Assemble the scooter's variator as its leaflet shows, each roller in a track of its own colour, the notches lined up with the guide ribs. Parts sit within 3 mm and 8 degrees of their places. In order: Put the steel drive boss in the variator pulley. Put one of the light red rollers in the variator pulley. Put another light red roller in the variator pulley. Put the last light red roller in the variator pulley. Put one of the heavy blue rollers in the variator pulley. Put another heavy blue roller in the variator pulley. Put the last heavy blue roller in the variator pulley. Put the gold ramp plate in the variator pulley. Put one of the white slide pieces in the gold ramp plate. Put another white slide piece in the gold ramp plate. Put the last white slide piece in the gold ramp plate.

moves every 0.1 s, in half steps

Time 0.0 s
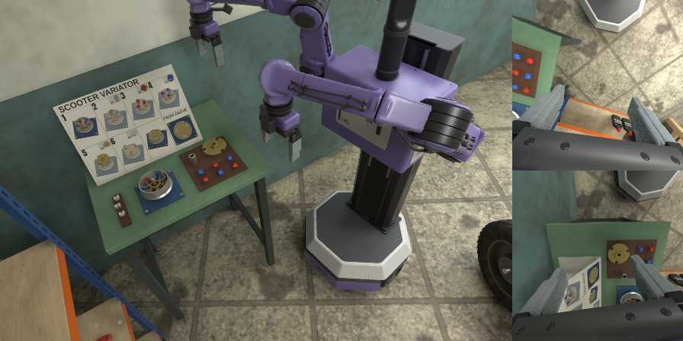C549 R448643505500600500562500422094e526594473 L500658408500600500562500422094e574611369

hold
Re505494511
Re511486528
Re517480545
Re517482545
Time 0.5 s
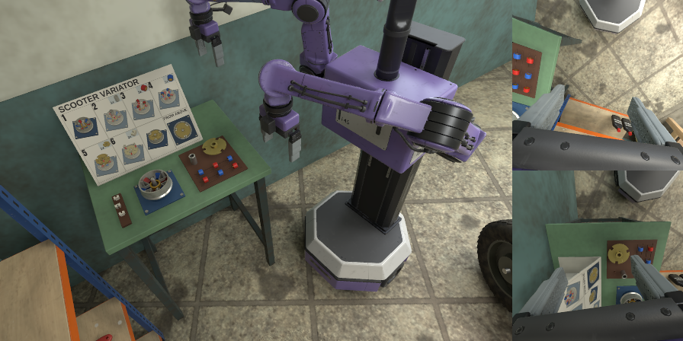C549 R448643505500600500562500422094e527592477 L500658407500600500562500422094e574611369

hold
hold
hold
hold
B500500504
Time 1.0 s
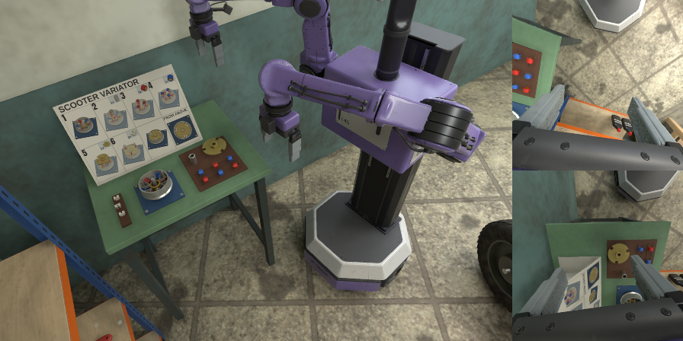C549 R448643505500600500562500422094e528591481 L500658407500600500562500422094e574611369

B500500513
B500500525
R501498496 B500500537
L503500495 B500500548
R501498496 B500500557
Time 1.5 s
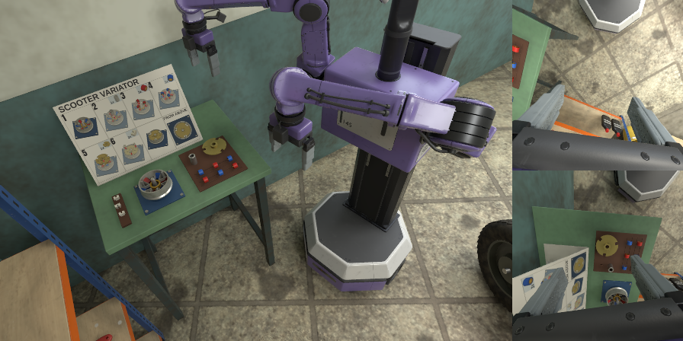C549 R444643487500600500571500430094e527591474 L508658397500600500571500430094e584611368

B500500565
B500500572
R501500498 B500500577
B500500579
L502500500 B500500580
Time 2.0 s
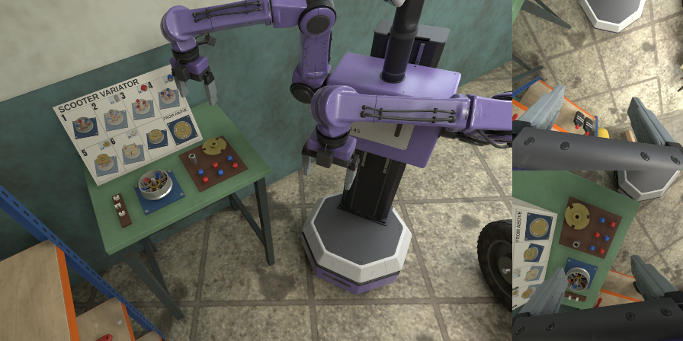C549 R443643447500600500588500452094e527591458 L529658377500600500588500452094e610611370

B500500580
B500500578
B500500573
B500500567
B500500559
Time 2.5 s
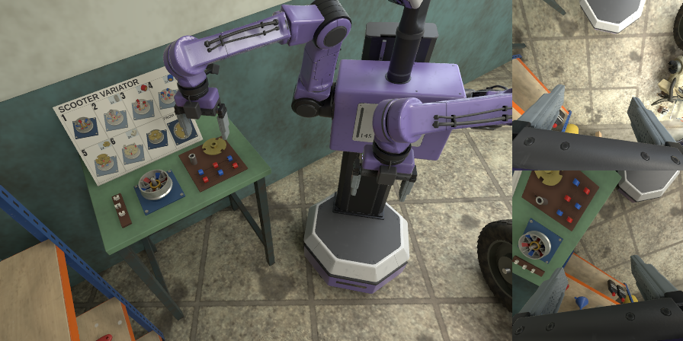C549 R454643408500600500597500477094e531591441 L555658364500600500597500477094e635611379

R499500502 B500500550
B500500539
B500500528
R497500503 L496500501 B500500516
R497500505 B501500505
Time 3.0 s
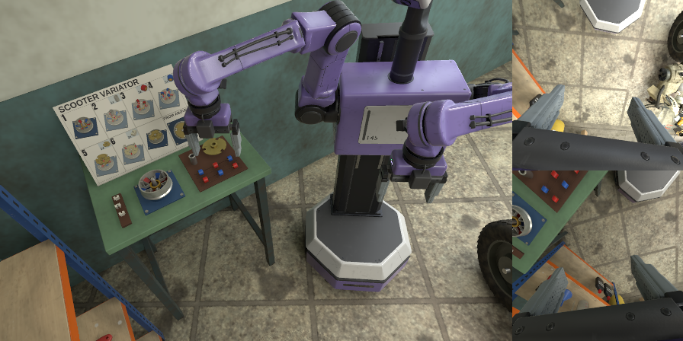C549 R461643394500600500599500488094e535591433 L566658361500600500599500488094e646611386

B507500494
B516500483
B525499473
L496502493 B534499464
R497502497 B542498457
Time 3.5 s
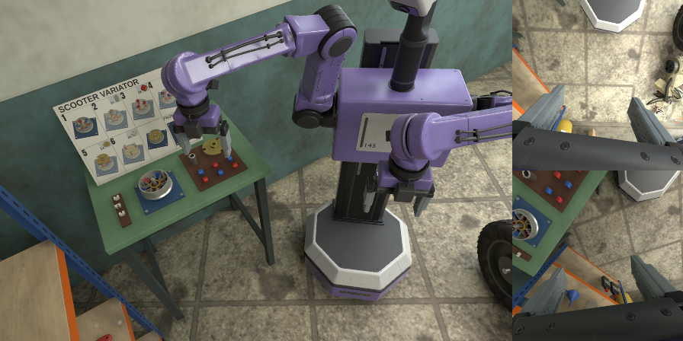C549 R453643394500600500598500479094e531591428 L555658352500600500598500479094e638611372

B550498450
R496502501 B556497443
B562497438
L498502499 B566496433
B569496430
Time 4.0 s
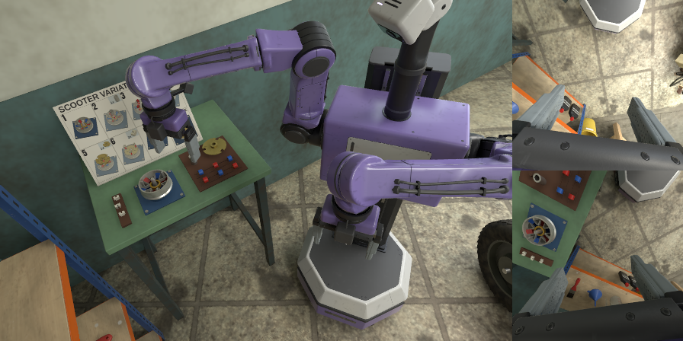C549 R433643396500600500591500458094e518591412 L523658331500600500591500458094e611611335

B571495428
R499500502 B572495428
B571495429
B568495432
B565496435
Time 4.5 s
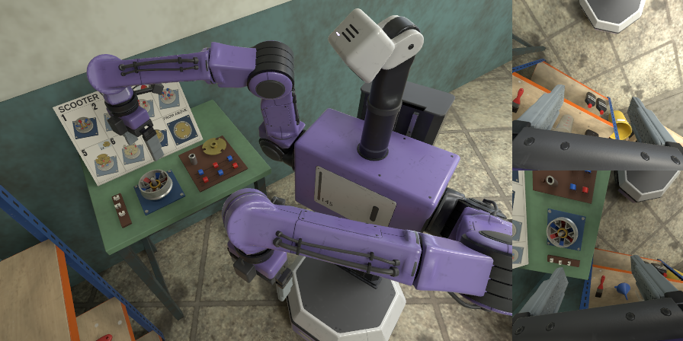C549 R411643403500600500577500436094e497591396 L481658317500600500577500436094e566611298

B561496440
B555497445
B548497452
B540498460
R504498501 B532498468
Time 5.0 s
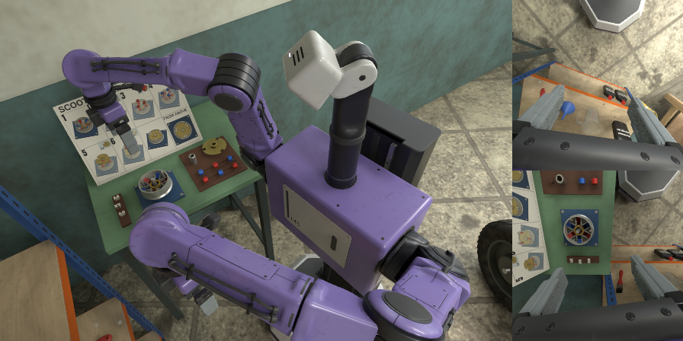C549 R398643411500600500564500423094e479591389 L452658314500600500564500423094e528611278

B523499478
R504498499 L504498501 B514499488
L506498499 B505499495
B500499493
B499499486
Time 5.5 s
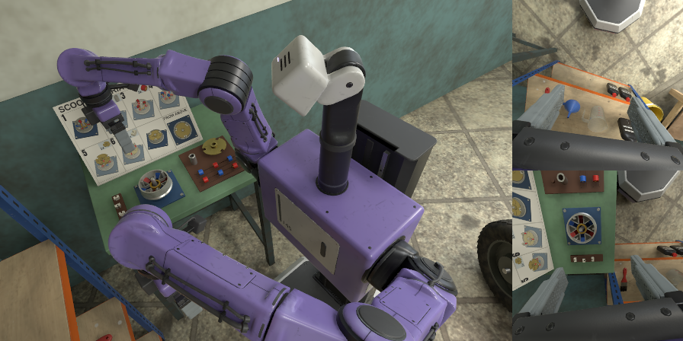C549 R395643413500600500561500420094e475591387 L445658314500600500561500421094e519611274

B500499478
L497500503 B500499471
B500499465
B500499459
R503498503 B500499453
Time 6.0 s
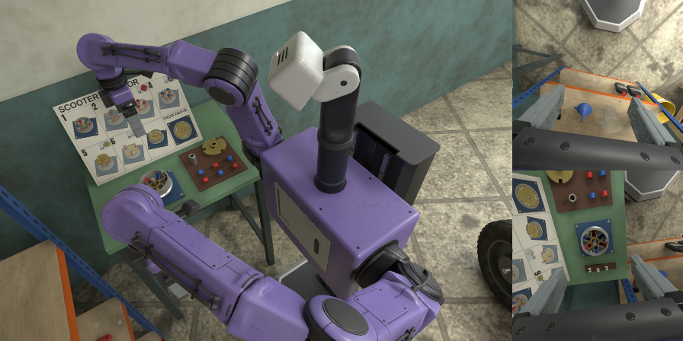C549 R401643430500600500551500414094e477591393 L439658326500600500551500414094e508611277

L500500502 B500499447
B500499441
B499499436
B499499431
B500499426
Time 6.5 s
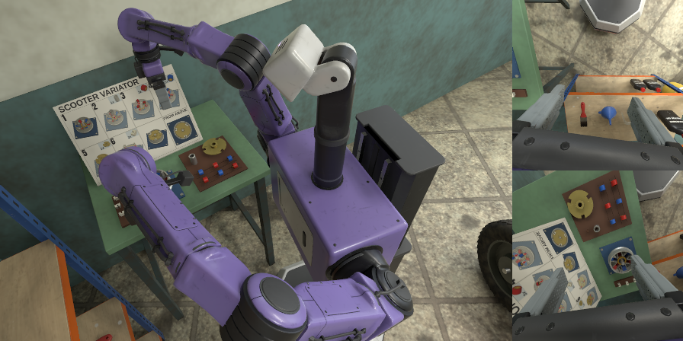C549 R419643459500600500529500404094e484591406 L431658349500600500529500404094e488611285

R502500501 B500499423
B499499421
B499499418
B499499415
B499499414
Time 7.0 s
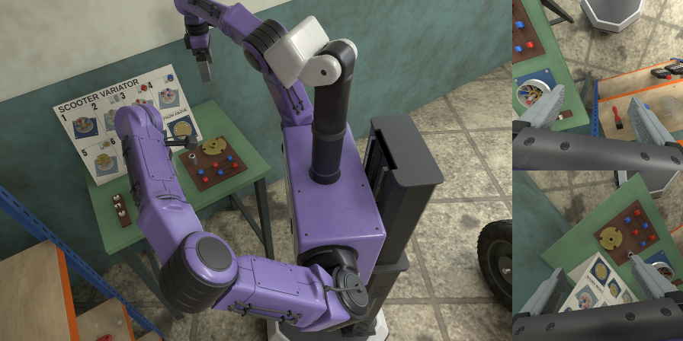C549 R450643490500600500500500400094e496591419 L430658381500600500500500400094e465611302

L500500502 B499499413
B499499413
B499499414
B499499416
B499499417
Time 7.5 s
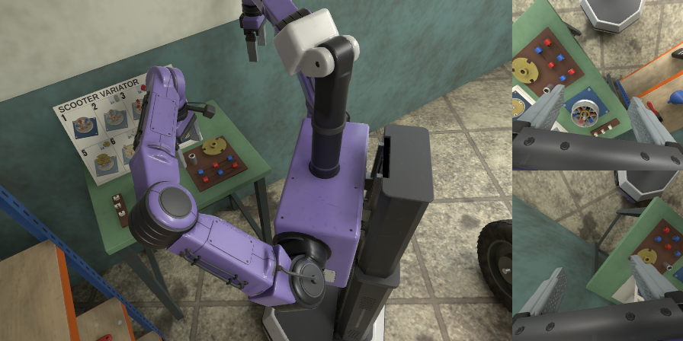C549 R492643510500600500469500405094e514591429 L438658414500600500469500405094e448611328

B499499420
B499499423
B499499427
B499498431
B499498435
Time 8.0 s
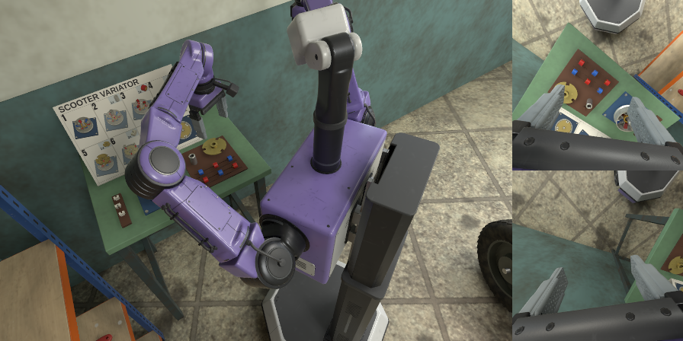C549 R528643517500600500446500416094e531591432 L452658436500600500446500416094e439611353

B499498441
B499498447
L498500499 B499498453
R498498499 B498498460
B498498466
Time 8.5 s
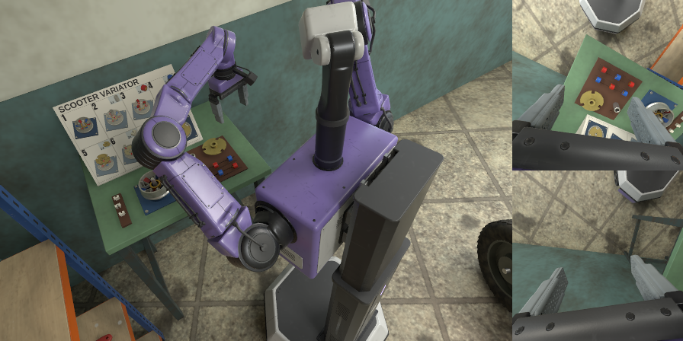C549 R557643515500600500430500428094e542591432 L467658451500600500430500428094e438611372

R498498499 L499498496 B499498473
B499498480
B499498488
R496500501 L498500499
hold
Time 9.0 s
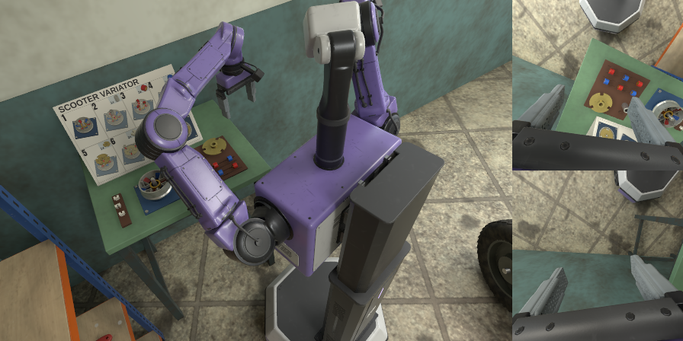C549 R565643514500600500427500432094e546591432 L471658455500600500427500432094e438611378

hold
L492502500500496500460 B500500500
R502500500 L484502502500492500460
L466506502500486500461
L449510502500482500500
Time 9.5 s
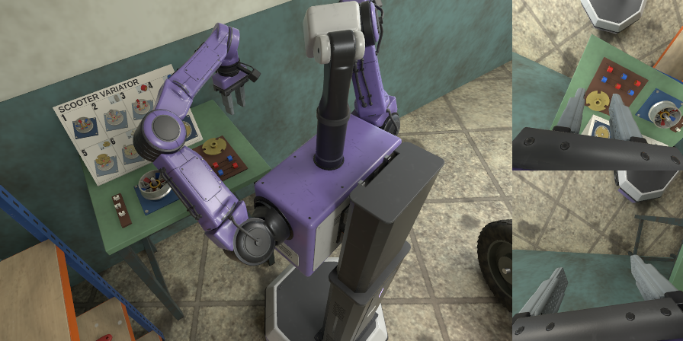C549 R565643514500600500427500432094e546591432 L467658455500600500431500428038e437611377

R500498498 L434518501500480500500
L427522503500480500500
L423532504500480500500
L423540506500480500500
L425552504500480500500
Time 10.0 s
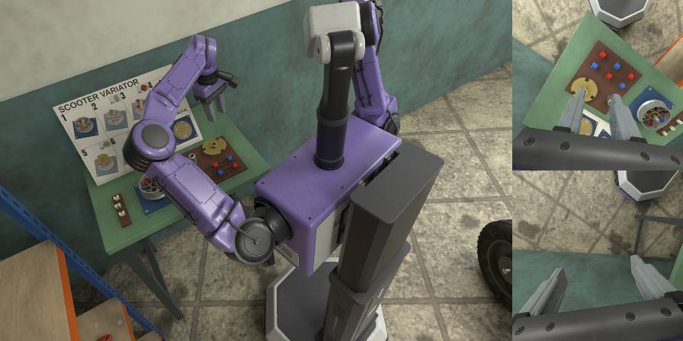C549 R564643514500600500427500432094e546591432 L451665456501600500443500418038e431615374

L425560504500480502500
L423572504500480502500
L423580504500480500500
L423590504500480500500
L425598504500478500500
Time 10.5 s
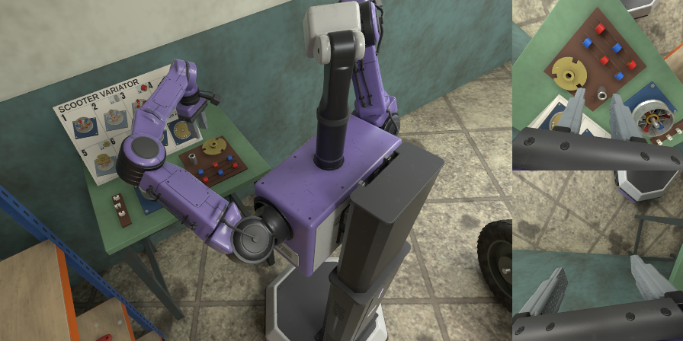C549 R564643514500600500427500432094e546591432 L433683457500600500457500410038e424623373

L429598503500480500500
L435594503500480502500
L451588501500484502500
L467580502500486502500
L484552500
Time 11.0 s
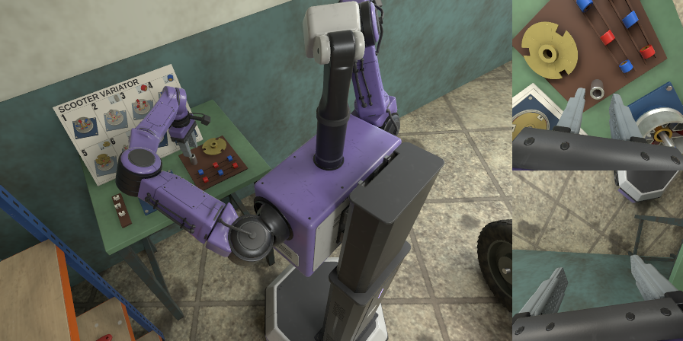C549 R564643514500600500427500432094e546591432 L421703457500600499469499405038e418634374

L494524501502496500500
hold
hold
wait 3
L500506500
L500512500
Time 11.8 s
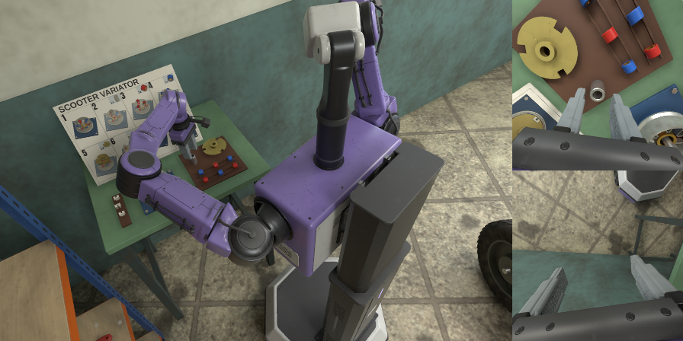C549 R564643514500600500427500432094e546591432 L421705457500600500470500405038e418636374

L500520500
L500520500
L500518500
L500514500
hold
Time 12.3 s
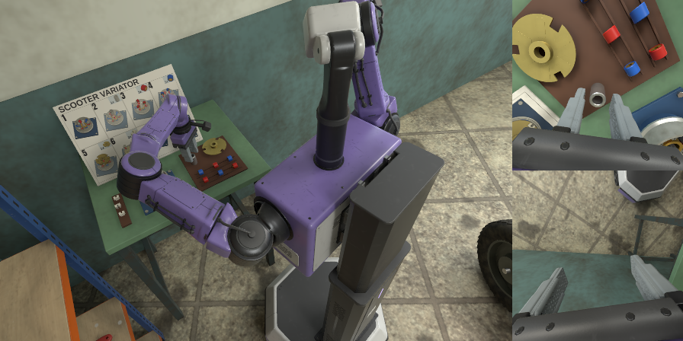C549 R564643514500600500427500432094e546591432 L421709457500600500470500405038e417638375

hold
hold
L500500500500500500478
hold
hold
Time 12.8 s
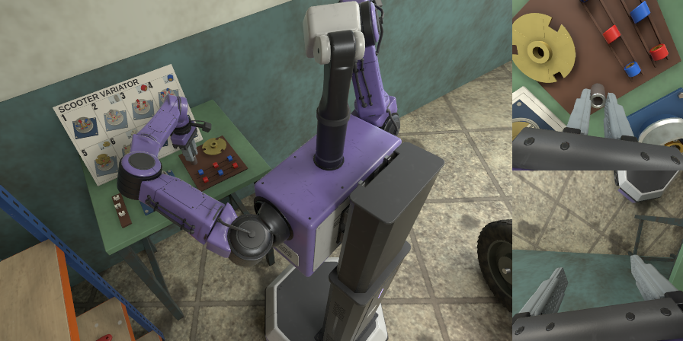C549 R564643514500600500427500432094e546591432 L421709457500600500470500405023e417638375

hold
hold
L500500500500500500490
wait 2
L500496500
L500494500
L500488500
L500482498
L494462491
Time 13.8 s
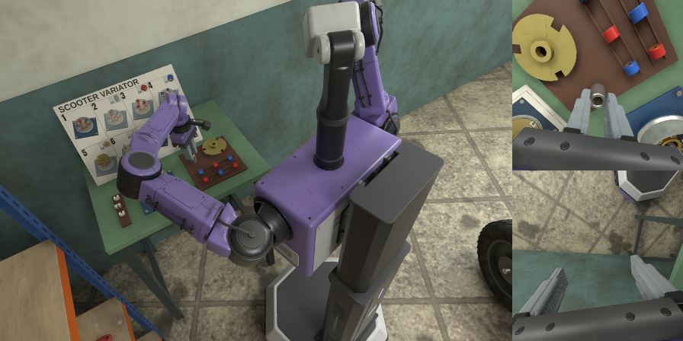C549 R564643514500600500427500432094e546591432 L421707457500600500470500405023e417637375

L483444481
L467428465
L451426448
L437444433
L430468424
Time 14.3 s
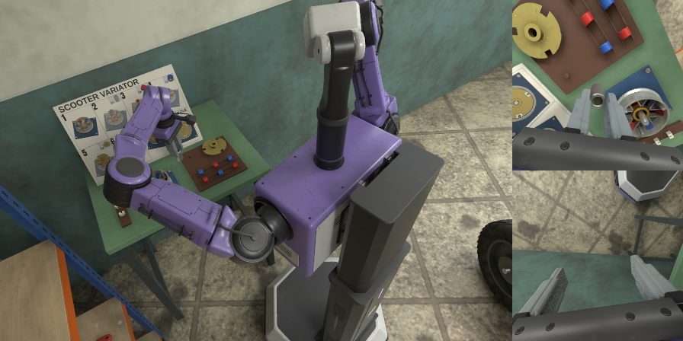C549 R565643514500600500427500432094e546591432 L411693447500600501470501405023e415631365

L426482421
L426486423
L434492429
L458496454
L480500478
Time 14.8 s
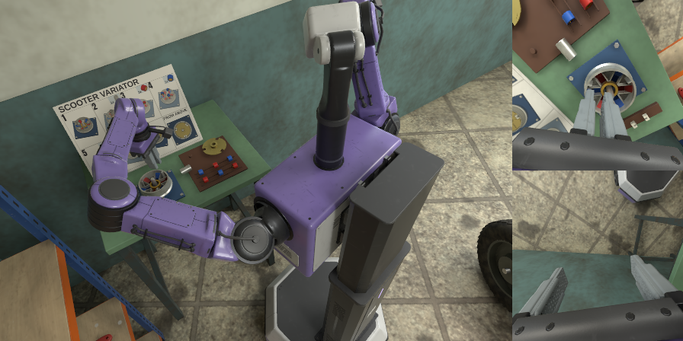C549 R564643513500600500427500432094e546591432 L398691433500600501470501405013e412630350

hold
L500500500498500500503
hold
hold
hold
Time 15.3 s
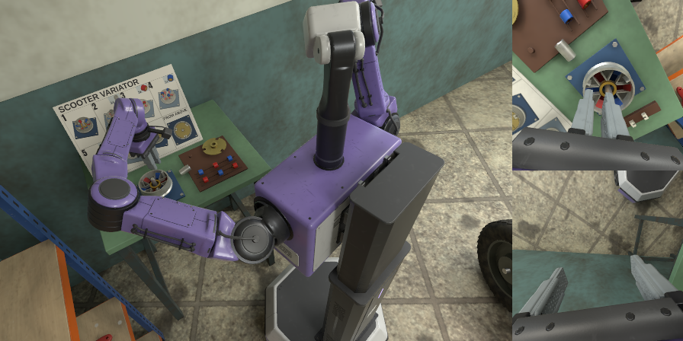C549 R564643514500600500427500432094e546591432 L397691432500600500470500405016e412630350

L503502503501494506520
L504506507505486511500
L511514514505476519500
L515520519506468525500
L522528524505464528500
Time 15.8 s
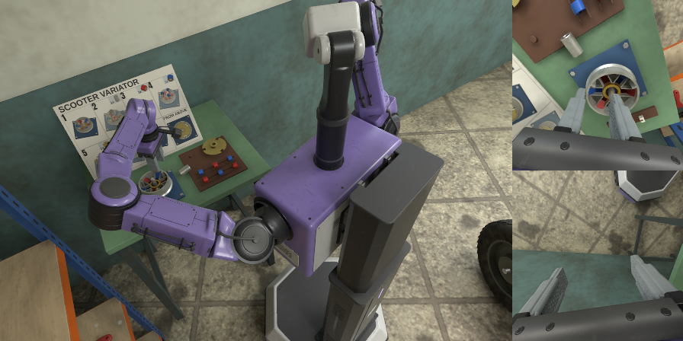C549 R564643513500600500427500432094e546591432 L399694435487599502486500401036e412629351

L527530526503464530500
L529532528501464531500
L531532528501466531500
L531532528499464529500
L531530526496464528500
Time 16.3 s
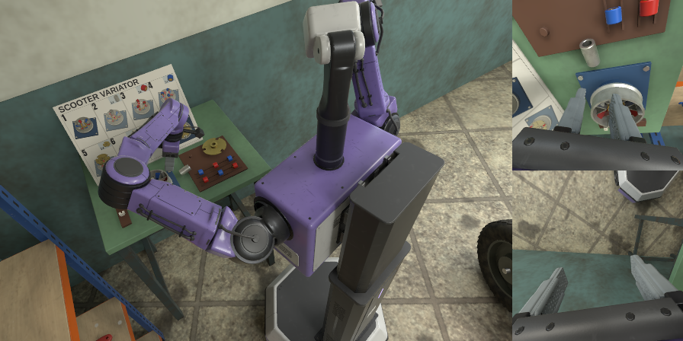C549 R564643514500600500427500432094e546591432 L406701441465594495514500401036e416627362

L531530526494464528500
L531530526494466528500
L530528522492466529500
L527524516490466527500
L519516512491470525500
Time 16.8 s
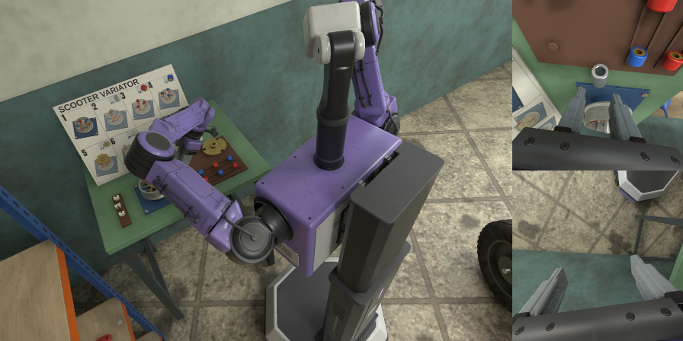C549 R564643514500600500427500432094e546591432 L412707446450583477541500409036e425628381

L512508507492476518500
L507504503496486511500
hold
hold
hold
hold
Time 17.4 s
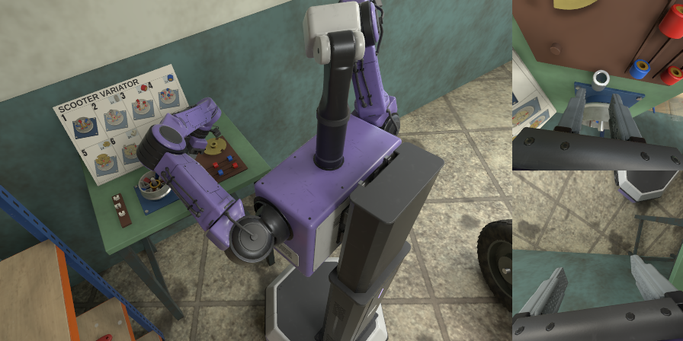C549 R564643514500600500427500432094e546591432 L414708447446579471548501413036e430630387

L500512500
L498526500
L498534499
L498530499
L500522500500498500500
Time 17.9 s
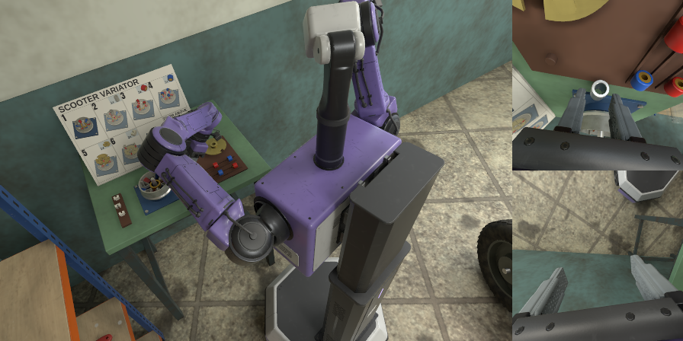C549 R564643514500600500427500432094e546591432 L413713447446579471548501412036e430632388

L502514500
L502508500
hold
hold
L498500500500500500479
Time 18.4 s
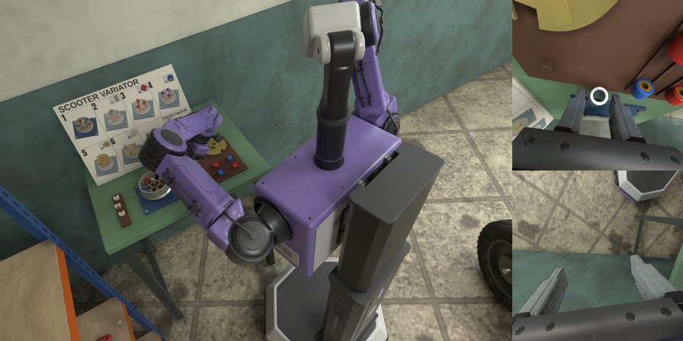C549 R564643514500600500427500432094e546591432 L414715447447579470549501413036e430634389

hold
hold
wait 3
L500496500500502500490
L500490500
L500484500500500500500
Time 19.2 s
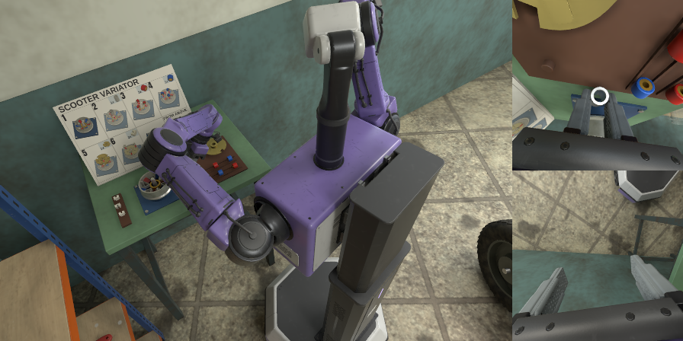C549 R564643514500600500427500432094e546591432 L413715447446579471548500412023e430633389

L502480500501500498500
L502482500507500486500
L502484500512500474500
L502488500517500467500
L504488501520500464500
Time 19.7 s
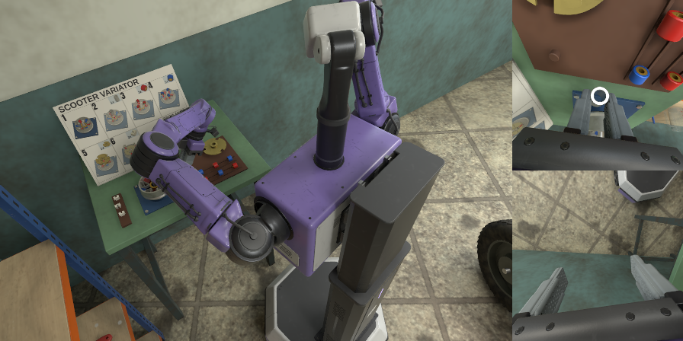C549 R565643514500600500427500432094e546591432 L414711447457587476548500413023e425632383

L507488503520500462500
L509488504520500462500
L509490504520498462500
L511492504520500464500
L512492505520500464500
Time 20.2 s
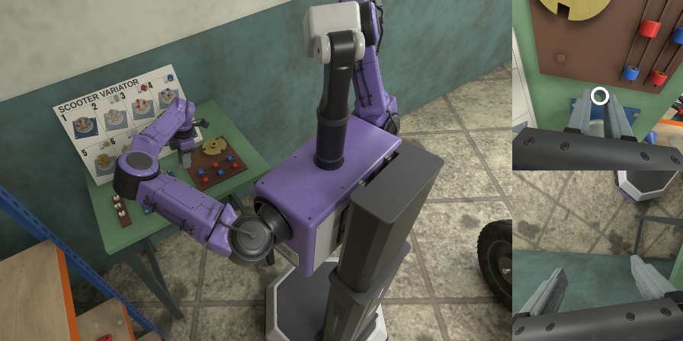C549 R564643514500600500427500432094e546591432 L416708448484598491549500413023e416635371

L514494505520500464500
L514496505520500462500
L512498505522500462500
L512498505522500462500
L511500504520500462500
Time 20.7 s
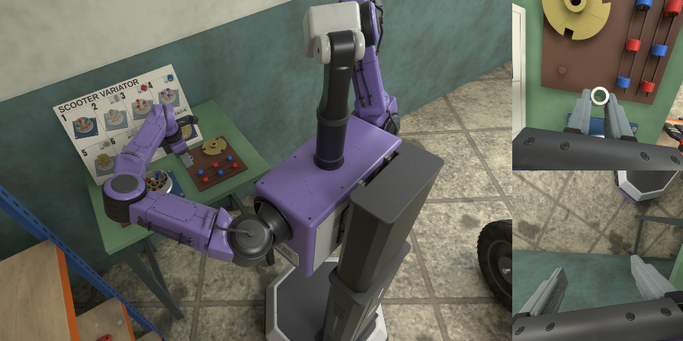C549 R564643514500600500427500432094e546591432 L419708449513599507548500413023e410643362

L511502504520500464500
L509504504520500464500
L509506504520500464500
L507508504520500462500
L507510503520500462500
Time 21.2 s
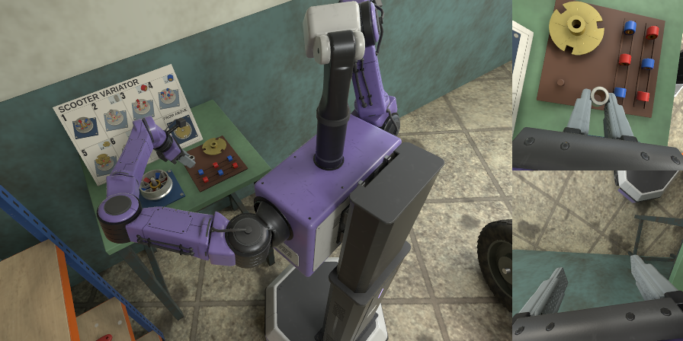C549 R564643514500600500427500432094e546591432 L421709450540589522548500412023e406652355

L504512501520498464500
L502516500515498476500
L500518500
L500514500
L500512500
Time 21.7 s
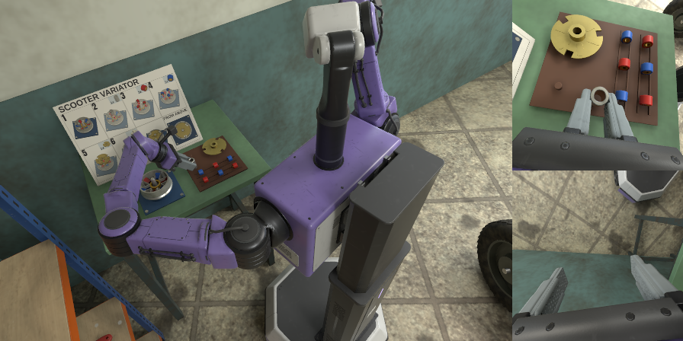C549 R564643514500600500427500432094e546591432 L421712450554579531549500413023e405659351

hold
L500504500500500500513
hold
hold
hold
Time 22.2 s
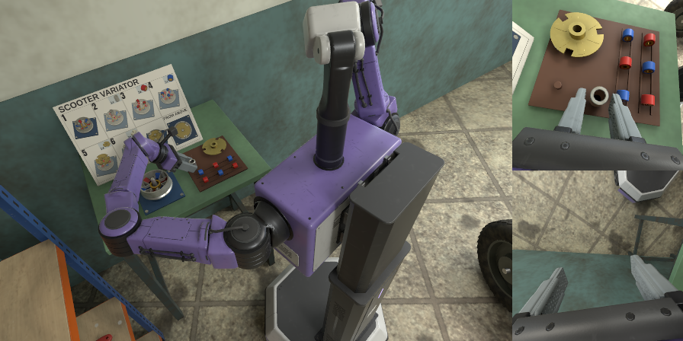C549 R564643514500600500427500432094e546591432 L421713450554579531549500413036e405659351

hold
L502498500
L502496500498500500503
L500494500496500507500
L498494500491500514500
L500492500487502524500
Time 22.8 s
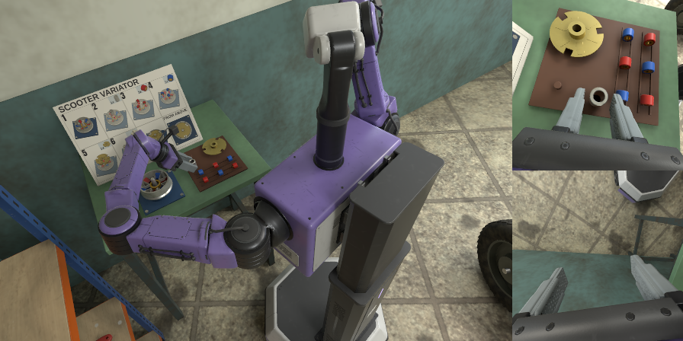C549 R564643514500600500427500432094e546591432 L421712450551581528549500413039e406657352

L500488500483500531500
L502484500482500535500
L502480501480500538500
L502476501480500536500
L502476501480500536500
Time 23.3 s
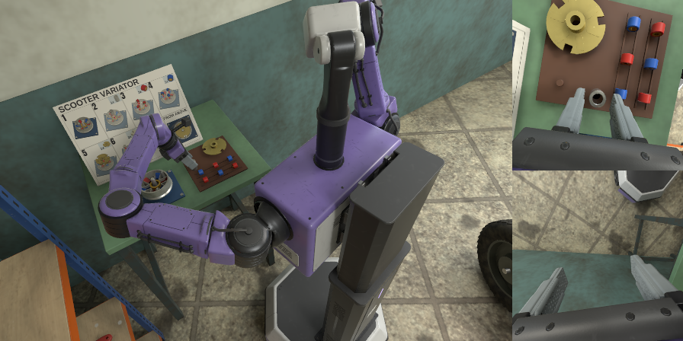C549 R564643514500600500427500432094e546591432 L422709450528595516549500413039e408648358

L502478501480500536500
L502482500480500536500
L500486500483500531500
L498490499487500524500
L498494499493500514500
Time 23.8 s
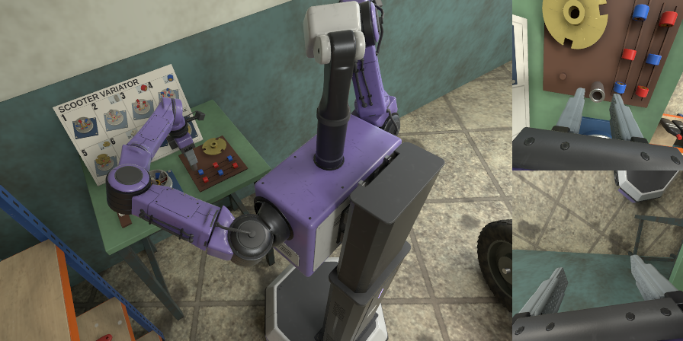C549 R565643514500600500427500432094e546591432 L422705450503600502549500413039e413638367

hold
L500500500499500502500
hold
hold
L500506500
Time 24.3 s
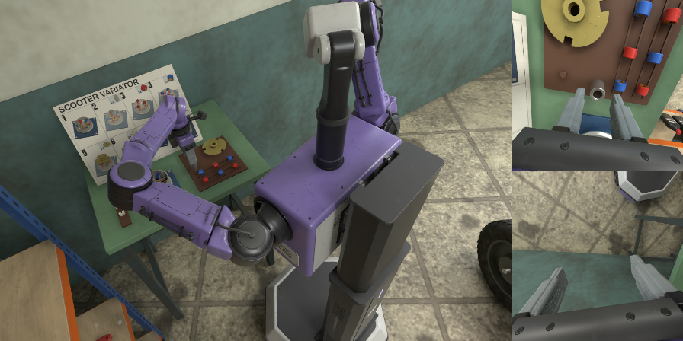C549 R564643514500600500427500432094e546591432 L422705450500600500549500413039e414637368

L502514500
L502520500
L500522502
L500518502
L500514500
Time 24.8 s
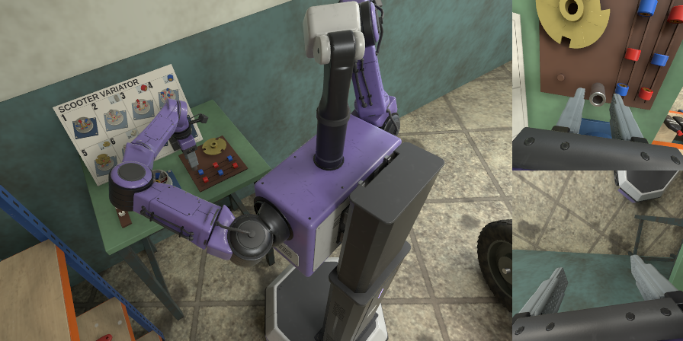C549 R564643514500600500427500432094e546591432 L422709451500600500549500413039e413639368

hold
hold
hold
L500500500500500500476
hold
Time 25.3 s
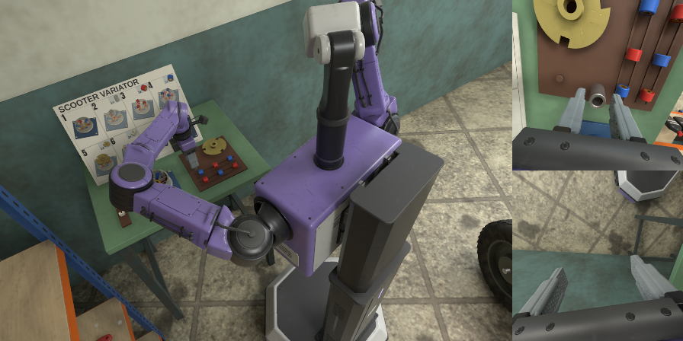C549 R564643514500600500427500432094e546591432 L422710451500600500549500413023e413639368

hold
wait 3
L500494500
L500486500
L500472500
L500462498500502500500
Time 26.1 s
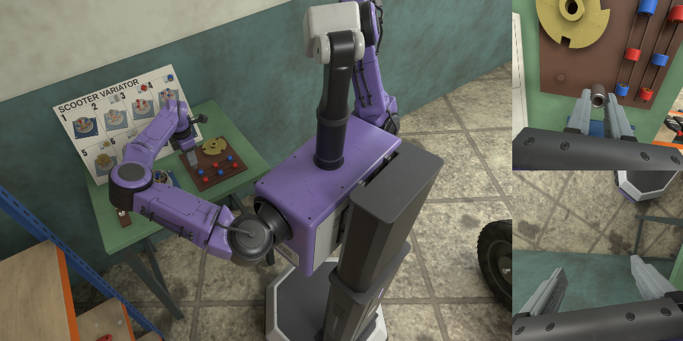C549 R564643514500600500427500432094e546591432 L422708451500600500549500413023e413638368

L492454494500508500500
L483450488500516500500
L465444473500524500500
L449442459500532500500
L436452447500536500500
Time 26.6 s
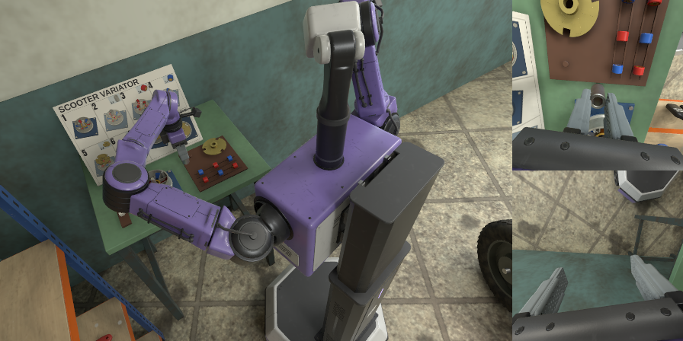C549 R565643514500600500427500432094e546591432 L416696446500600501536501407023e413633362

L431466442500538500500
L426480440498538500500
L426486440498538500500
L429492443498538500500
L437500449500536500500
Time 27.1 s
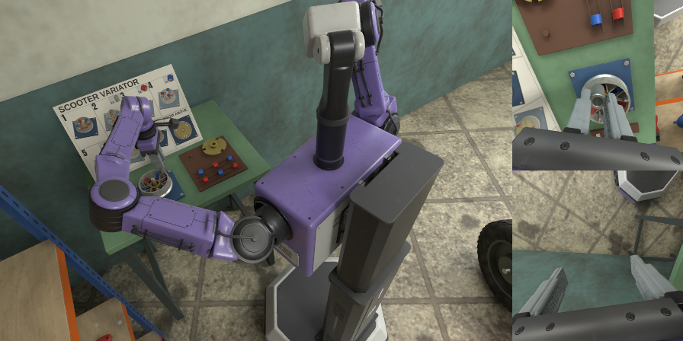C549 R564643514500600500427500432094e546591432 L402691434500600501510501401023e411632350

L449504461500532500500
L467506473498524500500
L483504488498514500500
hold
hold
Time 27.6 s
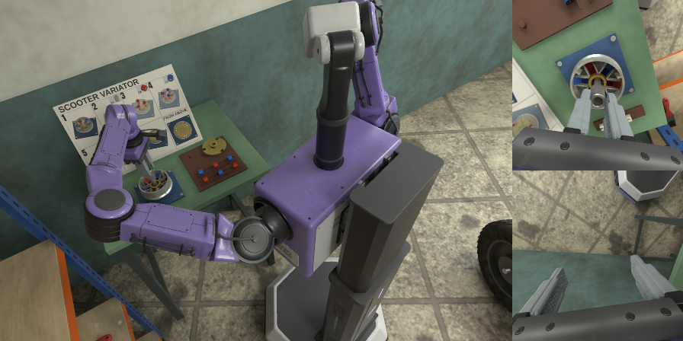C549 R564643514500600500427500432094e546591432 L393692427500600500490500400023e410632345

hold
hold
L500502500
L500506500
L500514500
L500522500
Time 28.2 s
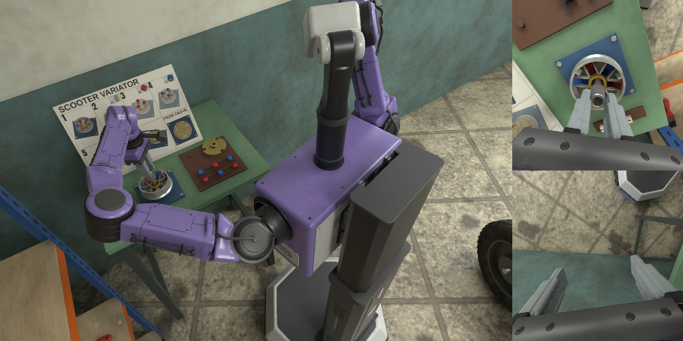C549 R564643514500600500427500432094e546591432 L393693428500600500490500400023e410633346

L500532500
L500540500
L500548500
L500550500
L502542500
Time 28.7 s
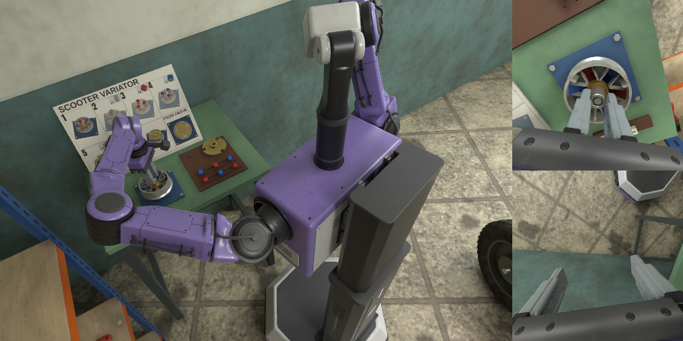C549 R564643514500600500427500432094e546591432 L393703428500600500490500400023e409637346

L502532500
L500522500e495516497
L500514500
L500508500
hold
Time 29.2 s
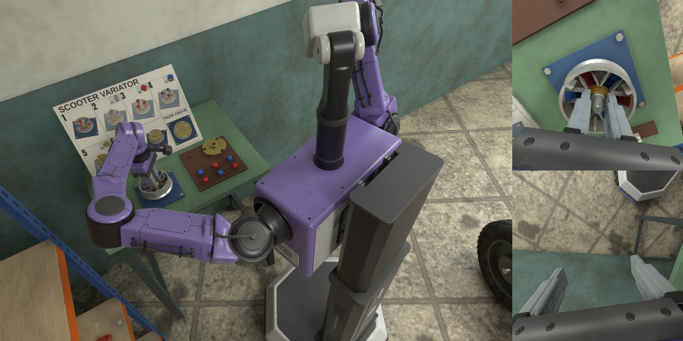C549 R564643514500600500427500432094e546591432 L393708428500600500490500400023e408639346

hold
L500502500500500500510
L500502500500500500509
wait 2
L500498500
L500490500
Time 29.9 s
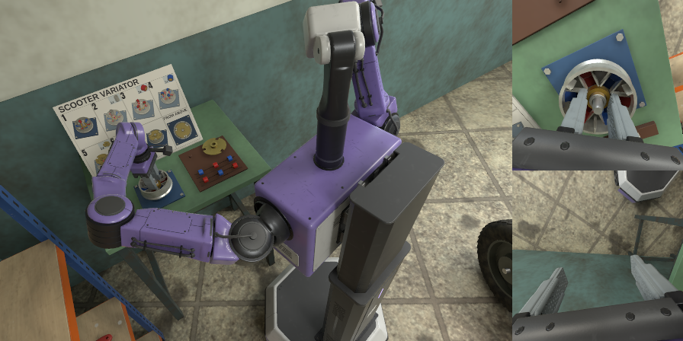C549 R564643514500600500427500432094e546591432 L393708428500600500490500400032e408640346

L500482500
L500468500
L502458500500502500494
L511462504500510500500
L527476508500518500500
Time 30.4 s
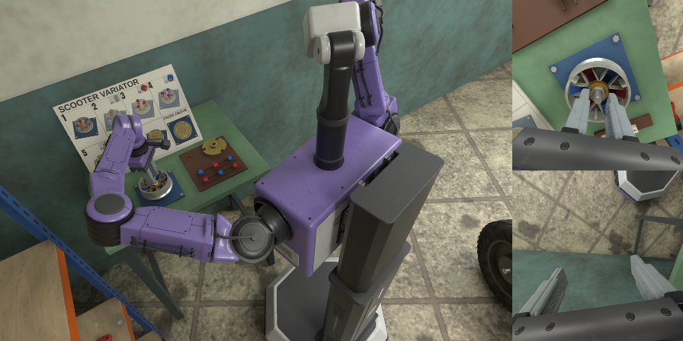C549 R564643514500600500427500432094e546591432 L394701428500600500487500401026e409637346

L555488516500528500500
L580494524500536500500
L602496531500542500500
L613496535500544500500
L617500536500544500500
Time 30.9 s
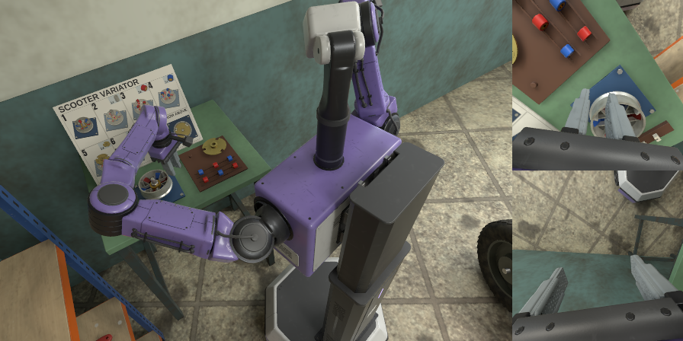C549 R564643514500600500427500432094e546591432 L414699434500600500458500409026e410634350

L619504535500542500500
L619512535500542500500
L619518535500542498500
L619524535500542498500
L617528536501542498500
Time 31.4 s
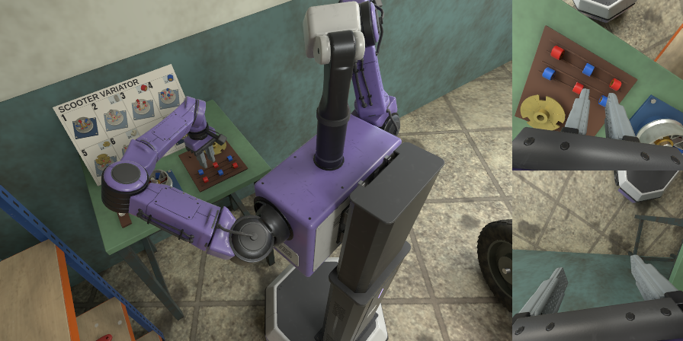C549 R564643514500600500427500432094e546591432 L441703442500600500431499428026e414632363

L611532533502542500500
L600532532502542500500
L577528523500536500500
L551524517500528498500
L525516509501516498500
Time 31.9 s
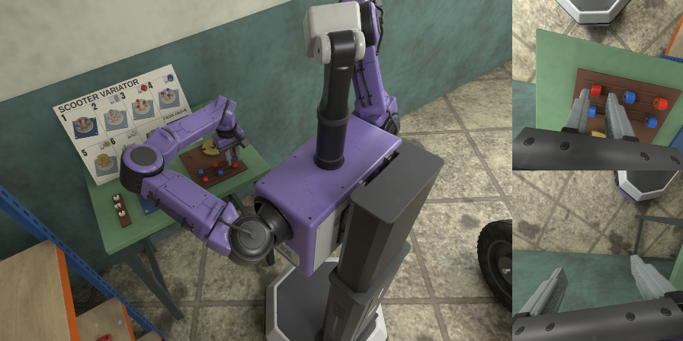C549 R565643514500600500427500432094e546591432 L459709448500600500414499450026e419634376

L509508502501508498500
hold
hold
hold
L498506500
L496514501
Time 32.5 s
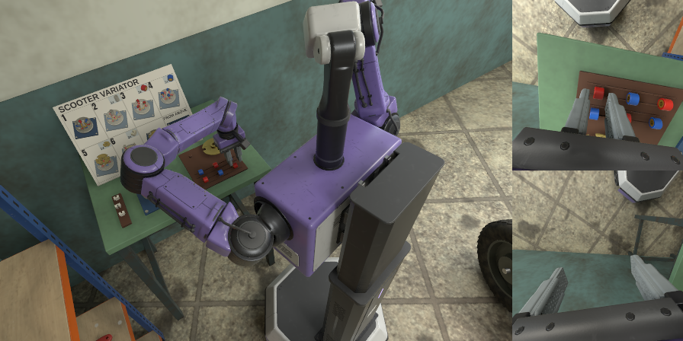C549 R565643514500600500427500432094e546591432 L460710448500600500412501452026e419635377

L496520501
L498522500
L500518500
L500514500
hold
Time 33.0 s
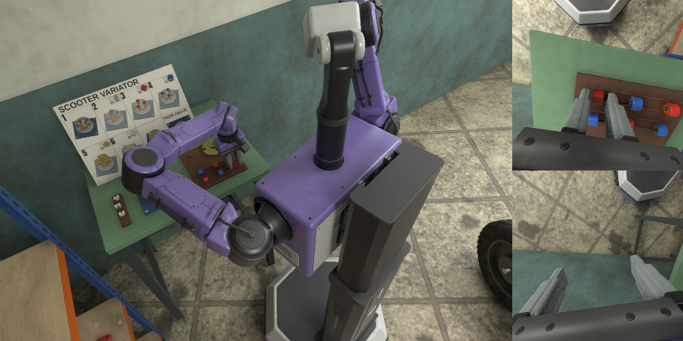C549 R564643514500600500427500432094e546591432 L459714448501600500413501451026e419637378

hold
hold
L500500500500502500482
hold
hold
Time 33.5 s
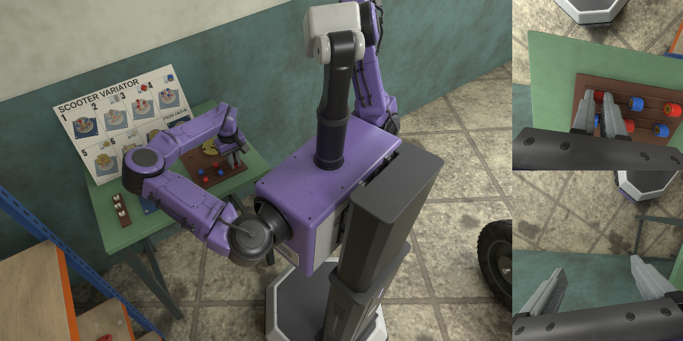C549 R564643514500600500427500432094e546591432 L459715448500600500412500452014e419637378

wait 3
L500494500
L500486500
L500472500
L500464498500498500500
L495468497500490500500
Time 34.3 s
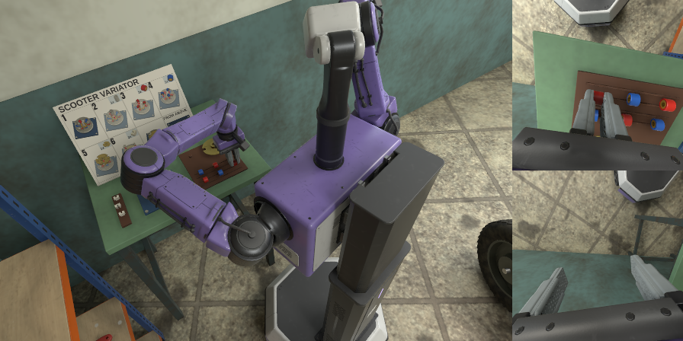C549 R564643514500600500427500432094e546591432 L459710448500600500412501452014e419635377

L486476495500482500500
L469478491500470500500
L456476488500462500500
L444472482498456500500
L438472482498456500500
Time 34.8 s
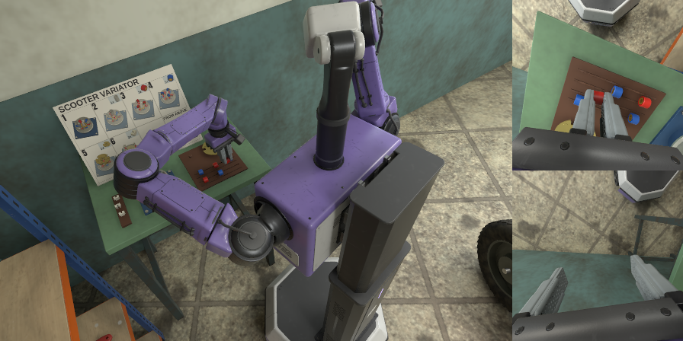C549 R564643514500600500427500432094e546591432 L452705446500600500426501433014e417633371

L434472483500454500500
L434474481500456500500
L436476480500456500500
L436478480498456500500
L436482482498454500500
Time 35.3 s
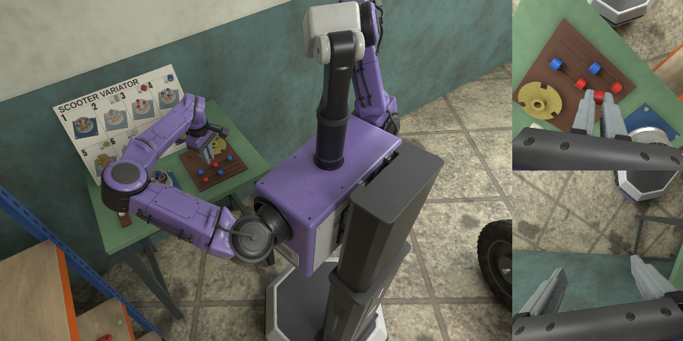C549 R564643514500600500427500432094e546591432 L437699442501600500453501411014e414632362

L434484483500454502500
L436486482500456502500
L436488480500456500500
L436492480500456500500
L434494481500456500500
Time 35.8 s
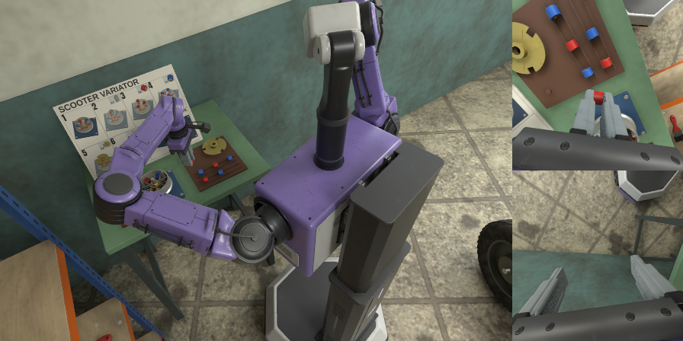C549 R564643514500600500427500432094e546591432 L423696438501600501487501401014e412632355

L434496483498456500500
L434498483498456500500
L436502482500456500500e491514480
L438504480500456502500
L440504481500454502500
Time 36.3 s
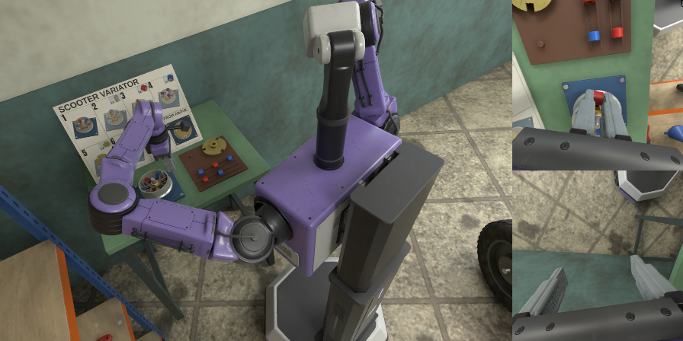C549 R565643514500600500427500432094e546591432 L408696433501600500522500403014e410634350

L445504484500456500500
L458504487500462500500
L471504492500472500500
L486502495500482502500
hold
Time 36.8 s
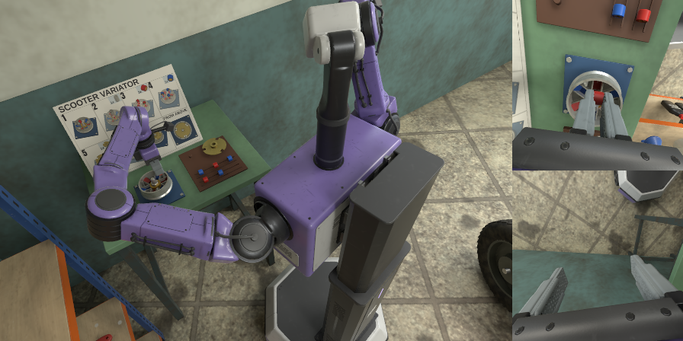C549 R564643514500600500427500432094e546591432 L399697431500600501548500412014e409635347

hold
hold
L500510502
L500520502
L500532500
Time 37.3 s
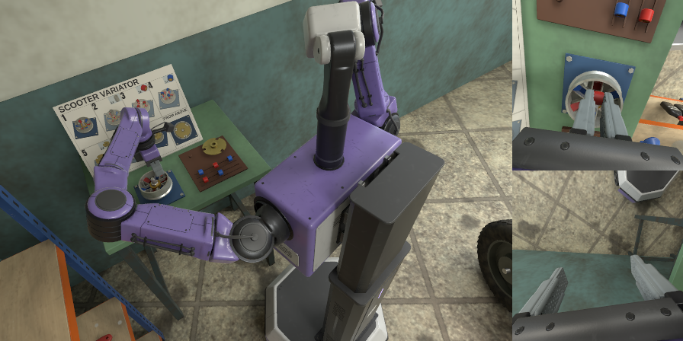C549 R564643514500600500427500432094e546591432 L399698431500600501549501413014e409636348

L500536500
L500534500
L500528500
L500522500
L500518500
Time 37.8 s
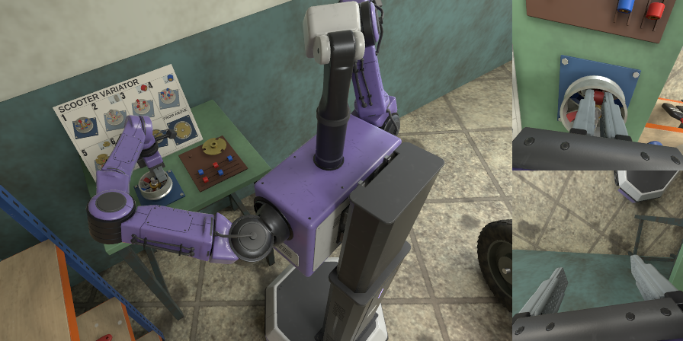C549 R564643514500600500427500432094e546591432 L399705431500600501549501413014e408639348

L500514500
L500510500
L500506500
hold
hold
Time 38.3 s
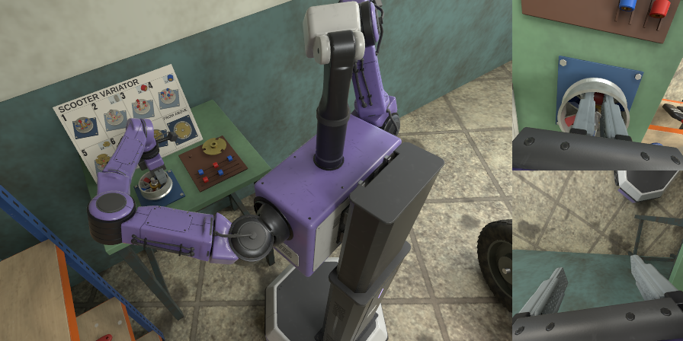C549 R564643514500600500427500432094e546591432 L399708431500600501549501413014e408640348

hold
L501500498
L501500498500500500510
L501500498500500500504
L501498498
L500494500
L500484500
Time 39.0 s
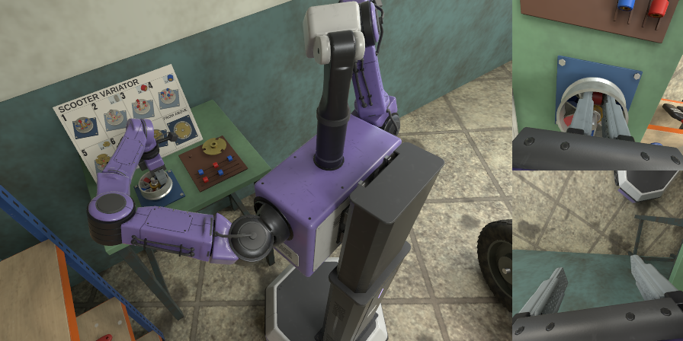C549 R564643514500600500427500432094e546591432 L399707431500600501549501413018e408639348

L500468500
L502456500500500500508
L505462503500492500500
L512478505500482498500
L521492509500470498500
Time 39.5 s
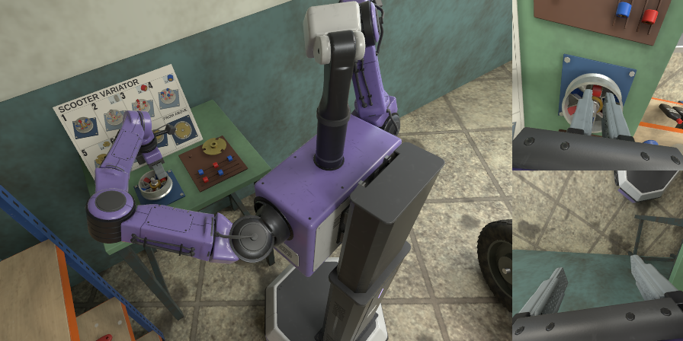C549 R565643514500600500427500432094e546591432 L400700431500600501551501414018e409636348

L530496513500462500500
L539496517500458500500
L546496520500456500500
L546496522500456500500
L546496520500456500500
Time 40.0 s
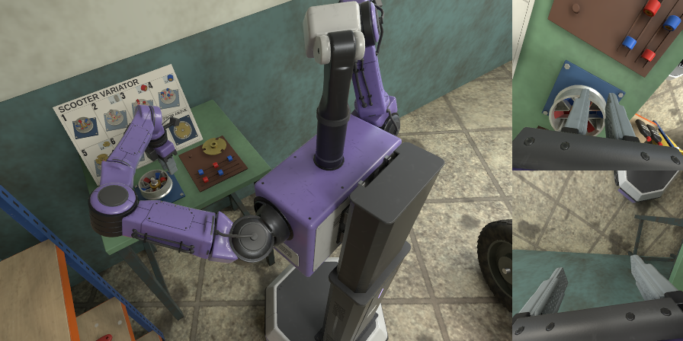C549 R565643514500600500427500432094e546591432 L408699435500600501577500436026e410636351

L546500520500456500500
L546502520500454500500
L546504522500456500500
L546504522500456500500
L546508522500456498500
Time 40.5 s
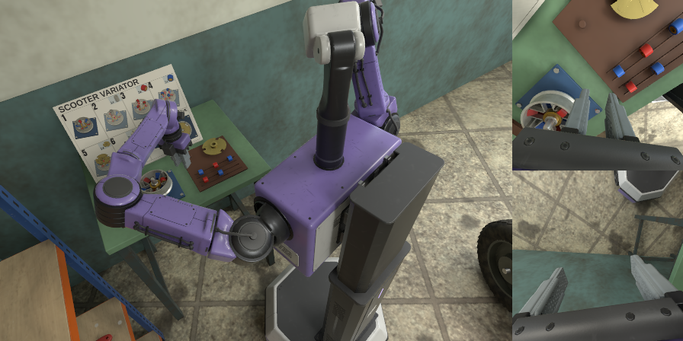C549 R564643514500600500427500432094e546591432 L419700440500600500594500466026e411635357

L546510520500456498500
L546512520500456500500
L546514520500456500500
L546516522502456500500e503518528
L546520522502456500500
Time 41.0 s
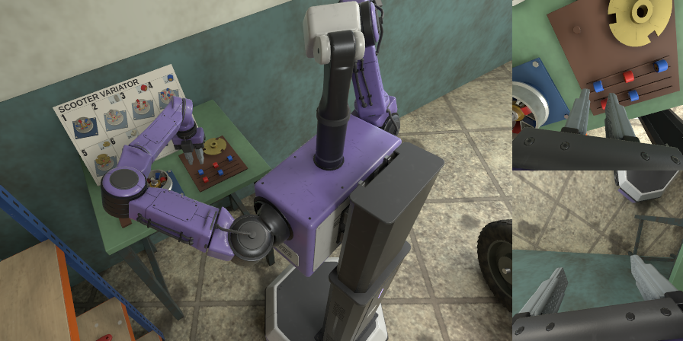C549 R565643514500600500427500432094e546591432 L429702444500600500600500501026e412637363

L546522520500456500500
L546522520500456500500
L544522520500454500500
L539522517500456500500
L530520513500462500500
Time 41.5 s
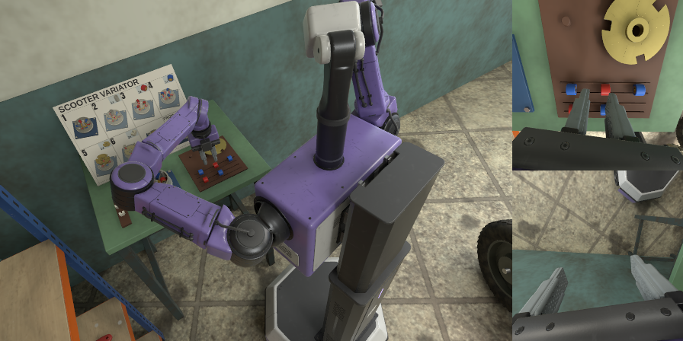C549 R565643514500600500427500432094e546591432 L439707449500600500594500535026e414641370

L518516508502472500500
L509508504502482500500
hold
L500500500500498500500
hold
hold
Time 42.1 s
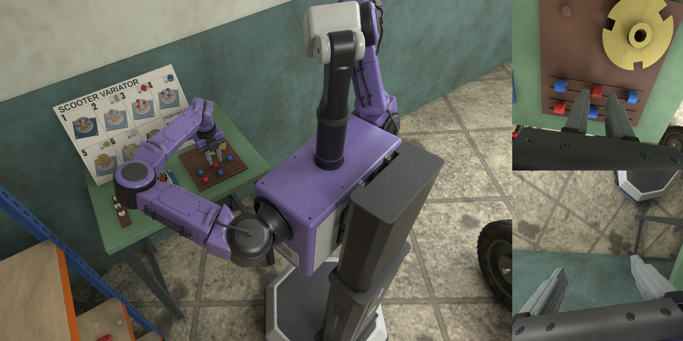C549 R564643514500600500427500432094e546591432 L442710450500600500588500548026e414642372

L498508500
L498514500500498500500
L498520500
L500522500
L500518500
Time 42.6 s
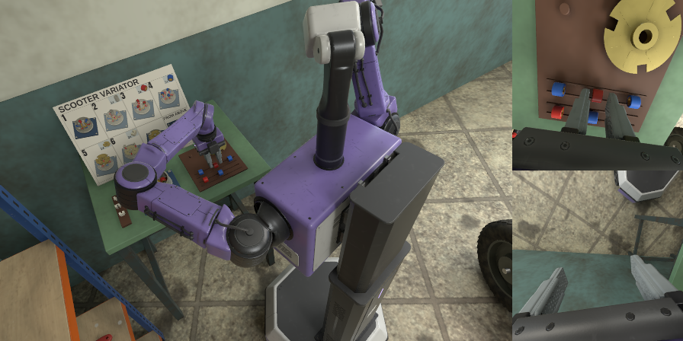C549 R564643514500600500427500432094e546591432 L442713450500600500587500549026e414644372

L500514500
hold
hold
hold
L500500498500500500482
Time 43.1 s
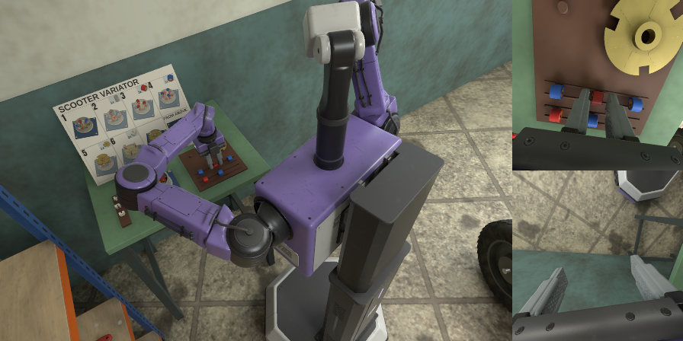C549 R564643514500600500427500432094e546591432 L442714450500600500587500549024e414644372

hold
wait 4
L500498500
L500494500
L500488500
L500482500
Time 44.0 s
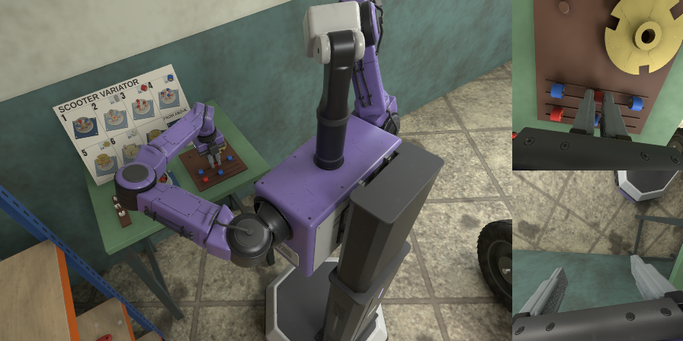C549 R564643514500600500427500432094e546591432 L442714450500600500587500549014e414644372

L491472496500496500500
L478464493500490500500
L455460484500484500500
L435462476500480500500
L417460470500478500500
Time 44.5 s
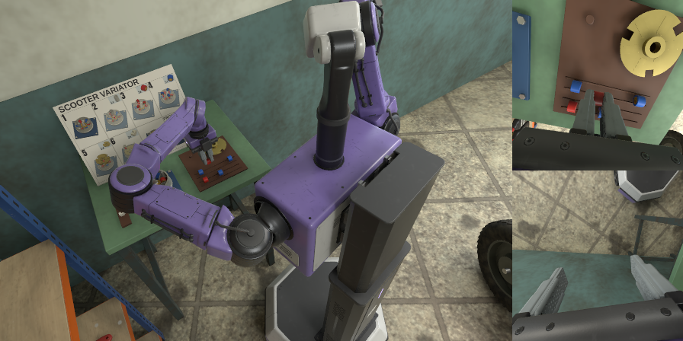C549 R565643514500600500427500432094e546591432 L435706448500600501583500556014e412641367

L408458468498476500500
L404458467498476500500
L403464465498476500500
L403472465500478500500
L401480466500478500500
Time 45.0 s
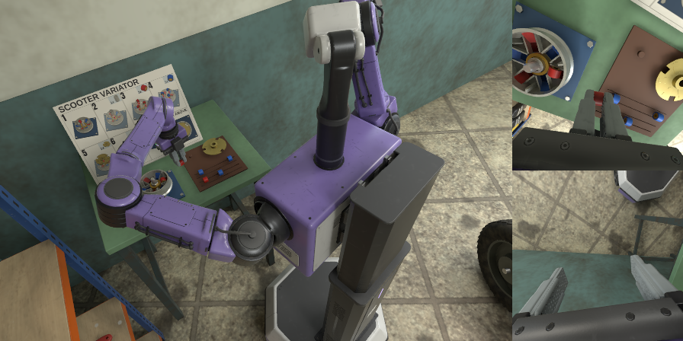C549 R565643514500600500427500432094e546591432 L413698440500600500571499570014e410638356

L401486466500478500500
L404492467498476500500
L408498468500476502500
L417502470500478502500
L437504478500482502500
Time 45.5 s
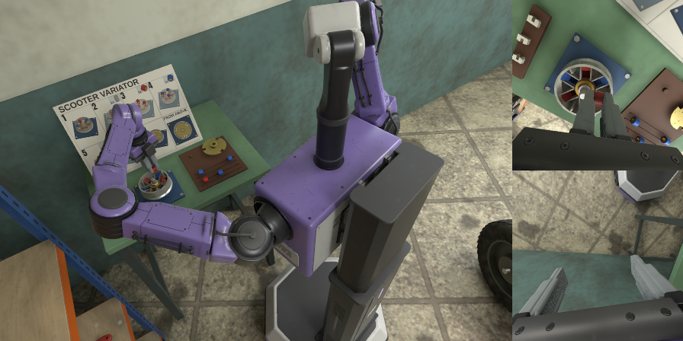C549 R564643514500600500427500432094e546591432 L392696433500600501557499582014e408639350

L459504485498486500500
L480502492498490500500
hold
hold
hold
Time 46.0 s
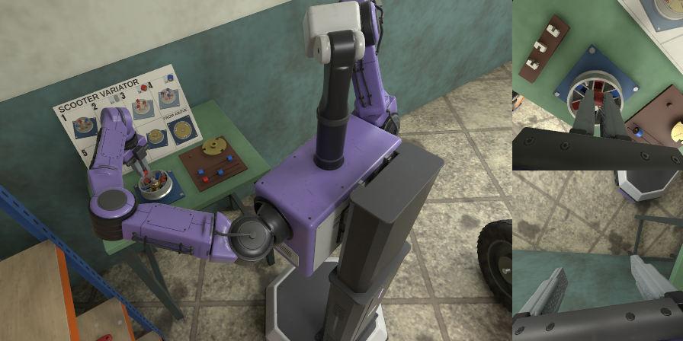C549 R564643514500600500427500432094e546591432 L386696431500600500551500586014e408639350

L500510502
L500522502
L500534502
L500538500
L500534500
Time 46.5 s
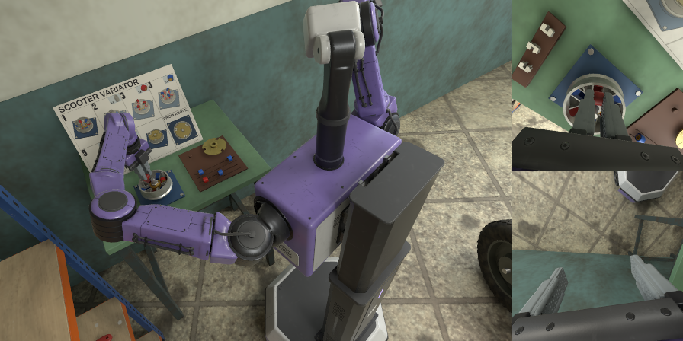C549 R564643514500600500427500432094e546591432 L386702431500600500551500586014e408641350

L500528500
L500520500
L500516500
L500514500
L500512500
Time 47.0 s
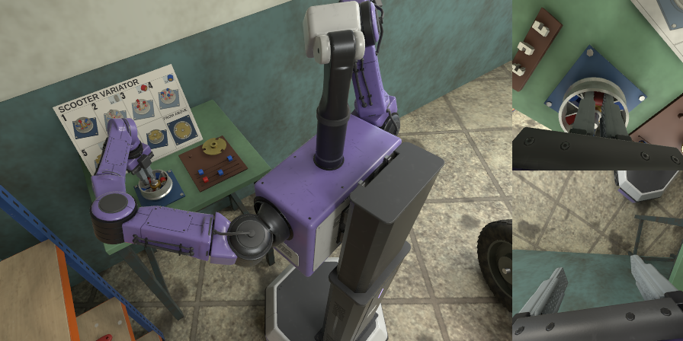C549 R564643514500600500427500432094e546591432 L386707431500600500551500586014e407643351

hold
hold
hold
L500500502
L500500502500500500510
L502500501500500500504
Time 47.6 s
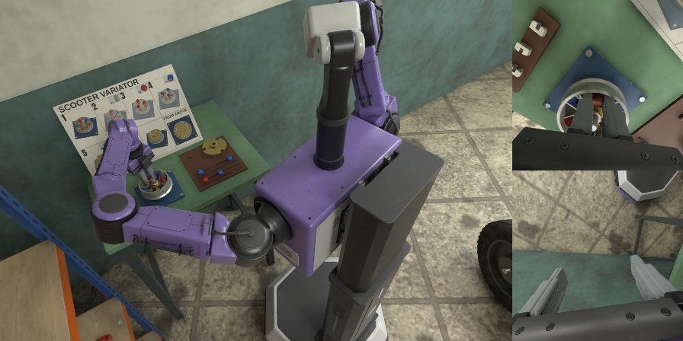C549 R564643514500600500427500432094e546591432 L386708432500600500552500586018e407644351

L500498500
L500492500
L500482500
L500466500
L502454500500500502508
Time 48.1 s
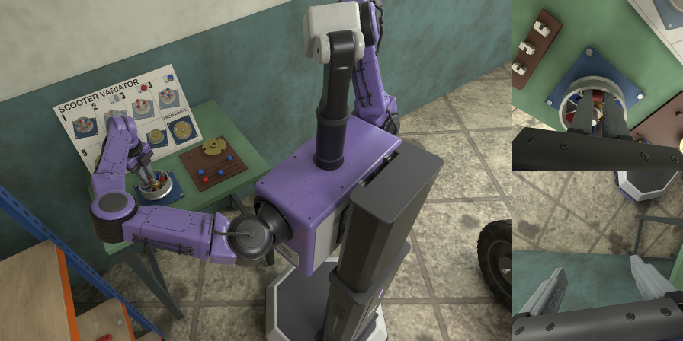C549 R564643514500600500427500432094e546591432 L387704432500600500552500586018e407643351

L513460501500506502500
L529476501500512500500
L556490503500522498500
L583492505500528498500
L606498506500532500500
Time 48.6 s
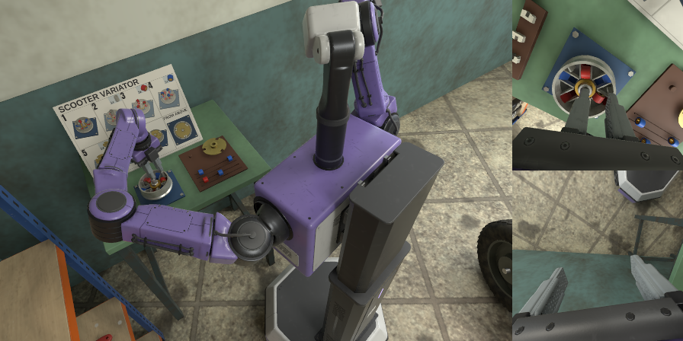C549 R564643514500600500427500432094e546591432 L395699432500600500561500579026e408639349

L618504505500532500500
L624512503500532500500
L625518505500532498500
L618530505500534498500
L606540506500532498500e498520527
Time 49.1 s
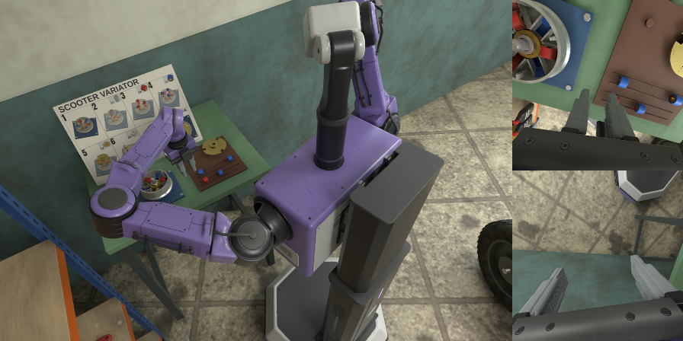C549 R564643514500600500427500432094e546591432 L425703434500600500581500559026e409638351

L581542503501528498500e497524521
L554540502501522498500e498520519
L527526502
L512512499500506500500
hold
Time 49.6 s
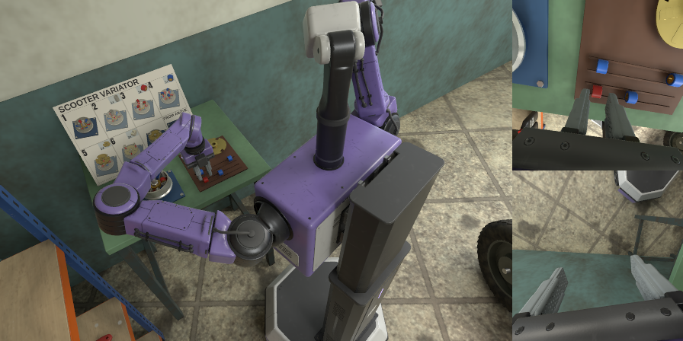C549 R564643514500600500427500432094e546591432 L434710434500600500588500548026e408642355

hold
hold
L498508500
L496516501500498500500
L496522501
L498520500
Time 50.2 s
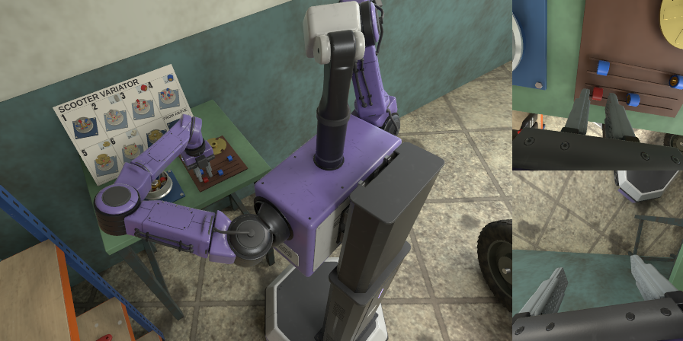C549 R564643514500600500427500432094e546591432 L434712434500600500587500549026e408643355

L500518500
L500514500
hold
hold
hold
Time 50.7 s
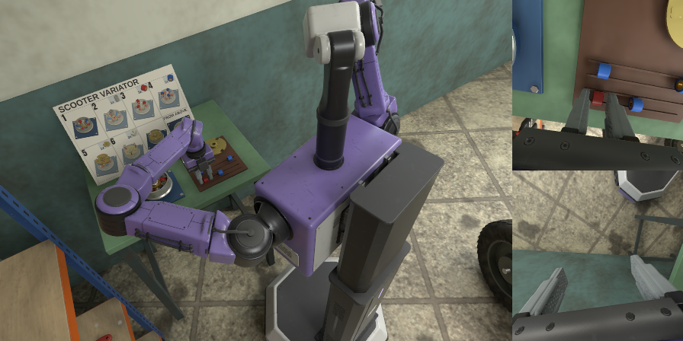C549 R564643514500600500427500432094e546591432 L434715434500600500587500549026e408644356

L502500500500500500482
hold
hold
L500500500
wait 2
L500494500
L500486500
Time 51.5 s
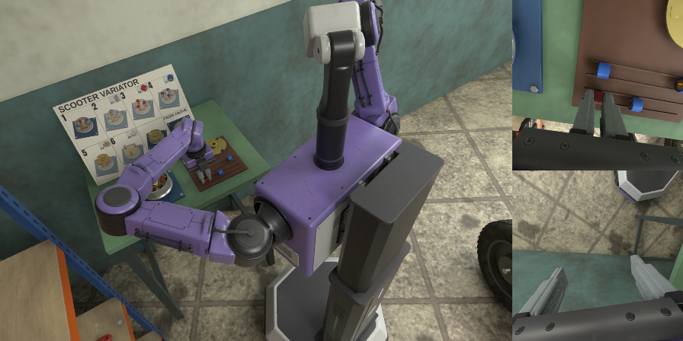C549 R564643514500600500427500432094e546591432 L434714434500600500587500549014e408644356

L500472500
L498462499500502500500
L489454496500506500500
L475450491500514500500
L451444483500522500500
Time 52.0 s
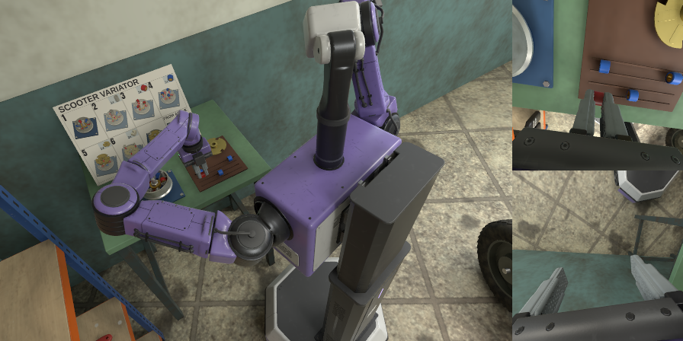C549 R565643514500600500427500432094e546591432 L432706433500600500589500545014e409640353

L427442476500528500500
L408454468500530500500
L399468464498532500500
L393480464498532500500
L393486464498532500500
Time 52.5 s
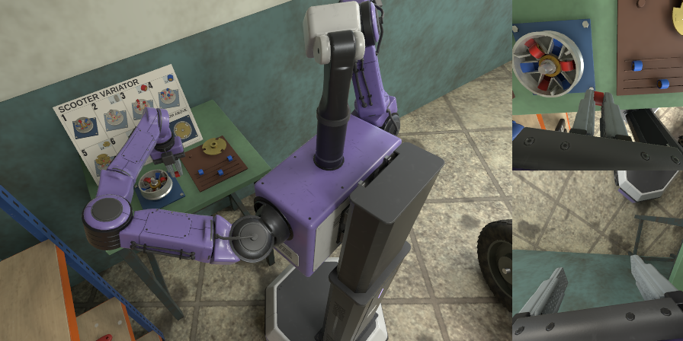C549 R564643514500600500427500432094e546591432 L412697427500600500597499523014e408637343

L398494467500532500500
L408500468500532502500
L428504476500528502500
L453504484500522502500
L477504491
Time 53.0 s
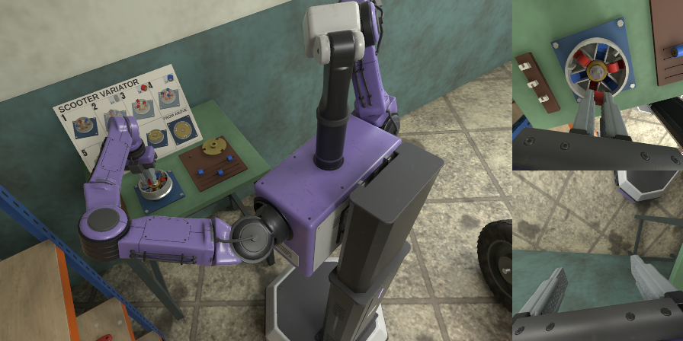C549 R564643514500600500427500432094e546591432 L394696420500600501600500501014e408638338

L491502498500506500500
hold
hold
hold
L500510500
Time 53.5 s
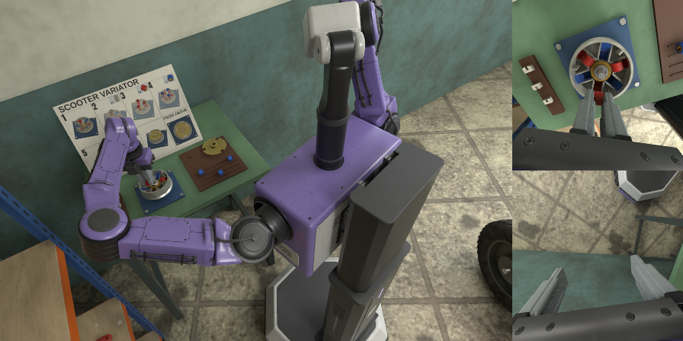C549 R564643514500600500427500432094e546591432 L392697420500600500600500498014e408638337

L500522502
L500534500
L500536500
L500534500
L502528500
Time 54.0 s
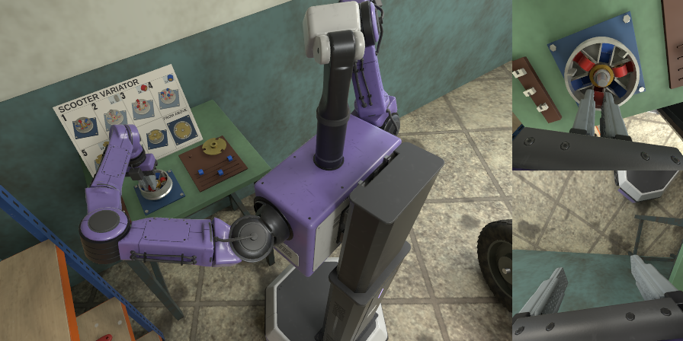C549 R564643514500600500427500432094e546591432 L392704420500600500600500498014e407640338

L502522500
L500518500
L500514500
L500510500
L500506500
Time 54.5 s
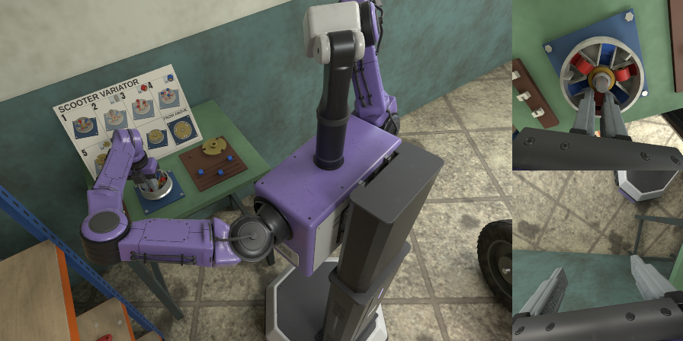C549 R564643514500600500427500432094e546591432 L393707420500600501600500498014e407642338

hold
hold
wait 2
L498500500500500500510
L498500500500500500504
L502498500
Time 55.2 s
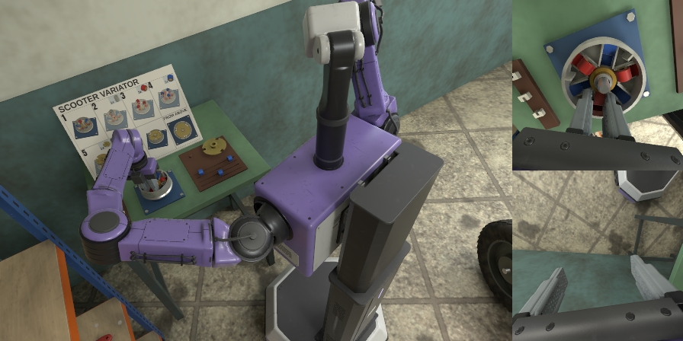C549 R564643514500600500427500432094e546591432 L392708420500600501600500498019e407642338

L502492500
L500482500
L500466500
L502456500500498500508
L511462504500494500500
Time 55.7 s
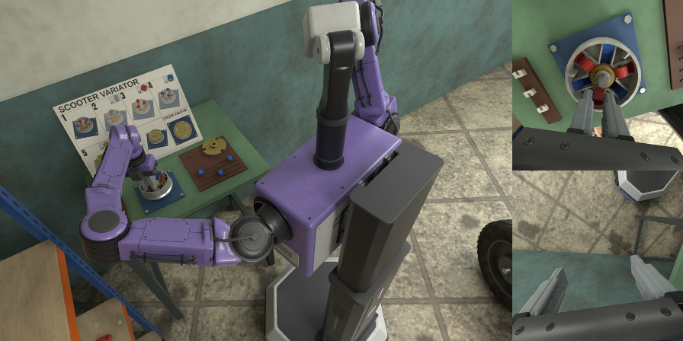C549 R564643514500600500427500432094e546591432 L392703420500600501600500499018e408640338

L525478510500490500500
L553490522498482500500
L577492531498478500500
L598494540500474500500
L609498544500474500500e501500541
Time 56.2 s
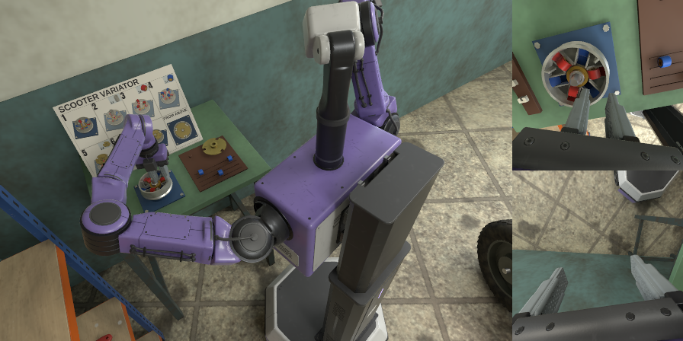C549 R564643514500600500427500432094e546591432 L405699425500600500599500512026e408637342

L612506547500472500500
L614514547500472500500
L614522547502474500500
L614528545501474498500
L607532544501474498500
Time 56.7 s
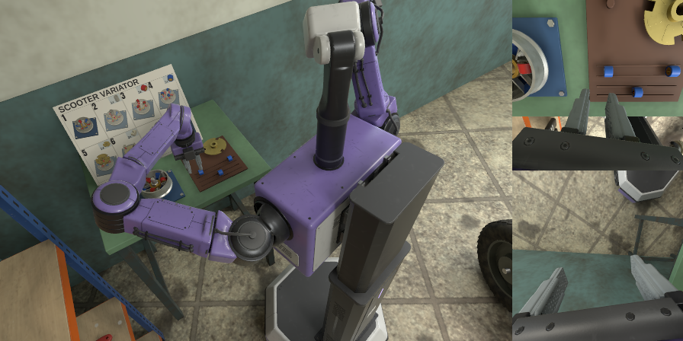C549 R564643514500600500427500432094e546591432 L430702436500600500594500533026e410638355

L598536540500474498500
L573534532500476500500
L550528521502482500500
L525518510502490500500
hold
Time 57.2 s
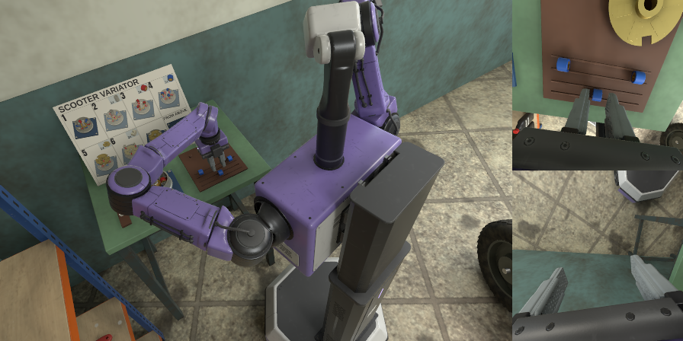C549 R565643514500600500427500432094e546591432 L446709443500600500588500548026e412641367

hold
hold
L498506500
L496514499
L496518499
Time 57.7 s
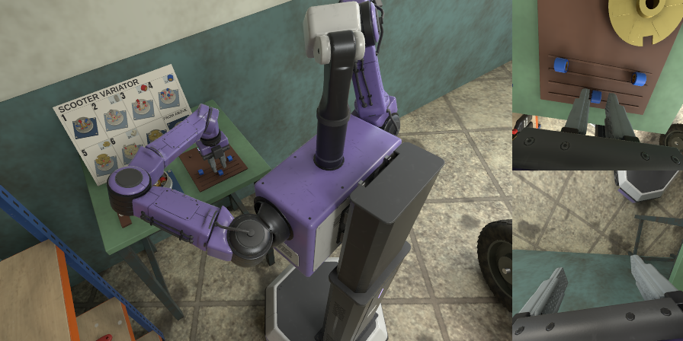C549 R565643514500600500427500432094e546591432 L446711443500600500588500548026e412642367

L498520500
L500516500
L500512500
L500506500
hold
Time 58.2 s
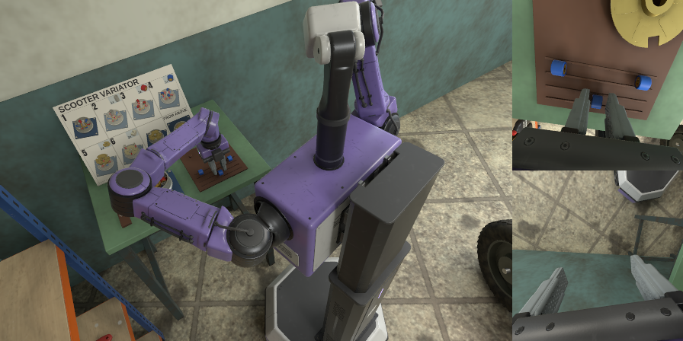C549 R564643514500600500427500432094e546591432 L446714443500600500588500548026e412643367

hold
L500500500500498500482
hold
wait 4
L500498500
L500494500
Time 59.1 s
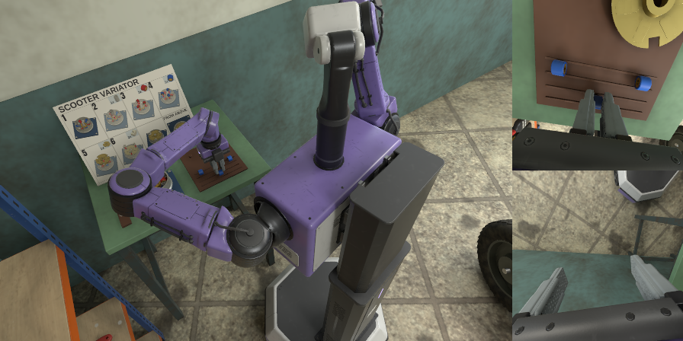C549 R564643514500600500427500432094e546591432 L446714443500600500587500549014e412643367

L500488500
L500484498
L490472494500496500500
L477462491500490500500
L455454482500482500500
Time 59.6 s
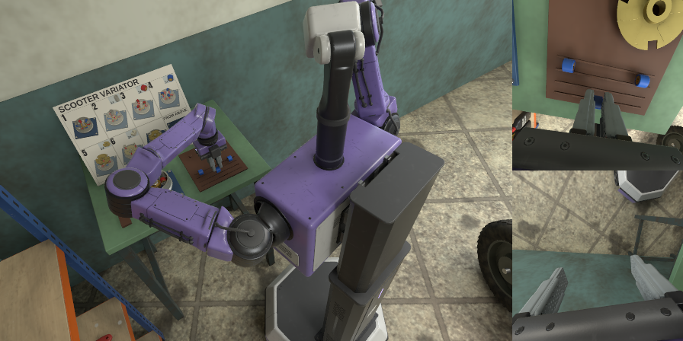C549 R565643514500600500427500432094e546591432 L443708442500600500585500552014e412641365

L434454473500476500500
L414452467500474500500
L405454463498472500500
L400458462498474500500
L400466460498474500500
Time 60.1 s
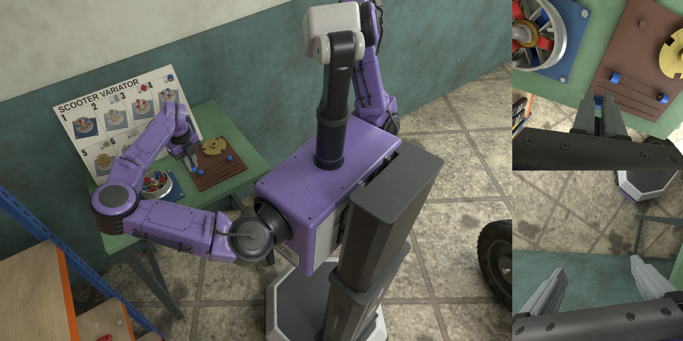C549 R564643514500600500427500432094e546591432 L423698434500600500573499568014e409637353

L400476460500472500500
L402484460500472500500
L407494463500472500500
L414500467499474502500
L434504475499478502500
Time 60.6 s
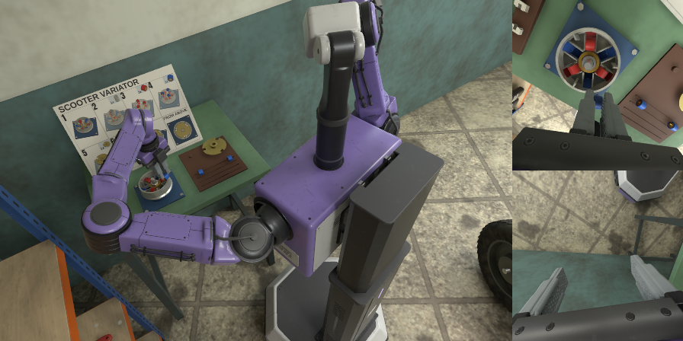C549 R564643514500600500427500432094e546591432 L402696426500600500557499582014e408638342

L457504484499482502500
L477502491
L493500496500496500500
hold
hold
hold
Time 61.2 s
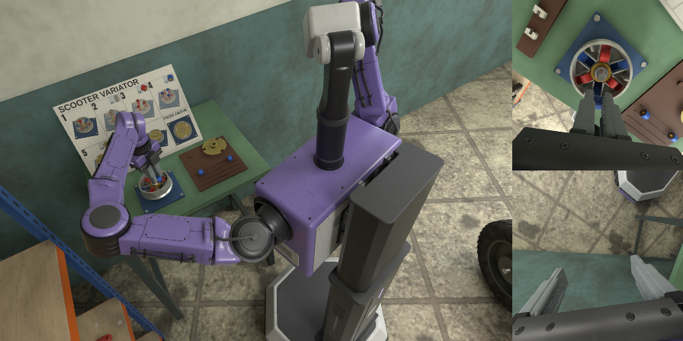C549 R564643514500600500427500432094e546591432 L398696424500600500552500586014e408639340

L500512502
L500524502500498500500
L500534502
L500536500
L500530500
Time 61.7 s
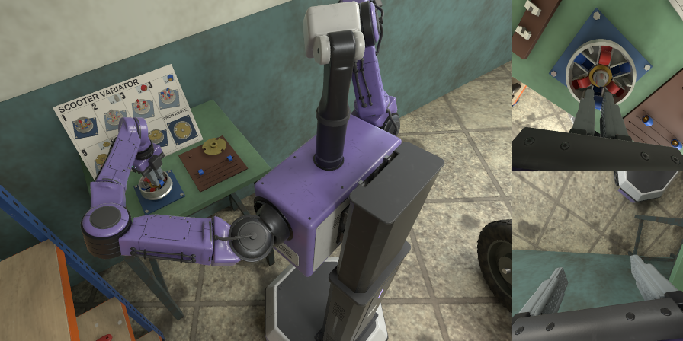C549 R564643514500600500427500432094e546591432 L398702424500600500551500586014e407640341

L501526498
L500520500
L500516500
L500510500
hold
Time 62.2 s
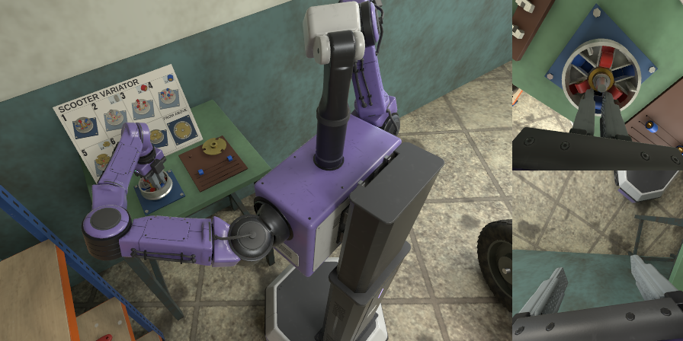C549 R564643514500600500427500432094e546591432 L398706424500600500551500586014e407642341

hold
hold
L502502501500500500510
L502502501500500500504
hold
L498494499
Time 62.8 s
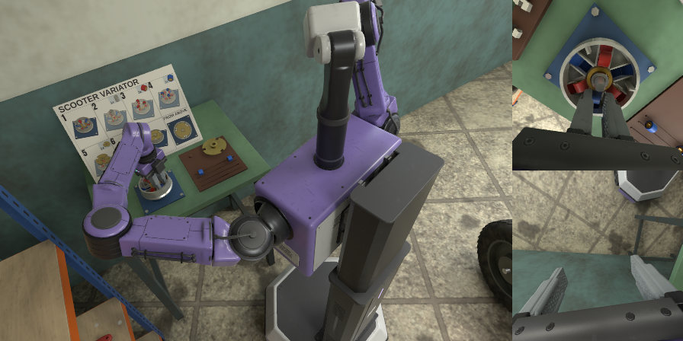C549 R565643514500600500427500432094e546591432 L399706424500600500551500586018e407642341

L498486499
L500474500
L502464501500502500508
L512468505500508500500
L524480513500516500500
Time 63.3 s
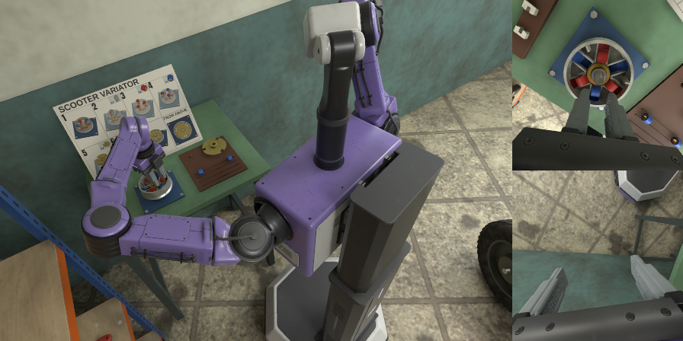C549 R564643513500600500427500432094e546591432 L400700425500600501553500585026e407640341

L550490527500528500500
L571494541500536500500e503496538
L592504550500540500500
L601516554500542500500
L599532554500542500500
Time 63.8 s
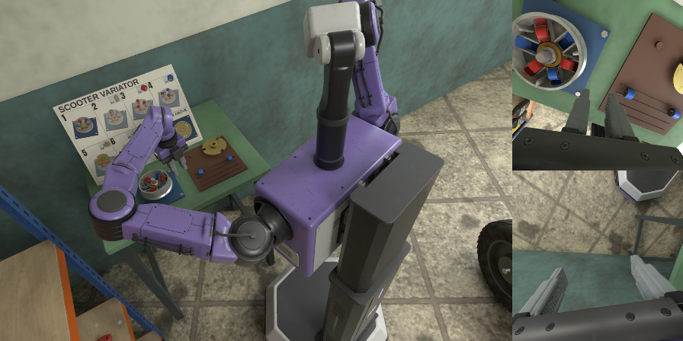C549 R565643514500600500427500432094e546591432 L417701435500600500575500566026e408639350

L592542550500540500500
L570546537500534498500
L547540526500528498500
L524526513502516500500
hold
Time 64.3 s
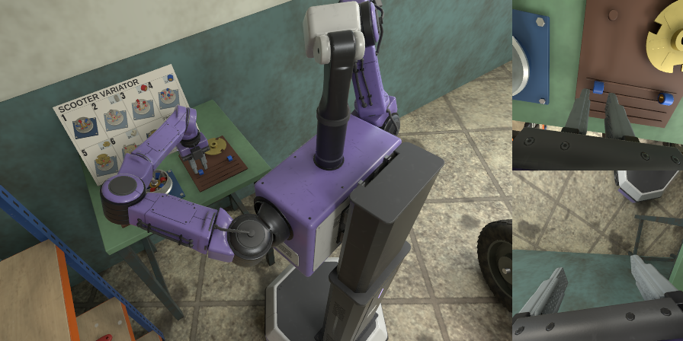C549 R564643514500600500427500432094e546591432 L430709442500600500588500548026e410641361

hold
hold
L498506500
L498514500500498500500
L498520500
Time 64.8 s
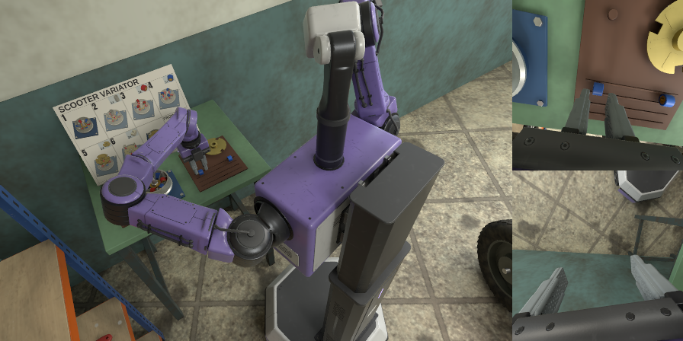C549 R564643514500600500427500432094e546591432 L430711442500600500588500548026e410642361

L498520500
L498516500
L500512500
hold
hold
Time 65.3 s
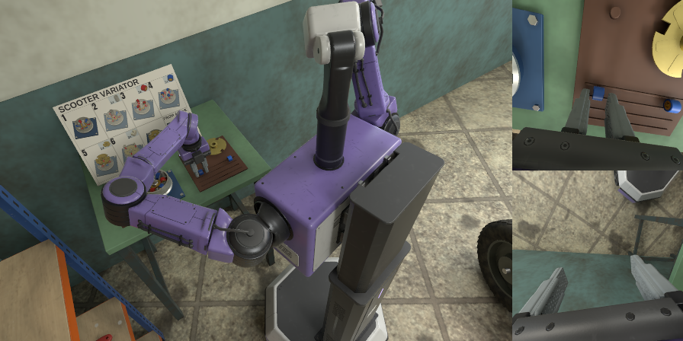C549 R564643514500600500427500432094e546591432 L430714442500600500587500549026e410644362

hold
L500500498500500500483
hold
hold
L500500500
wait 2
L500498500
L500494500
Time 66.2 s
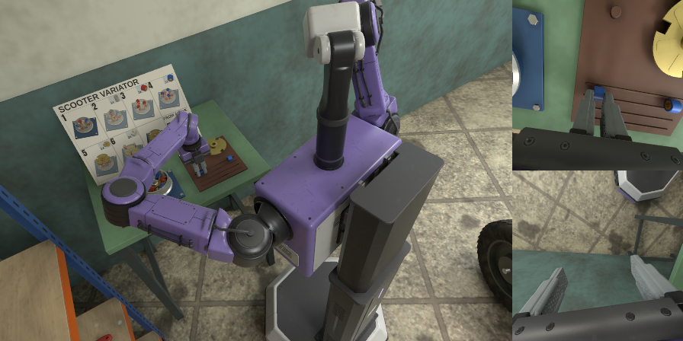C549 R564643514500600500427500432094e546591432 L430714442500600500587500549014e410644361

L500490500
L498484500
L491472498500506500500
L478458495500514500500
L456448490500522500500
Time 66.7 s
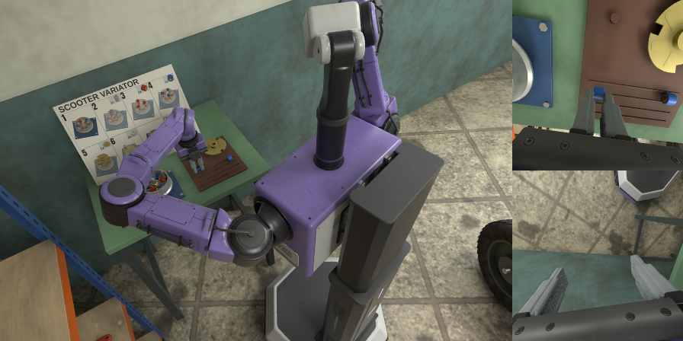C549 R564643514500600500427500432094e546591432 L427708441500600500590500544014e410641360

L435442487500528500500
L418444485500530500500
L407448481500532500500
L405460481498532500500
L405472480498532500500
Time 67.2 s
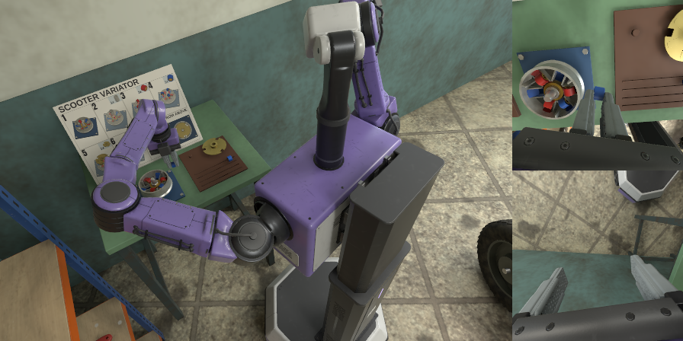C549 R564643514500600500427500432094e546591432 L408697437500600500598500521014e410636354

L409486483498532500500
L418494483500532500500
L438500488500528502500
L457504492500522502500
L478504495
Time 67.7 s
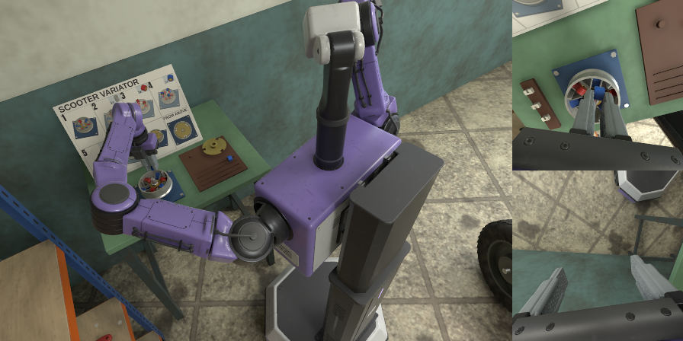C549 R564643514500600500427500432094e546591432 L393696434500600500600500500014e410636352

L491502498500506500500
hold
hold
hold
L502512501
L502524501
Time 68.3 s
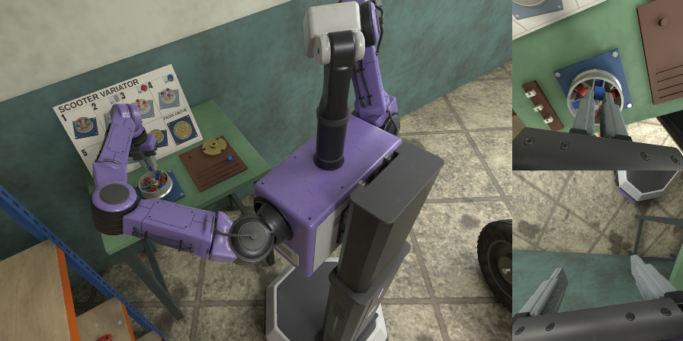C549 R564643514500600500427500432094e546591432 L393697434500600500600500498014e409637352

L500534502
L500534500
L500530500
L500524500
L500520500
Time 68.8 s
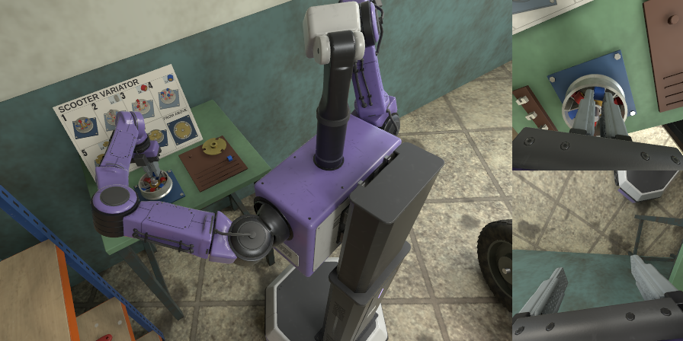C549 R564643514500600500427500432094e546591432 L393704434500600500600500498014e409640352

L500518500
hold
hold
L500502500
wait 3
L498502500500500500510
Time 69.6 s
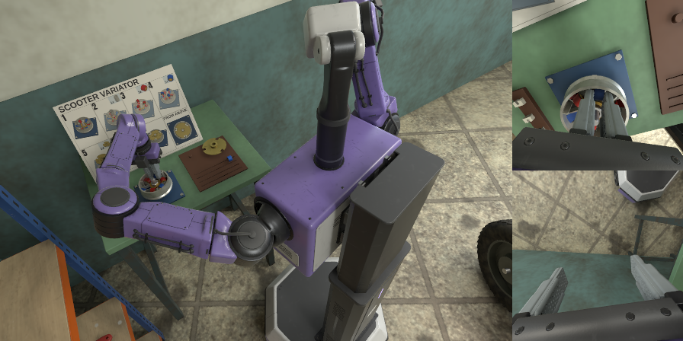C549 R564643514500600500427500432094e546591432 L393706434500600500600500498014e408641353

L498502500500500500504
L500500500
L502496501500500500497
L500486500
L500474500
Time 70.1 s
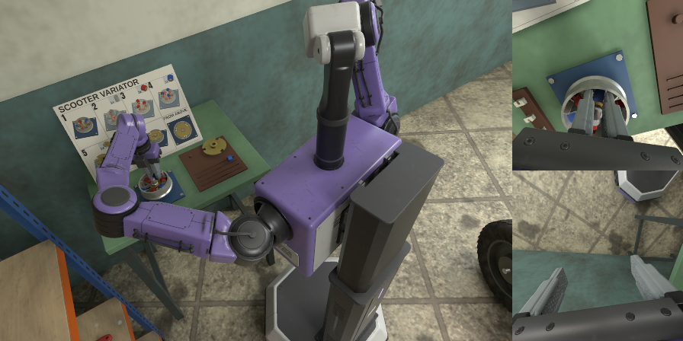C549 R565643514500600500427500432094e546591432 L392705434500600500600500499016e408640353

L502468500500500500510
L511472504500496500500
L527482508500490500500
L551488517500484500500
L574492526500480500500
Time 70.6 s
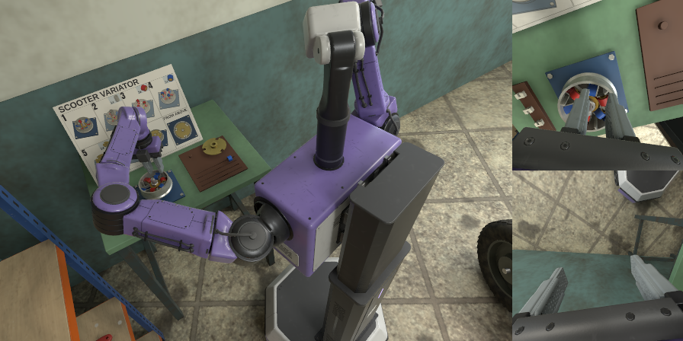C549 R564643514500600500427500432094e546591432 L397700436500600500600500504026e409638353

L594494533500478500500
L605498537500478500500
L612502537500478500500
L612506537500478498500e510506543
L612510537500478498500
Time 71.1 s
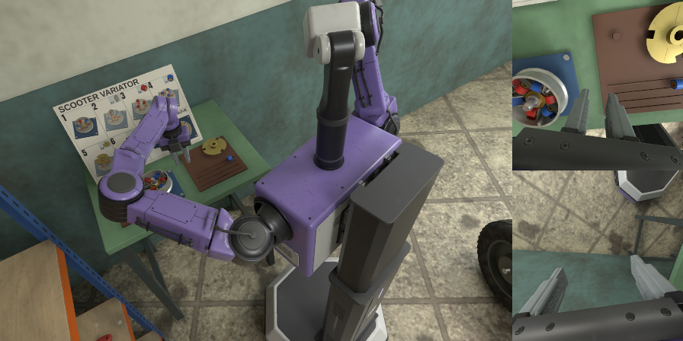C549 R565643514500600500427500432094e546591432 L420699444500600500598500521026e411636361

L612516537500476498500
L612524537502476500500
L612528537502478500500
L607532534502478500500
L596532531500478500500
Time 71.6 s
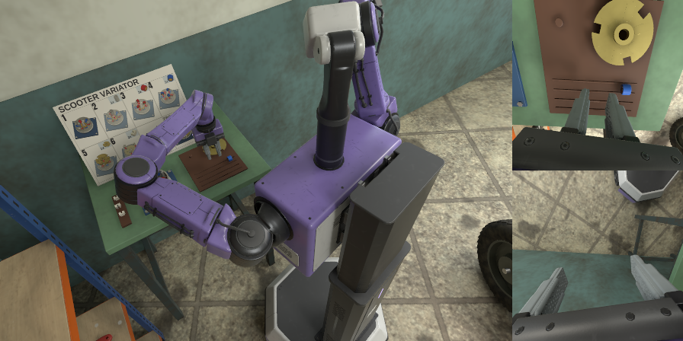C549 R565643514500600500427500432094e546591432 L445705452500600500592500538026e416639374

L572530524500480500500
L547524516500486500500
L525514509501492498500
hold
L502502500
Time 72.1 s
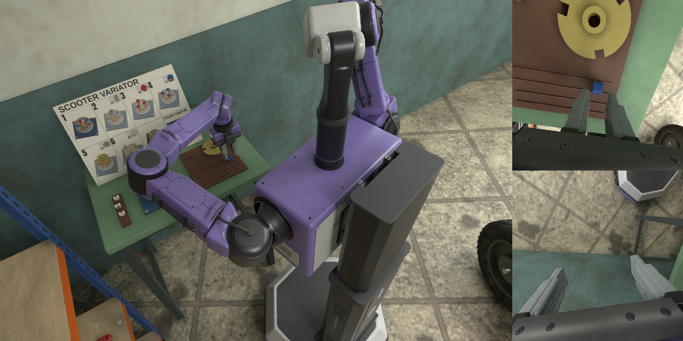C549 R564643514500600500427500432094e546591432 L456709456500600500588500548026e419642381

L500500498500500500500
hold
L500500500
L498506500500498500500
L496514501
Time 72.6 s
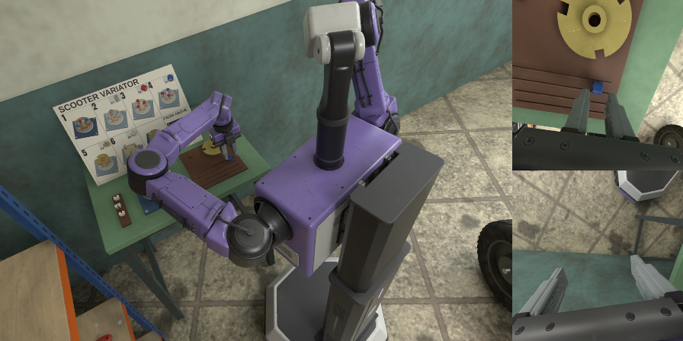C549 R565643514500600500427500432094e546591432 L455710456500600500588500548026e419642381

L496520499
L498520499
L500516500
L502512500
hold
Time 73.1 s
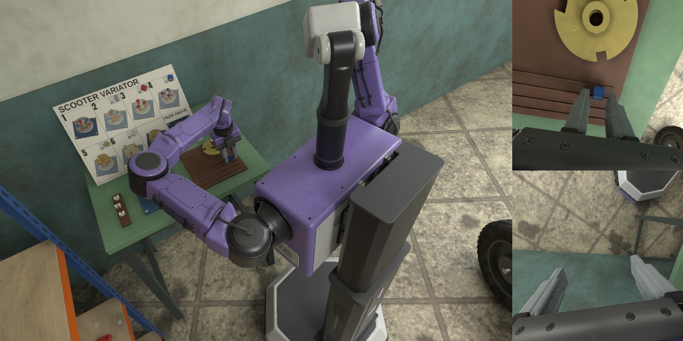C549 R564643514500600500427500432094e546591432 L455714456500600500587500549026e419644381

L500504500
hold
L500500500500500500482
hold
hold
hold
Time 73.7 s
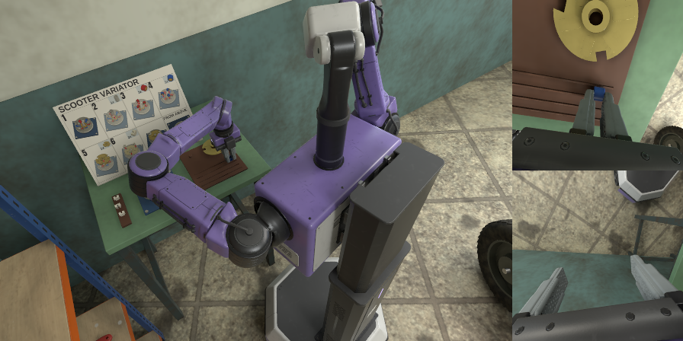C549 R564643514500600500427500432094e546591432 L455714456500600500587500548014e419644381

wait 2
L500498500
L500494500
L500488500
L498484499500498500500
L491482496500490500500
L484480492500482500500
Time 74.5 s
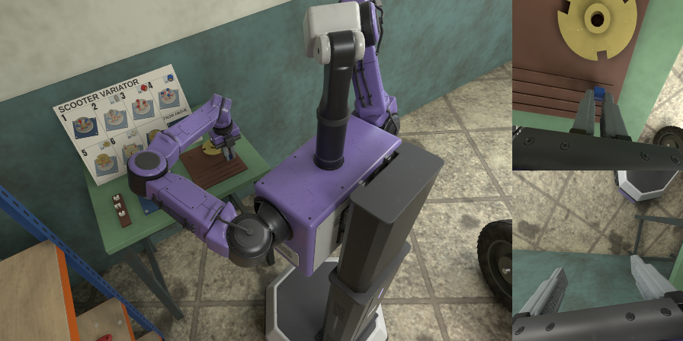C549 R565643514500600500427500432094e546591432 L455712456500600500587500550014e419643381

L468476485500470500500
L451472477500462500500
L437468470500458500500
L431466467500456500500
L426468466498456500500
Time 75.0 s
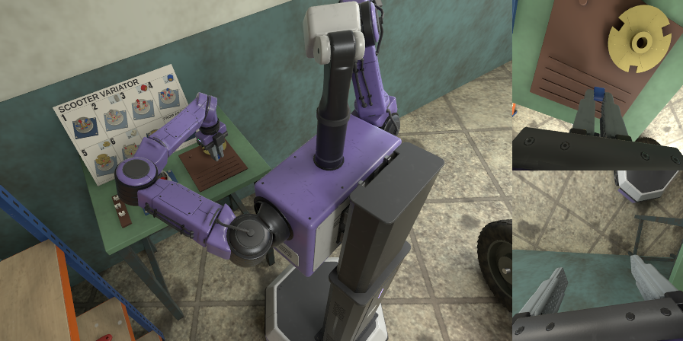C549 R564643514500600500427500432094e546591432 L444705450500600501569499572014e415640372

L426470466498454500500
L426472466498456500500
L426472466500456500500
L426476464500456500500
L426480464500456500500
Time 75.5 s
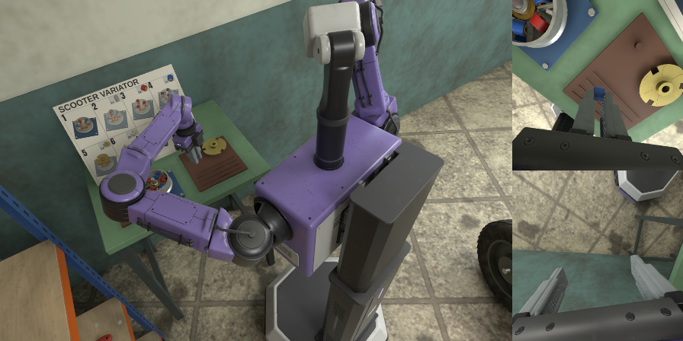C549 R564643514500600500427500432094e546591432 L427699443500600501540499592014e411639360

L426484466498456500500
L426486466498456500500
L426488466498456500500
L428490466500456500500
L428494466500454500500
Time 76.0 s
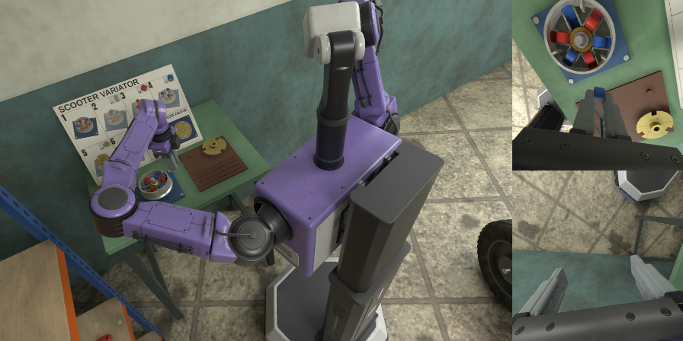C549 R564643514500600500427500432094e546591432 L410696435501600500506500600014e409639351

L426498466500454502500
L426500466499456502500
L426500466498456500500
L431502467500456500500
L438502472500456500500
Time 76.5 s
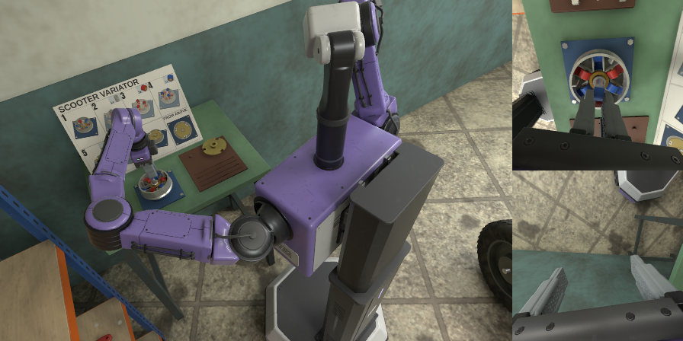C549 R564643514500600500427500432094e546591432 L395696428500600500474500597014e408640344

L454504478500462500500
L470502485500470500500
L486502493
L493500497
hold
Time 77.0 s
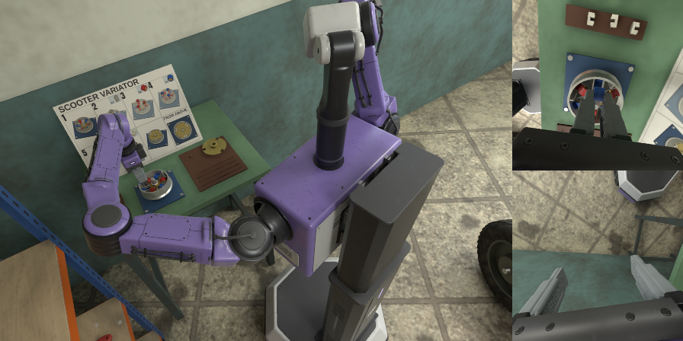C549 R564643514500600500427500432094e546591432 L387696424501600501452500588014e407641342

hold
hold
L500512500500498500500
L500524500
L500534500
L500536500
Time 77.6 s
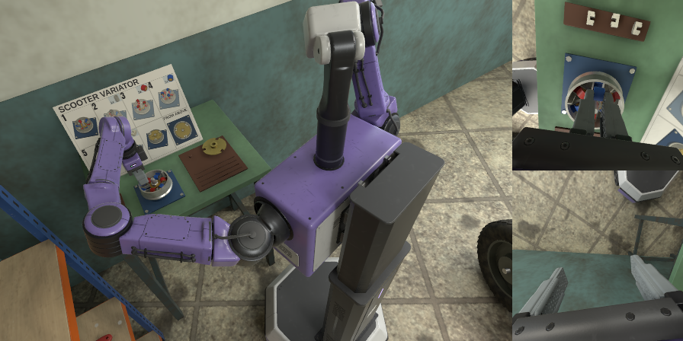C549 R564643514500600500427500432094e546591432 L387700424501600500451500587014e407642342

L500530500
L502526500
L500520500
L500516500
L500510500
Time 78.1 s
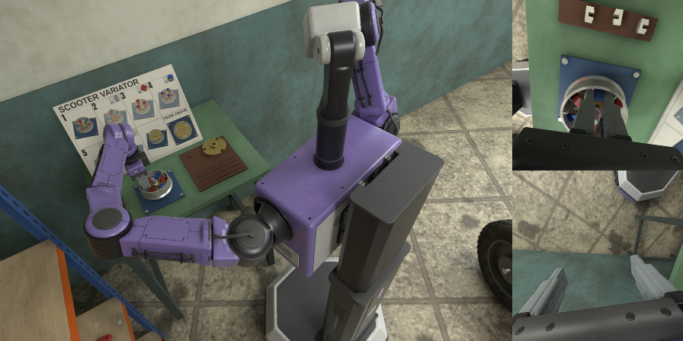C549 R564643514500600500427500432094e546591432 L386705424500600500451500587014e406645342

hold
hold
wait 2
L501502498500500500510
L501502498500500500504
L500500498
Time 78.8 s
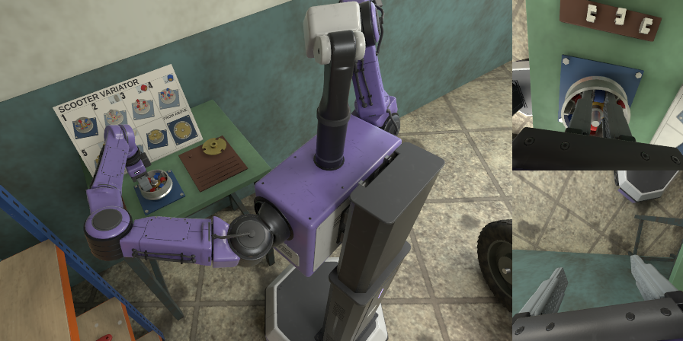C549 R565643513500600500427500432094e546591432 L387706423500600501451500587018e406645342

L499496502
L499488502
L500474500
L502464501500502502524
L511468510500508500500
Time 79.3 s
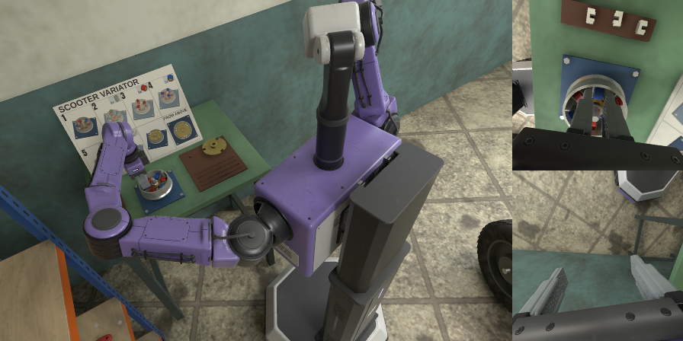C549 R564643513500600500427500432094e546591432 L387702424500600501451500587026e407644342

L522480522498516500500
L542490539498526500500
L561492559500534500500
L580494576500538500500e509496564
L588496586500538500500
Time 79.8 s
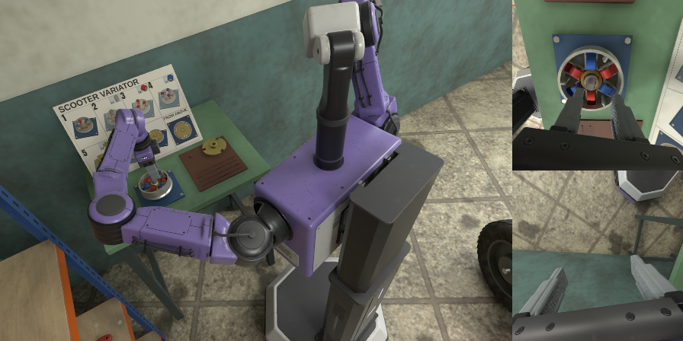C549 R564643513500600500427500432094e546591432 L397699434500600500470500595042e408641351

L593500589500538500500
L592504591502538500500
L593510589502538500500
L593516589502538500500
L593520589502538500500
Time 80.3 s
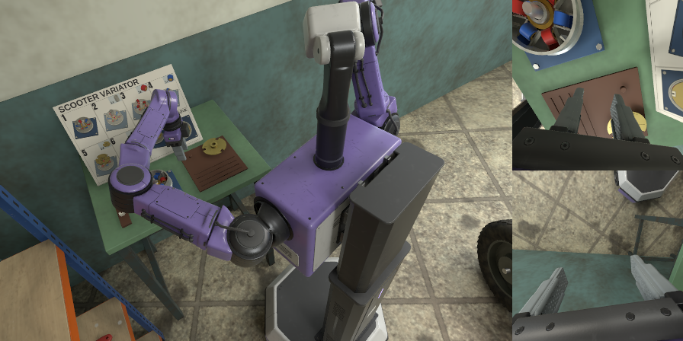C549 R564643514500600500427500432094e546591432 L418700454500600500500500600042e414641370

L591526589502538500500
L586530584502540500500
L580532576500538500500
L561528559502532500500
L540522540502526500500
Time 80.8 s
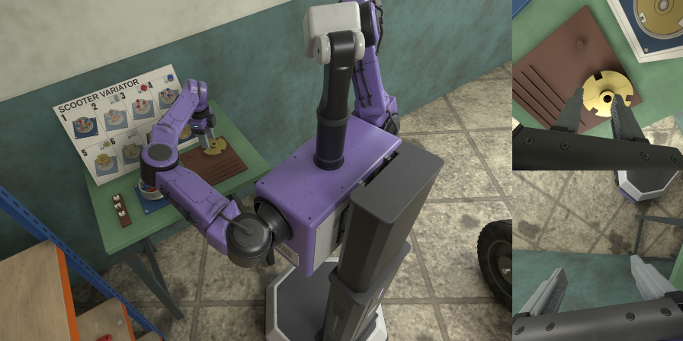C549 R565643514500600500427500432094e546591432 L437707472500600499529501596042e425645389

L517512521
L506506507
hold
hold
hold
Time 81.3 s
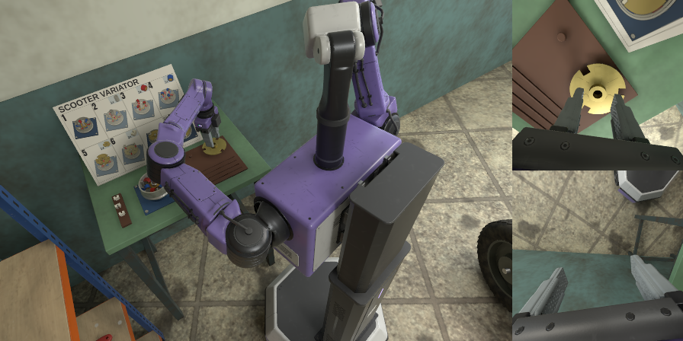C549 R564643514500600500427500432094e546591432 L439709475500600500535500594042e427646392

L500508500
L498516500
L498524500
L500524500
L500520500
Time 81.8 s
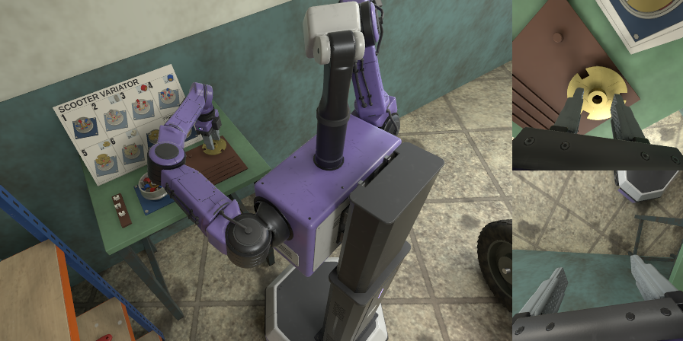C549 R564643514500600500427500432094e546591432 L439713475500600500535500594042e427648392

L500516500
L500508500
hold
hold
hold
L500500500500502500477
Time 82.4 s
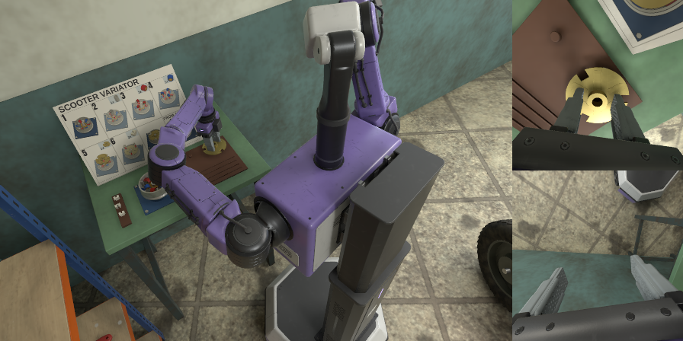C549 R564643514500600500427500432094e546591432 L439714475500600500535500594042e427649392

hold
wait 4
L500496500
L500492500
L500482500
L500476498
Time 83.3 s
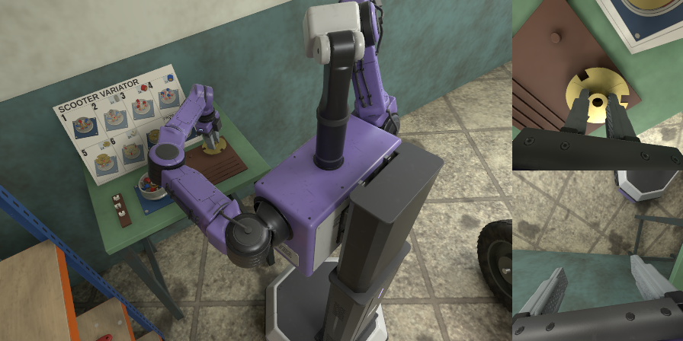C549 R564643514500600500427500432094e546591432 L439713475500600500536500593027e427648392

L492470492500502500500
L483470479500506500500
L462466462500510500500
L443462444500514500500
L429460426500514500500
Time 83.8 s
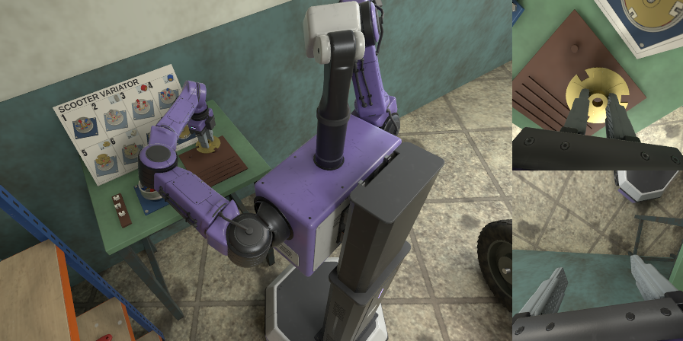C549 R565643514500600500427500432094e546591432 L433706469500600501541499591027e422644386

L421460420500516500500
L418464417498516500500
L418470415498516500500
L418478415498516500500
L416484415498516500500
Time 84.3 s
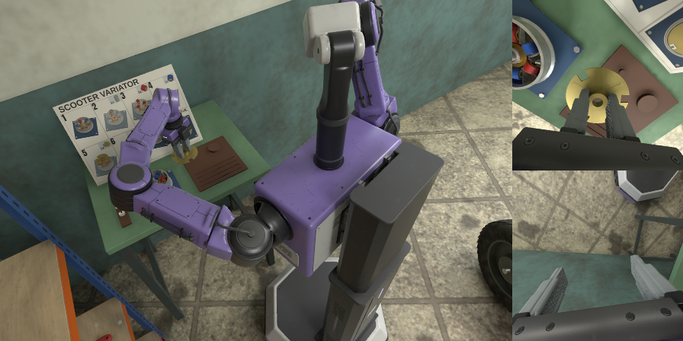C549 R564643514500600500427500432094e546591432 L415699451500600501552499585027e413639366

L416490415498516500500
L416494415498516500500
L423502420498516500500
L431504428500514500500
L446506445500512500500
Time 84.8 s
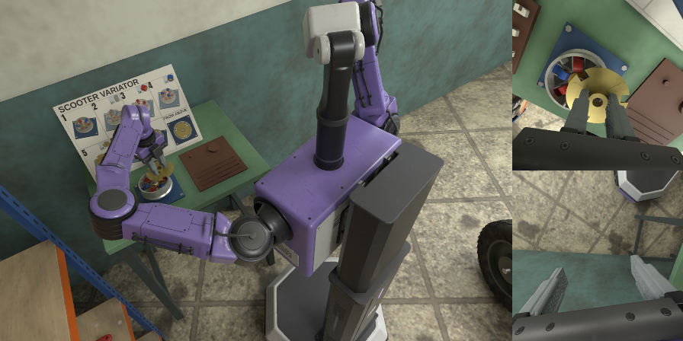C549 R564643514500600500427500432094e546591432 L397698432500600501562500578027e408639349

L463504464500510500500
L481502482
L494500493
hold
hold
hold
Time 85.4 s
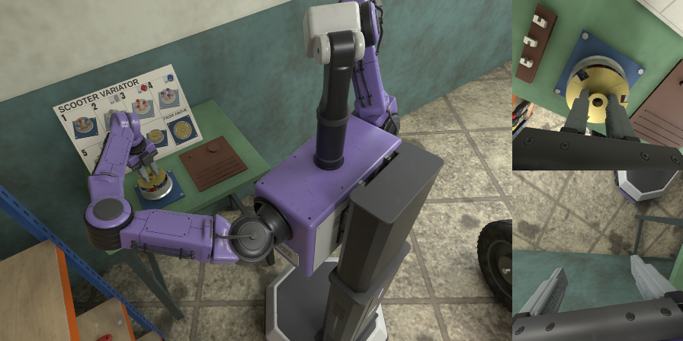C549 R564643514500600500427500432094e546591432 L393699427500600500565500576027e408639345

L500502500
L502504500
L502510500
L502514500
L500518500
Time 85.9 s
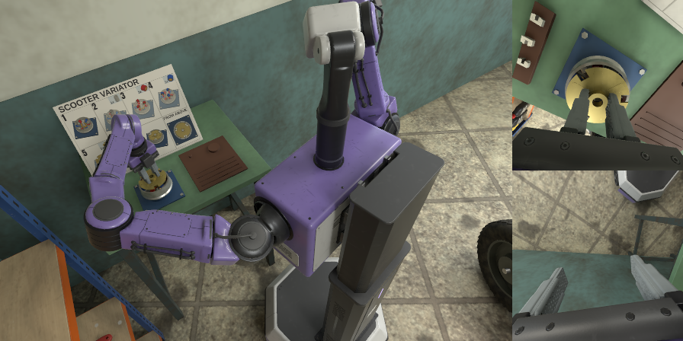C549 R564643514500600500427500432094e546591432 L393701427500600500566500576027e408640345

L500518500
L500516500
L500514500
L500510500
L500508500
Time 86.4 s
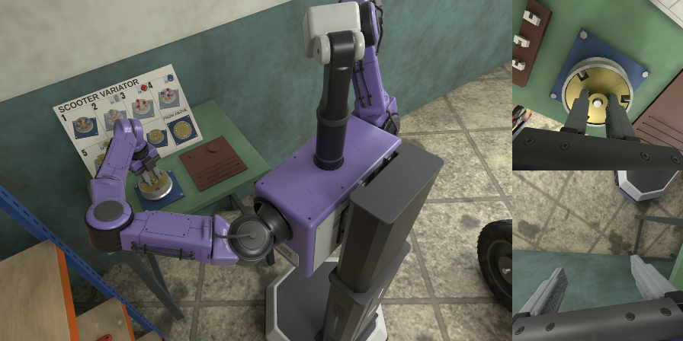C549 R564643514500600500427500432094e546591432 L393704428500600500565500576027e407642345

hold
hold
hold
L500500500500500500510
L500500500500500500509
hold
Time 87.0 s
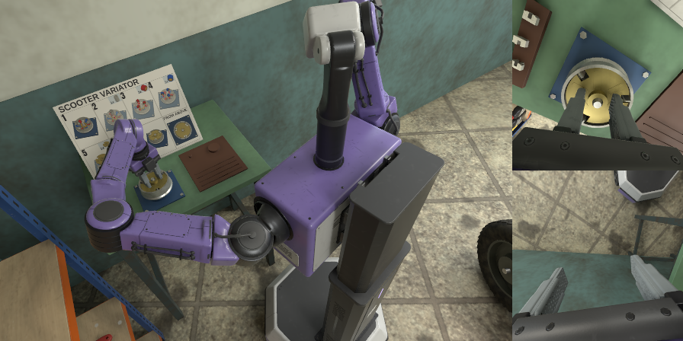C549 R564643514500600500427500432094e546591432 L393705428500600500565500576037e407642345

hold
L500498500
L500494500
L500484500
L500476500
L495474497500502500490
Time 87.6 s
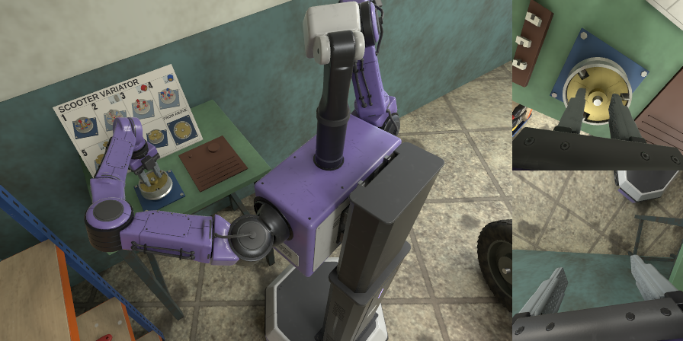C549 R564643514500600500427500432094e546591432 L393702428500600501565500576036e407641345

L486480491500506500500
L465488482500512500500
L439492469500518500500
L418502458500520500500
L404512451500522500500
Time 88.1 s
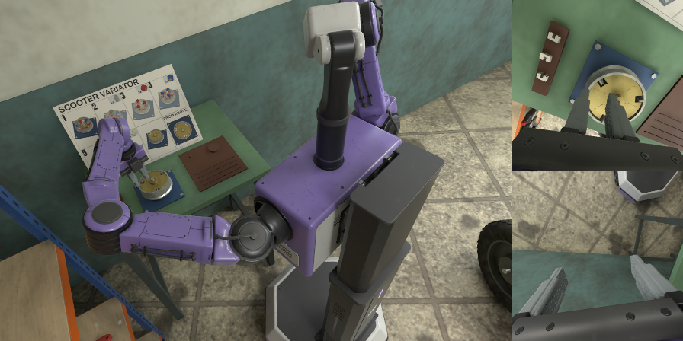C549 R565643514500600500427500432094e546591432 L383700423500600501573500569026e407640342

L400528450500522500500
L402542451498524500500
L418548460498522500500
L442548473500518502500
L467536483500512502500
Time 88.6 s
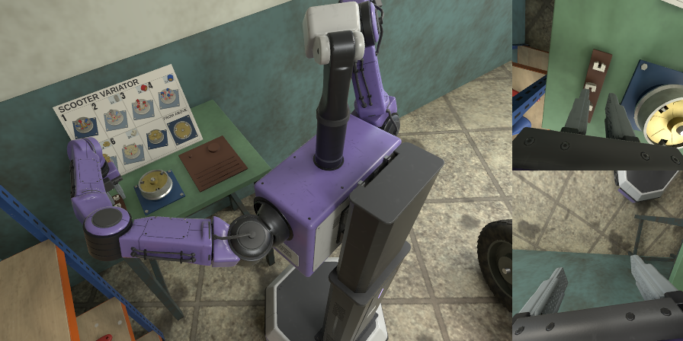C549 R564643514500600500427500432094e546591432 L363708413501600500583499555026e406644341

L486520493
hold
hold
hold
L500500500
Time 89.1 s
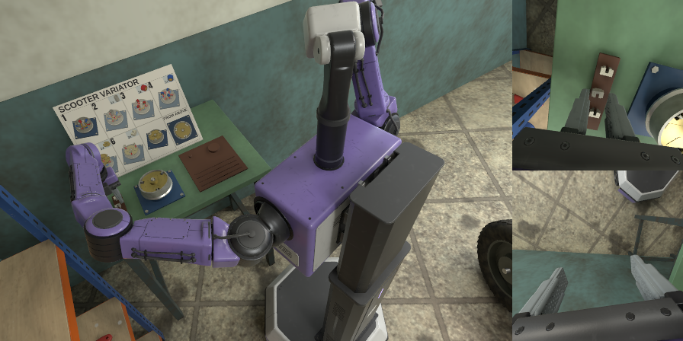C549 R564643514500600500427500432094e546591432 L362711412500600500585500553026e406646341

hold
L500506500
L500514502
L500518502
L500520500
L500516500
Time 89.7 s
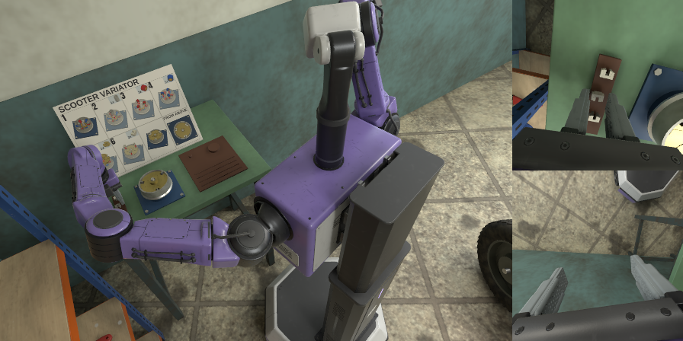C549 R564643514500600500427500432094e546591432 L361714412500600500585500553026e406647342

L500512500
hold
hold
hold
L500500500500500500483
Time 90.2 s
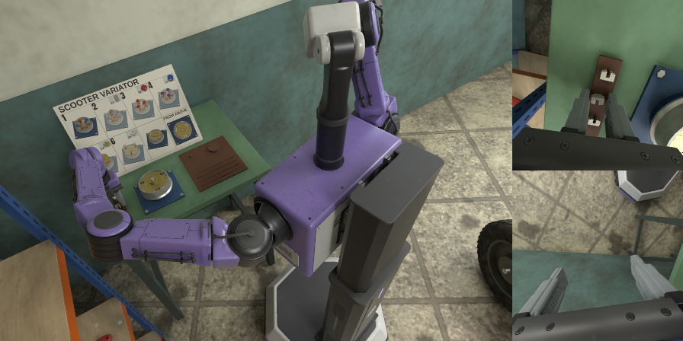C549 R564643514500600500427500432094e546591432 L361715412500600500585500553026e406647342

hold
hold
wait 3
L500496500
L500492500
L500484500
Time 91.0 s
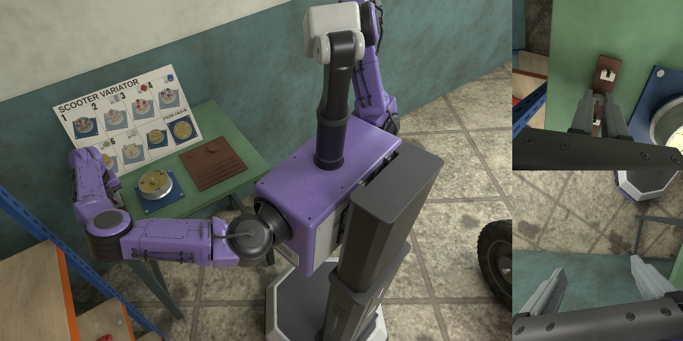C549 R564643514500600500427500432094e546591432 L361714412500600500585500553017e406647342

L502476500
L513462501
L528450504500502500500
L556440509500504498500
L584436515e506478474
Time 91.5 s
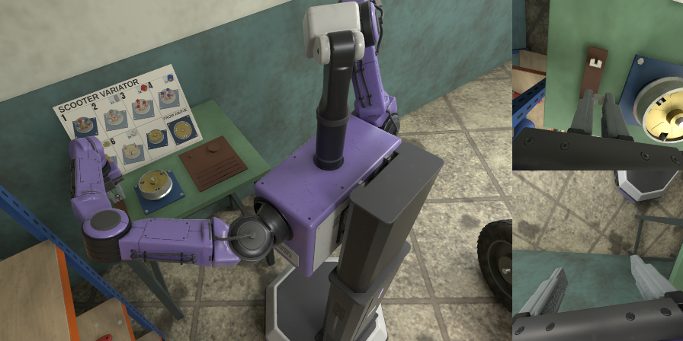C549 R564643514500600500427500432094e546591432 L368704413500600501585500552017e407643340

L605452518500504498500
L616472520500504500500
L616490520
L607498520500504498500
L582504515500504498500
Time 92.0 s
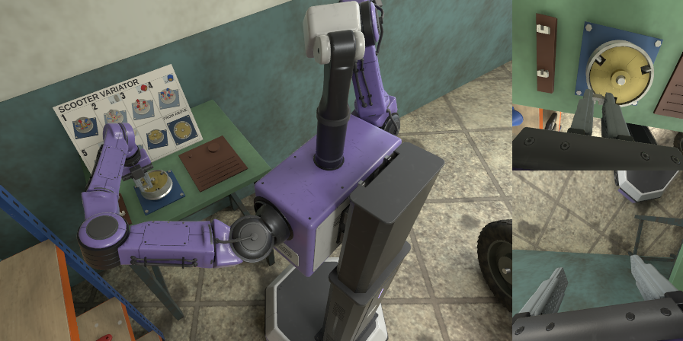C549 R565643514500600500427500432094e546591432 L392699418500600500587500550017e408640335

L554506510
L528506506
hold
hold
hold
L500504500
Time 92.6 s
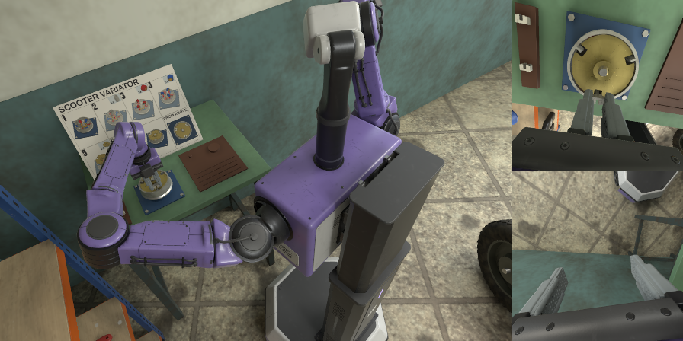C549 R564643514500600500427500432094e546591432 L397700419500600500587500549017e408640335

L500508500
L500512500
L500512500
L500512500
L502510500
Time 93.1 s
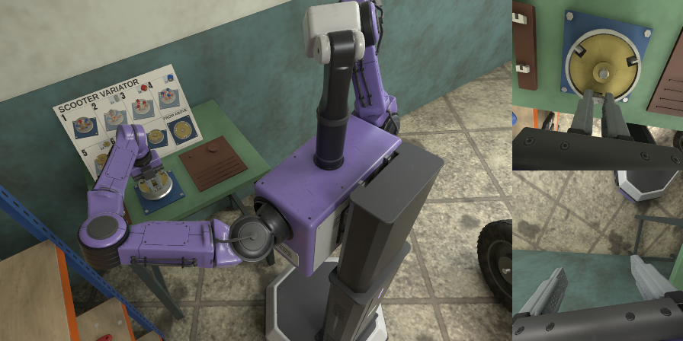C549 R564643514500600500427500432094e546591432 L397703419500600500587500549017e407641335

L502508500
L500506500
L500506500
L500506500
hold
hold
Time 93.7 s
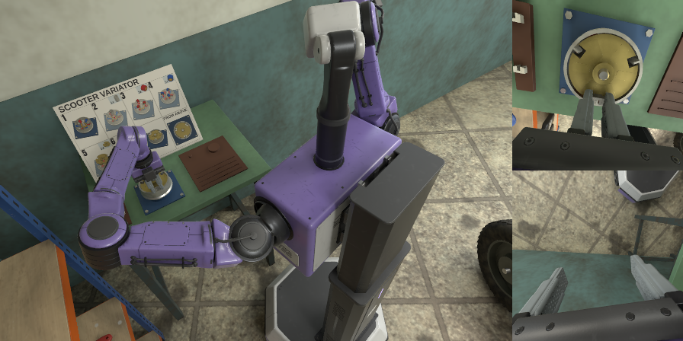C549 R565643514500600500427500432094e546591432 L398704419500600500587500549017e407642335

L500502500500500500510
L500502500500500500509
hold
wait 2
L498498500
L498494500
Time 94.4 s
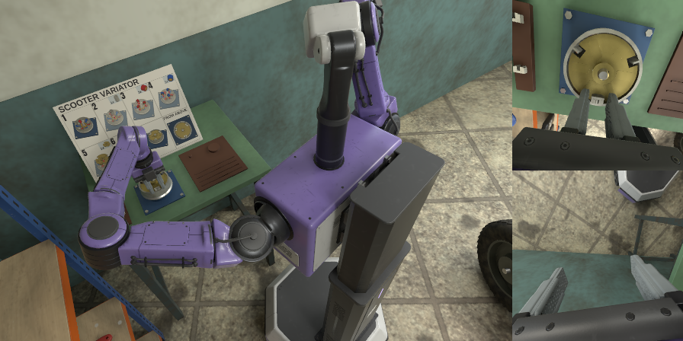C549 R565643514500600500427500432094e546591432 L398704419500600500587500549026e407642336

L500484500
L500476498
L490476494
L477484489
L452492479
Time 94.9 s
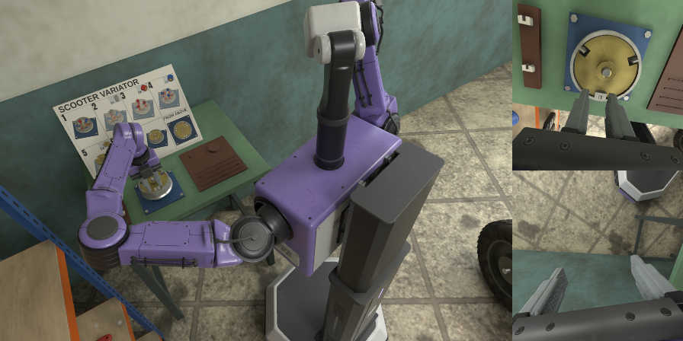C549 R565643514500600500427500432094e546591432 L396700418500600500587500549026e408640335

L429496468
L410506458
L402520451500502500500
L403536453
L412546457
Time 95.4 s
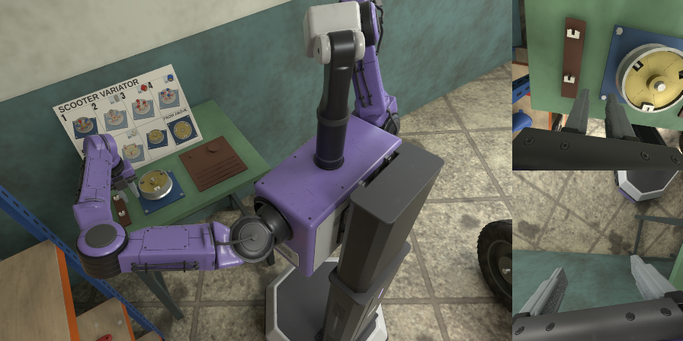C549 R564643514500600500427500432094e546591432 L377703409500600501588499548026e407643331

L432548467
L456544478
L477528489
hold
L498502500
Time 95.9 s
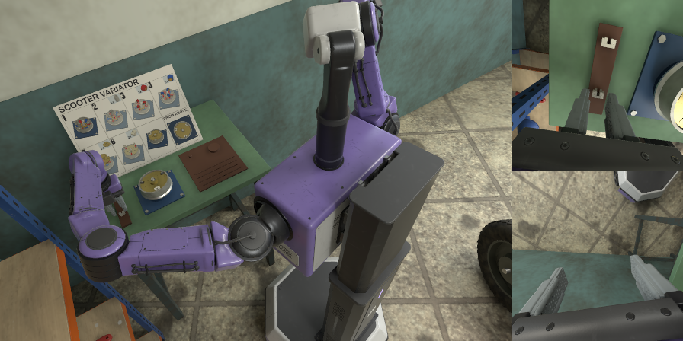C549 R564643514500600500427500432094e546591432 L367711404500600500588499548026e407646331

hold
hold
L500506500
L502512500
L502518500
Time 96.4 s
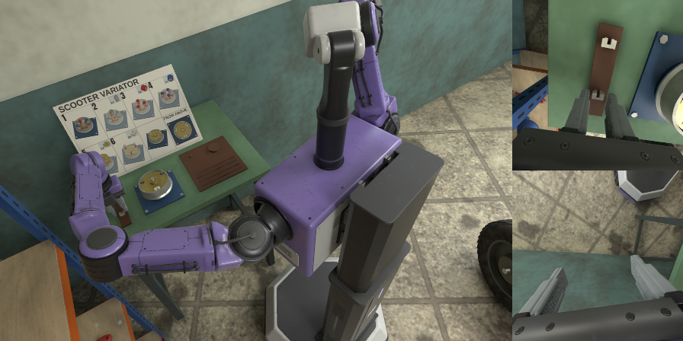C549 R564643514500600500427500432094e546591432 L367712404500600501588500548026e407646331

L502520500
L500516500
L500512500
hold
hold
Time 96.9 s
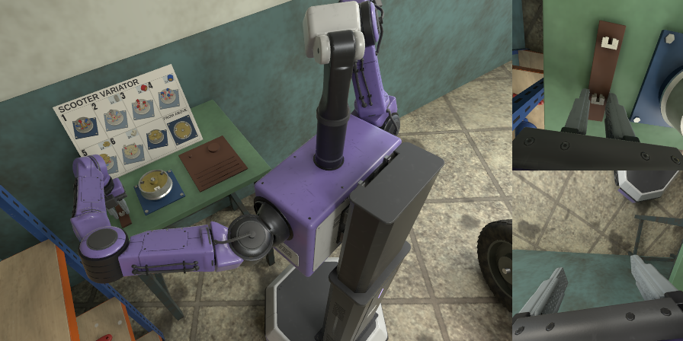C549 R564643514500600500427500432094e546591432 L367715404500600501588500548026e406647331

hold
L500500500500500500483
hold
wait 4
L500498500
L500494500
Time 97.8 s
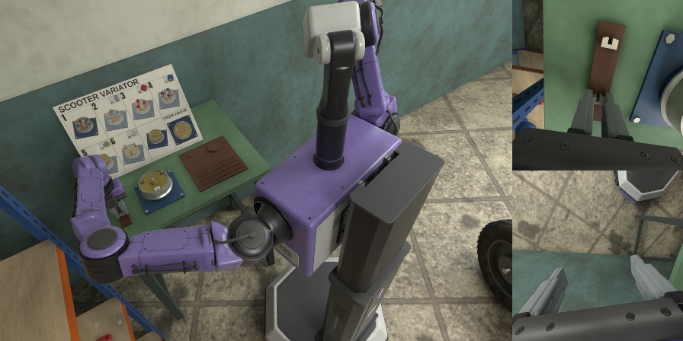C549 R564643514500600500427500432094e546591432 L367715404500600501588500548017e406647331

L500488500
L502482501500502500500
L505466505500510500500
L511448514500520500500
L524434525500530500500
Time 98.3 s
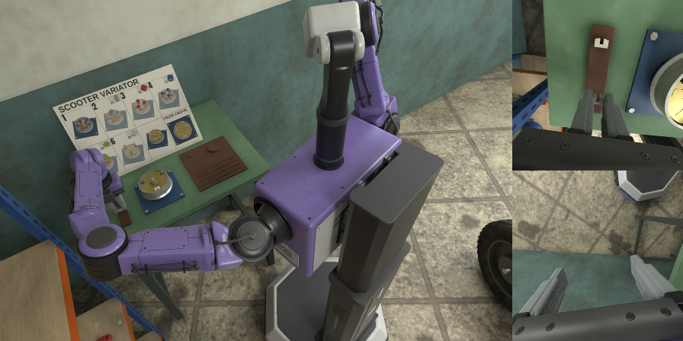C549 R564643514500600500427500432094e546591432 L368708406500600501591500541017e407645331

L538430538500538500500
L548450548498544500500
L552472553498546500500
L554486555500546498500
L554488555500546498500
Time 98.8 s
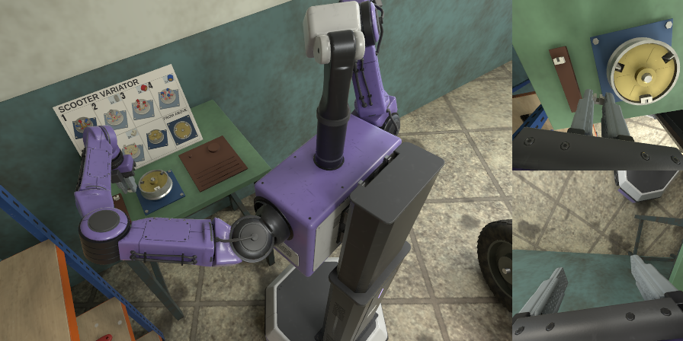C549 R564643514500600500427500432094e546591432 L379699417500600500600500508017e408639337

L554490555500546500500
L555492557500546500500
L555494557502546500500
L555496557502546500500e503500540
L551500552502546500500
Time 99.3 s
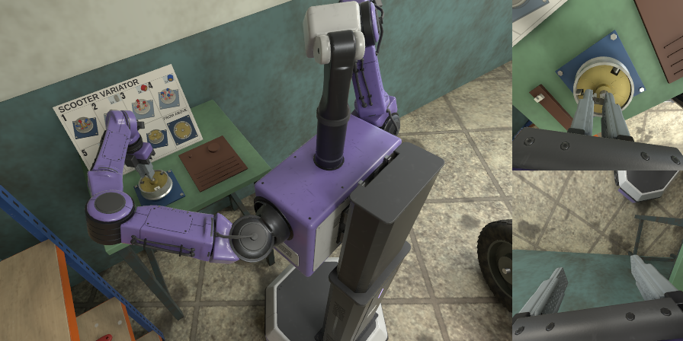C549 R564643514500600500427500432094e546591432 L391697430500600500596500472017e409637347

L546502547500544500500
L535504535500538500500
L524502525500530500500
L511502514502518500500
hold
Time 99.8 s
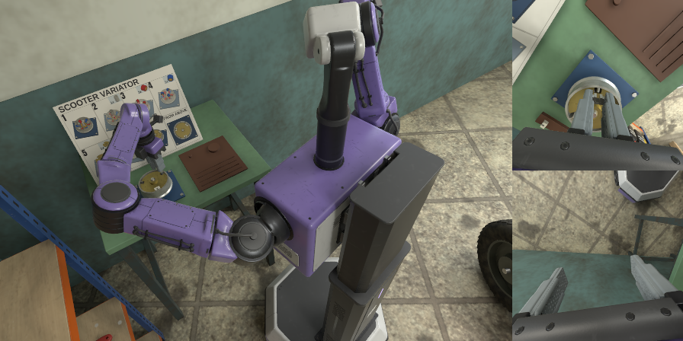C549 R565643514500600500427500432094e546591432 L398698436500600500586500449017e410637353

hold
hold
hold
L501512498500502500500
L501522498
L500524498
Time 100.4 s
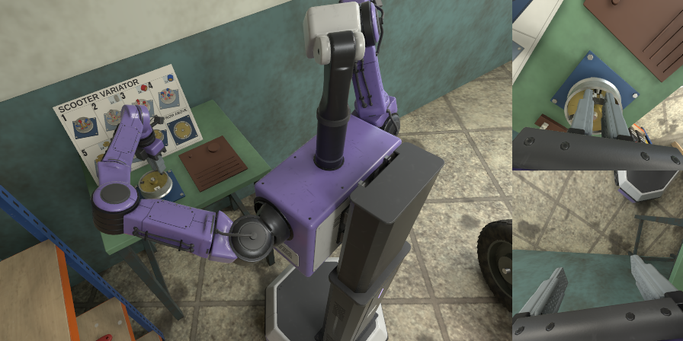C549 R565643514500600500427500432094e546591432 L398700436500600501586500448017e409638353

L498518500
L500512502
L502510501
L502508501
L500508500
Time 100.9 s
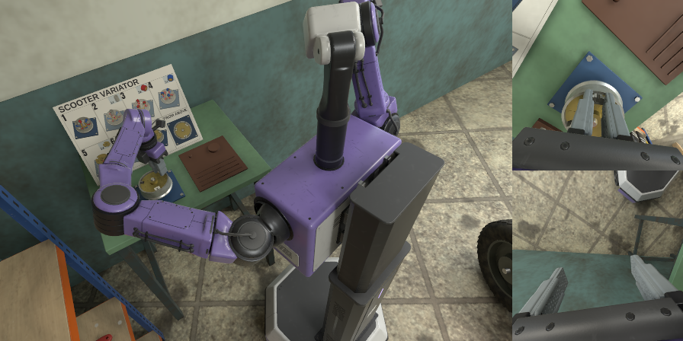C549 R564643514500600500427500432094e546591432 L398703436500600501586500448017e409639353

L498506500
L500506500
L500504500
hold
hold
L500502500498500500510
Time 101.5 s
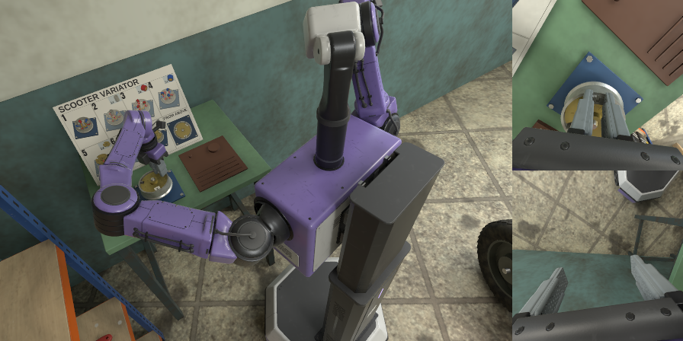C549 R564643514500600500427500432094e546591432 L398704436500600501586500448017e409639353

L500502500498500500509
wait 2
L500500500
L500496500
L500488500
L500478500
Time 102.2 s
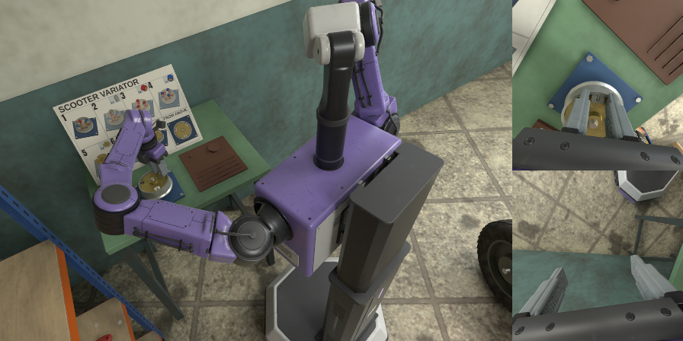C549 R564643514500600500427500432094e546591432 L398703436500600500586500448026e409639353

L498476499502496500500
L491480496500486500500
L475488491500474500500
L459492485500464500500
L443496479500458500500
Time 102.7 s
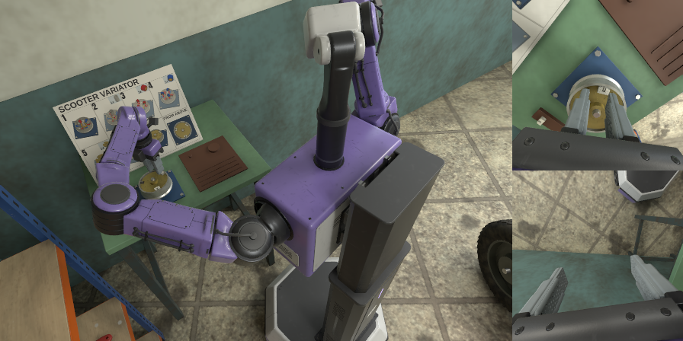C549 R565643514500600500427500432094e546591432 L394700435500600500592500460026e409638352

L434496475500454500500
L430500474500452500500
L430504474500452500500
L430508474500454500500
L430512474500454500500
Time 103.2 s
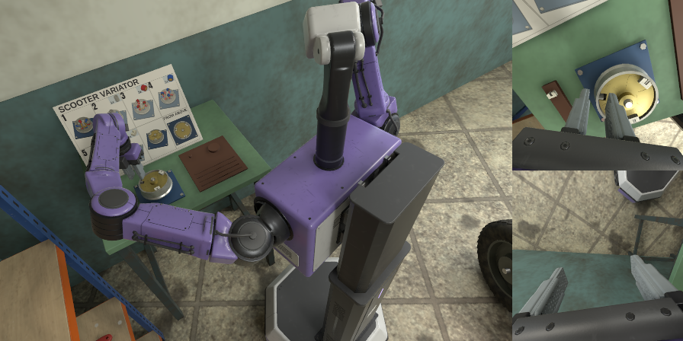C549 R564643514500600500427500432094e546591432 L379700429501600500600499496026e408640351

L428512472500454500500
L428510472500454502500
L430516474500454502500
L437532476499454502500
L448544480498458500500
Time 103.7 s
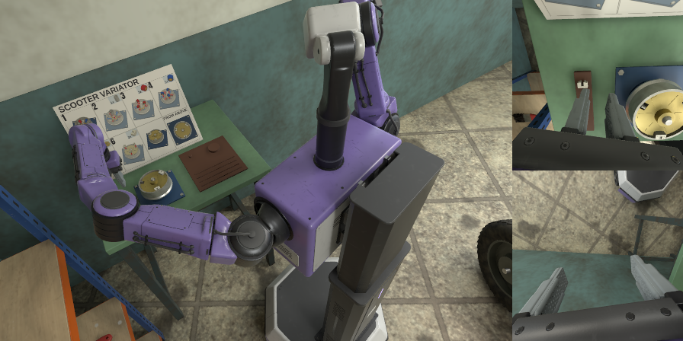C549 R564643514500600500427500432094e546591432 L363704423500600500595499532026e408643352

L462548486500464500500
L478536493500476500500
L491520496500488502500
L498506499500496502500
hold
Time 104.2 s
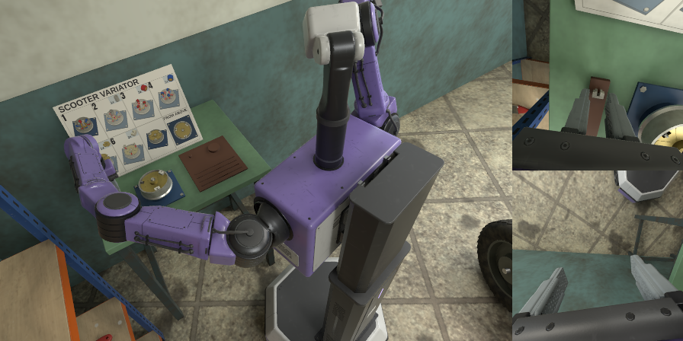C549 R564643514500600500427500432094e546591432 L357711421500600500588500548026e407647353

hold
hold
L500506500
L500512502
L502518501
L500518502
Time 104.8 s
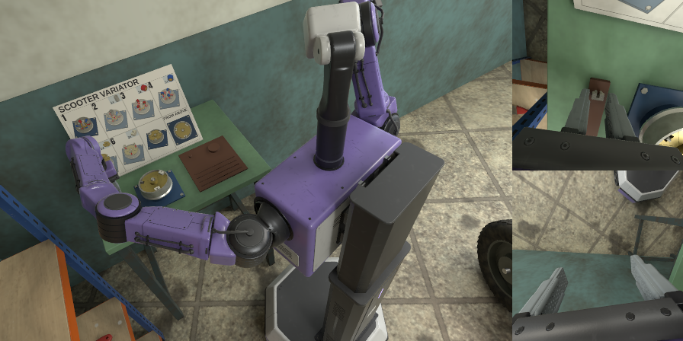C549 R564643514500600500427500432094e546591432 L358713421500600500588500548026e407648354

L500516500
L500512500
hold
hold
hold
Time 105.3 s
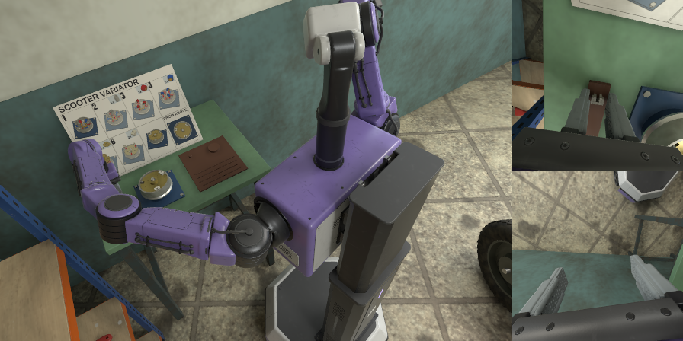C549 R564643514500600500427500432094e546591432 L358715421500600500588500548026e407649354

L500500500500500500483
hold
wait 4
L500496500
L500494500
L500488500
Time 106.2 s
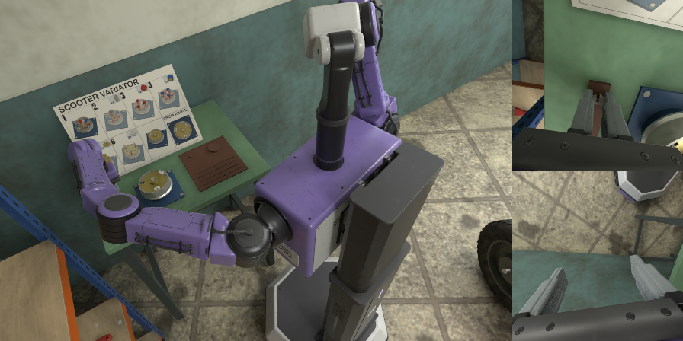C549 R564643514500600500427500432094e546591432 L358715421500600500588500548017e407649354

L502486500
L504480499500492500500
L511476502500482500500
L520470506500468500500
L530466507500460500500
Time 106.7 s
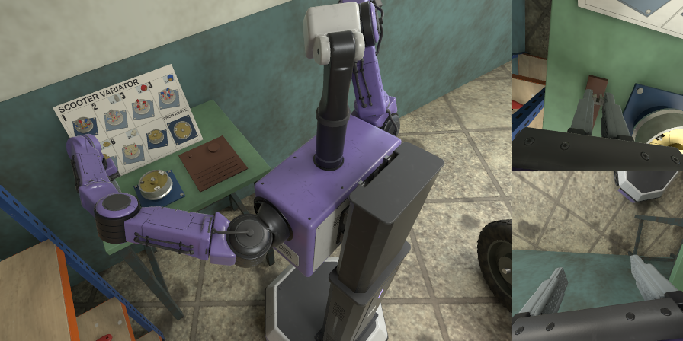C549 R564643514500600500427500432094e546591432 L359710422500600500582500557017e407647353

L537464510500454500500
L542462511500454500500
L544460512500454498500
L544462512500454498500
L544472510500454498500
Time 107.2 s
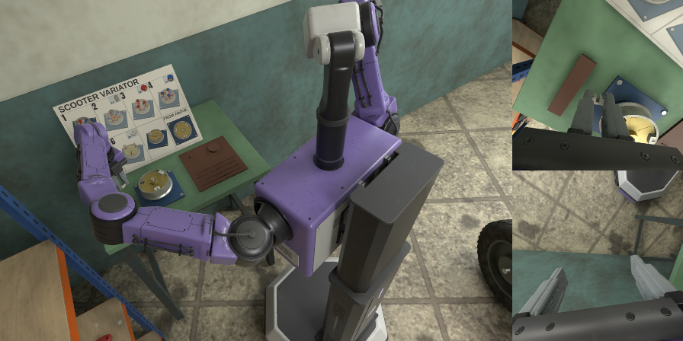C549 R564643514500600500427500432094e546591432 L367702424500600501560500580017e407642350

L544488510500454500500
L544496510500452500500
L542498511500452500500
L540498511500454498500
L538500512500456498500
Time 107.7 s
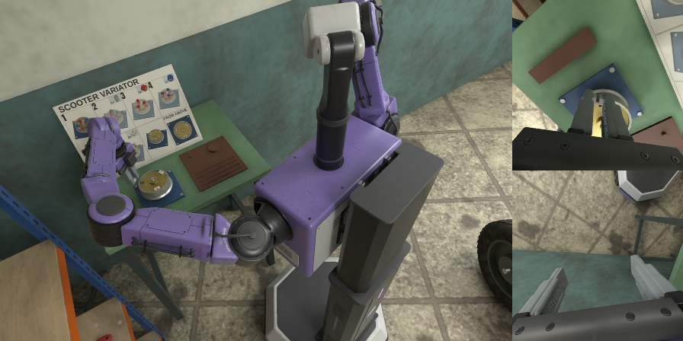C549 R564643514500600500427500432094e546591432 L378700426500600500523500597017e408641348

L529502510500462498500
L520504506500468500500
hold
L504500499500492500500
hold
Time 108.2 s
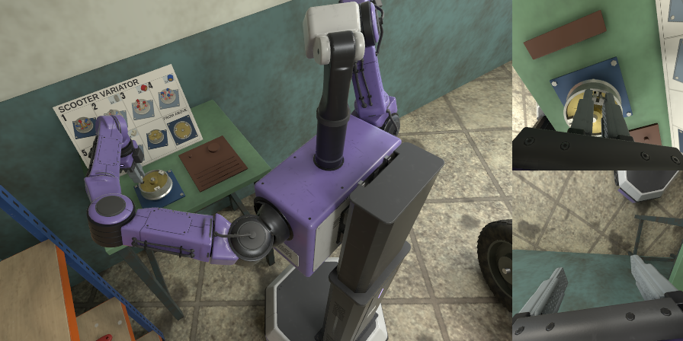C549 R564643514500600500427500432094e546591432 L382700428500600500502500600017e408641347

hold
L500500500
hold
L500504500
L502508500
L502510500
L502512500
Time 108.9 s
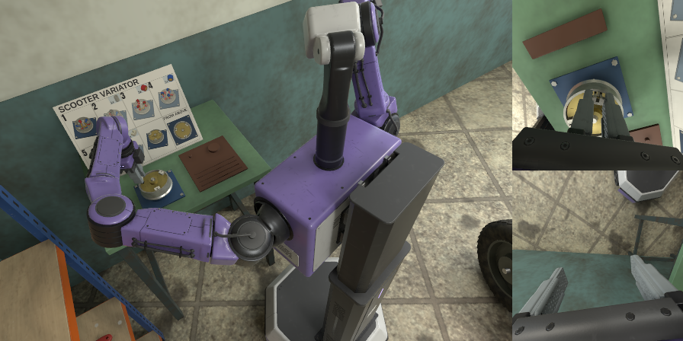C549 R564643514500600500427500432094e546591432 L383701428500600500502500600017e407641347

L500510500
L498510500
L498508500
L500508500
L500508500
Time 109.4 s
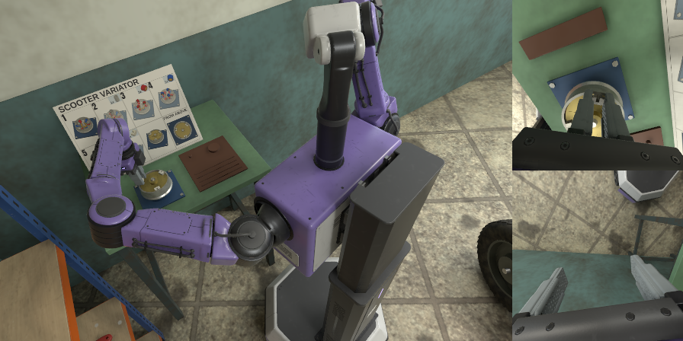C549 R565643514500600500427500432094e546591432 L382703428500600500502500600017e407642348

L500506500
L500504500
hold
hold
L500502500500500500510
L500502500500500500509
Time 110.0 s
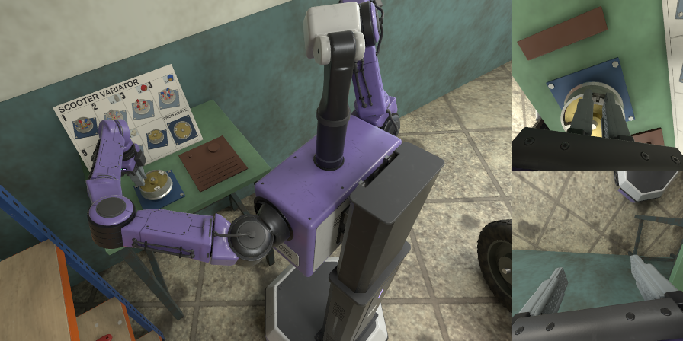C549 R565643514500600500427500432094e546591432 L382704428500600500502500600027e407643348

L500502500
hold
L500498500
L500492500
L500480500
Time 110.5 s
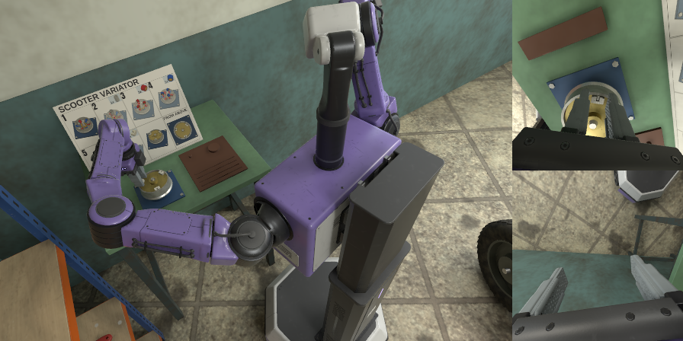C549 R564643514500600500427500432094e546591432 L382703428500600500502500600026e407642348

L500466500
L504446499500500500540
L507426496500500500540
L513408493500500500540
L522398489500500500540e511464487
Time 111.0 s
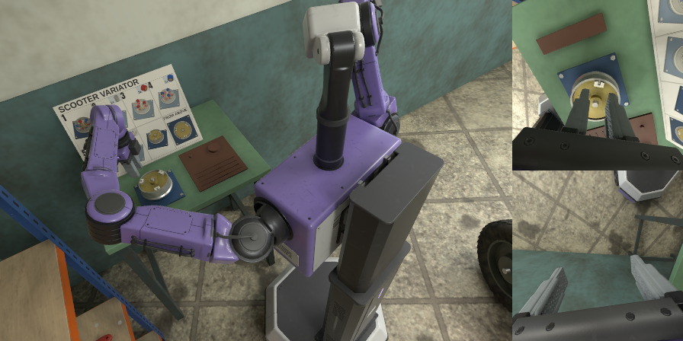C549 R564643514500600500427500432094e546591432 L384688427500600501502499600040e409637347

L529398485500500500540
L535402481500500500538
L537416481
L535434481
L529456485
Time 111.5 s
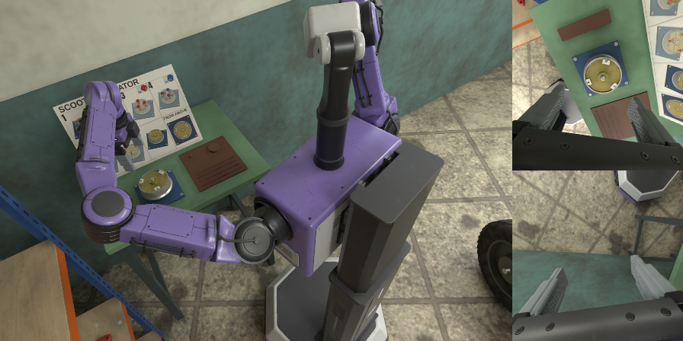C549 R565643514500600500427500432094e546591432 L392669423500600501502499600094e412629343

L520474489
L513488495
hold
hold
L500500500
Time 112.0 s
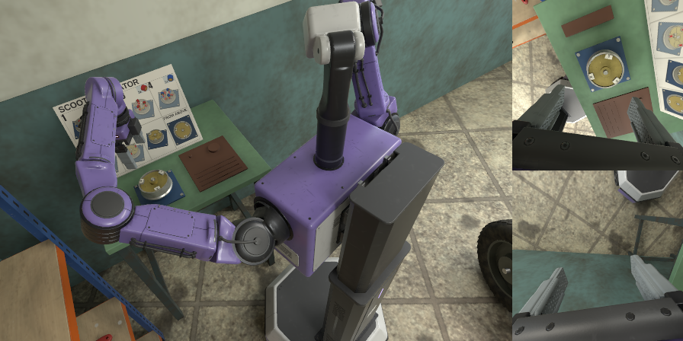C549 R564643514500600500427500432094e546591432 L394667422500600501502499600094e412628341

hold
hold
hold
hold
hold
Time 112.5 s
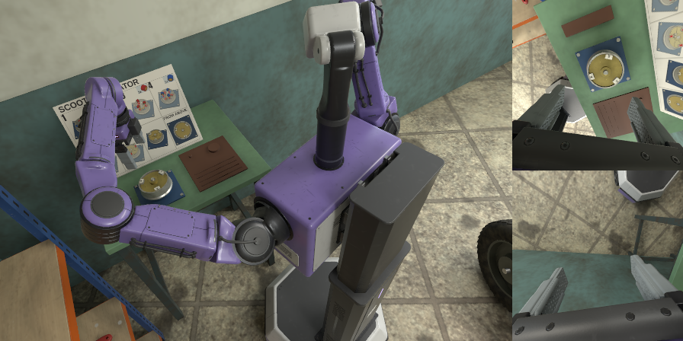C549 R564643514500600500427500432094e546591432 L394667422500600501502499600094e412628341

done
